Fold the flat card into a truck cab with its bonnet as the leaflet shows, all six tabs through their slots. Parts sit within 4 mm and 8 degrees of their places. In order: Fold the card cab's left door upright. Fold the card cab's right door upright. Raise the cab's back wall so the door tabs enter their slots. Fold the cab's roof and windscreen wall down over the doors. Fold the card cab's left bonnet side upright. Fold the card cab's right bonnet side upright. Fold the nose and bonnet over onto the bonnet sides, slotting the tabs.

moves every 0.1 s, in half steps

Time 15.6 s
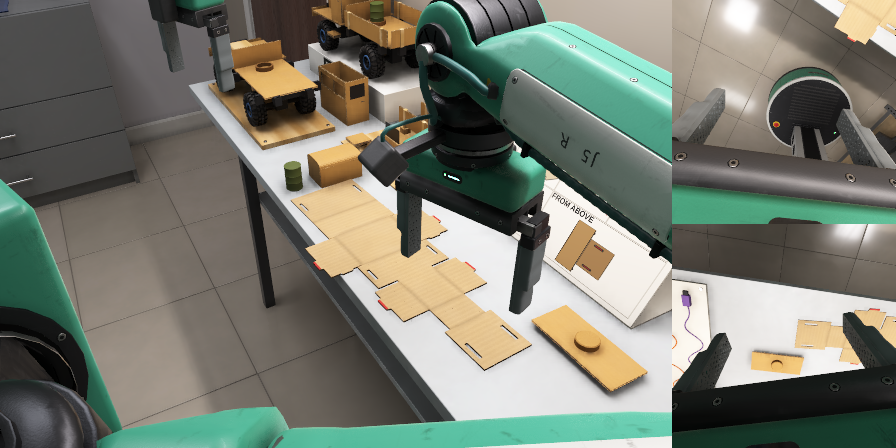C534 R525588359500600500431500572110e562546275 L451570451501600500570499429110e360528468

R499498499500500500490 L499498499500500500494
R499504511504508502500 L516506494499510499500
R500512533511522506500 L540516488496526498500
R499518547514530509500 L559526484496536498500
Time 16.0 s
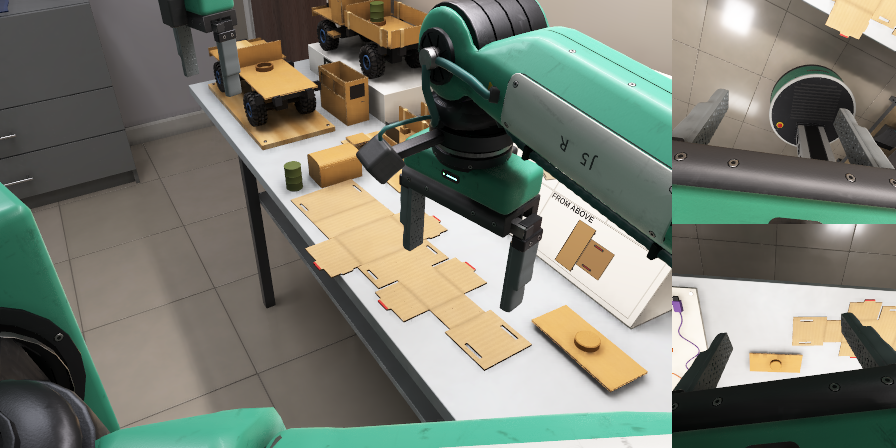C534 R525590363498600505438495579100e563547276 L456572450501600498562498421104e364529468

R501520551514534512500 L564530484494538497500
R499520550514534512500 L563528486494538497500
R499518550514534512500 L560526486496538496500
R498518548514532512500 L559528487496538496500e559510503
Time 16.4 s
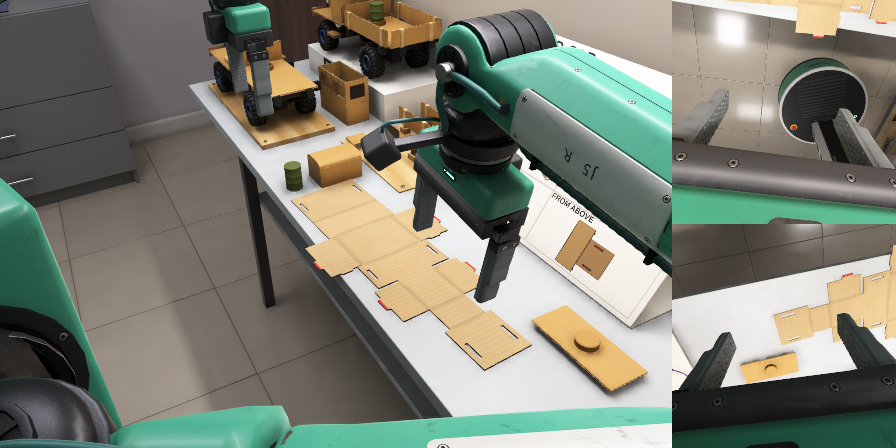C534 R526595374491599515460483590100e563551280 L470579447502600494537494407104e377531470

R499520550513532515500 L557530488495540494500e555512501
R499522550513532515500 L558530490495540494500
R499520550512532516500 L557530491496538493500
R498520548512532516500 L556530493496538493500
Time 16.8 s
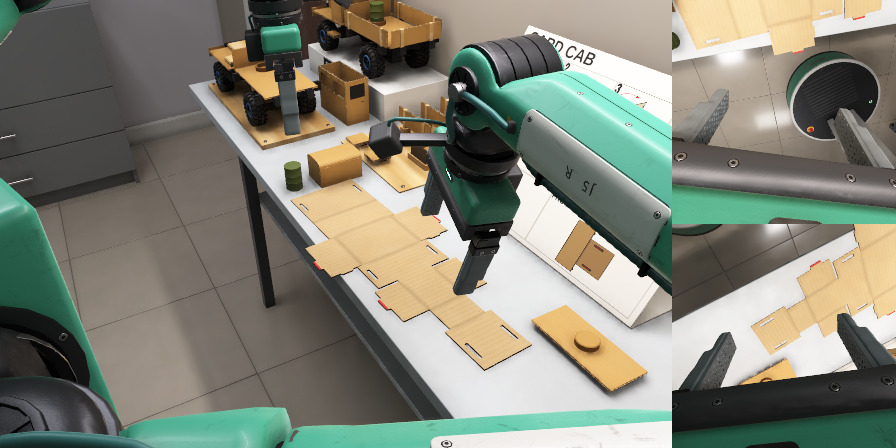C534 R526599383486596525481473594100e564555283 L481584446503599490513490401104e388534470

R498520548511532517500 L554532494496538493500
R498522548509532519500e501520516 L554532497496538493500
R498522548510532520500 L554534497496536493500
R495522548510530520500 L552536498496538493500
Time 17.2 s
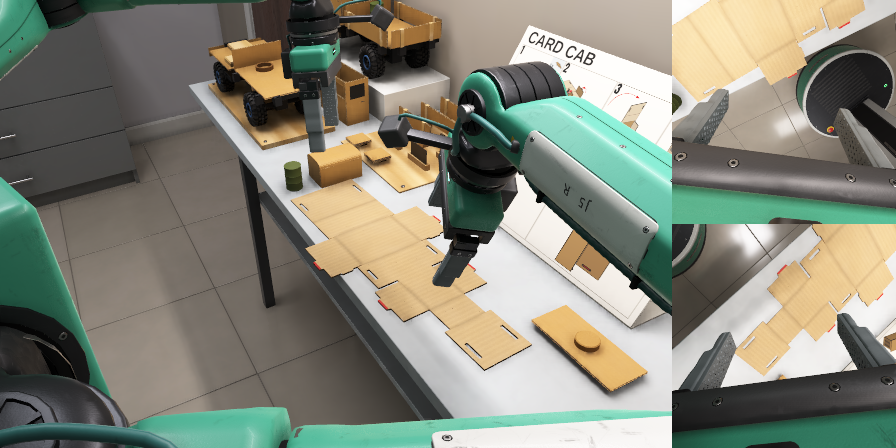C534 R526604395479591537511465593100e564560286 L494593445505599485482486403104e399540470

R497522547509530522500 L551536499496538493500
R497524547509530522500 L552538501498538491500e550528489
R497524547509528522500 L551540502496536490500e551528488
R495524545507528523500 L549542504496536490500
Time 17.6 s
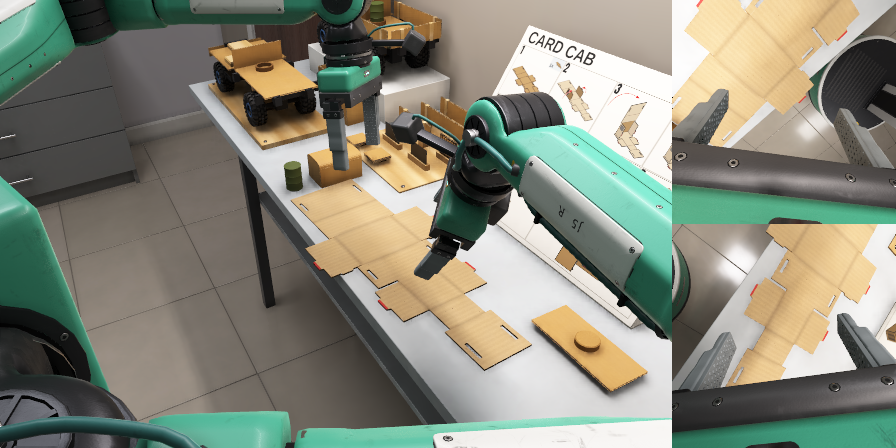C534 R525609403475585545533463587100e563566289 L504600446505598482458485410104e409546468

R497526544506528524500 L549544506498538489500
R495528545506528524500 L549548506498538489500
R494528544507526526500 L548550508498538489500
R494528541506526527500 L542554510498536489500
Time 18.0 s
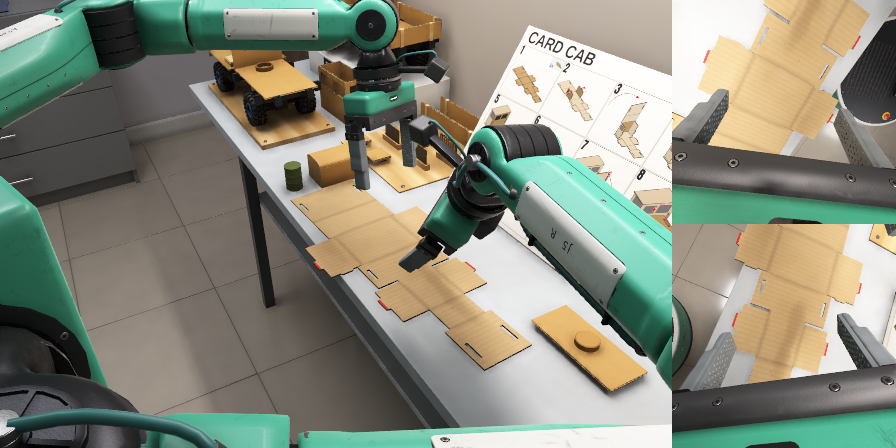C534 R525616414469577556558469575100e562573293 L516612448507597477432488428104e418554465

R494528541506526527500 L539558513498536489500
R491530541504524529500 L533564513498536489500e536542480
R491532538504524529500 L526570514498538489500e533544480
R493532536504524529500 L515554513499528490500
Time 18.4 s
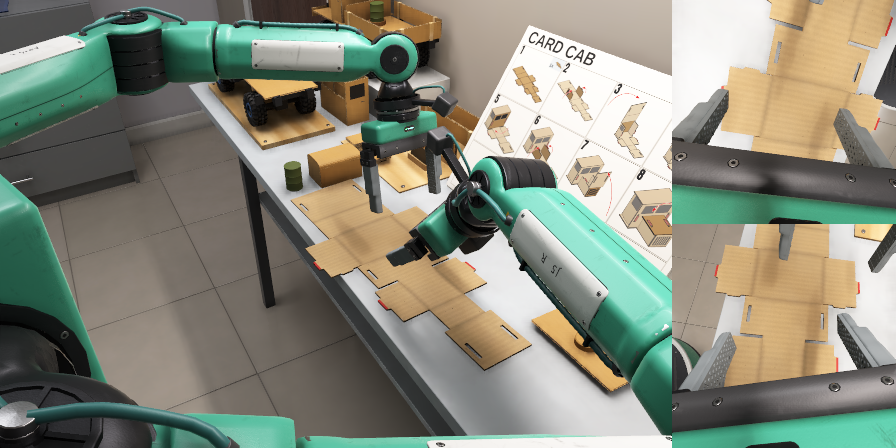C534 R523622422465570563574480564100e561581296 L522624451508596474416492446104e425563461

R490534536503524530500 L505526506
R487534533504522531500
R486536532504520531500
R491528522502514523500 L496498498500500500500
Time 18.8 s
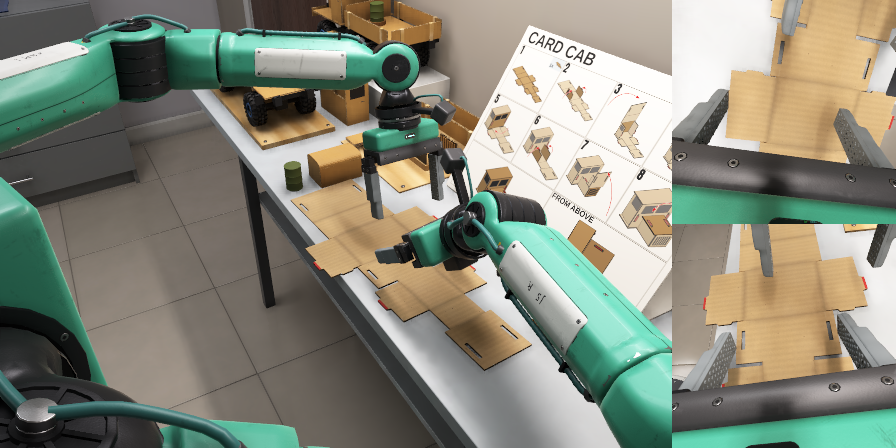C534 R521630430460559571587498550100e558590299 L523627452509596473413494451104e426566461

R495512510501508510500
hold
hold
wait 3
R497496500 L499496499
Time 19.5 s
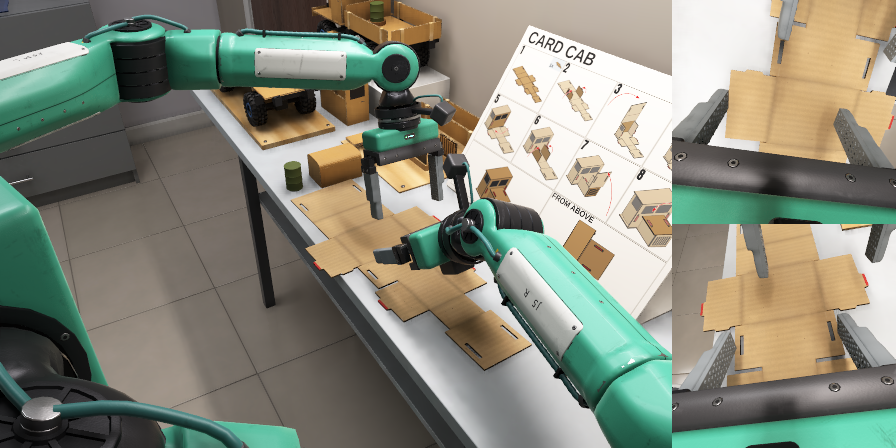C534 R521631430460557572588500548100e557592300 L523627452509596473413494451104e425566461

hold
hold
hold
R490524504e494510511 L516522491
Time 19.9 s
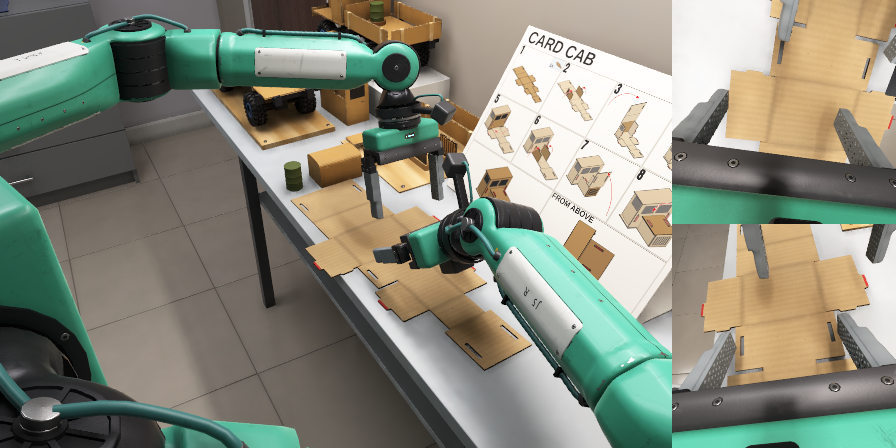C534 R521631430460558572588500548100e557592300 L523627452509596473413494451104e426566461

R484550509500498500500e488524519 L533546486
R487558509e486528518 L529556487
R494546505e488526511 L512548495
R496522501 L497532500
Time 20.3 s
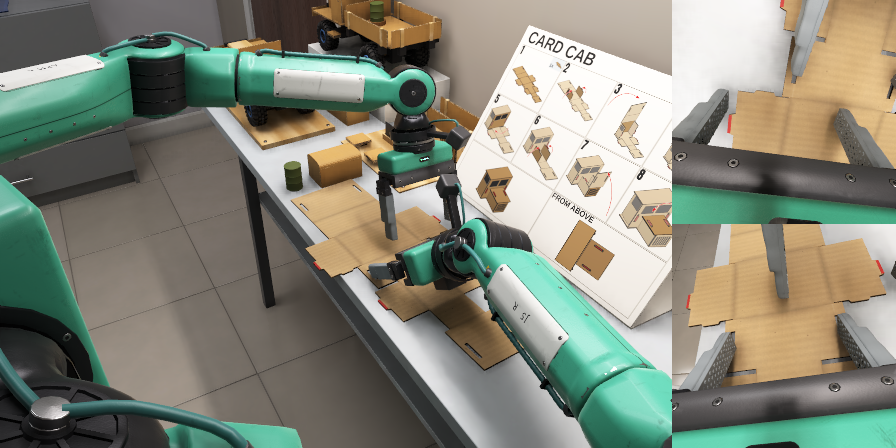C534 R519639432459557572587500549100e555596302 L528637450508596473413493451104e431571457

L493522498
R500522497 L490512495
L483506491
L483500491
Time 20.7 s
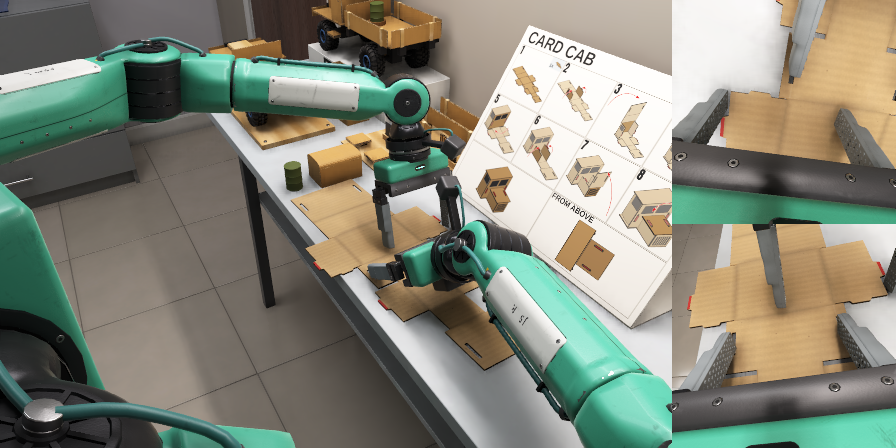C534 R519639432459556572587500549100e555597302 L527639449510596474413496451106e430572458

L486492494
L488478492
L485464489
L478458485e492476510
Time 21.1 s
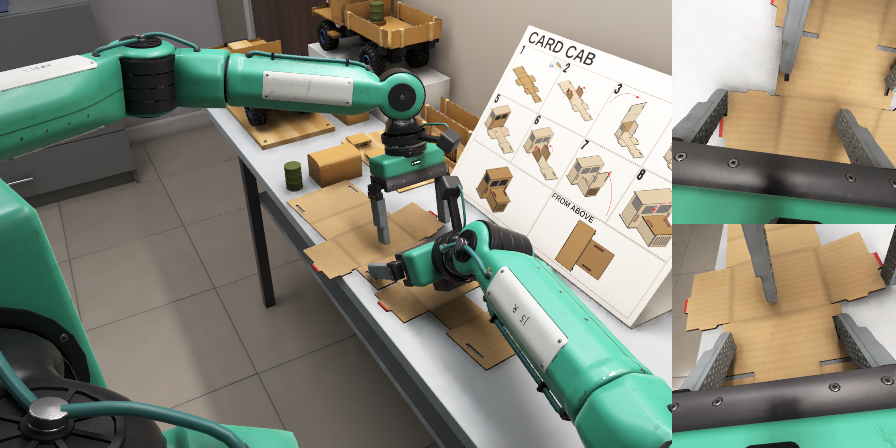C534 R519640432459555572587501549100e555597302 L525637449510596474413495450106e427570459

L473460482
L467464482
L461472481
L459482478
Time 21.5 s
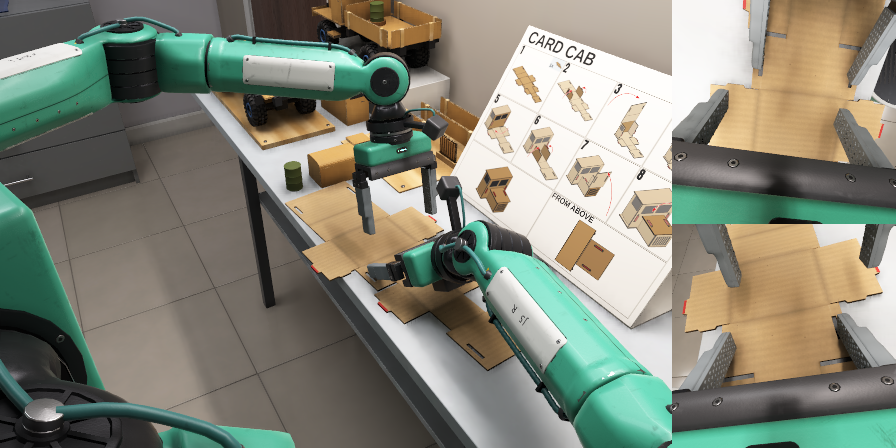C534 R518640432459556572587501549100e555597302 L518629444509596473413494451104e421566463

L457494477
L457506477
L460518477e468502513
L464528481
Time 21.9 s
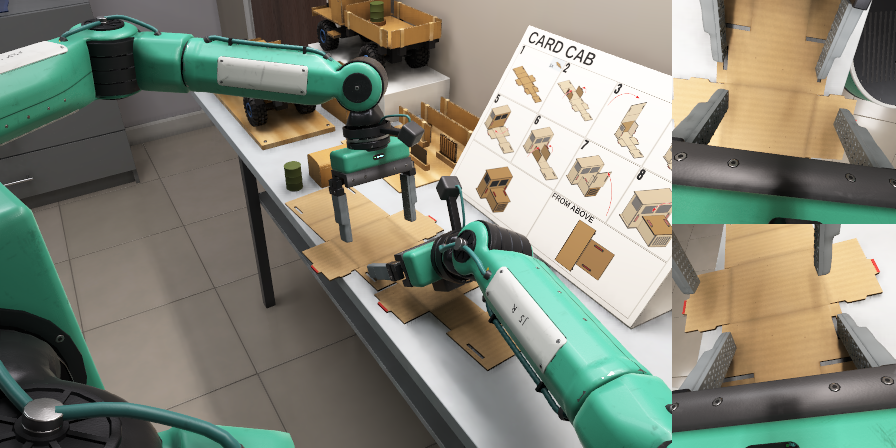C534 R519640432459556572587501549100e555597302 L511629440509596473413494451104e414566466

L471532483
L481534488
L489532494
L493522498
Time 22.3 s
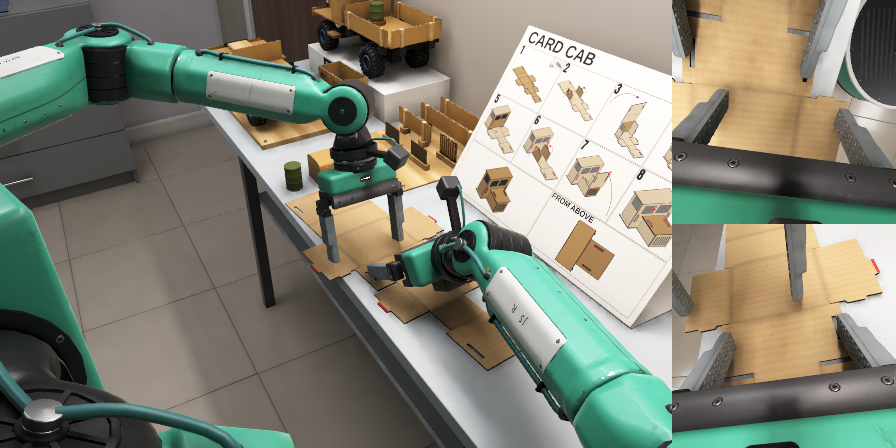C534 R518640432459556572587501549100e555597302 L506636437509596473413494451104e411569467

hold
hold
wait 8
L500496500
L506482503
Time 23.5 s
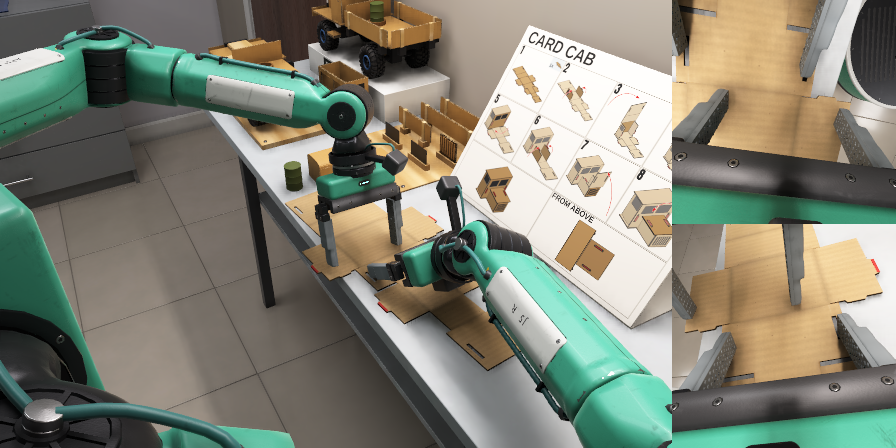C534 R519640432459556572587501549100e555597302 L505637437509596473413494451104e410570467

L511464506
L521456511
L528456515
L537464520e535480487
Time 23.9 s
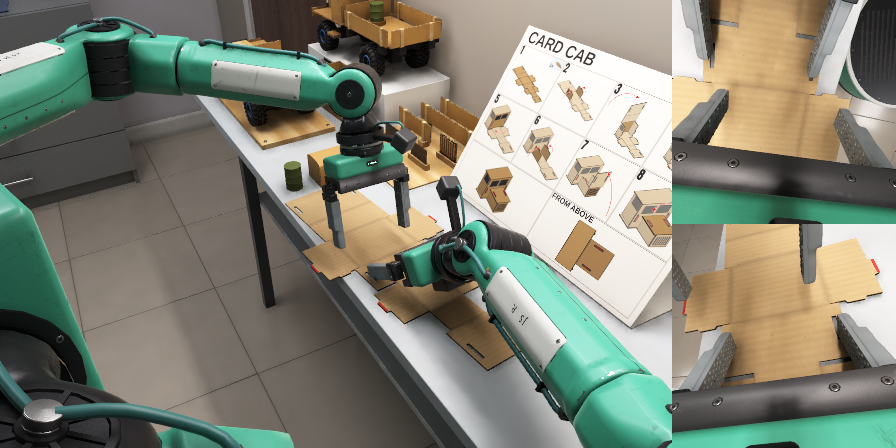C534 R519640432459556572587501549100e555597302 L509629439509596473413494451104e413566467

L542468522
L529464517
R500520497 L510460508
L466472490503500497500
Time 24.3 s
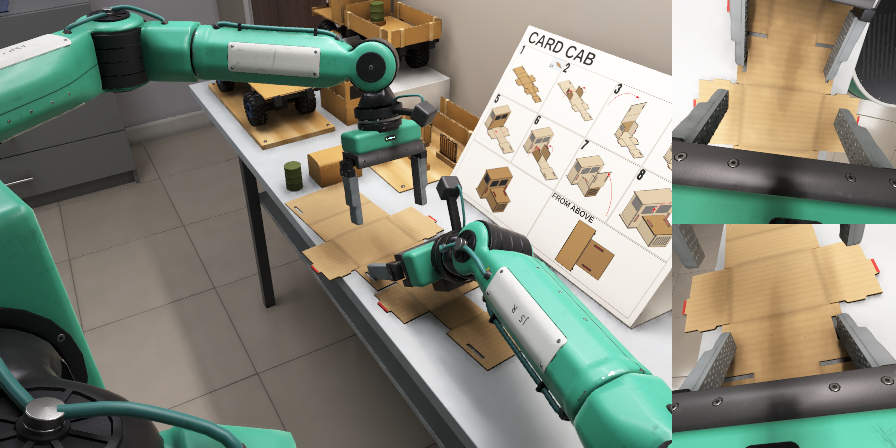C534 R519640432459556572587501549100e555597302 L515622442508596473413494451104e418562465

L428492471503500494500
L404508463e412500531
L401518463502500496500e411500527
L405532467502500496500e418510520
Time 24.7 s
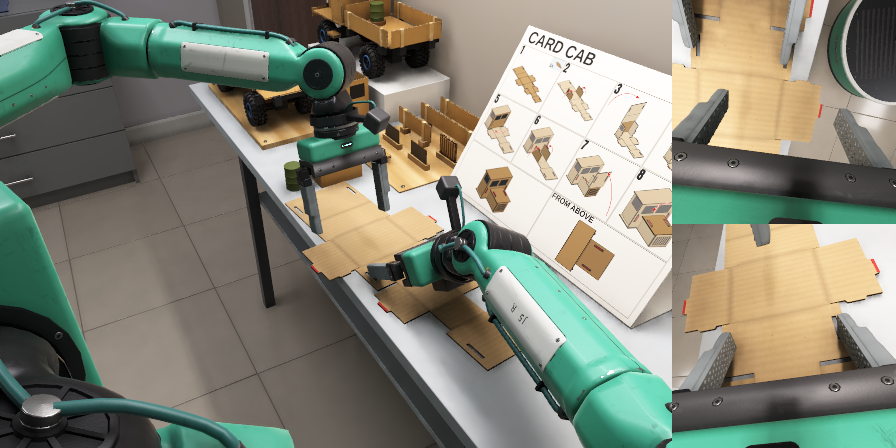C534 R518640432459556572587501549100e555597302 L500622437511596475413497451104e402561471

L415540472502500496500e427514515
L447528483e456510508
Le486506502
hold
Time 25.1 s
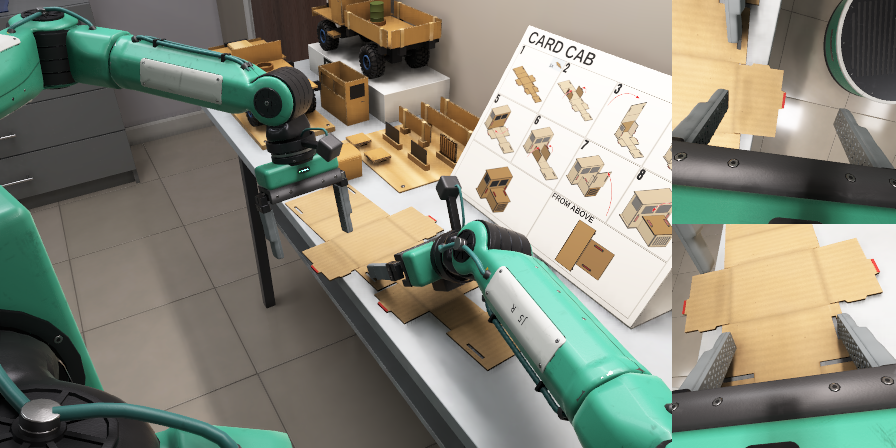C534 R519640432459556572587501549100e555597302 L486628432514596476413500450104e391563473

L501500499
hold
hold
L500502500
L501502501
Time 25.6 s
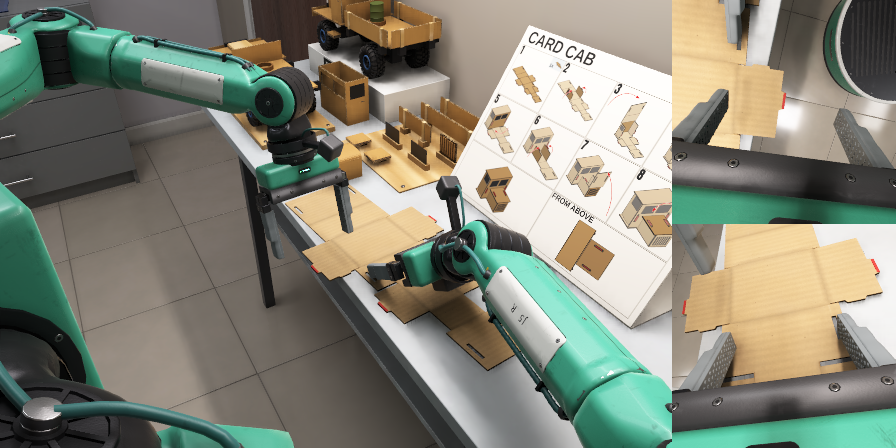C534 R518640432459556572587501549100e555597302 L486628432514596476413500450104e391564473

hold
hold
hold
L532500514
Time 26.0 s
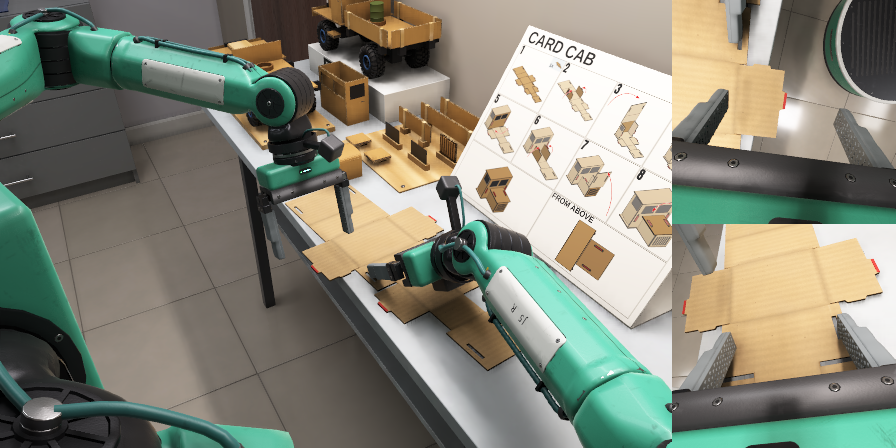C534 R518640432459556572587501549100e555597302 L487628432514596476413500450104e391564473

L564500528499500501500
L581500535498498504500
L581502535498498504500
R500522497 L579504536e572504478
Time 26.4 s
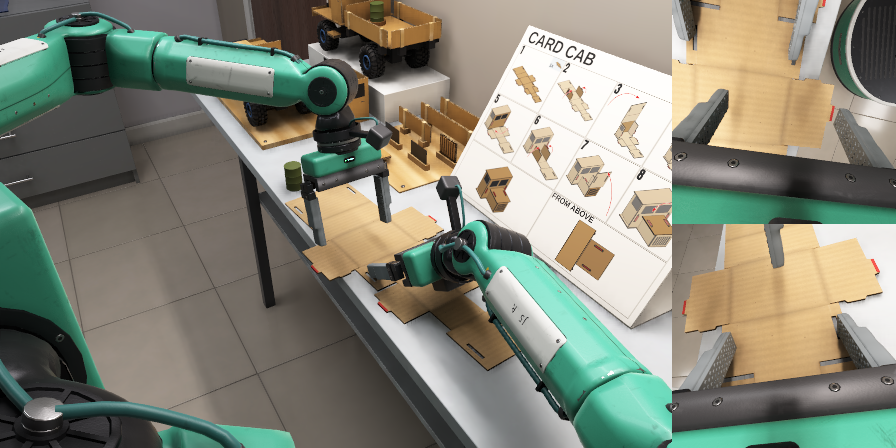C534 R519640432459556572587501549100e555597302 L503629440511596474413497450104e404565470

R500524497 L579506536499498501500e576504474
L579508533500498503500e579504468
L578514532500498503500
L574526527499498501500
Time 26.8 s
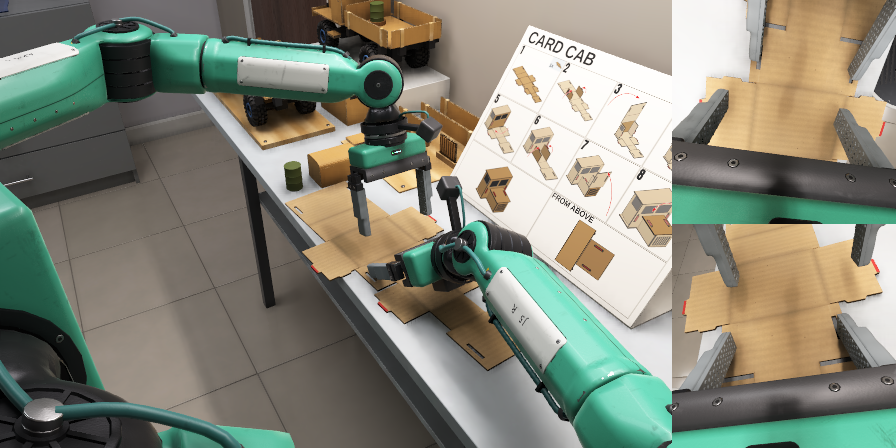C534 R519640432459555572587501549099e555597302 L518631446510596474414495449104e420567463

L563538521499498501500
L538540512
L513532505
L499524501
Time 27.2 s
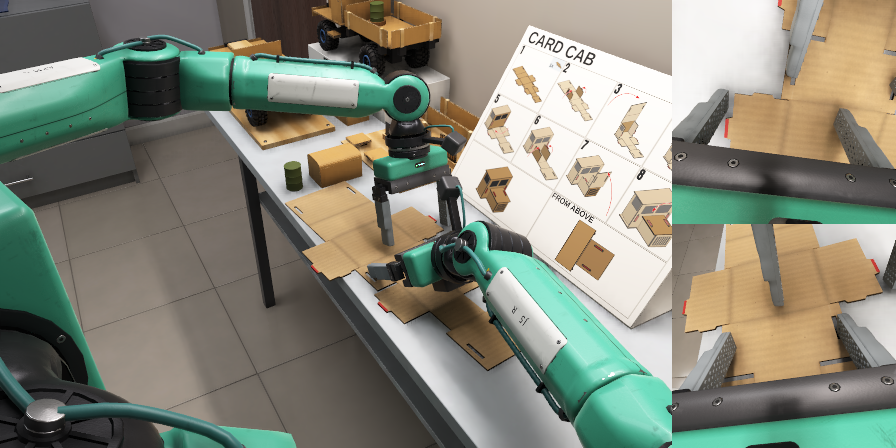C534 R519640432459555572587501549100e555597302 L526638449509596473414494449104e430572458

L494518500
L492510497
L486508494
L485500492
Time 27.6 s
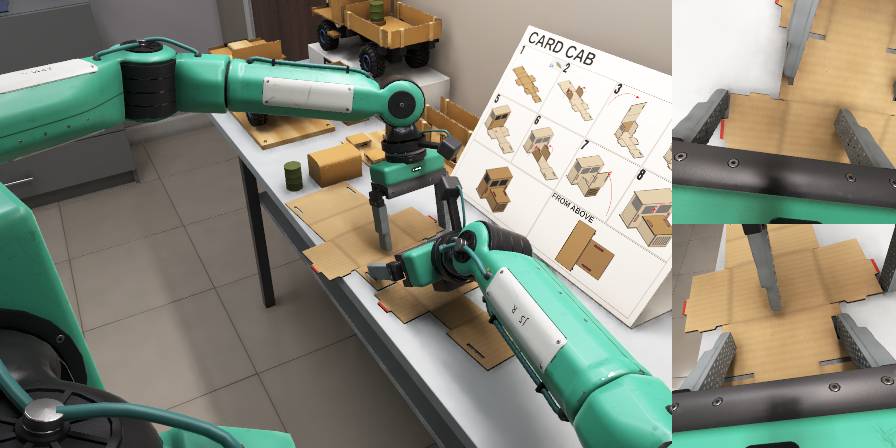C534 R519640432459555572587501549099e555597302 L525639448511596474414496448105e428573459

L485492492
L485478492e494482505
L481468488
L475464485
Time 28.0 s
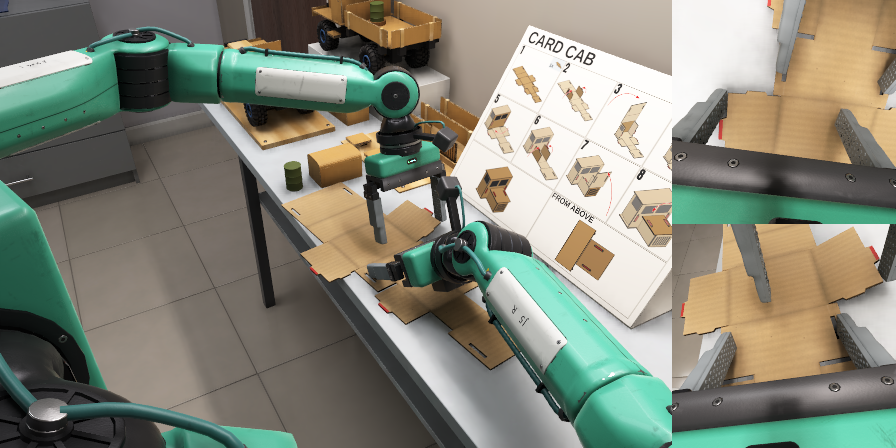C534 R518640432458555572587501549099e555597302 L523634448511596474415496448107e426569460

L473468482
L477482483
hold
hold
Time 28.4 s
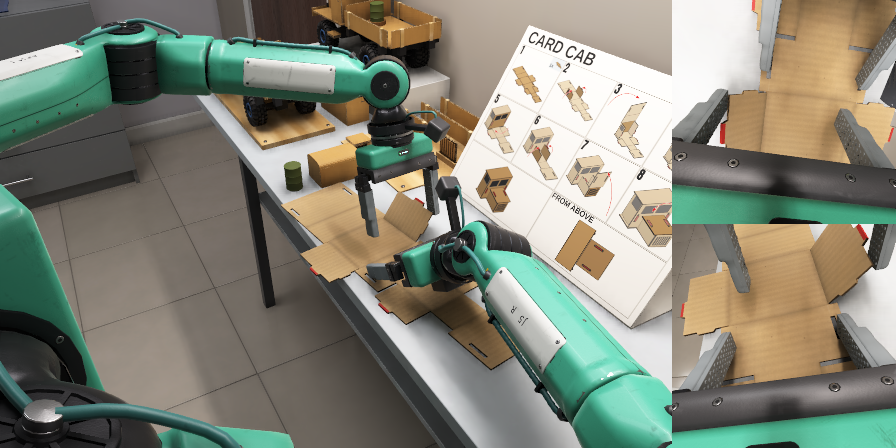C534 R518640432458555572587501549099e555597302 L521631446511596474415496448105e423567462

hold
L478492488498498504500
L460480477498494504500
L450484472
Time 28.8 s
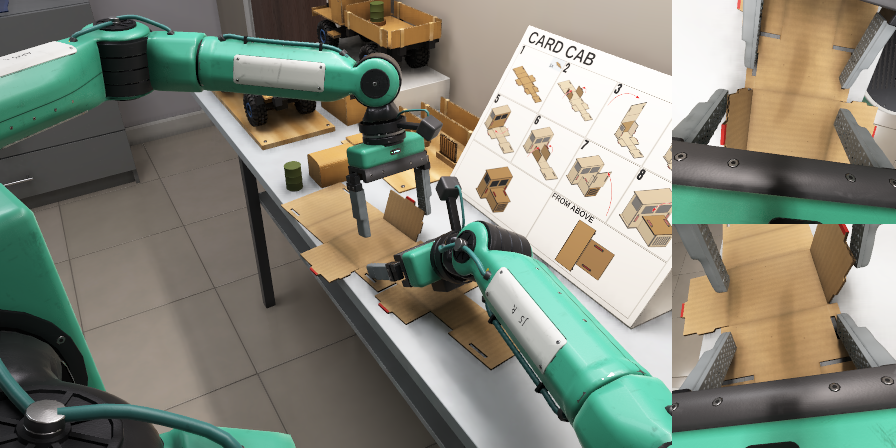C534 R518640432458555572587501549099e555597302 L516628442511596474416495446104e419566464

L453496472499498501500
L456508473e467496514
L459518476e470502511
L464528479
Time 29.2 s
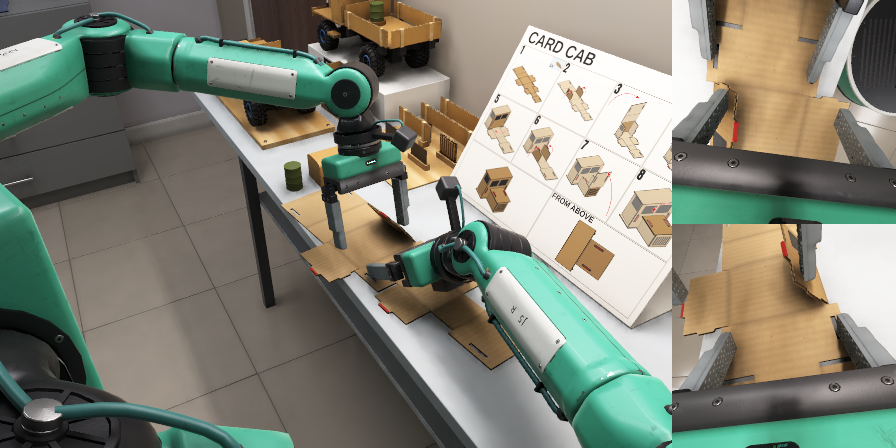C534 R518640432458555572587501549099e555597302 L508630438511596474416495446104e412565467

L473536482
L481536488
L488532492
L493522495
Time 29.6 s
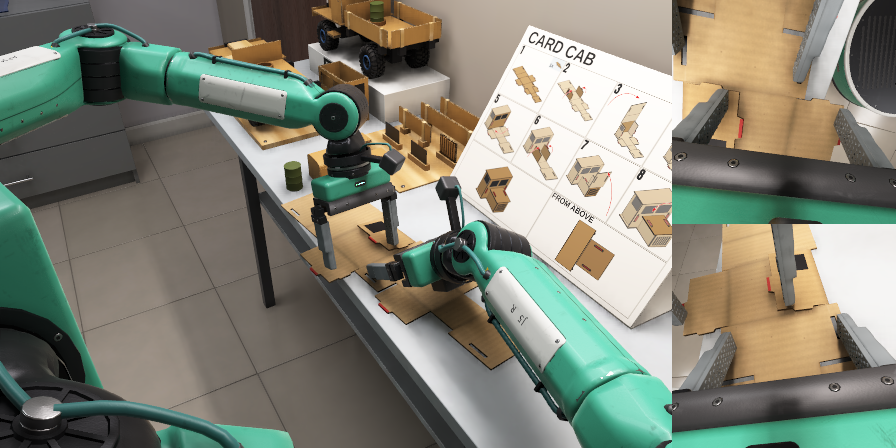C534 R518640432458555572587501549099e554597302 L504637435511596474416495446104e409569468

hold
hold
hold
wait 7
L500502500
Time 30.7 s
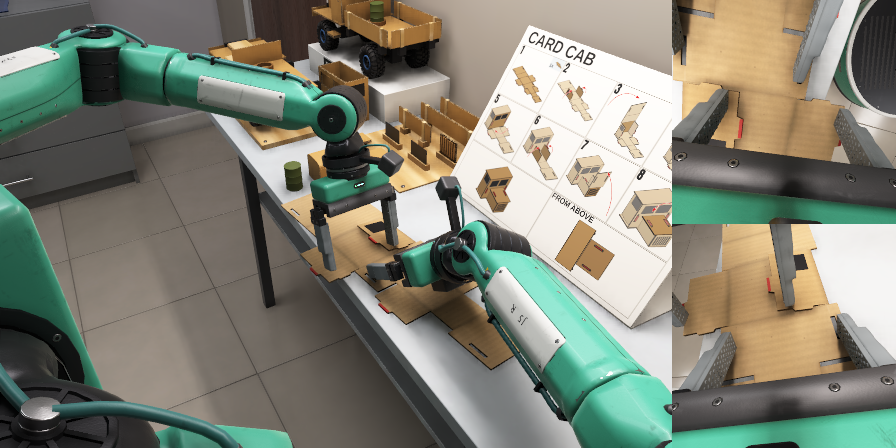C534 R518640432458555572587501549099e554597302 L504637435512596474416496446104e408569468

L503488503
L508470506
L519456512
L529456517e526478493
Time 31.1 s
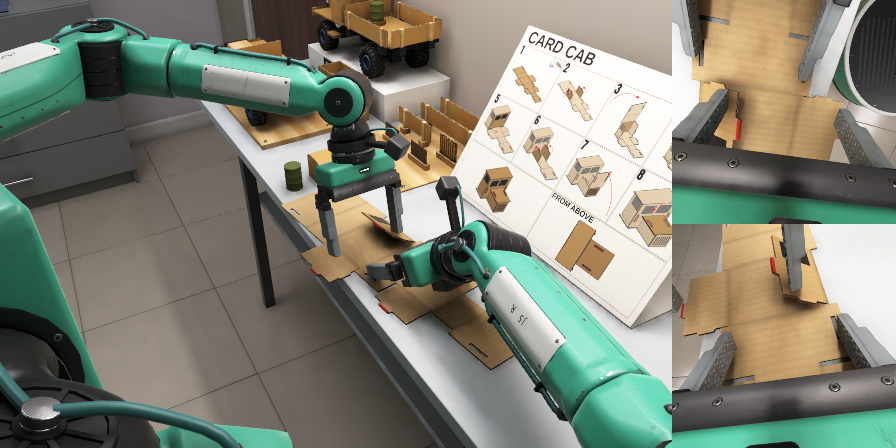C534 R518640432458555572587501549099e554597302 L506632436510596474416494446104e410567468

L537464523e533482489
L540468526e535486487
L530464518e526484490
L510460508
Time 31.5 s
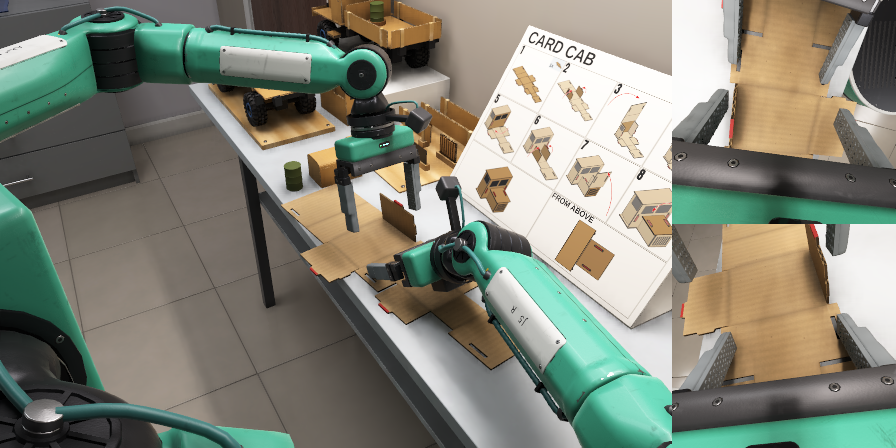C534 R518640432458555572587501549099e555597302 L513623441510596473416494446104e416563466

L468472486501500499500
L429492467504500496500
L407508460503500494500e415498529
L403518459502500496500e417498525
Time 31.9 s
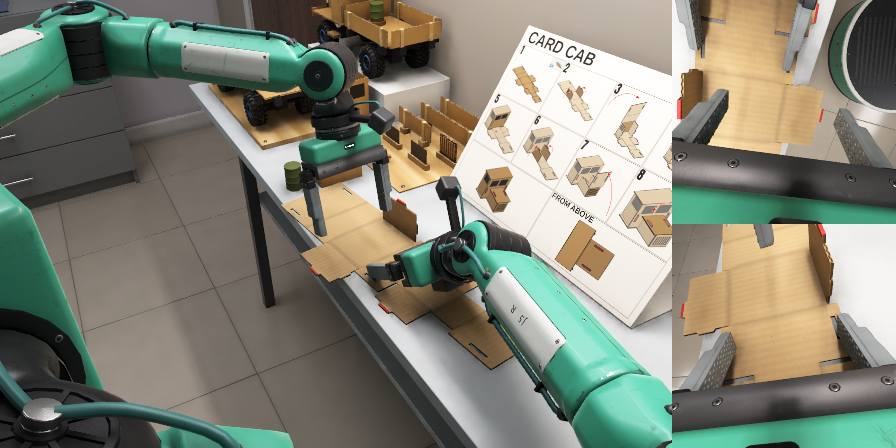C534 R518640432458555572587501549099e555597302 L499622434513596476416498446104e405561470

L408532462502500496500
L418540467502500496500
L448530482
L480512493
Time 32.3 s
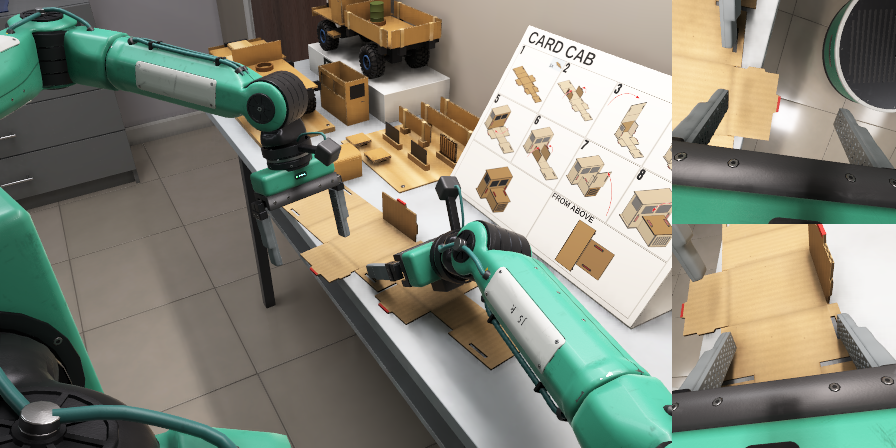C534 R518640432458556572587501549099e555598302 L485628429516596477416500446104e391564473

hold
L501500499
L500502497500500500460
L496508493503500497460
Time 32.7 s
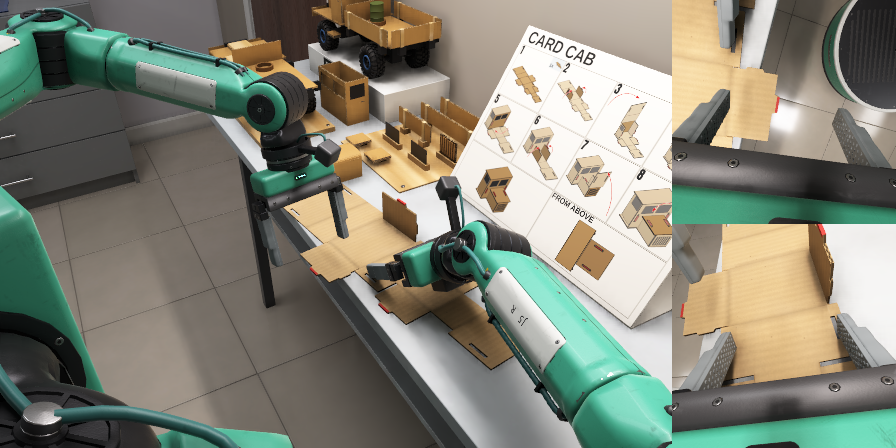C534 R518640432458555572587501549099e555598302 L485629428516596477416500446090e391564473

L495516486505500493460
L494520481506500492465
L494520481506500492500
L492518483505502493500
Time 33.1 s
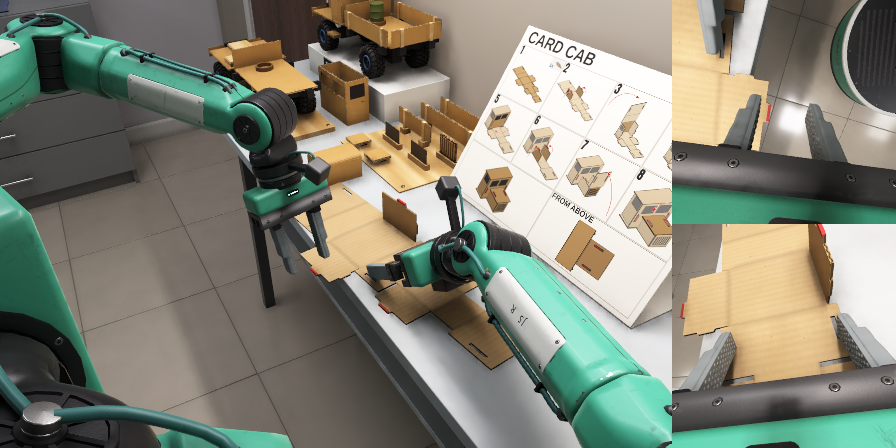C534 R518640432458555572587501549099e555598302 L484632425520596480416506446044e389565473

L491518481505502493500
L494518481506500492500
L494520481505500490500
L496530487
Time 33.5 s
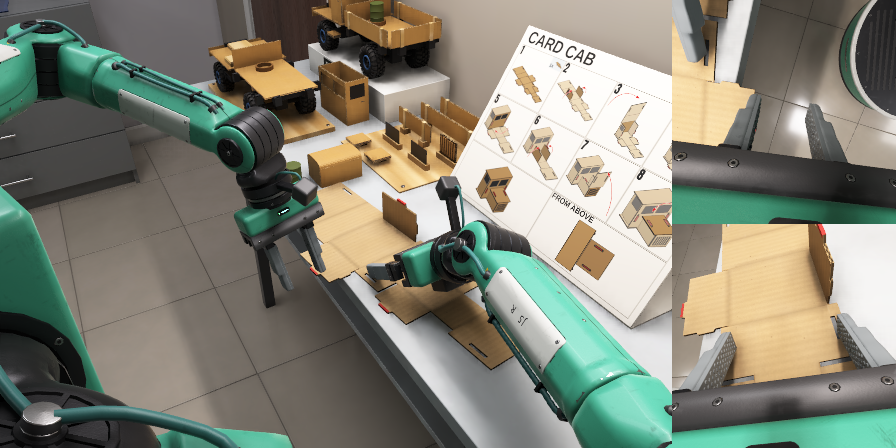C534 R518640432458555572587501549099e555598302 L482637421526595484417514447044e388568473

L499538496e506512497
L503532500e509510498
L506520503
L507510505
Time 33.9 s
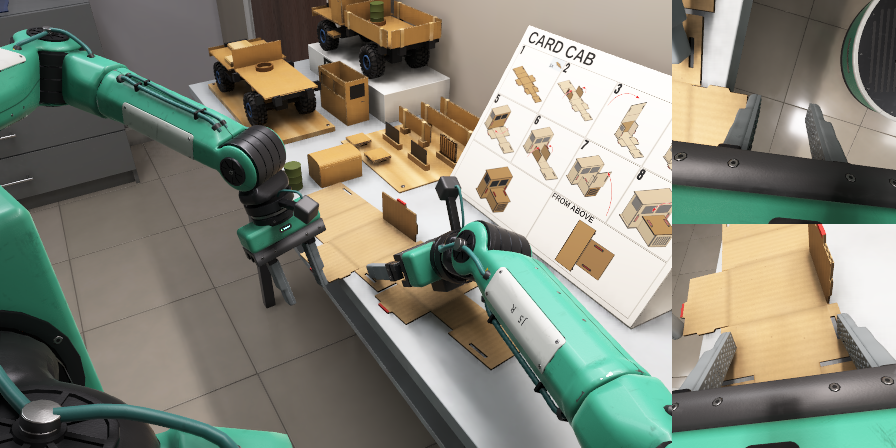C534 R518640432458555572587501549099e555597302 L483643421526595484417514447044e389570473

L510500508
L511490506
L508484506
L511474506500500500500
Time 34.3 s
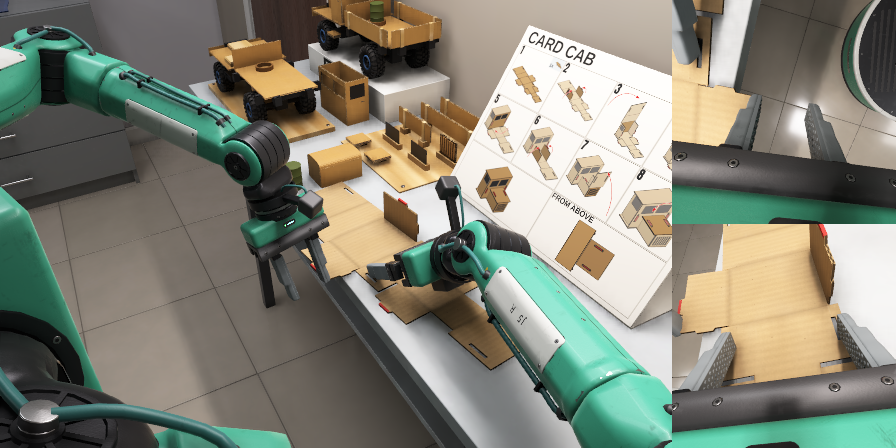C534 R518640432459555572587501549100e555597302 L484641422526595483417513447043e390570473

L512466508498500504500
R502526496 L519458512495500507500
L529454517492500510500
L536458521492500512500
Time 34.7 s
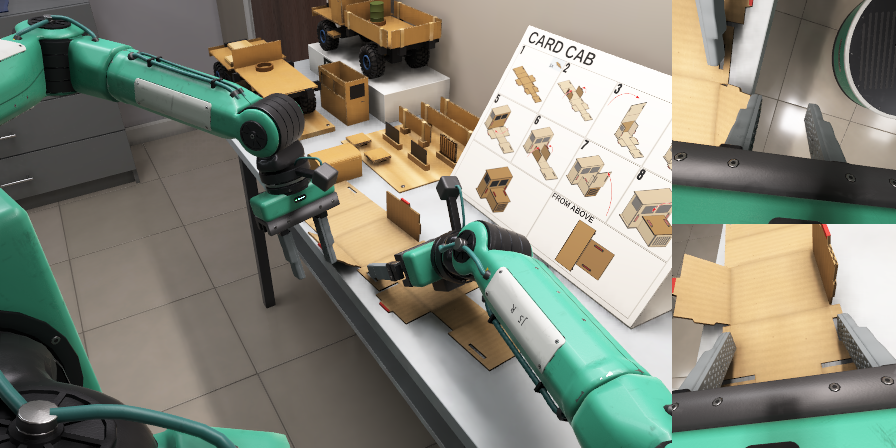C534 R519640432459555572587501549100e555597302 L487632424520596480416506446043e392566472

L543466526492500512500
L547482528494500508500
L547498528e540498490
L543510526e537502490
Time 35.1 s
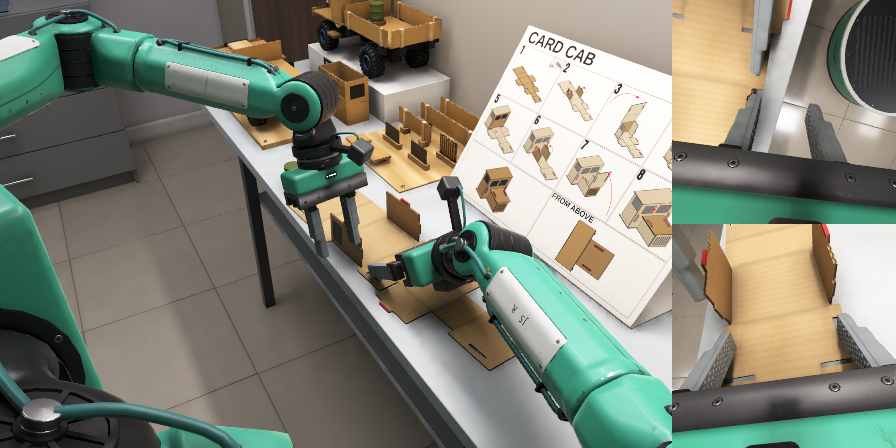C534 R519640432459555572587501549100e555597302 L496629430515596476416500446044e400564471

L540518526
L534528523
L528536518
L516538512
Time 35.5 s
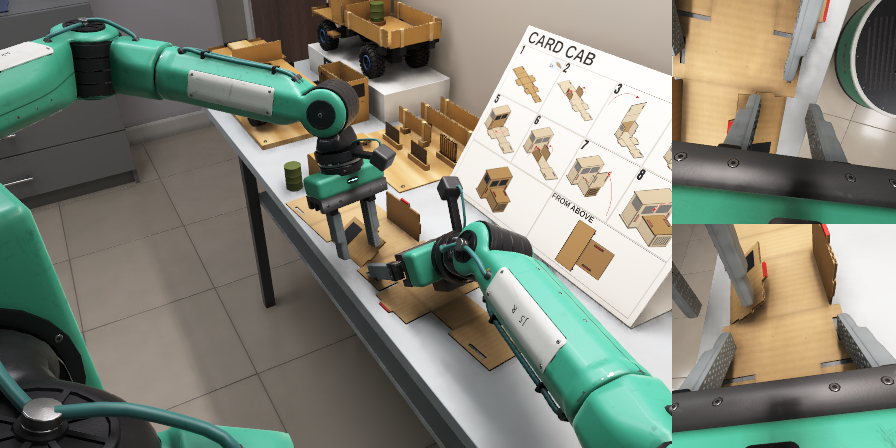C534 R519640432459555572587501549100e555597302 L503635434515596476416500446044e406567469

L510534508
L503522503
L501508501
hold
hold
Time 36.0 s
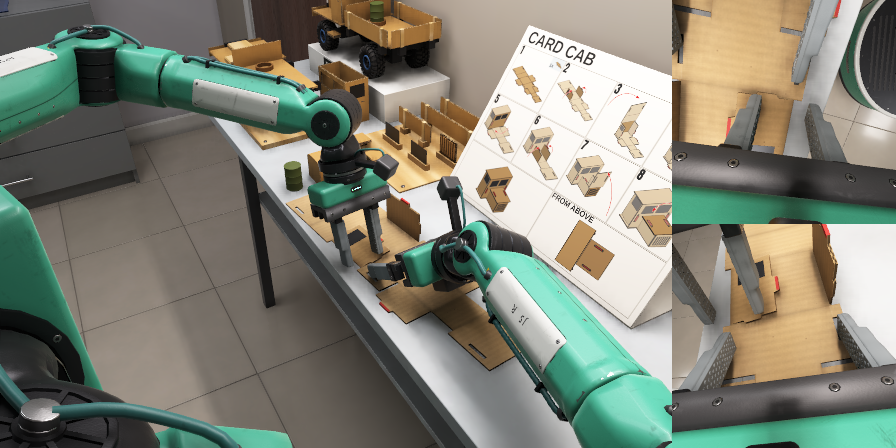C534 R519640432459555572587501549100e554597302 L504638435515596477416500446044e407570469

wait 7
L500502500
L494486497
L489468494
L481456488e487472506
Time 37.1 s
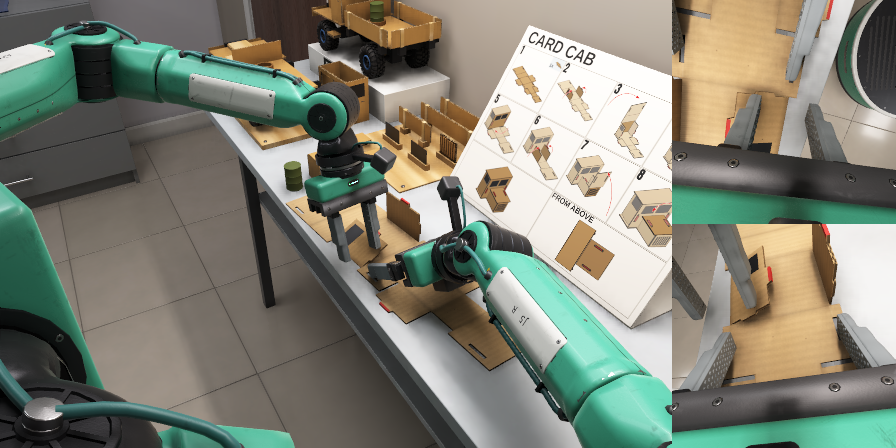C534 R519640432459555572587501549100e555597302 L502634434515596476416500446044e406568469

R499522496 L471456483
R499506496 L463464477
R502490490496498496500 L460468474
R516484464497490497500 L471462480
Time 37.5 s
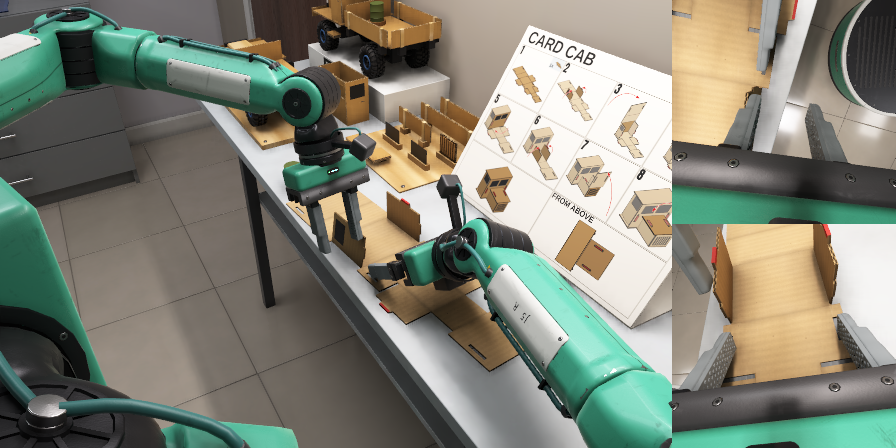C534 R519639431458557571586501550100e555596302 L495627430515596476416500446044e400563471

R531484433500482497500 L486456491501500501500
R538490417500476497500 L517468509510500505500
R538498420500476500500 L543488526518500511500
R525512450500484500500 L558500539521500514500e580472475
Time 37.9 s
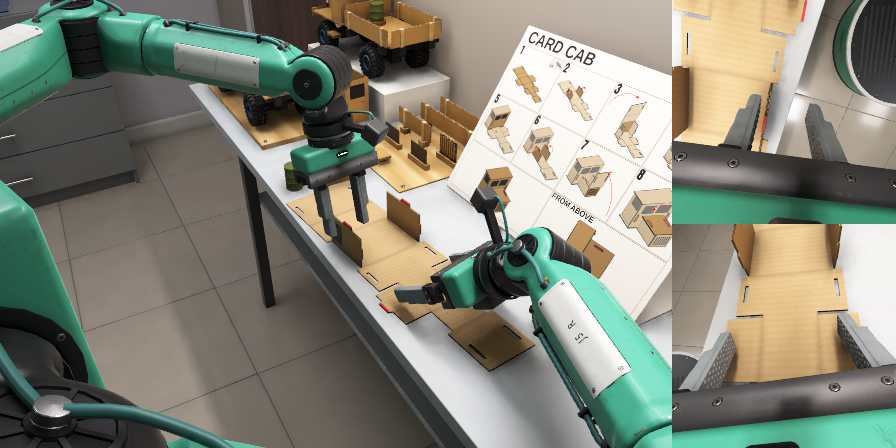C534 R527638416448557564578500563100e556596290 L500621433510598484416500446044e405559470

R511524479 L559504544522500515500e583476470
R499516499 L556504544523500514500e581486467
R497510500 L549508539522500512500e577494465
L533504524512500508500
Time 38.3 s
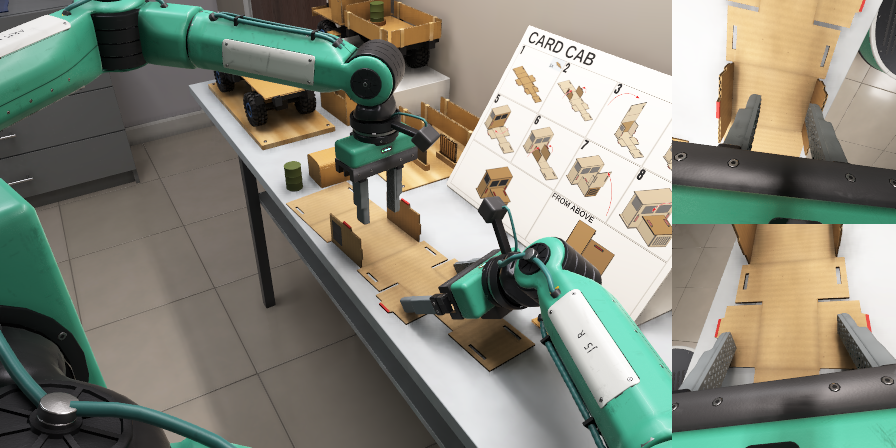C534 R528640415447557563577500564100e556598288 L512623441500600499416500446044e421555464

L511502509506500503500
hold
hold
hold
L500500500
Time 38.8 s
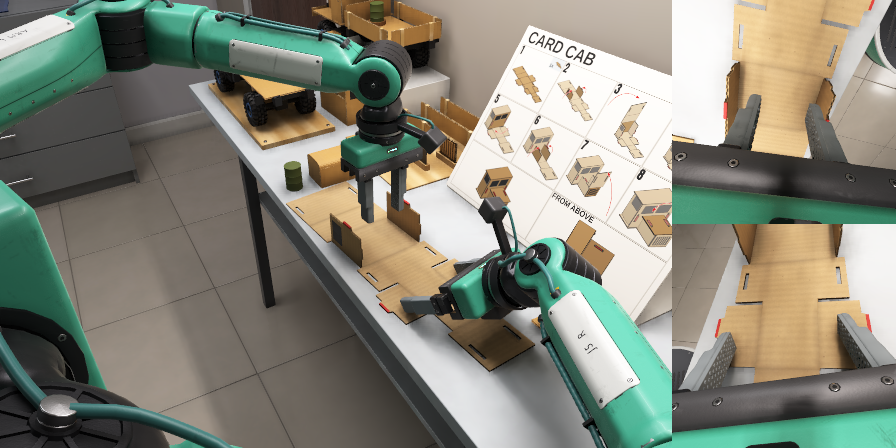C534 R528640415447557563577500564100e556598288 L512623442500600500416500446044e423555462

L489500521500500500540
R497514500 L468502557500502500540
R497516500 L451502586500502500540
L445502594499502499531e442502526
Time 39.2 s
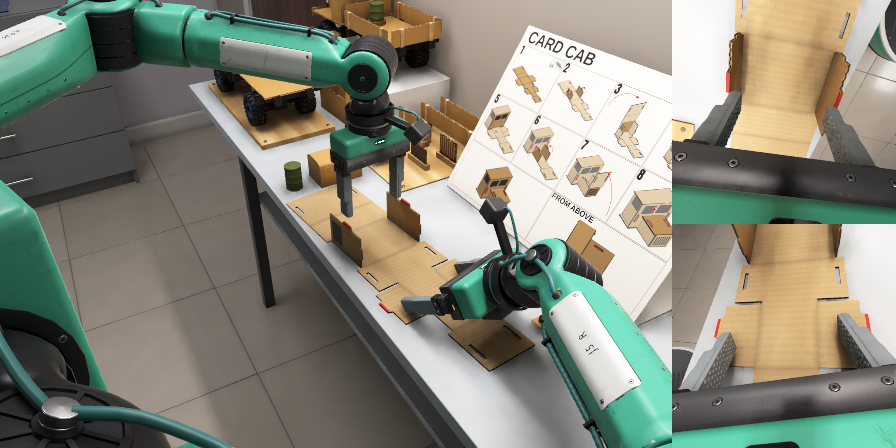C534 R528640415447556563577500564100e556598288 L507623452500600500415500447087e416555466

L459514573
L480534537
L498538504
L506522489
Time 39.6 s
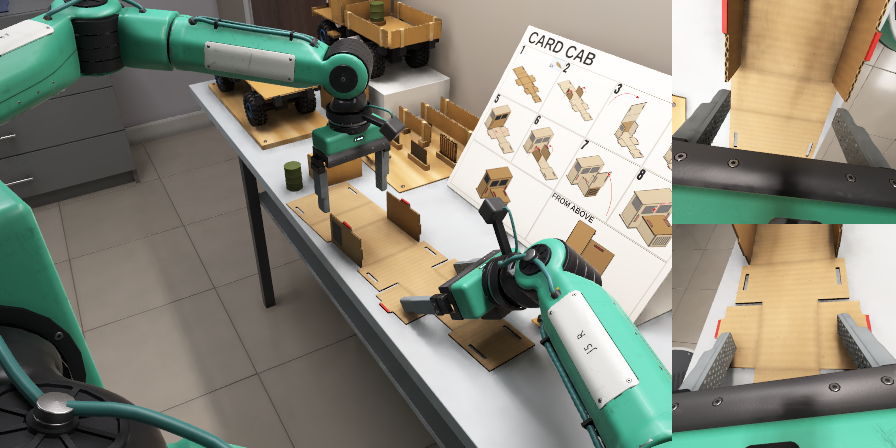C534 R528640415447556563577500564100e556598288 L501629461500600499415500447100e410558468

R497516497 L508500485
L506490486
L506482486
L509476483
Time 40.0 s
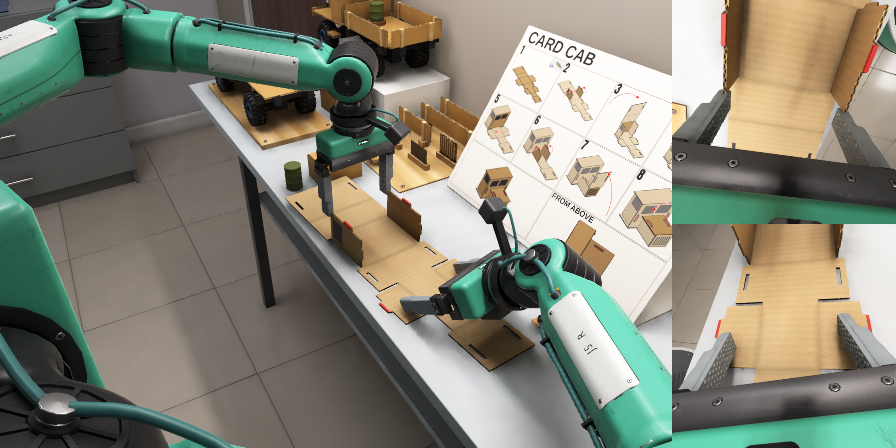C534 R527640415447556563577500564100e556598288 L503628459500600500415500447100e412558467

L512468478
L517466474
L520466466500502500500e525478488
L522470461
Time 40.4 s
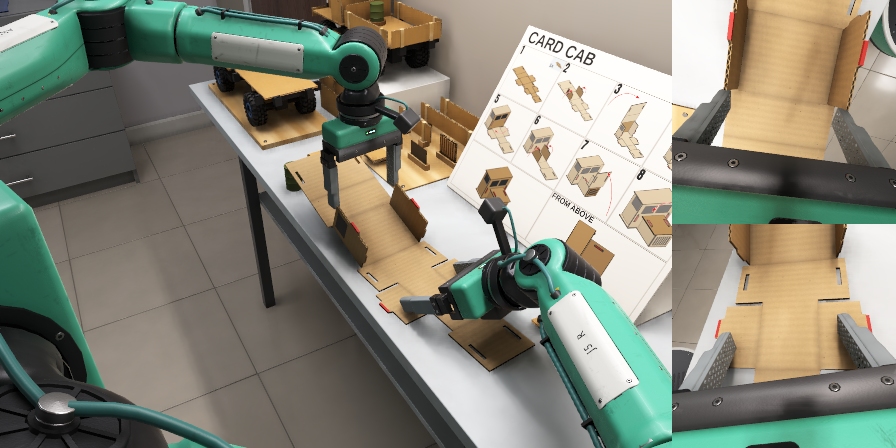C534 R527640415447556563577500564100e556598288 L506622455500600500415500447100e415554466

L525472459506502503500
L526478457512500508500
L529482455521500514500
L528488453526500517500
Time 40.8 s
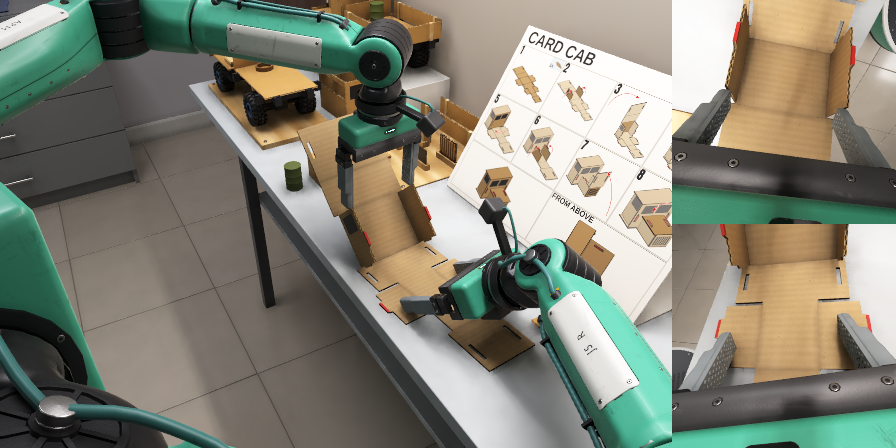C534 R527640415447556563577500564100e556599288 L512616445495600508415500447100e425549461

L528494453529502520500
L526500454530502518500
L523504460526500517500
L517506468521500514500e560492447
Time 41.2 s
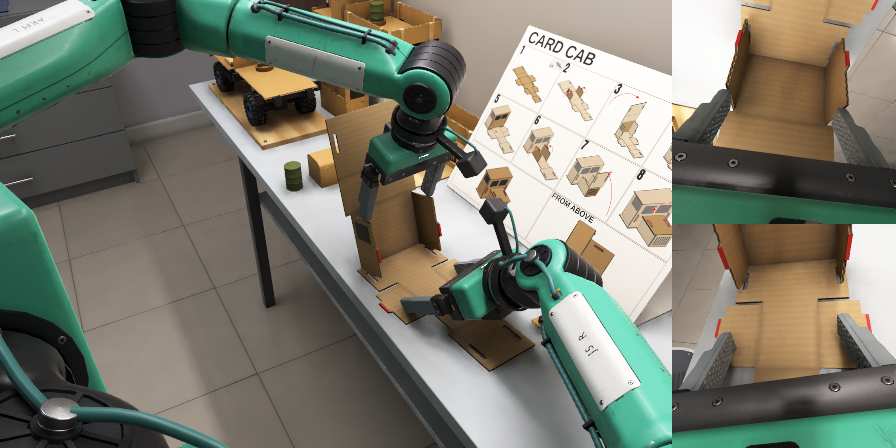C534 R528640415447556563577500564100e556599288 L517615436484595527415500448100e441546449

L509504481514500509500
L503502492
hold
hold
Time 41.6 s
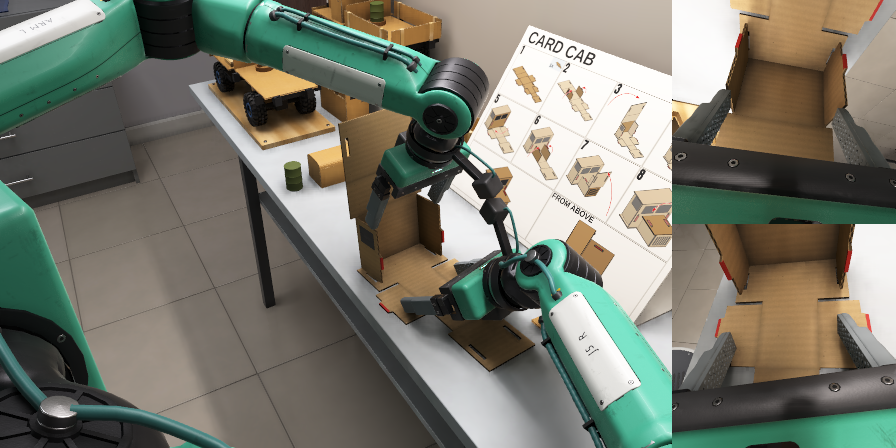C534 R528640415447556564577500564100e556598288 L519616433479591534415500447100e446545445

hold
L503504492507500505500
L509508483512500508500
L509514481512502508500
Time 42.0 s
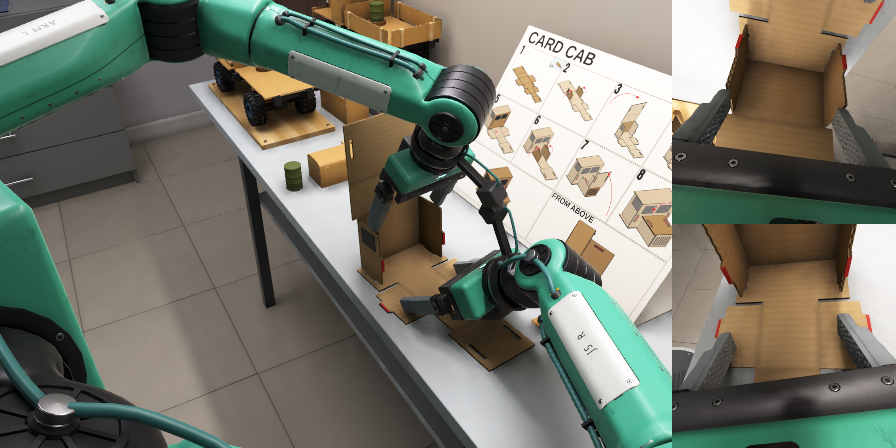C534 R527640415447556563577500564100e556598288 L519617432477590537415500447100e449545442

L508516488508500506500
hold
L502510496
L499492499
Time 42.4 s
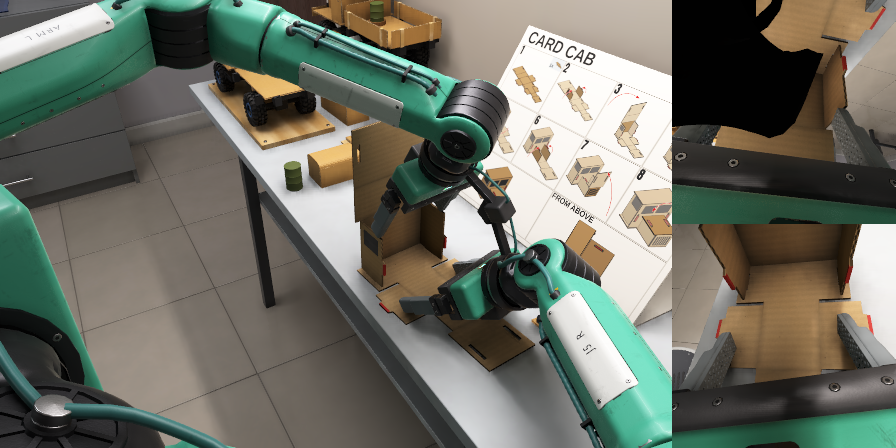C534 R527640415447556563577500564100e556598288 L521617430474587543415501447100e452546438

L499474499
L499472501
L497484503499500499500
hold
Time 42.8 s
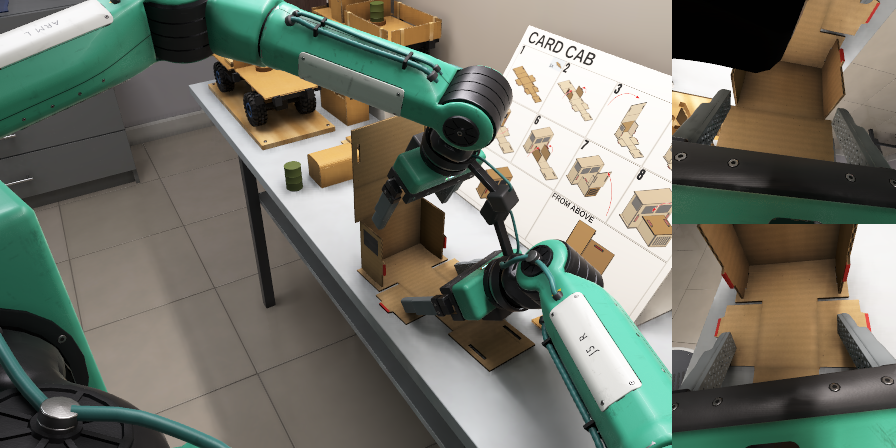C534 R528640415447556564577500564100e556598288 L521614430474587542415500447100e451544439

hold
hold
hold
L497498500
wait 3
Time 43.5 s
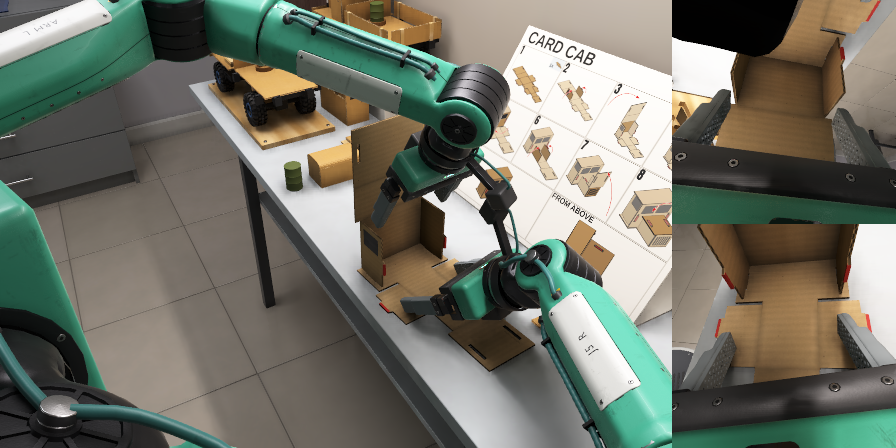C534 R528640415447556564577500564100e556598288 L521613430474587541415500447100e451544439

L502478493500500500510
L506456486499498499500
L509442483498488491500e502470490
R497514497 L508442488499476484500
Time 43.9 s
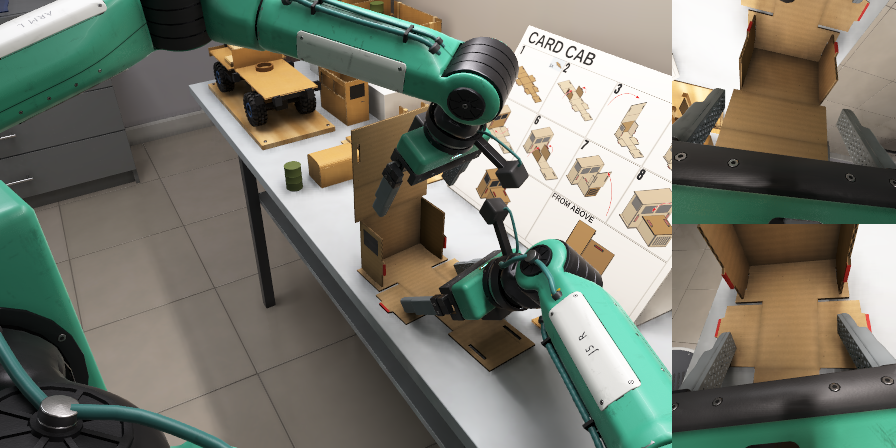C534 R528640415447556564577500564100e556598288 L522605427476589539418503443110e451540438

R497502500 L505442490499470482500
R497488500497502497500 L502442496498468480500
R502486496499508499500 L499440499498466480500
R508488488499516499500 L496438501497466481500
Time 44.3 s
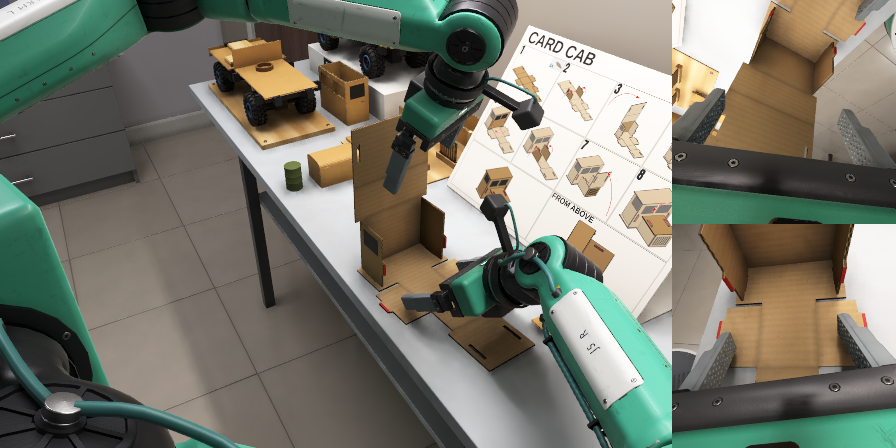C534 R528638414450557565579500561100e556597287 L523593426480592533435513425110e448534439

R508496482500520500500 L491440505498468483500e481474509
R509500483501520499500 L488442514498466483500e475470512
R506512489500512500500 L484446520496466484500
R502520496 L482450527496466484500
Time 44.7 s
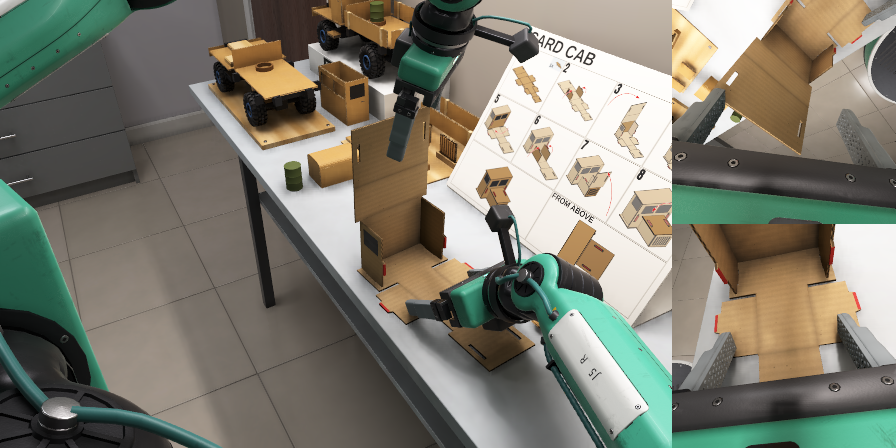C534 R530639411457557570586500552100e557595281 L521581429484595527457517411110e442528442

R499518501 L479454533496466484500
R497512500499500499500 L476460536495466486500
L473466541495466486500
L471474545494466487500
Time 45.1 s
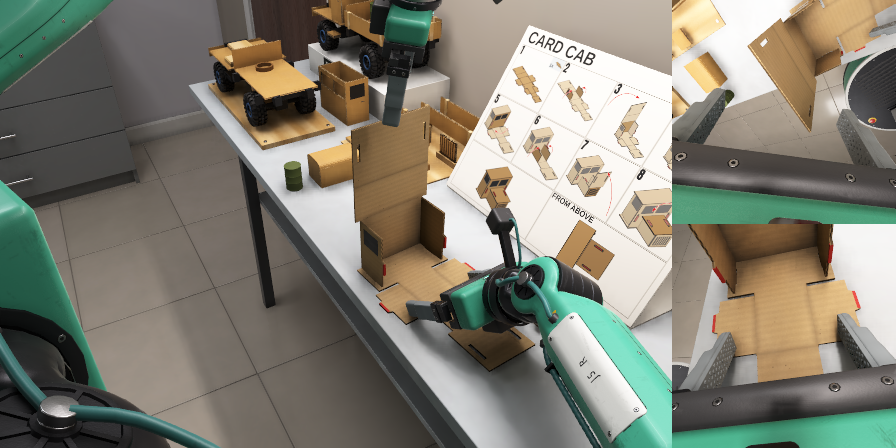C534 R530639411457556571586500551100e557596281 L516573437488597520482518403110e434525448

L469482550494464487500
L469490550494464487500e456500529
L468500548493464490500e458502528
L468506548493466490500
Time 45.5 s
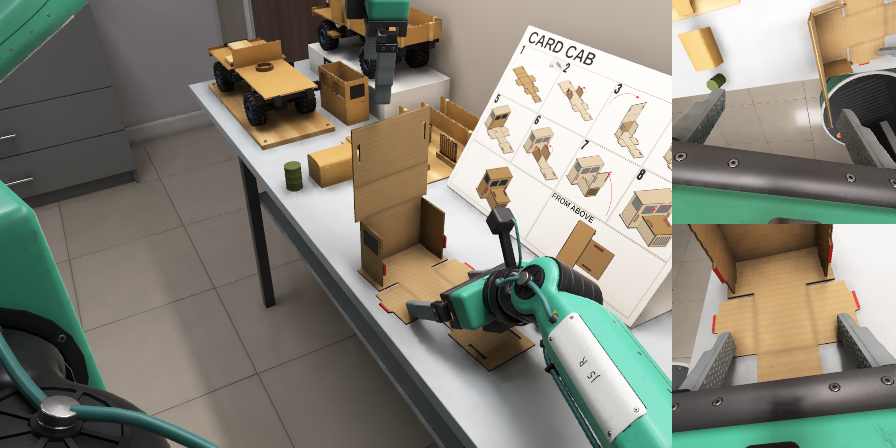C534 R530639411457556571586500551100e557596281 L511571446492599513506514401110e424525455

L470520547493466490500
L473532541492464491500
L479542530492464491500
L485548519492464491500
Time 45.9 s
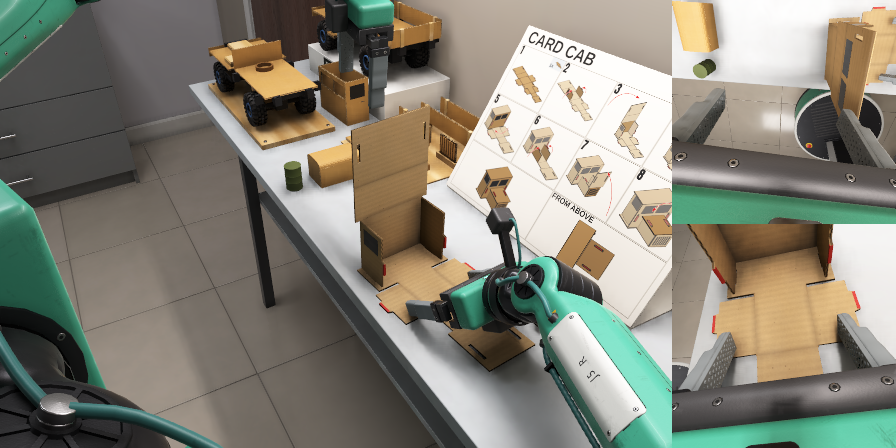C534 R530639411457556571586500551100e557596281 L505579455497600506535506407110e416530461

R497512497 L492554510490464492500
L502554496492466494500e495528510
L520544463494480497500e520516495
L540534431e548510481
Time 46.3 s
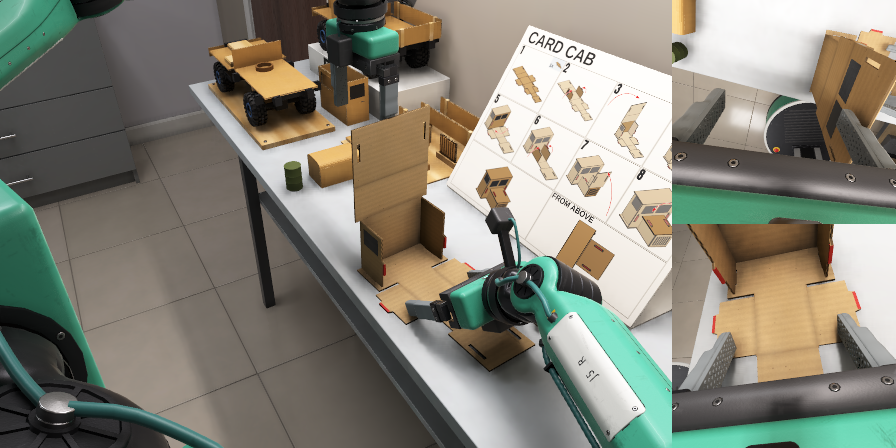C534 R530639412457556571586500551100e557596281 L506588453500600500552500415110e415535463

L548538419
L546556426501500499500
L538568438
L529568449
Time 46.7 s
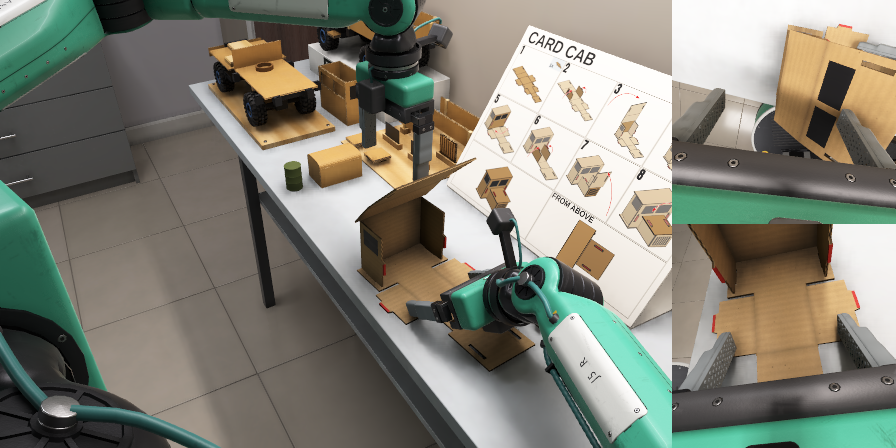C534 R530639411457556571586500551100e557596281 L517600437500600500553500415110e426540459

L522566459e539532483
L519564464e532528484
L517558471e528526486
L514560477
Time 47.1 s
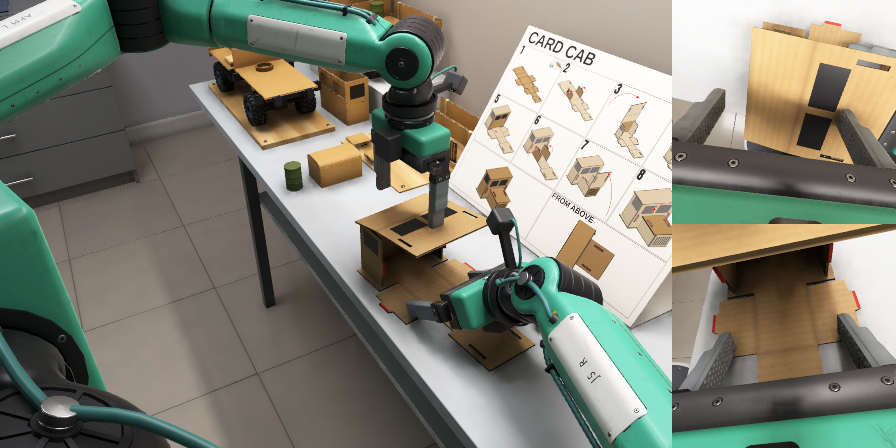C534 R530639411457556571586500551100e557596281 L521614430500600501553500415110e432546456

L506560486
L499560499
L493556507
L488556514
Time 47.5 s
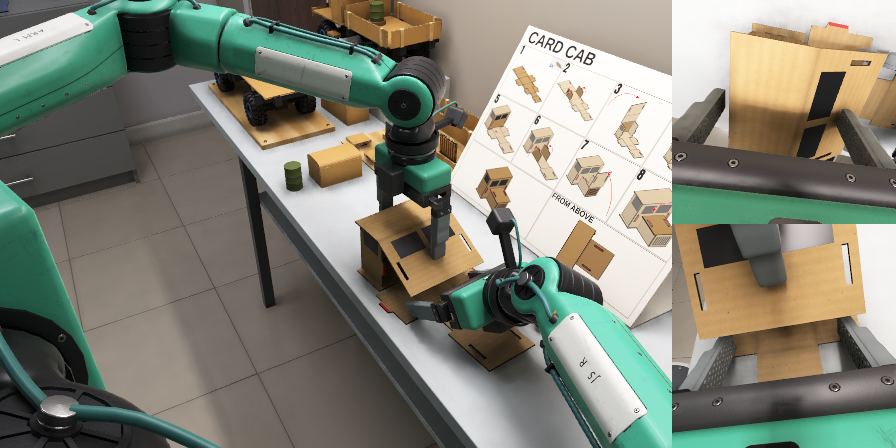C534 R530639411457556571586500551100e557596281 L521626429500600500553500415110e434553455

L488554516e494530505
L488552516e497522503
L492532512500500500500e499514501
hold
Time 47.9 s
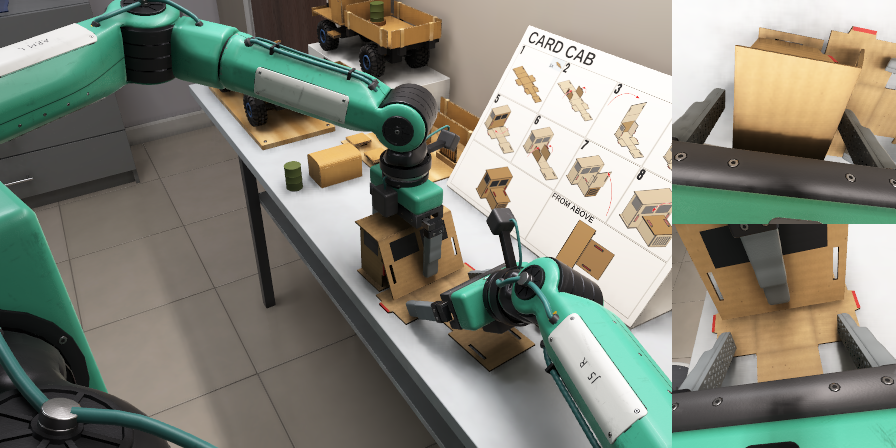C534 R531639411457556571586500551100e557596281 L519634432500600500553500415110e433557457

hold
hold
L496500504500500500460
L494504508500500500460
L495502507500500500460
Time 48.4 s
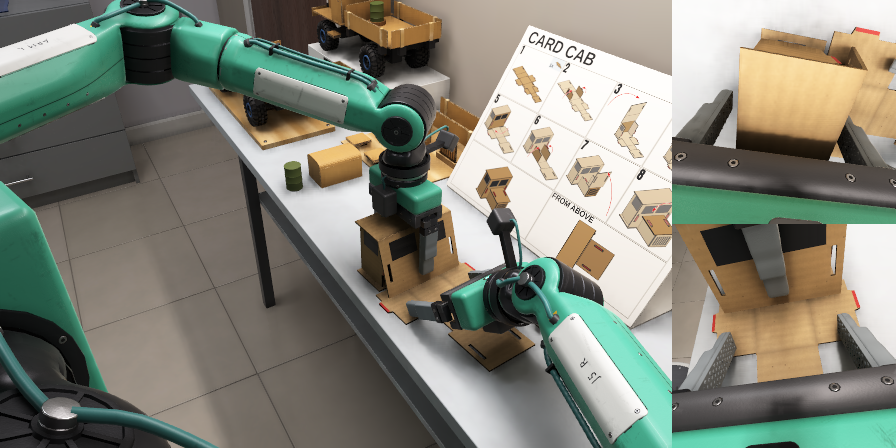C534 R531639411457556571586500551100e557596281 L519635433500600500553500415086e432558457

L497500503500500500469
hold
hold
hold
L497498500500500500517
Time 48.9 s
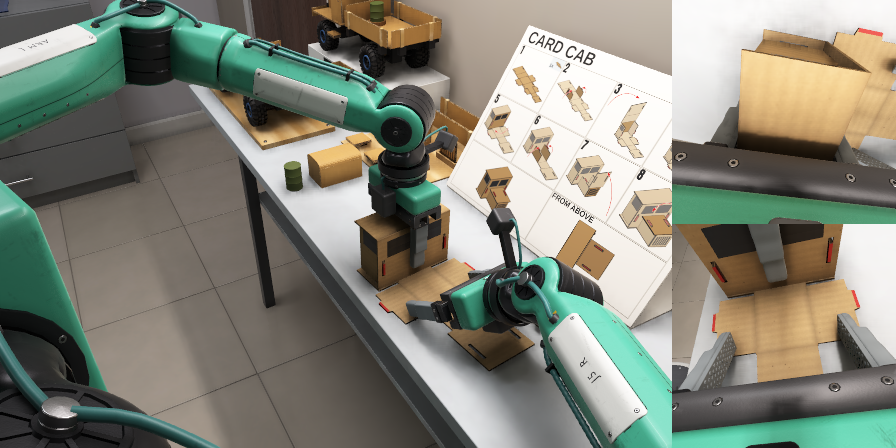C534 R530639411457556571586500551100e557596281 L519635433500600500552500415059e432558457

hold
hold
hold
L500494500
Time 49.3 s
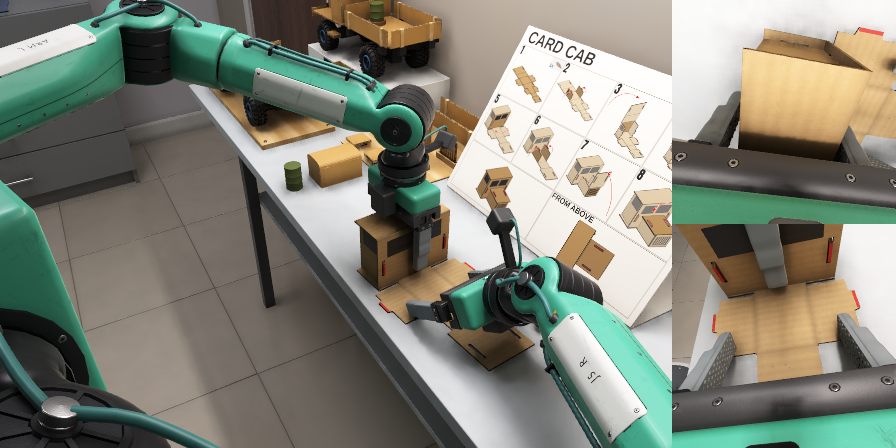C534 R530639411457556571586500551100e557596281 L519635433500600500552500415076e432558457

L500488500
L499468501
L497440500
L497416500
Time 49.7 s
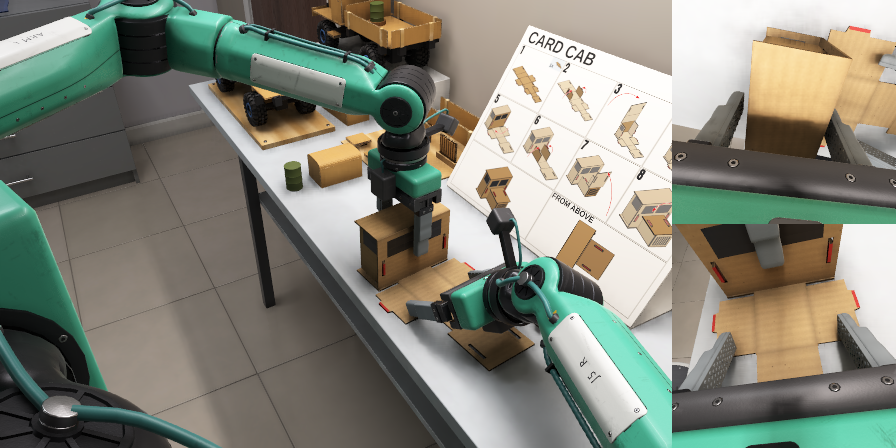C534 R530639411457556571586500551100e557596281 L519626433500600500552500415076e431555457

L500406497e497450497
L500428500
L500464500
hold
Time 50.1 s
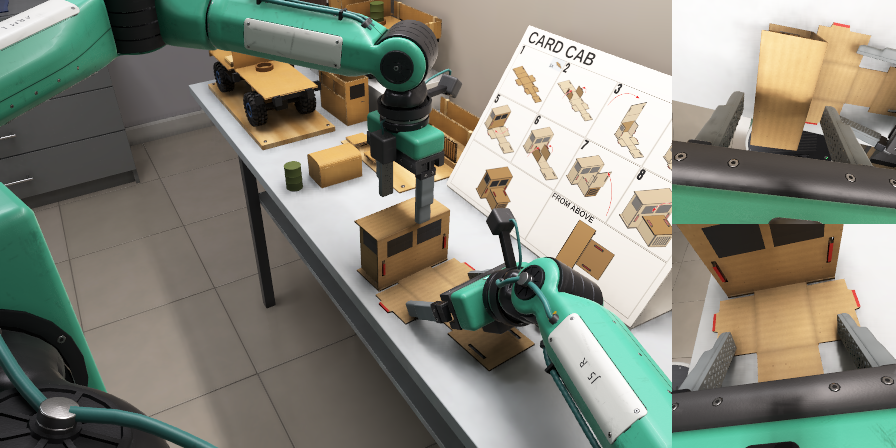C534 R530639411457556571586500551100e557596281 L519614433500600500552500415076e430547457

hold
hold
L499496496486500491460
L502492490474500483460
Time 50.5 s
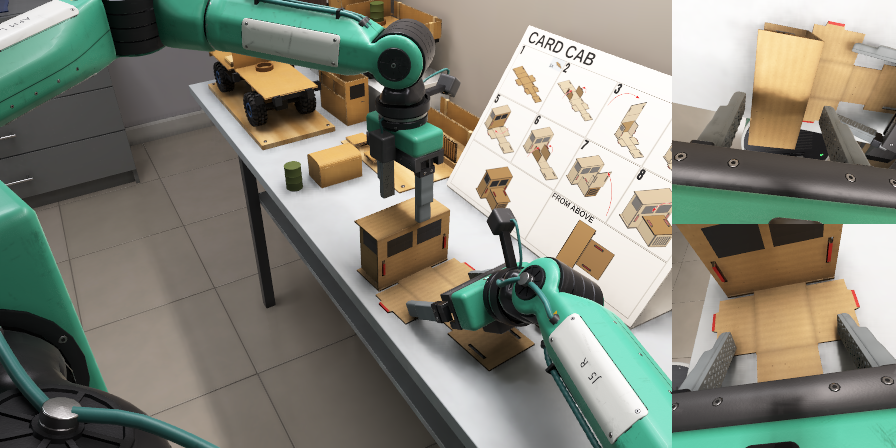C534 R531639411457556571586500551100e557596281 L519614432504600494552493415062e429548458

L502494490466500480460
R496510498 L506496486464500479463
R496496498 L508498485464500479500
R497482500494500497500 L508498485466500477500
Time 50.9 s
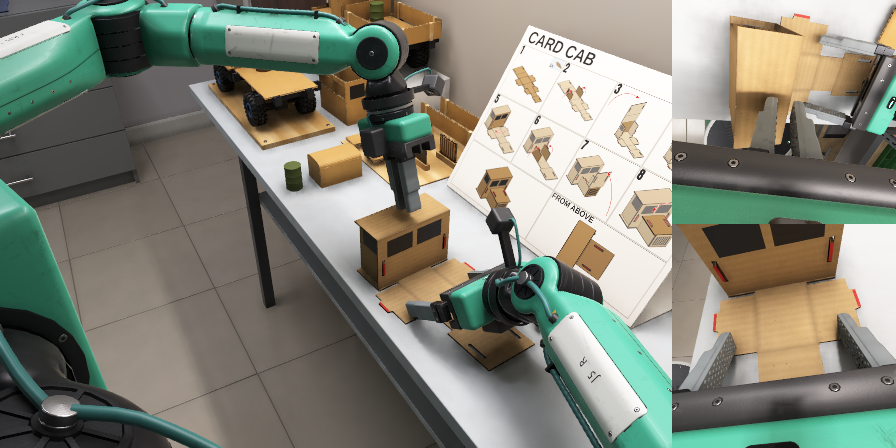C534 R530639411458557570586500551100e557596281 L521613429518593469549464420014e421557464

R499474514486500494500 L506498486466500477500e468548516
R503476524476498489500e516452559 L503498486464500479500
R504484531469498487500 L503502489464500479500
R507484531467498487500 L502510493467498479500
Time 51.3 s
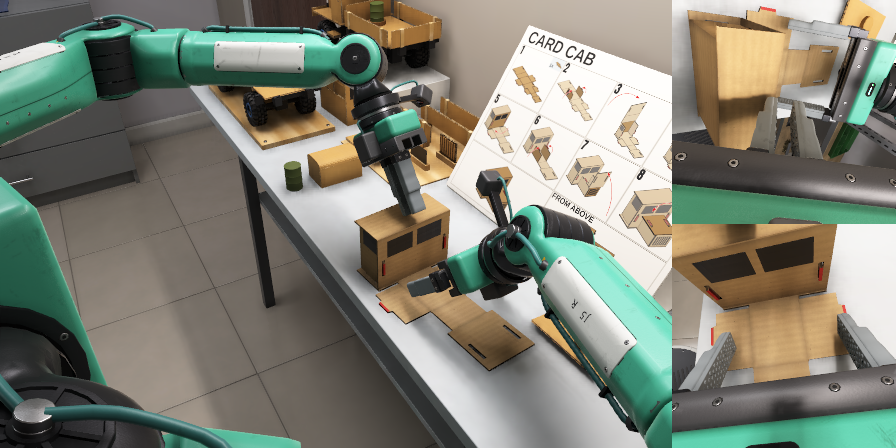C534 R532635416461571559585503552100e560587290 L522614427532579448541439432014e414567467

R507490531467500487500 L499520496479498486500
R506486530469500487500 L499524496
R502490517481500491500 L499520496
hold
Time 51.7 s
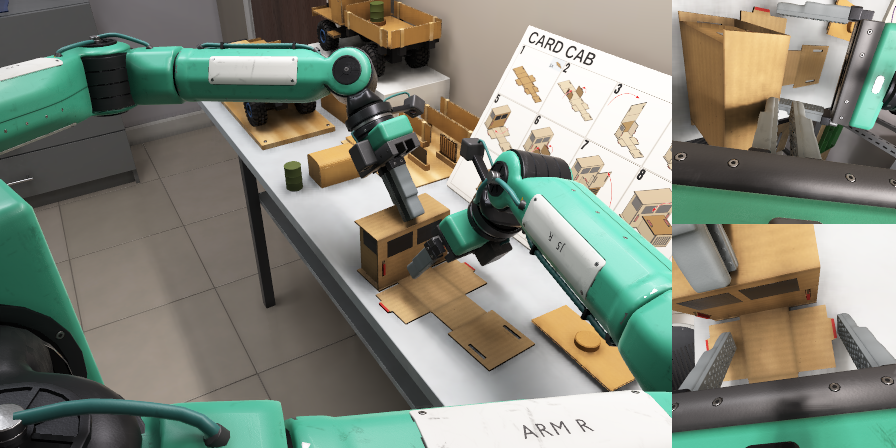C534 R532633421467583545586506551100e560579304 L522615427537574443538433437012e410573467

hold
R501500499
hold
hold
hold
R501500499
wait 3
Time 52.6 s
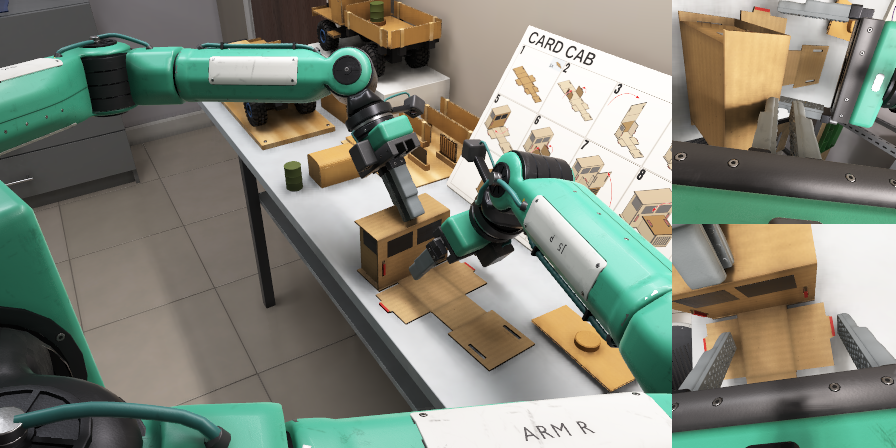C534 R533633421467583545586506551100e560579304 L522615427536574443539433437012e410573467

R500510506500498500504 L499520496
R499522511 L499522496
R500532508
R501532504 L500522494
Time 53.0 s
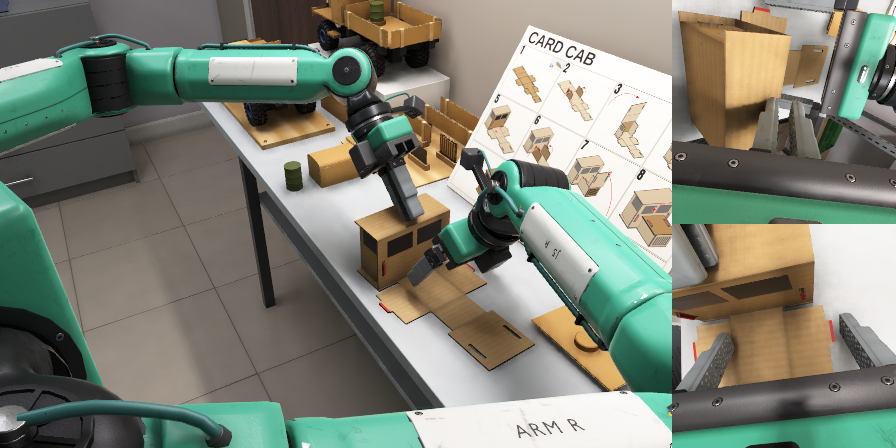C534 R533638423467583545585506552104e559581306 L522615427537574443538432437011e410574467

R501526499
R497518497
R495510494
R489508491
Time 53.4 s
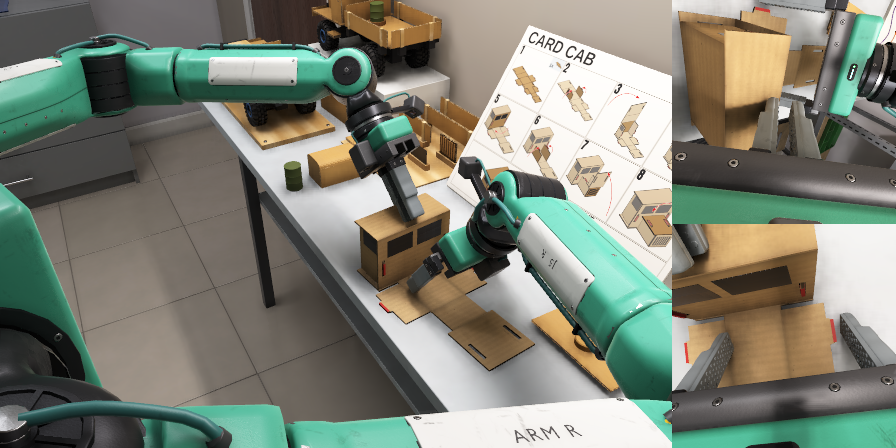C534 R533640423468583546585504552105e558583306 L522615427537574443538432437011e410574467

R486502491
R485494489
R486482491
R482472489
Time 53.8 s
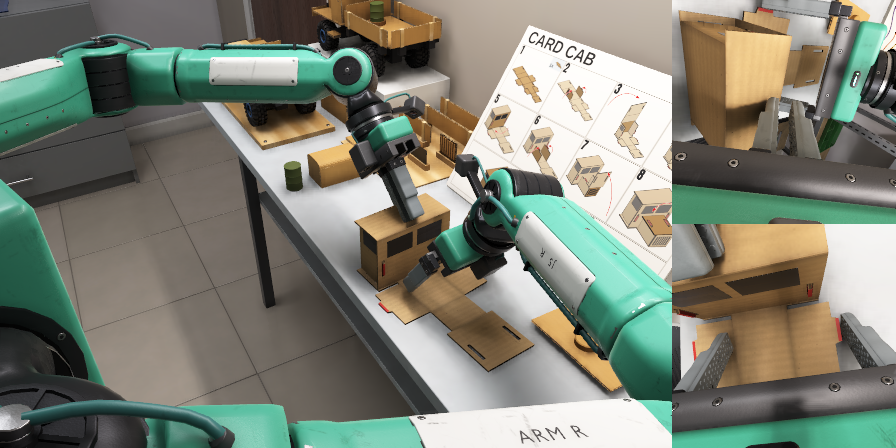C534 R532639422468583546586505552106e559582305 L522615427536574443538432437011e410574467

R475468485
R471470483 L502522496501500501500
R482480489
hold
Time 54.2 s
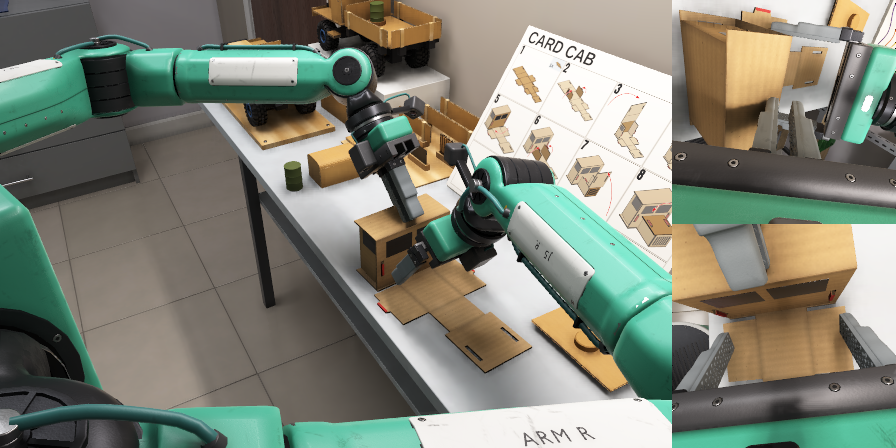C534 R527633419467583545585505552104e560580303 L522615427536573442538432437011e410574467

hold
hold
R524514511500502500500
R541528522500506500500
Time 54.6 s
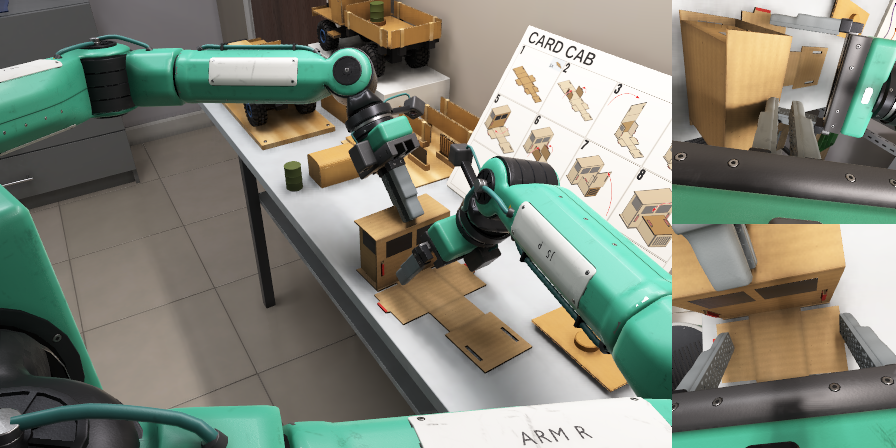C534 R529634420467583545586506551104e560580304 L522615427536573442538432437011e410574467

R532534517
R511530506
R499522499
R497514497
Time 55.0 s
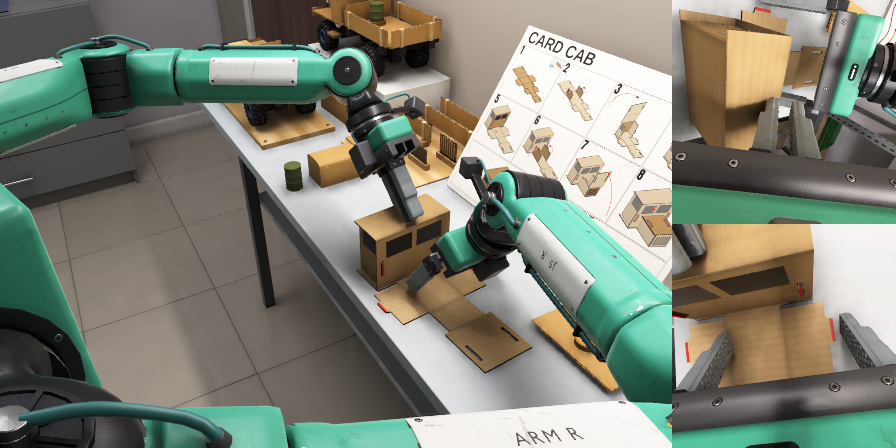C534 R533640422468583546587506550104e559583306 L522615427536573442538432437011e410574467

R493508495
R490506492
hold
R493506495
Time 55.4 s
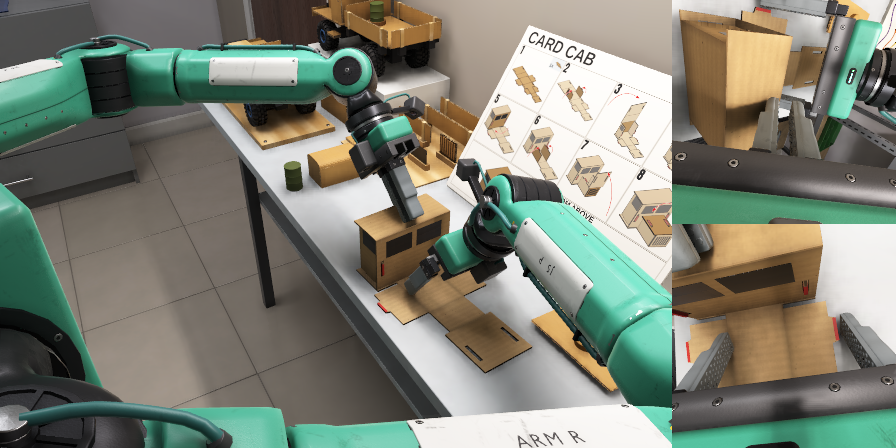C534 R532640422469583547587504549105e559583305 L522615427536573442538432437011e410574467

R494506497
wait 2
R493504495
R490502495
R490500495
R490500495
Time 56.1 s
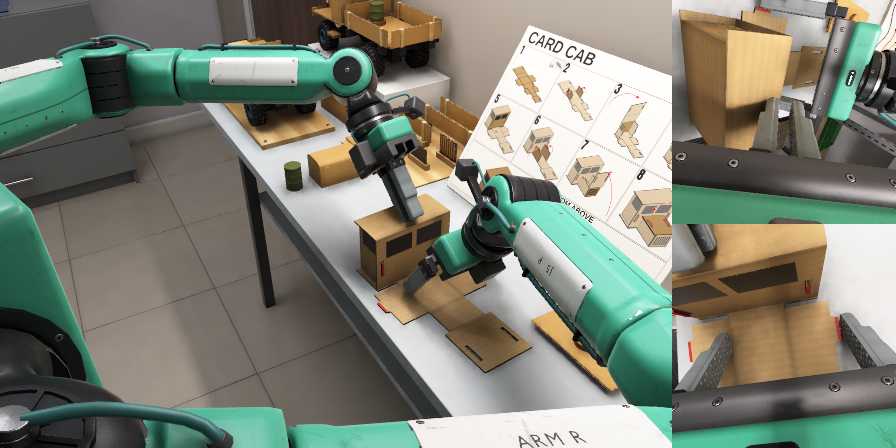C534 R532640421469583547587505549105e559583305 L522615427536573442538432437011e410574467

R490496495
R489494494
R489488494
R488486492
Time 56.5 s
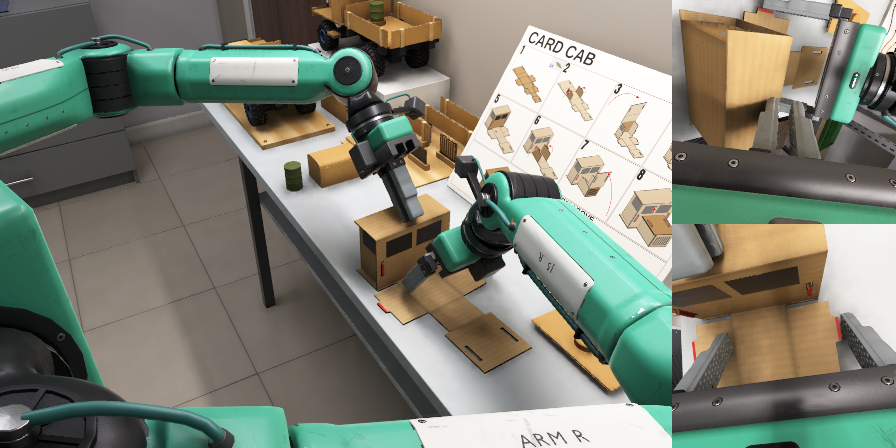C534 R531638421469583547587505549106e559582304 L522615427536573442538432437011e410574467

R483480491
R479480489
R474478486
R471480486
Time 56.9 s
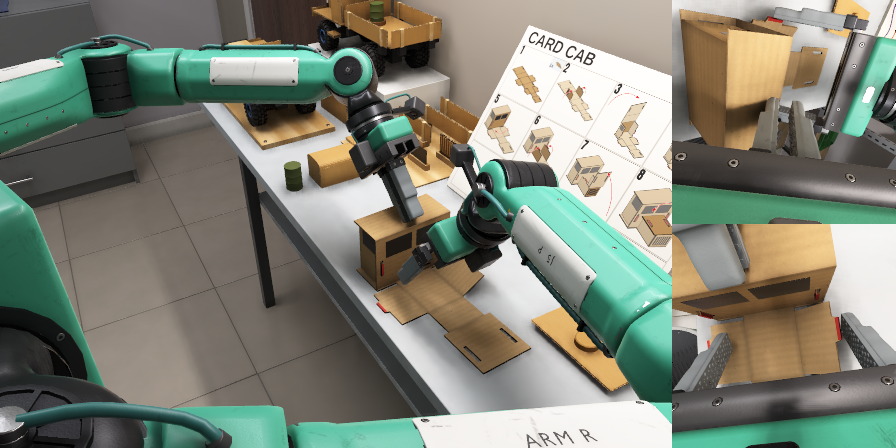C534 R529633420470583548587503549107e560580303 L522615427536573442538432437011e410574467

R475490488
hold
hold
hold
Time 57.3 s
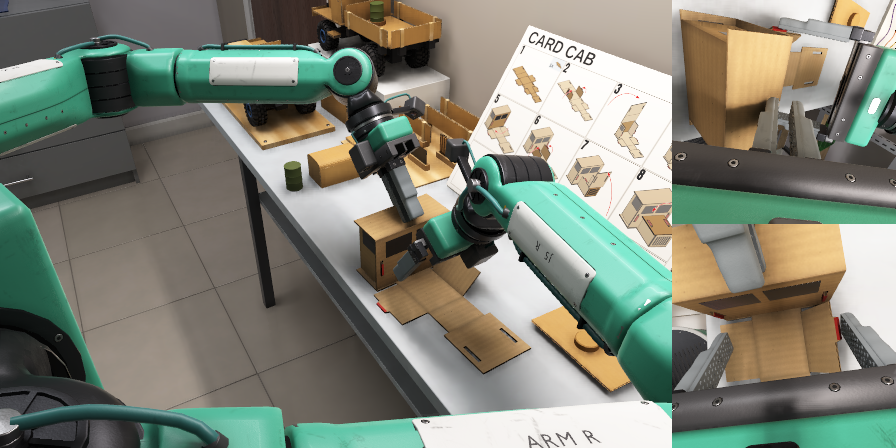C534 R528632419470583548587503549106e560579302 L522615427536573442538432437011e410574467

R474498486
R460490477e503490494
R450494472
R450508472
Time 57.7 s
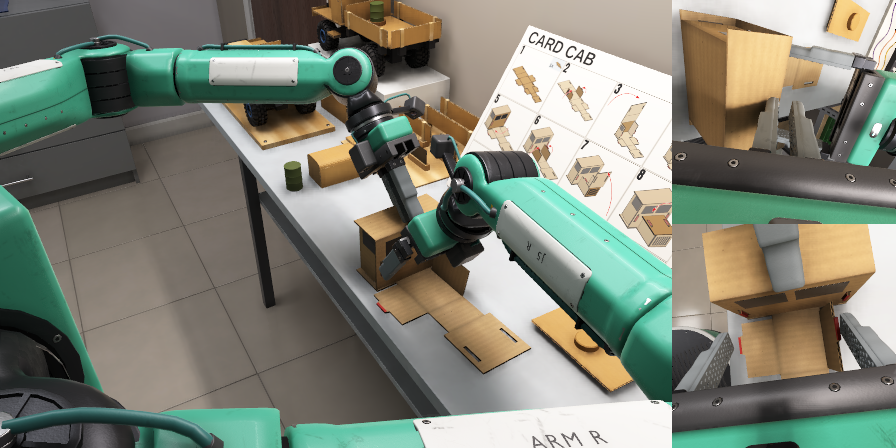C534 R523628416470582548587502549105e561576300 L522615427536573442538432437011e411574467

R452522474
R456534475
R464544479
R474550486
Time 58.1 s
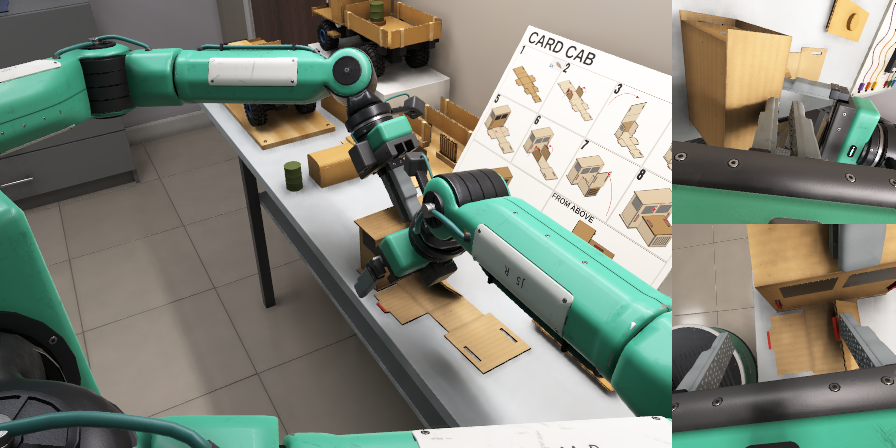C534 R514633411470583547587504549104e561578298 L522615427536573442538432437011e411574467

R486548494
R489532494
R493518495
hold
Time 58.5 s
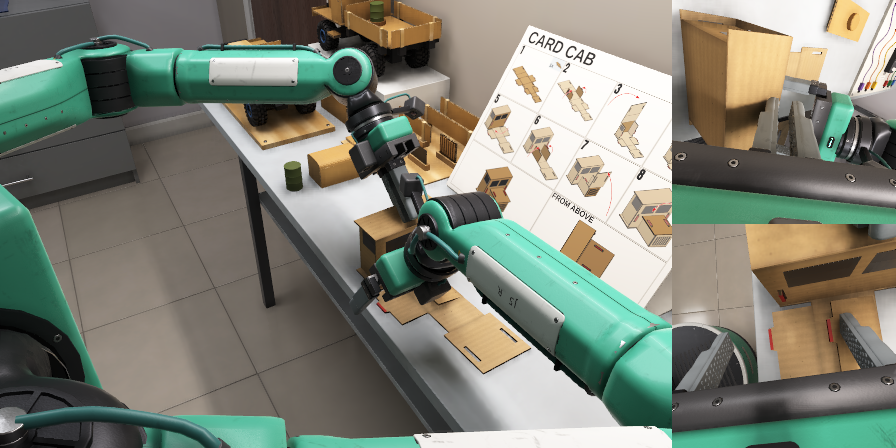C534 R512638411469583547587505550104e560581298 L522615427536573442538432437011e411574467

hold
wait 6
R499502499
R503490500
R508474503
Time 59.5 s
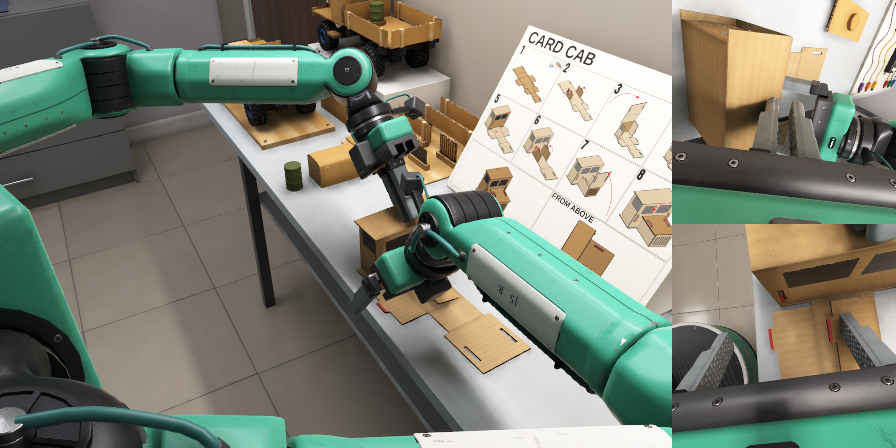C534 R513637411468583546587505550104e560581299 L522615427536573442538432437011e411574467

R517460509
R526458514
R533466518
R536472521
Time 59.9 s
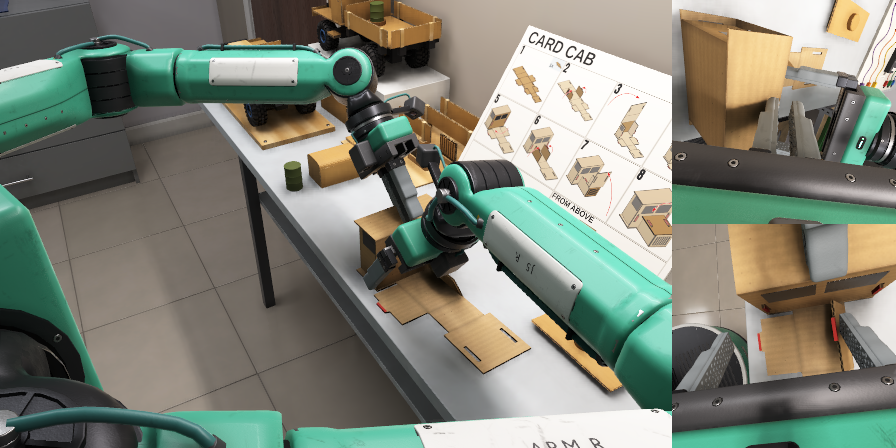C534 R518629414468583546587506550104e561578300 L522615427536573442538432437011e410574467

R528472515
R513470505e503482503
R484482482503500497500e503486492
R459500464503500494500e504494480
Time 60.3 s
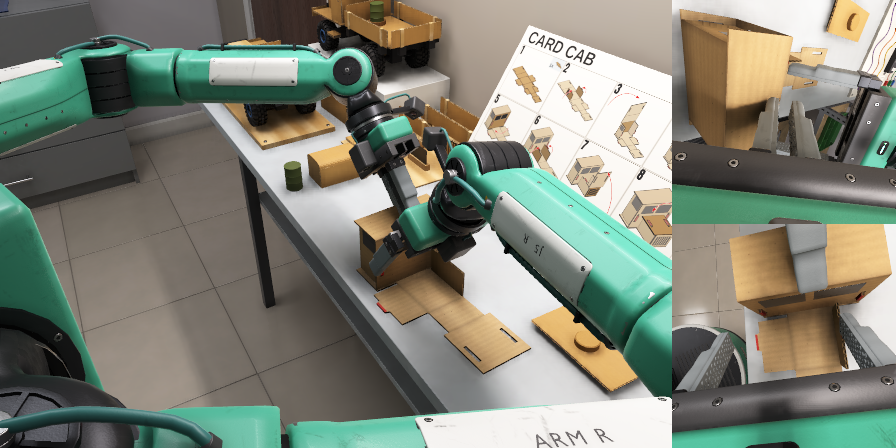C534 R518625413469583547587504550104e561575300 L522615427536573442538432437011e410574467

R451522455503500492500e504504472
R457530458505500493500
R473524473
R491510490
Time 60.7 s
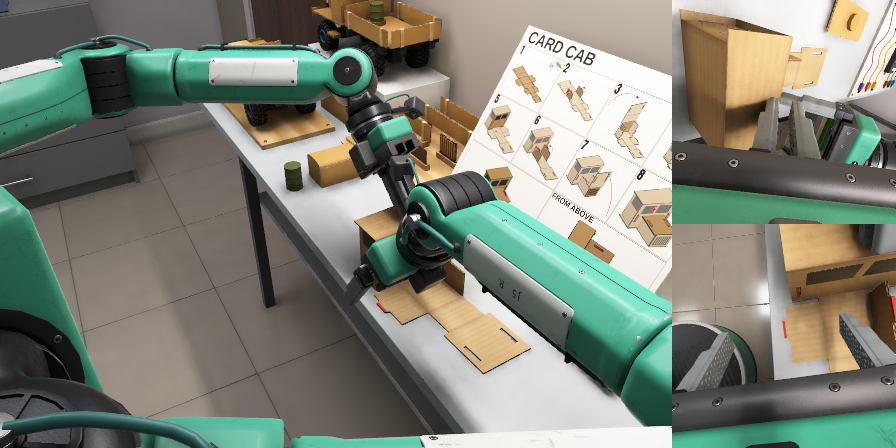C534 R511629406472583549587500550104e562576295 L522615427536573442538432437011e410574467

hold
hold
R493506498497500503460
R487514498495500507460
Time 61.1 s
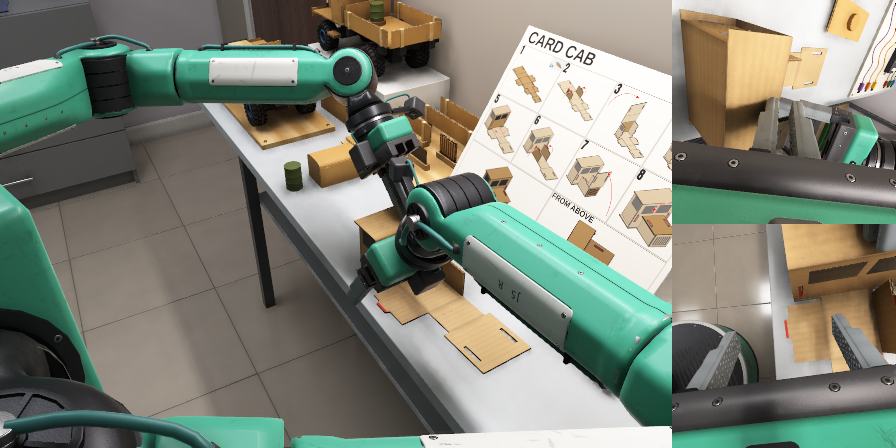C534 R510630406471583548587501550090e562576295 L522615427536573442538432437011e410574467

R483518499494500508460
R483516499495500507460
R482516498497502508468
R483516496495502510500
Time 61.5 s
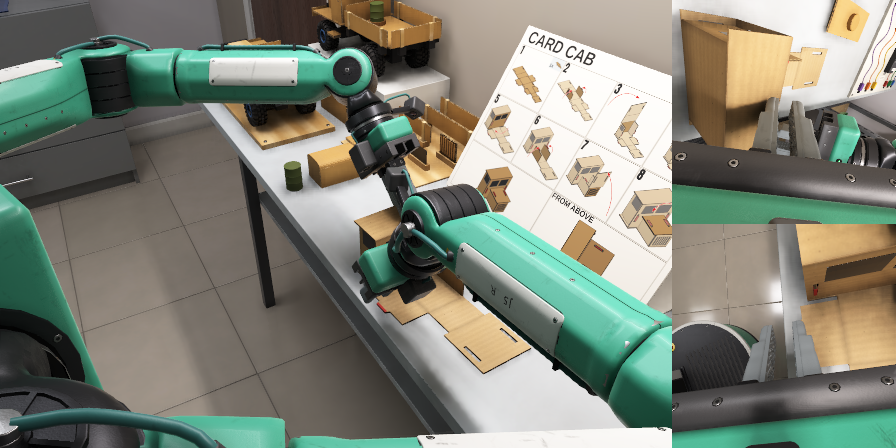C534 R506634406466582545587509549018e561579296 L522615427536573442538432437011e410574467

R483516496495500510500
R483518499495500507500
R489524499497500506500
R497528500
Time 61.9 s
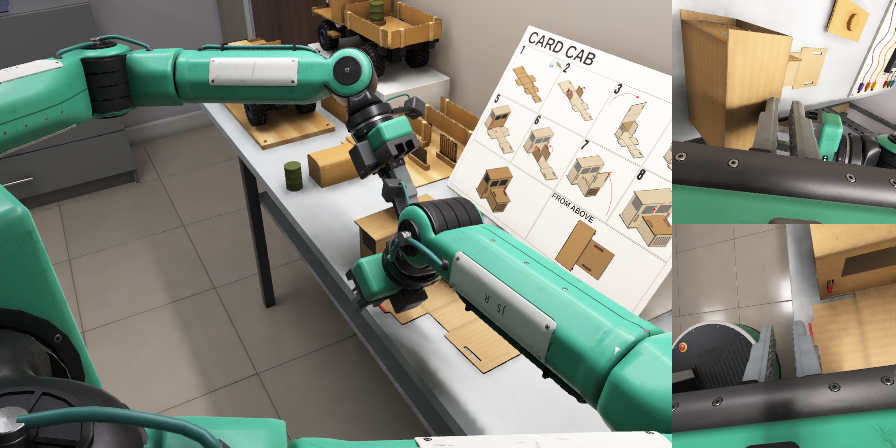C534 R503638405462582543586514549018e560582298 L522615427536573442538432437011e410574467

R503524500500500500500
R507514502
R508506503
R511504506
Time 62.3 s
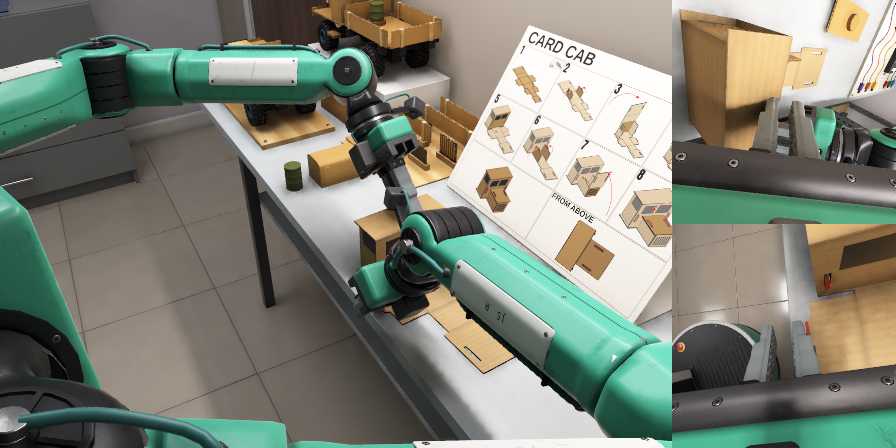C534 R504640406462582543586514549016e560584298 L522615427536573442538432437011e411574467

R513504505
R510502505
R510500505
R510496505
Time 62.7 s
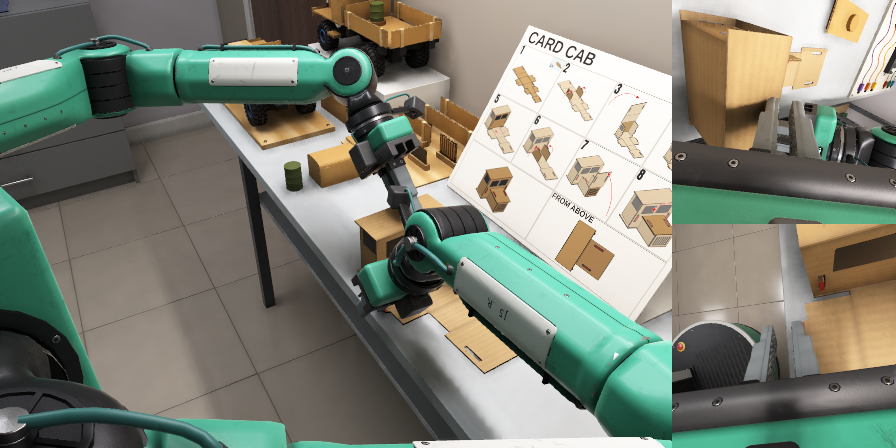C534 R505640406462582543586514549016e560584298 L522615427536573442538432437011e411574467

R510490505 L500522497
R508482506
R511478506503500497500
R514474509503500494500
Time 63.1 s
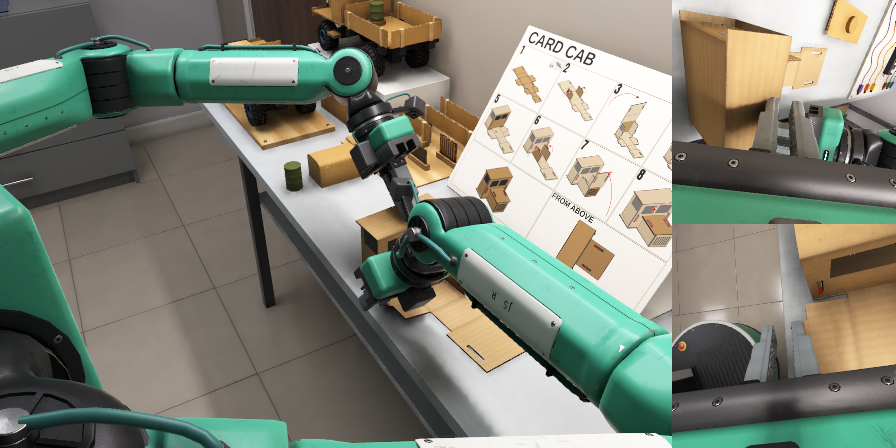C534 R506637407462582543586514549016e560582298 L523615427537573443538432437011e411574467

R519474512506502489500
R522476512509502486500e504476502
R518484511
hold
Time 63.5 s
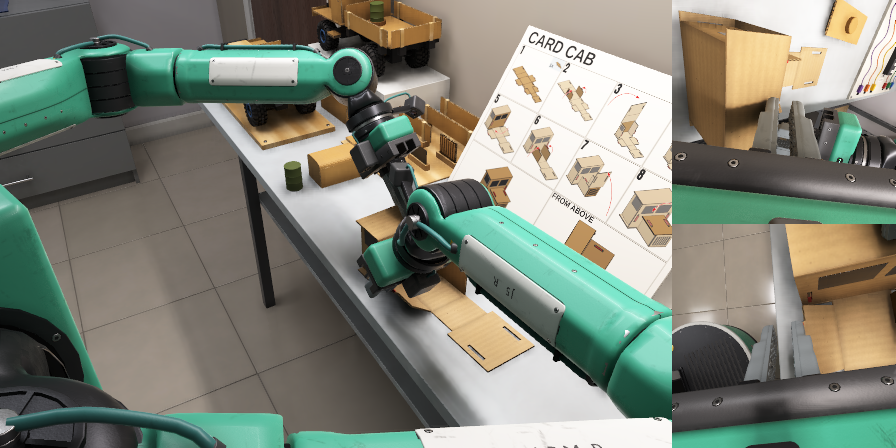C534 R508633408467583545587508549016e561578298 L523615427537573443538432437011e410574467

hold
hold
R519494512505500490500
R534486520506500486500
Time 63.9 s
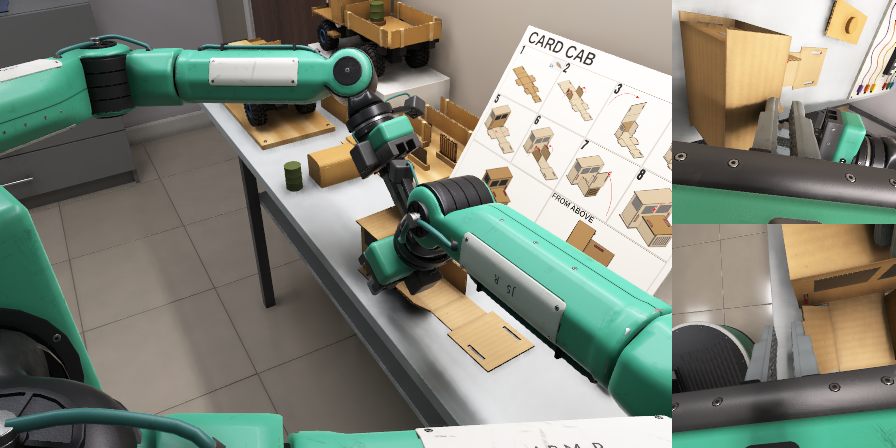C534 R510631409469583547587504550015e561578298 L523615427537573443538432437011e410574467

R546490526506502489500
R547504528
R541510525
R537516520
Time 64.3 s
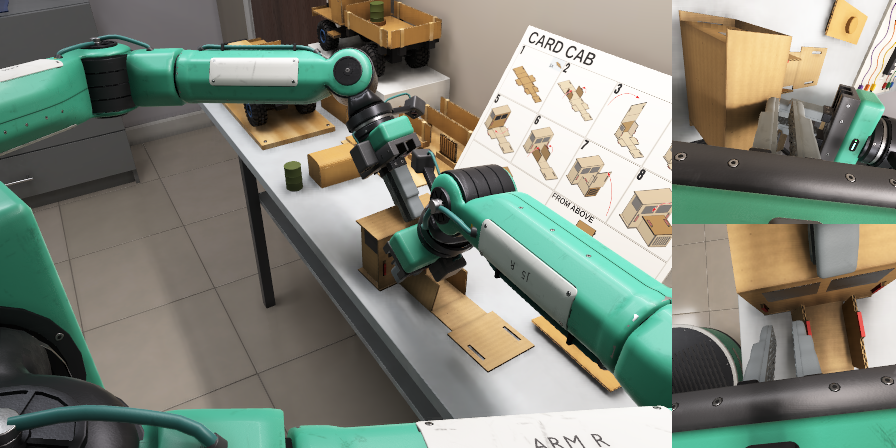C534 R518631414472583548587500549017e561577299 L523615427537573443538432438011e410574467

R532526517
R526530514
R517532509
R510530505
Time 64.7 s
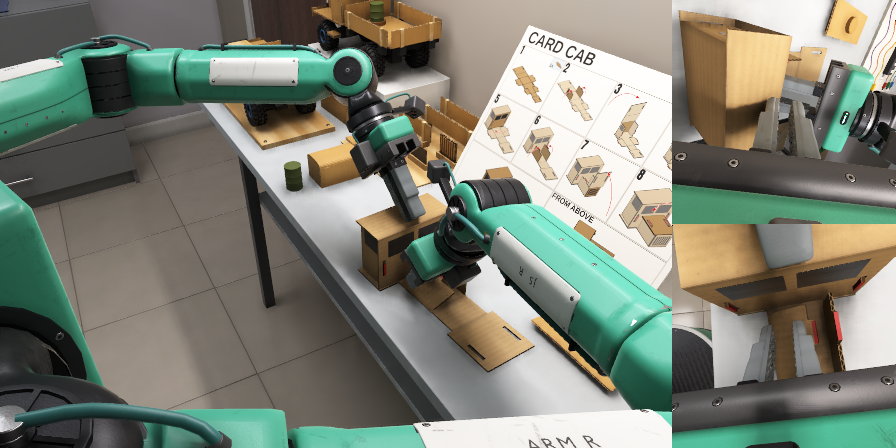C534 R523637417472583549587500549018e560580301 L523615427537573443538432438011e410574467

R504518502
hold
R501504499
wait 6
R500502500
R496488496
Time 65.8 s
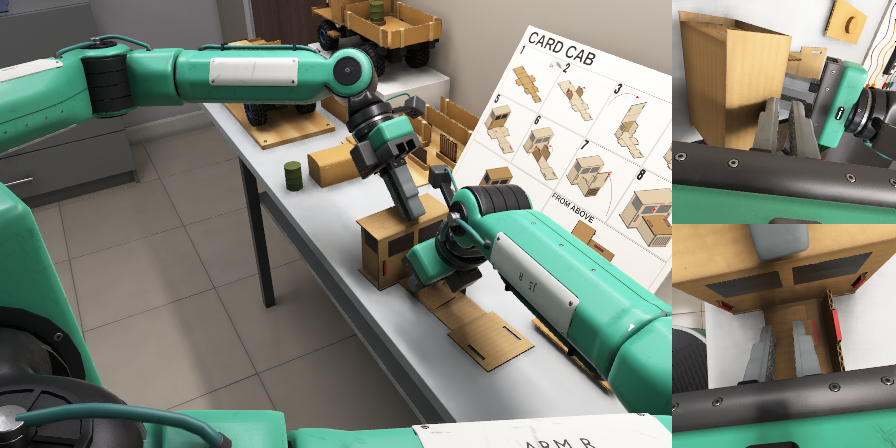C534 R524639417472583549587500549017e560581301 L523615427537573443538432437011e410574467

R490472492
R482460489
R472460485
R466466480
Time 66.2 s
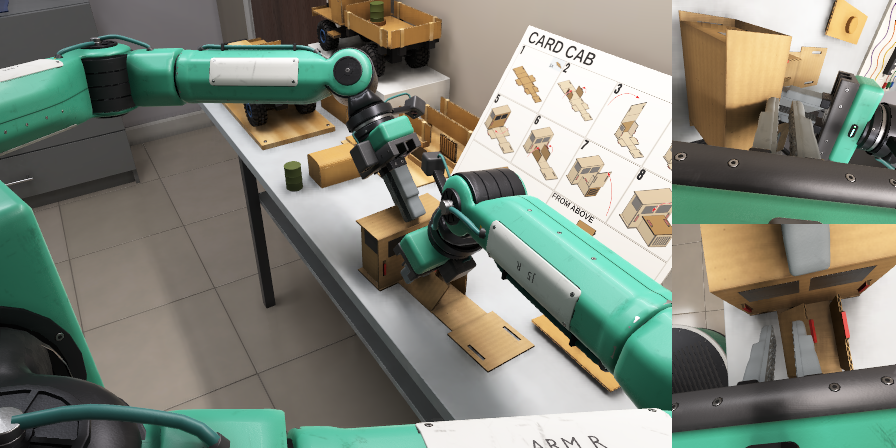C534 R521633415473583549587500549018e561578300 L523615427537573443538432437011e410574467

R463470480e505484493
R471470486e504482496
R488470492e503484500
R523478498e502492496
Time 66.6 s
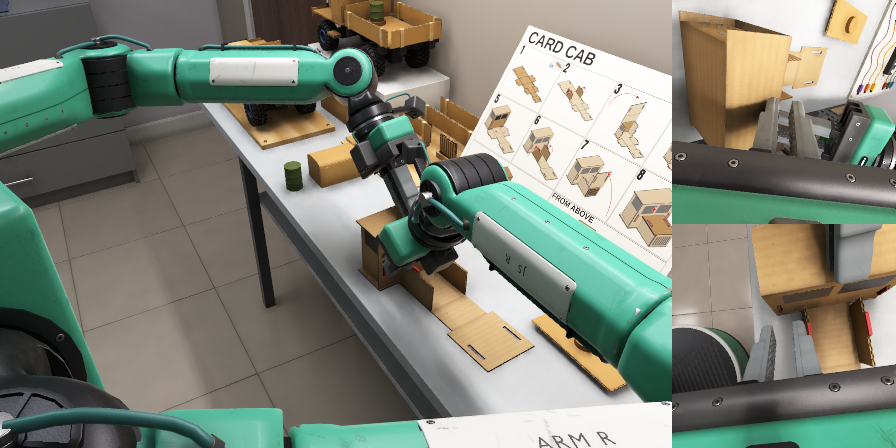C534 R515626412473583549587500549018e562574298 L523615427537573443538432437011e410574467

R554490502e502496490
R571500500e502500482
R567504496e502502479
R543504493
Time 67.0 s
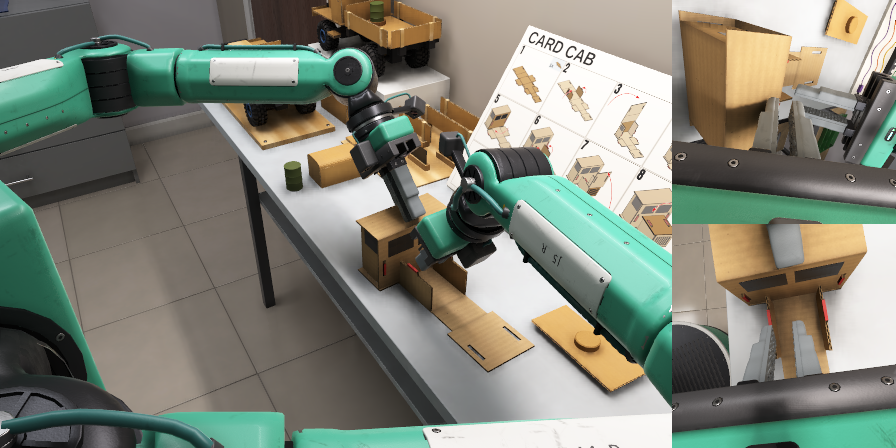C534 R528625412473583548587500549018e562574295 L523615427537573443538432437011e410574467

hold
hold
hold
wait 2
R499500501
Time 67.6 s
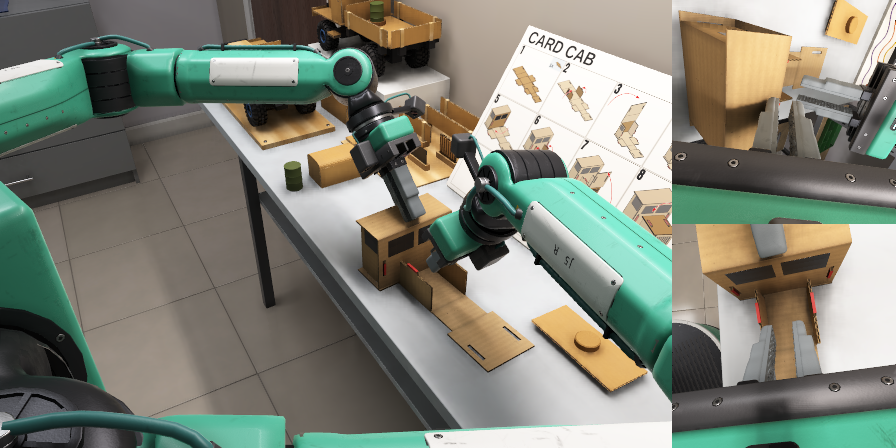C534 R530626411473583548587500549018e562574294 L523615427537573443538432437011e410574467

hold
hold
hold
R525498477491500487508
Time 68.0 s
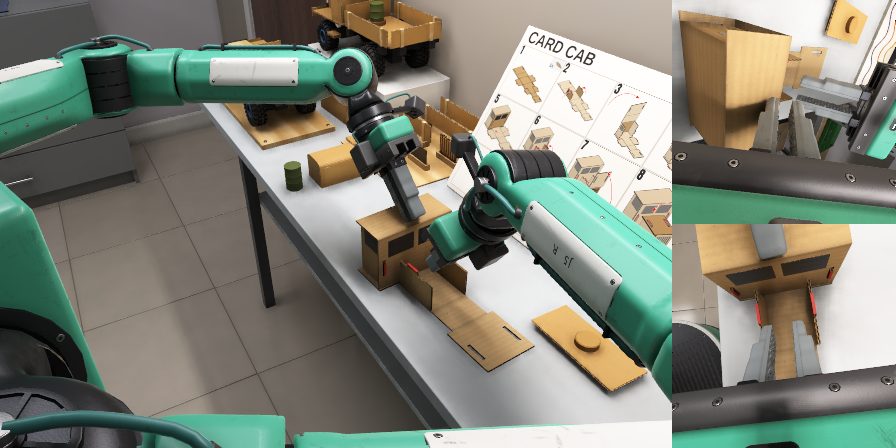C534 R530626411473584548587500549018e562574294 L523615427537573443538432437011e410574467

R552496456481500474500
R562496443476500468500
R558502442475500466500
R554508440475502466500
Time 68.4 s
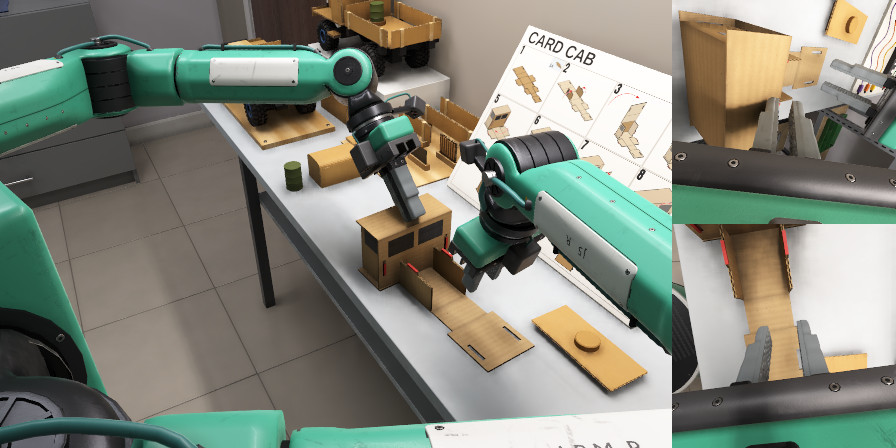C534 R542626400494594533586488550026e563567291 L523615427537573443538432437011e410574467

R548512437474504469500
R540520434474504469500
R531526431476506468500e500478497
R520532430475506466500e500484503
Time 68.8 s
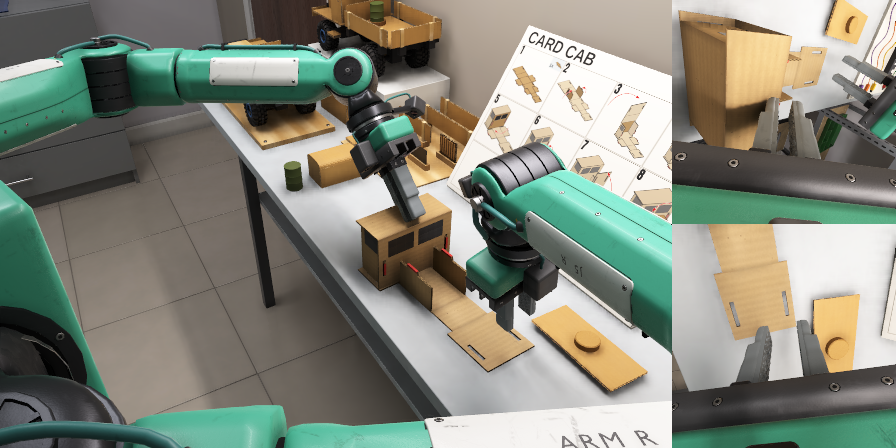C534 R549630387514597518584479550026e564562289 L523615427537573443538432437011e410574467

R513532437476506471500
R505524461484504482500
R502508485493502493500
hold
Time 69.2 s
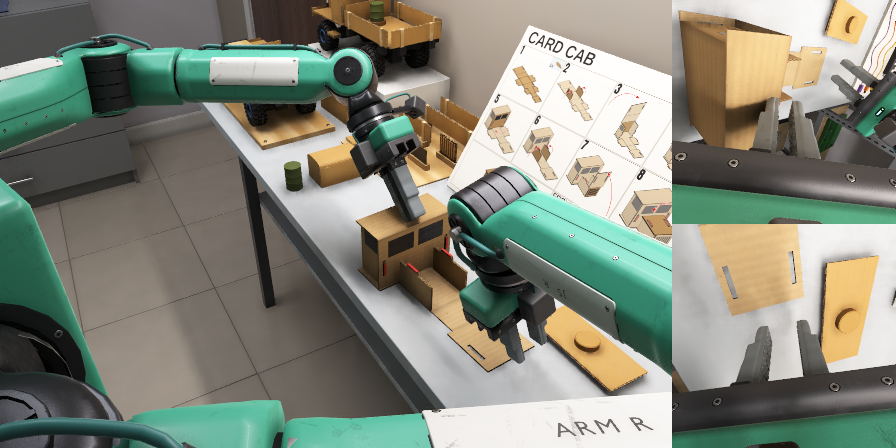C534 R551634379528596506582473550026e564561289 L523615427537573443538432437011e410574467

hold
R499520501
R498538504
R496538504
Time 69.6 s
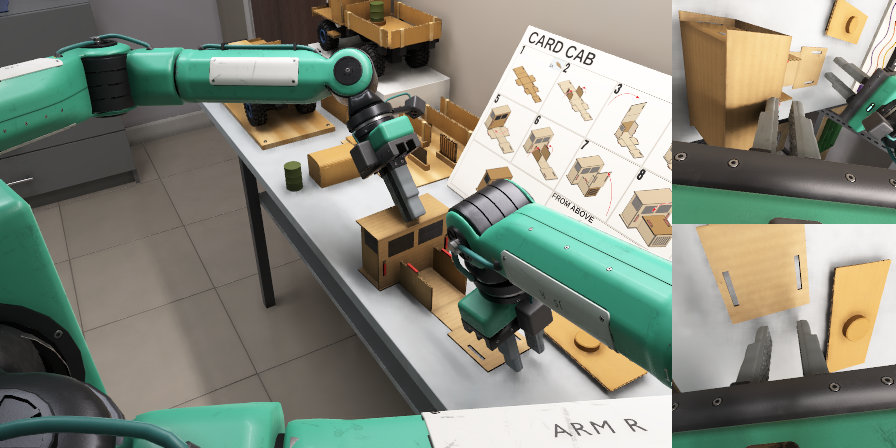C534 R551639379528596506582473550026e563563290 L523615427537573443538432437011e410574467

R497520506
R494510508
R491504514
hold
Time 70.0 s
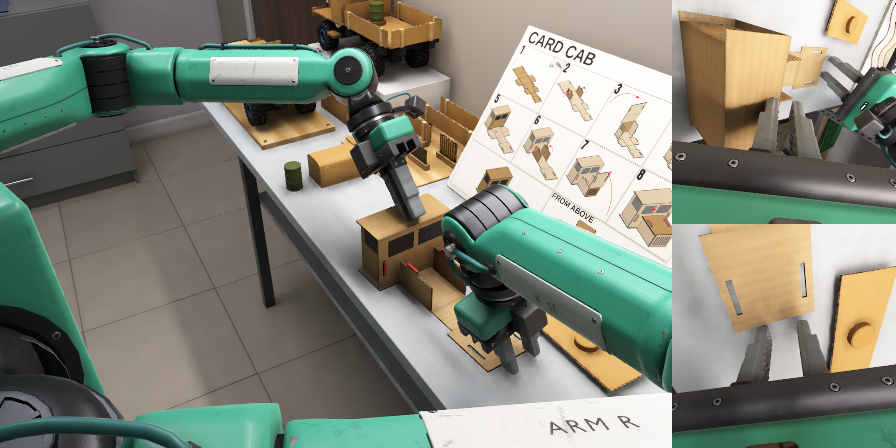C534 R550640380528596506582473551025e563564292 L523615427537573443538432437011e410574467

R494506511
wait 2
R497504508
R495502510
R494500511
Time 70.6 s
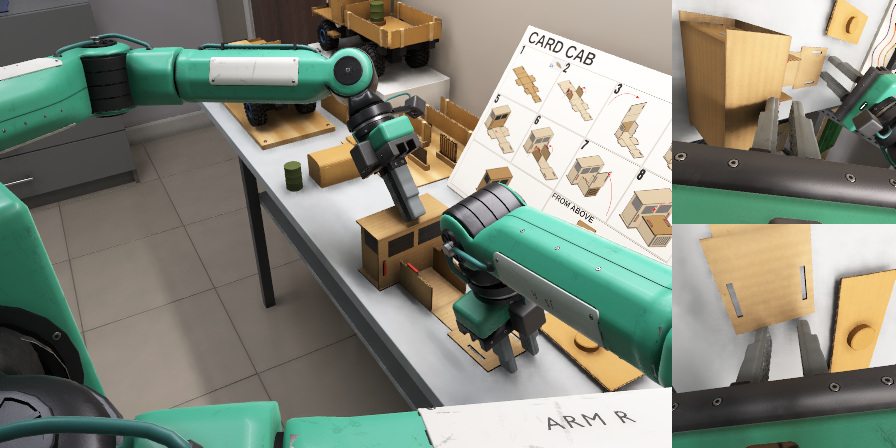C534 R550640380528596505582473551026e563565293 L523615427537573443538432437012e410574467

R494494511
R494490511
R492484512
R491478511
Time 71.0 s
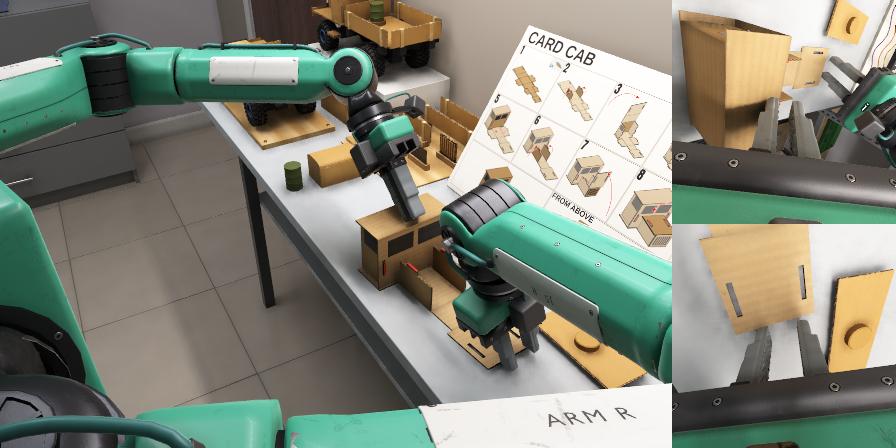C534 R550639381529596505582473551026e563564293 L523615427537574443538432437012e410573467

R490472512
R488466516
R485460522
R480458532
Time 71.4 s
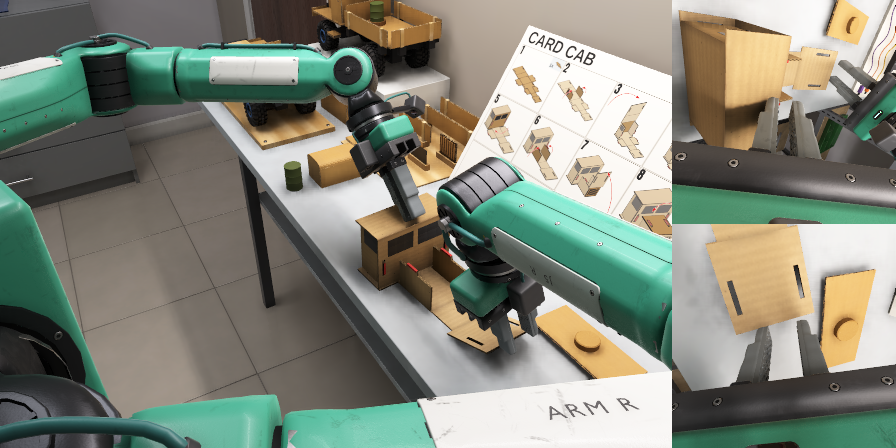C534 R549632382529596505582473551025e563561294 L523615427537574443538432437012e410573467

R476464539506500503500
R474476540513500515500e500496508
R474496537521500526500e502508485
R477524532527500532500e503534468
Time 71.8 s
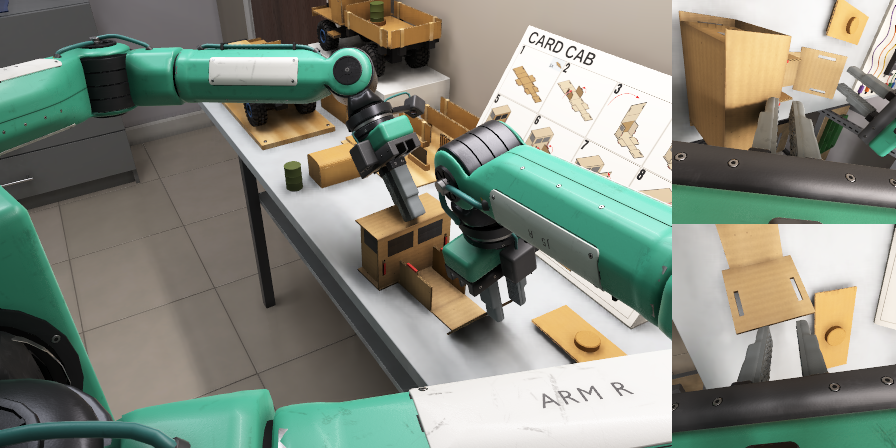C534 R546625388521597511584476549024e563559295 L523615427537574443538432437012e410574467

R479548527528498534500e502550463
R478570526527498535500
R476586530524496535500
R503504503495500494500 L503504506499500501500
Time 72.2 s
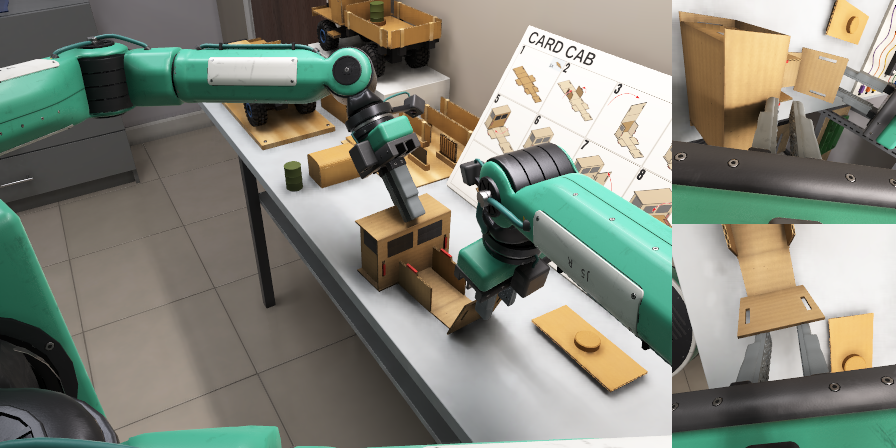C534 R543627390500596528587486547026e563568287 L523615427537574444538433436012e411574467

R519442494
hold
hold
hold
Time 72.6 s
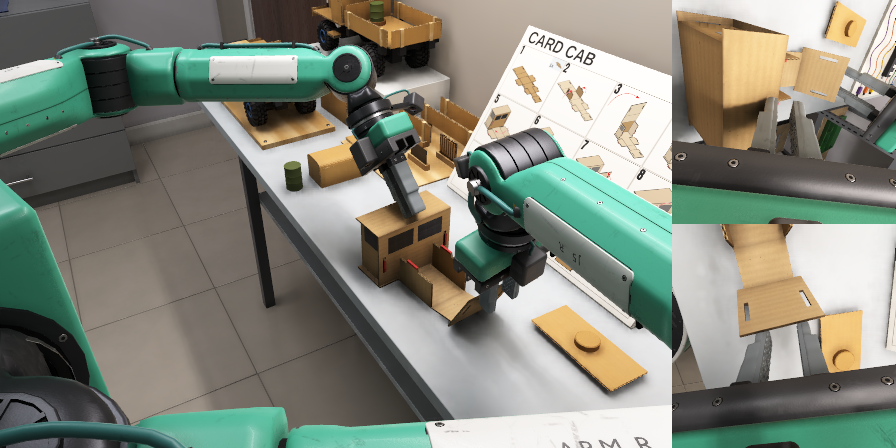C534 R545626391507597524586482548026e564563288 L523615429538573443538432437013e410574467

R500498500500500500497
hold
R497500500501500501500
R497516506507498510500 L497516494
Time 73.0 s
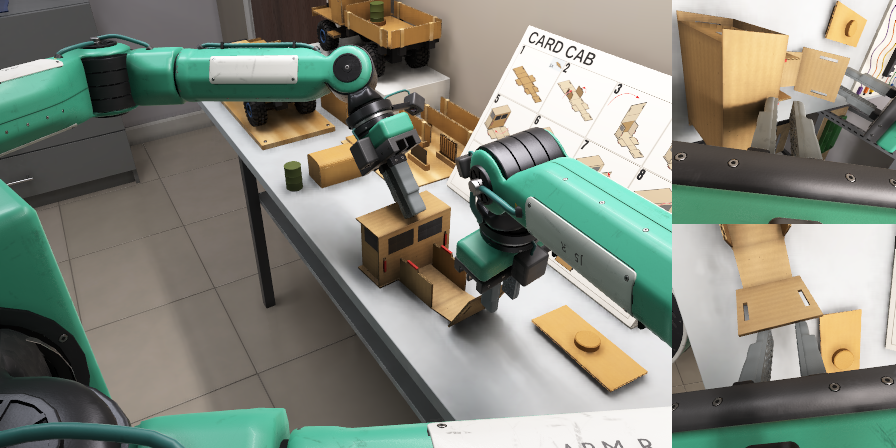C534 R545625391507597524586482547023e564563288 L523615429537573443538432437013e410574467

R492532512513496523500 L497522494
R491540517519496529500 L497524494
R489536518520496531500
R486524518519494529500
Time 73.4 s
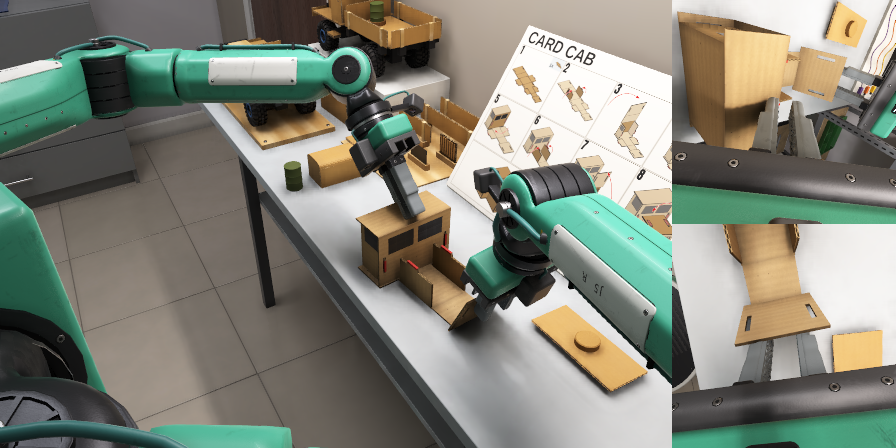C534 R543631393491594533587491548023e563570284 L523615429538573443538432437012e410574467

R485514519520494528500e496526487
R485504522520496522500e496524487
R488486522522498515500e496520487
R485478525517500509500
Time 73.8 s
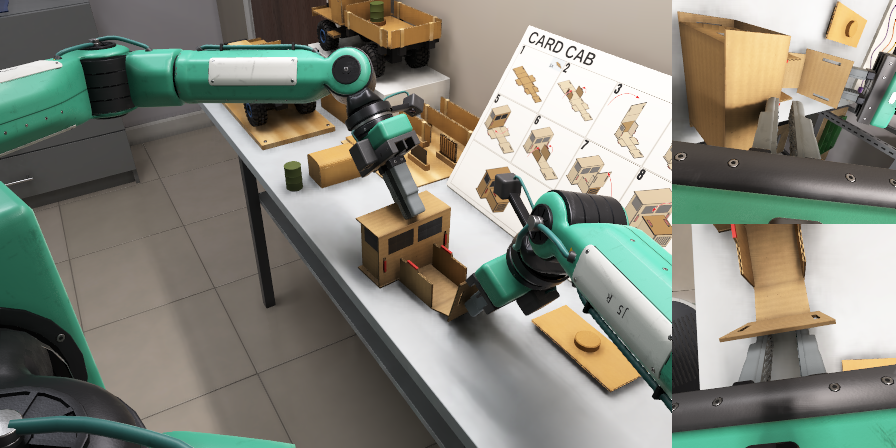C534 R541633397473585545586501551023e562575280 L523615429538573443538432437011e410574467

R480478529
R479482530
R480486532
R483490529
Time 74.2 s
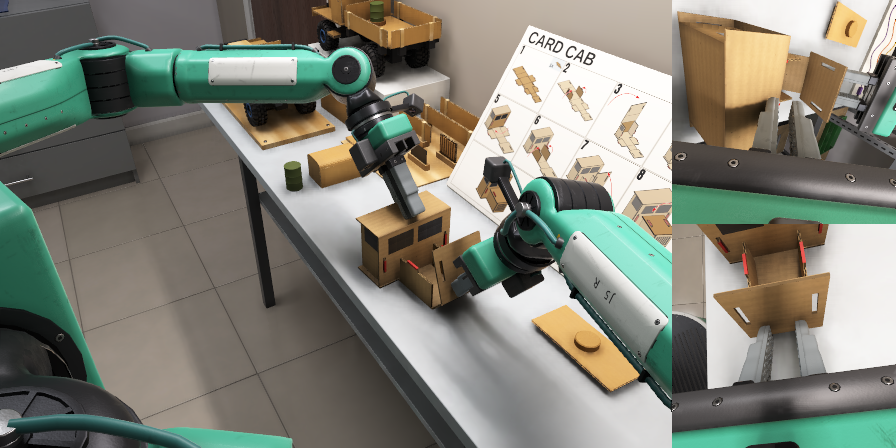C534 R537629404471582549586500551023e562575285 L523615429538573443538432437011e410574467

R482494527
R482496527
R482496527
R482494527
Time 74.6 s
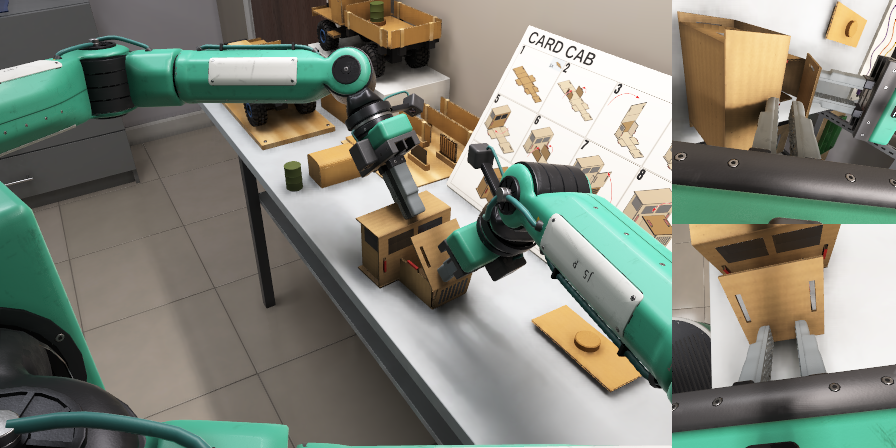C534 R533628410471582549586500551023e562575291 L523615429538573443538432437011e410574467

R483494526
R489496518
hold
hold
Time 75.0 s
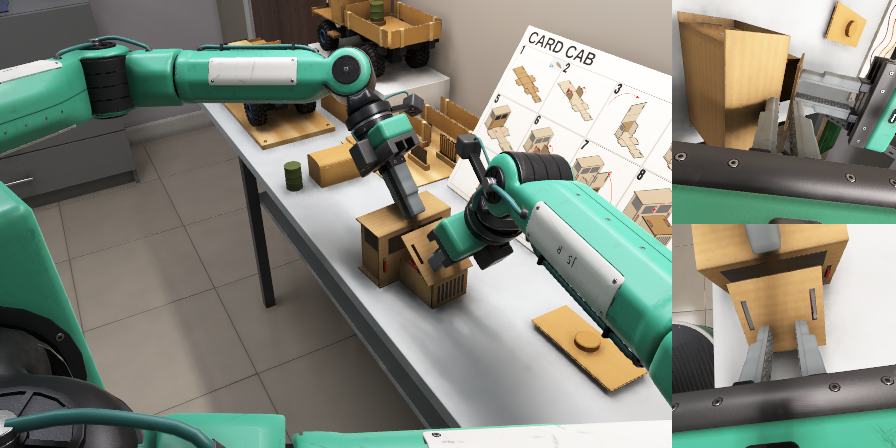C534 R531627413471582549586500551023e562575295 L523615429538573443538432438011e410574467

hold
hold
hold
R501500499
R503502497
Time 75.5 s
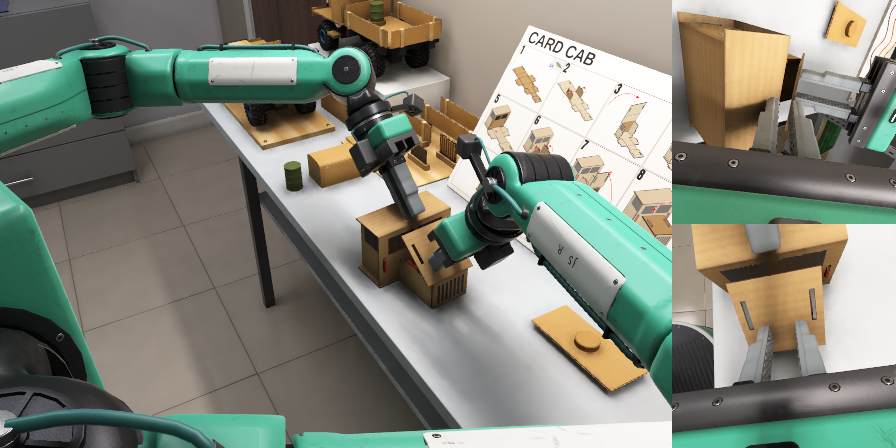C534 R531627413471582550586500551023e562575295 L523615429538573443538432438011e410574467

hold
hold
hold
R495506507
R491512514
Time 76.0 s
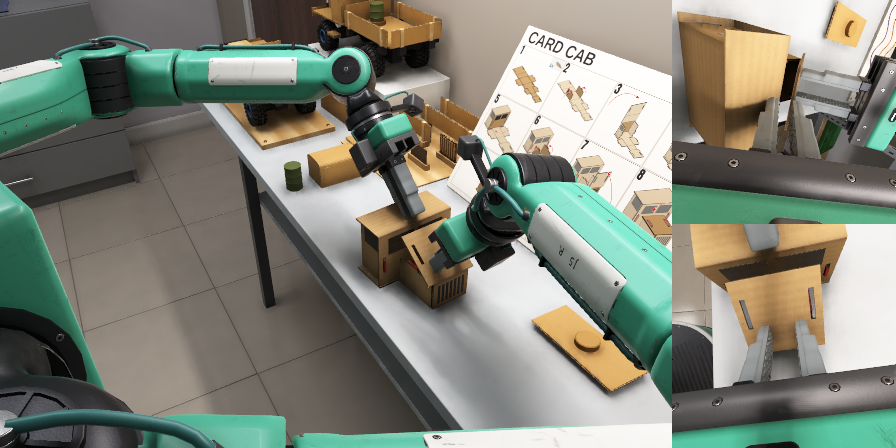C534 R531627413471582550586500551023e562575295 L523615429538573443538432437012e410574467

R488514516
R488510516
R489508515
R492504510
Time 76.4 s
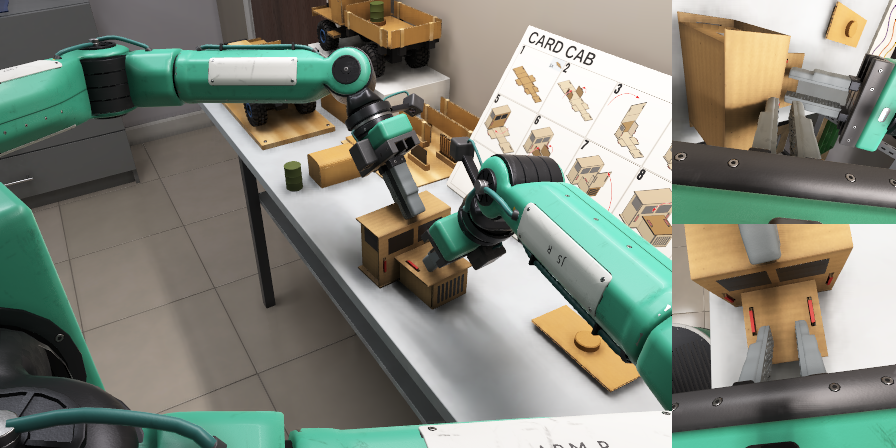C534 R529629416471582549586500551023e561576298 L523615429538573443538432437012e410574467

R497490500
R506472486
R520456468e509472468
R527454456e509470457
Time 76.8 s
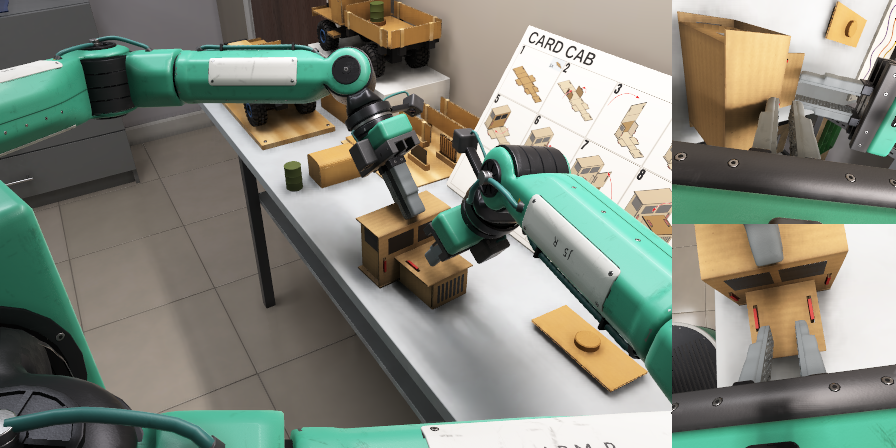C534 R531624414471582549586500551023e562574295 L523615429538573443538432438011e410574467

R518468467e504488469
R506488486e501500489
hold
hold
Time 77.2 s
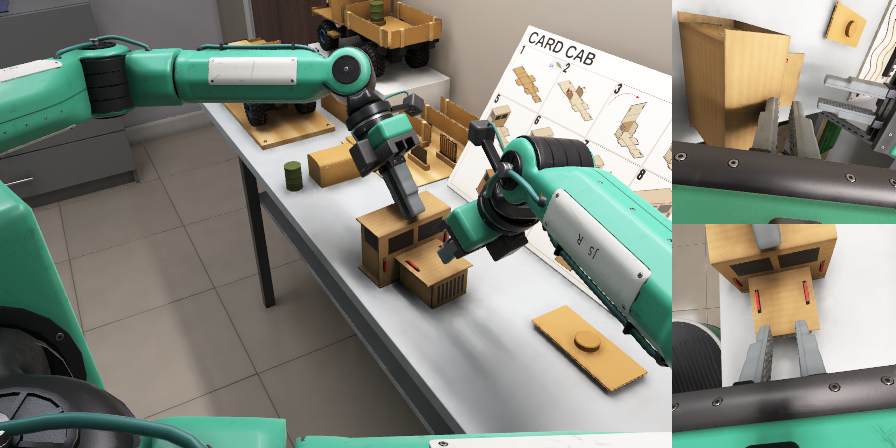C534 R533620409471582550586500551023e563572291 L523615429538573443538432438011e410574467

hold
hold
R512474478499500499537 L497494494
R526450457496500498500 L497466497
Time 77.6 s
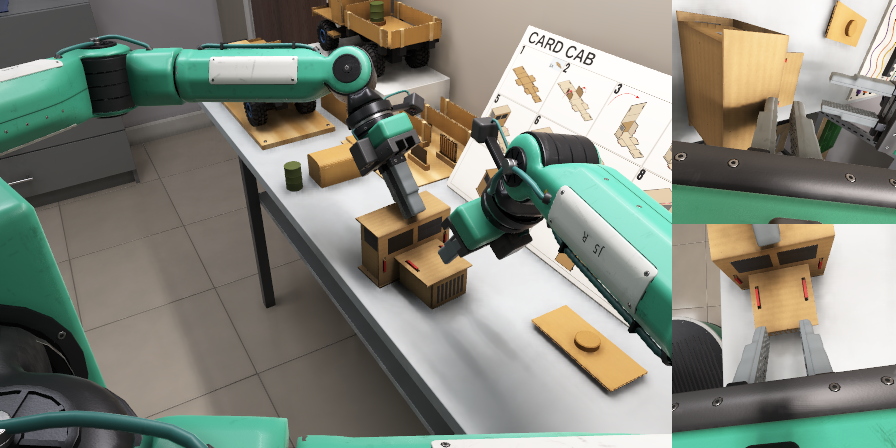C534 R534619408471582549586500551030e563571289 L523615429538573443538432438013e410574467

R534436445496500498500 L493436507
R525442447496498498500 L485422516e495460507
R513462467 L485448516
R503486489499500499500 L493478507
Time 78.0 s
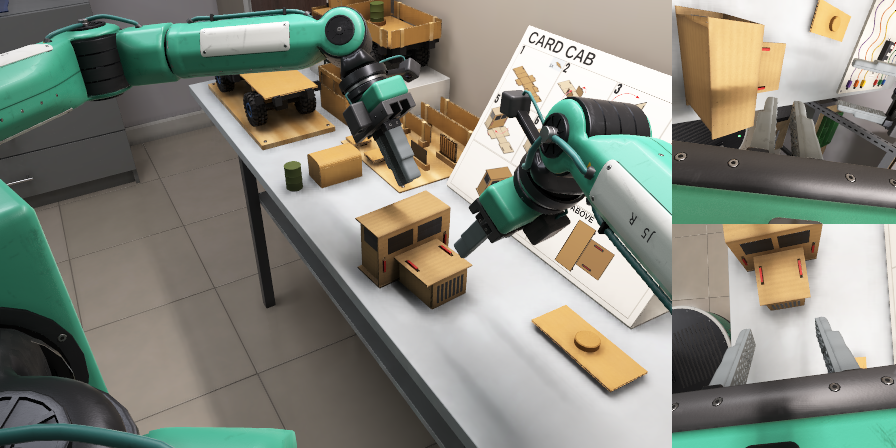C534 R540608398472584547586500551060e563565281 L521602431537574444538433437014e408567468

hold
hold
hold
hold
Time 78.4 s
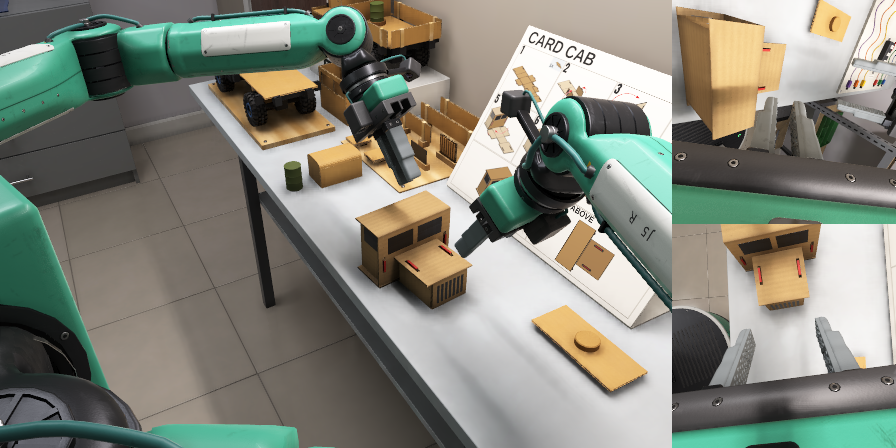C534 R540608399472584547586500551060e563565281 L521602431537574443539433437014e408567468

R497498497 L497498497
R494498497
hold
hold
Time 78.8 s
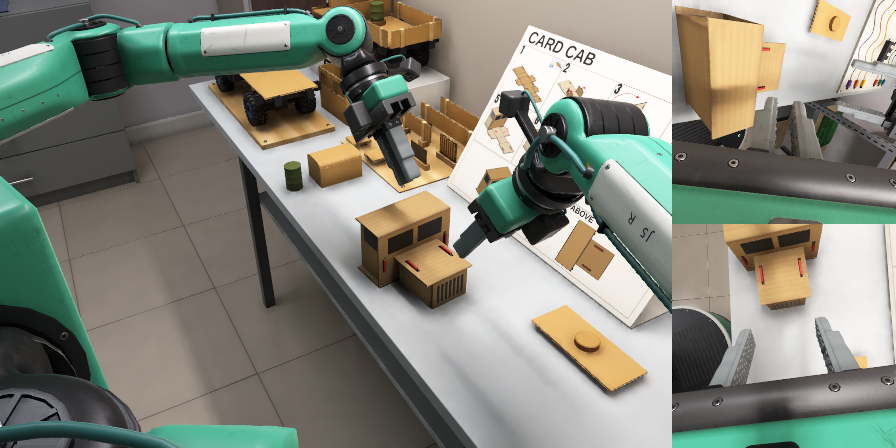C534 R540608398472584547586500551060e563565280 L521602431537574443539433437014e408567468

hold
R506484486497500497500 L485482513507502505540
R515470472494500497500 L475466529514504509540
R517460465494500497500 L469456537516506512536
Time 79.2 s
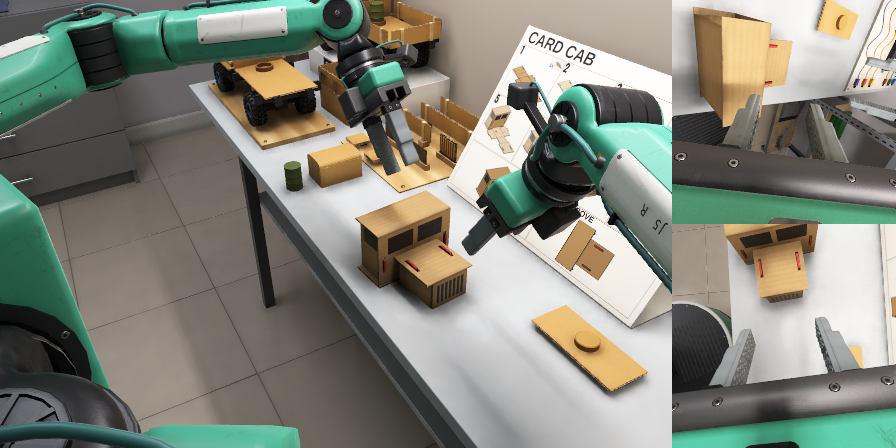C534 R542604395473585545586500551060e563564279 L518598435533579448540438432054e408564469

R514464468494500497500 L469460534516506512500
R509478481 L481474523511502509500
R502492493 L491490508
hold
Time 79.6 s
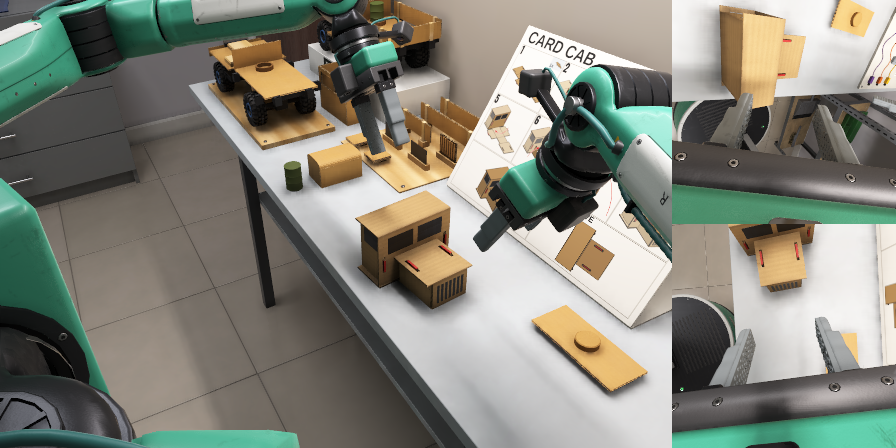C534 R544601391474586543586500551060e563561276 L515594439528583452542445428060e407558469

hold
hold
hold
hold
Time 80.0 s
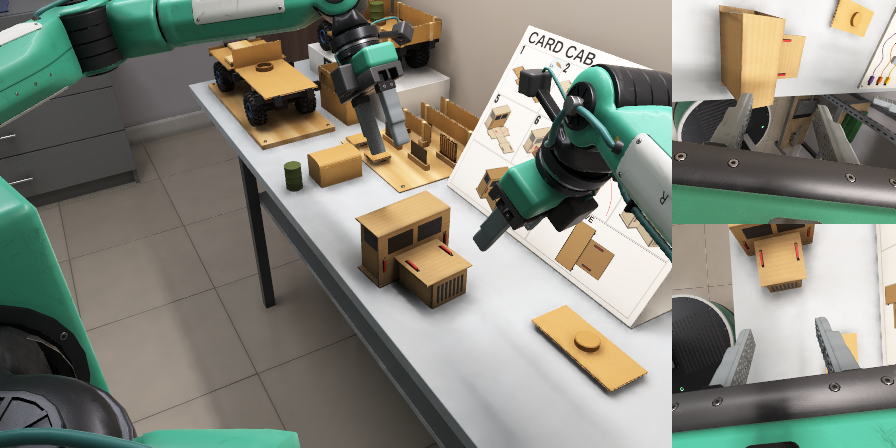C534 R544601391474586543586500551060e563561276 L515594439528583452542445428060e407558469

hold
hold
hold
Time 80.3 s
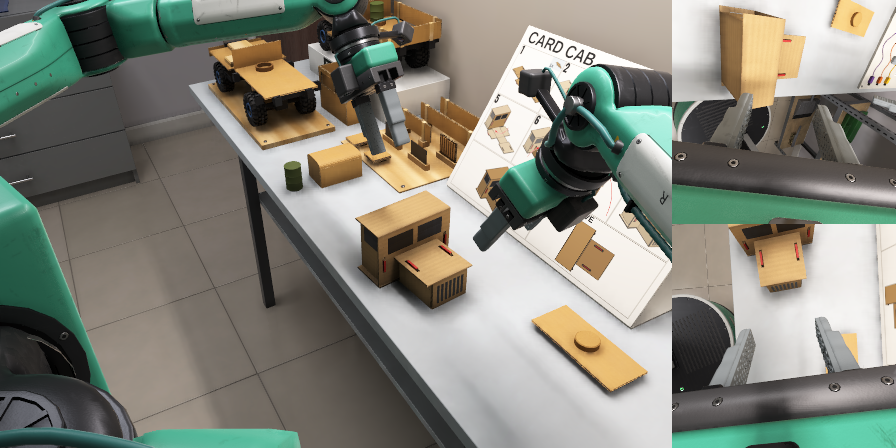C534 R544601392474586543586500551060e563561276 L515594439528583452542445428060e407558469

R499498499
done
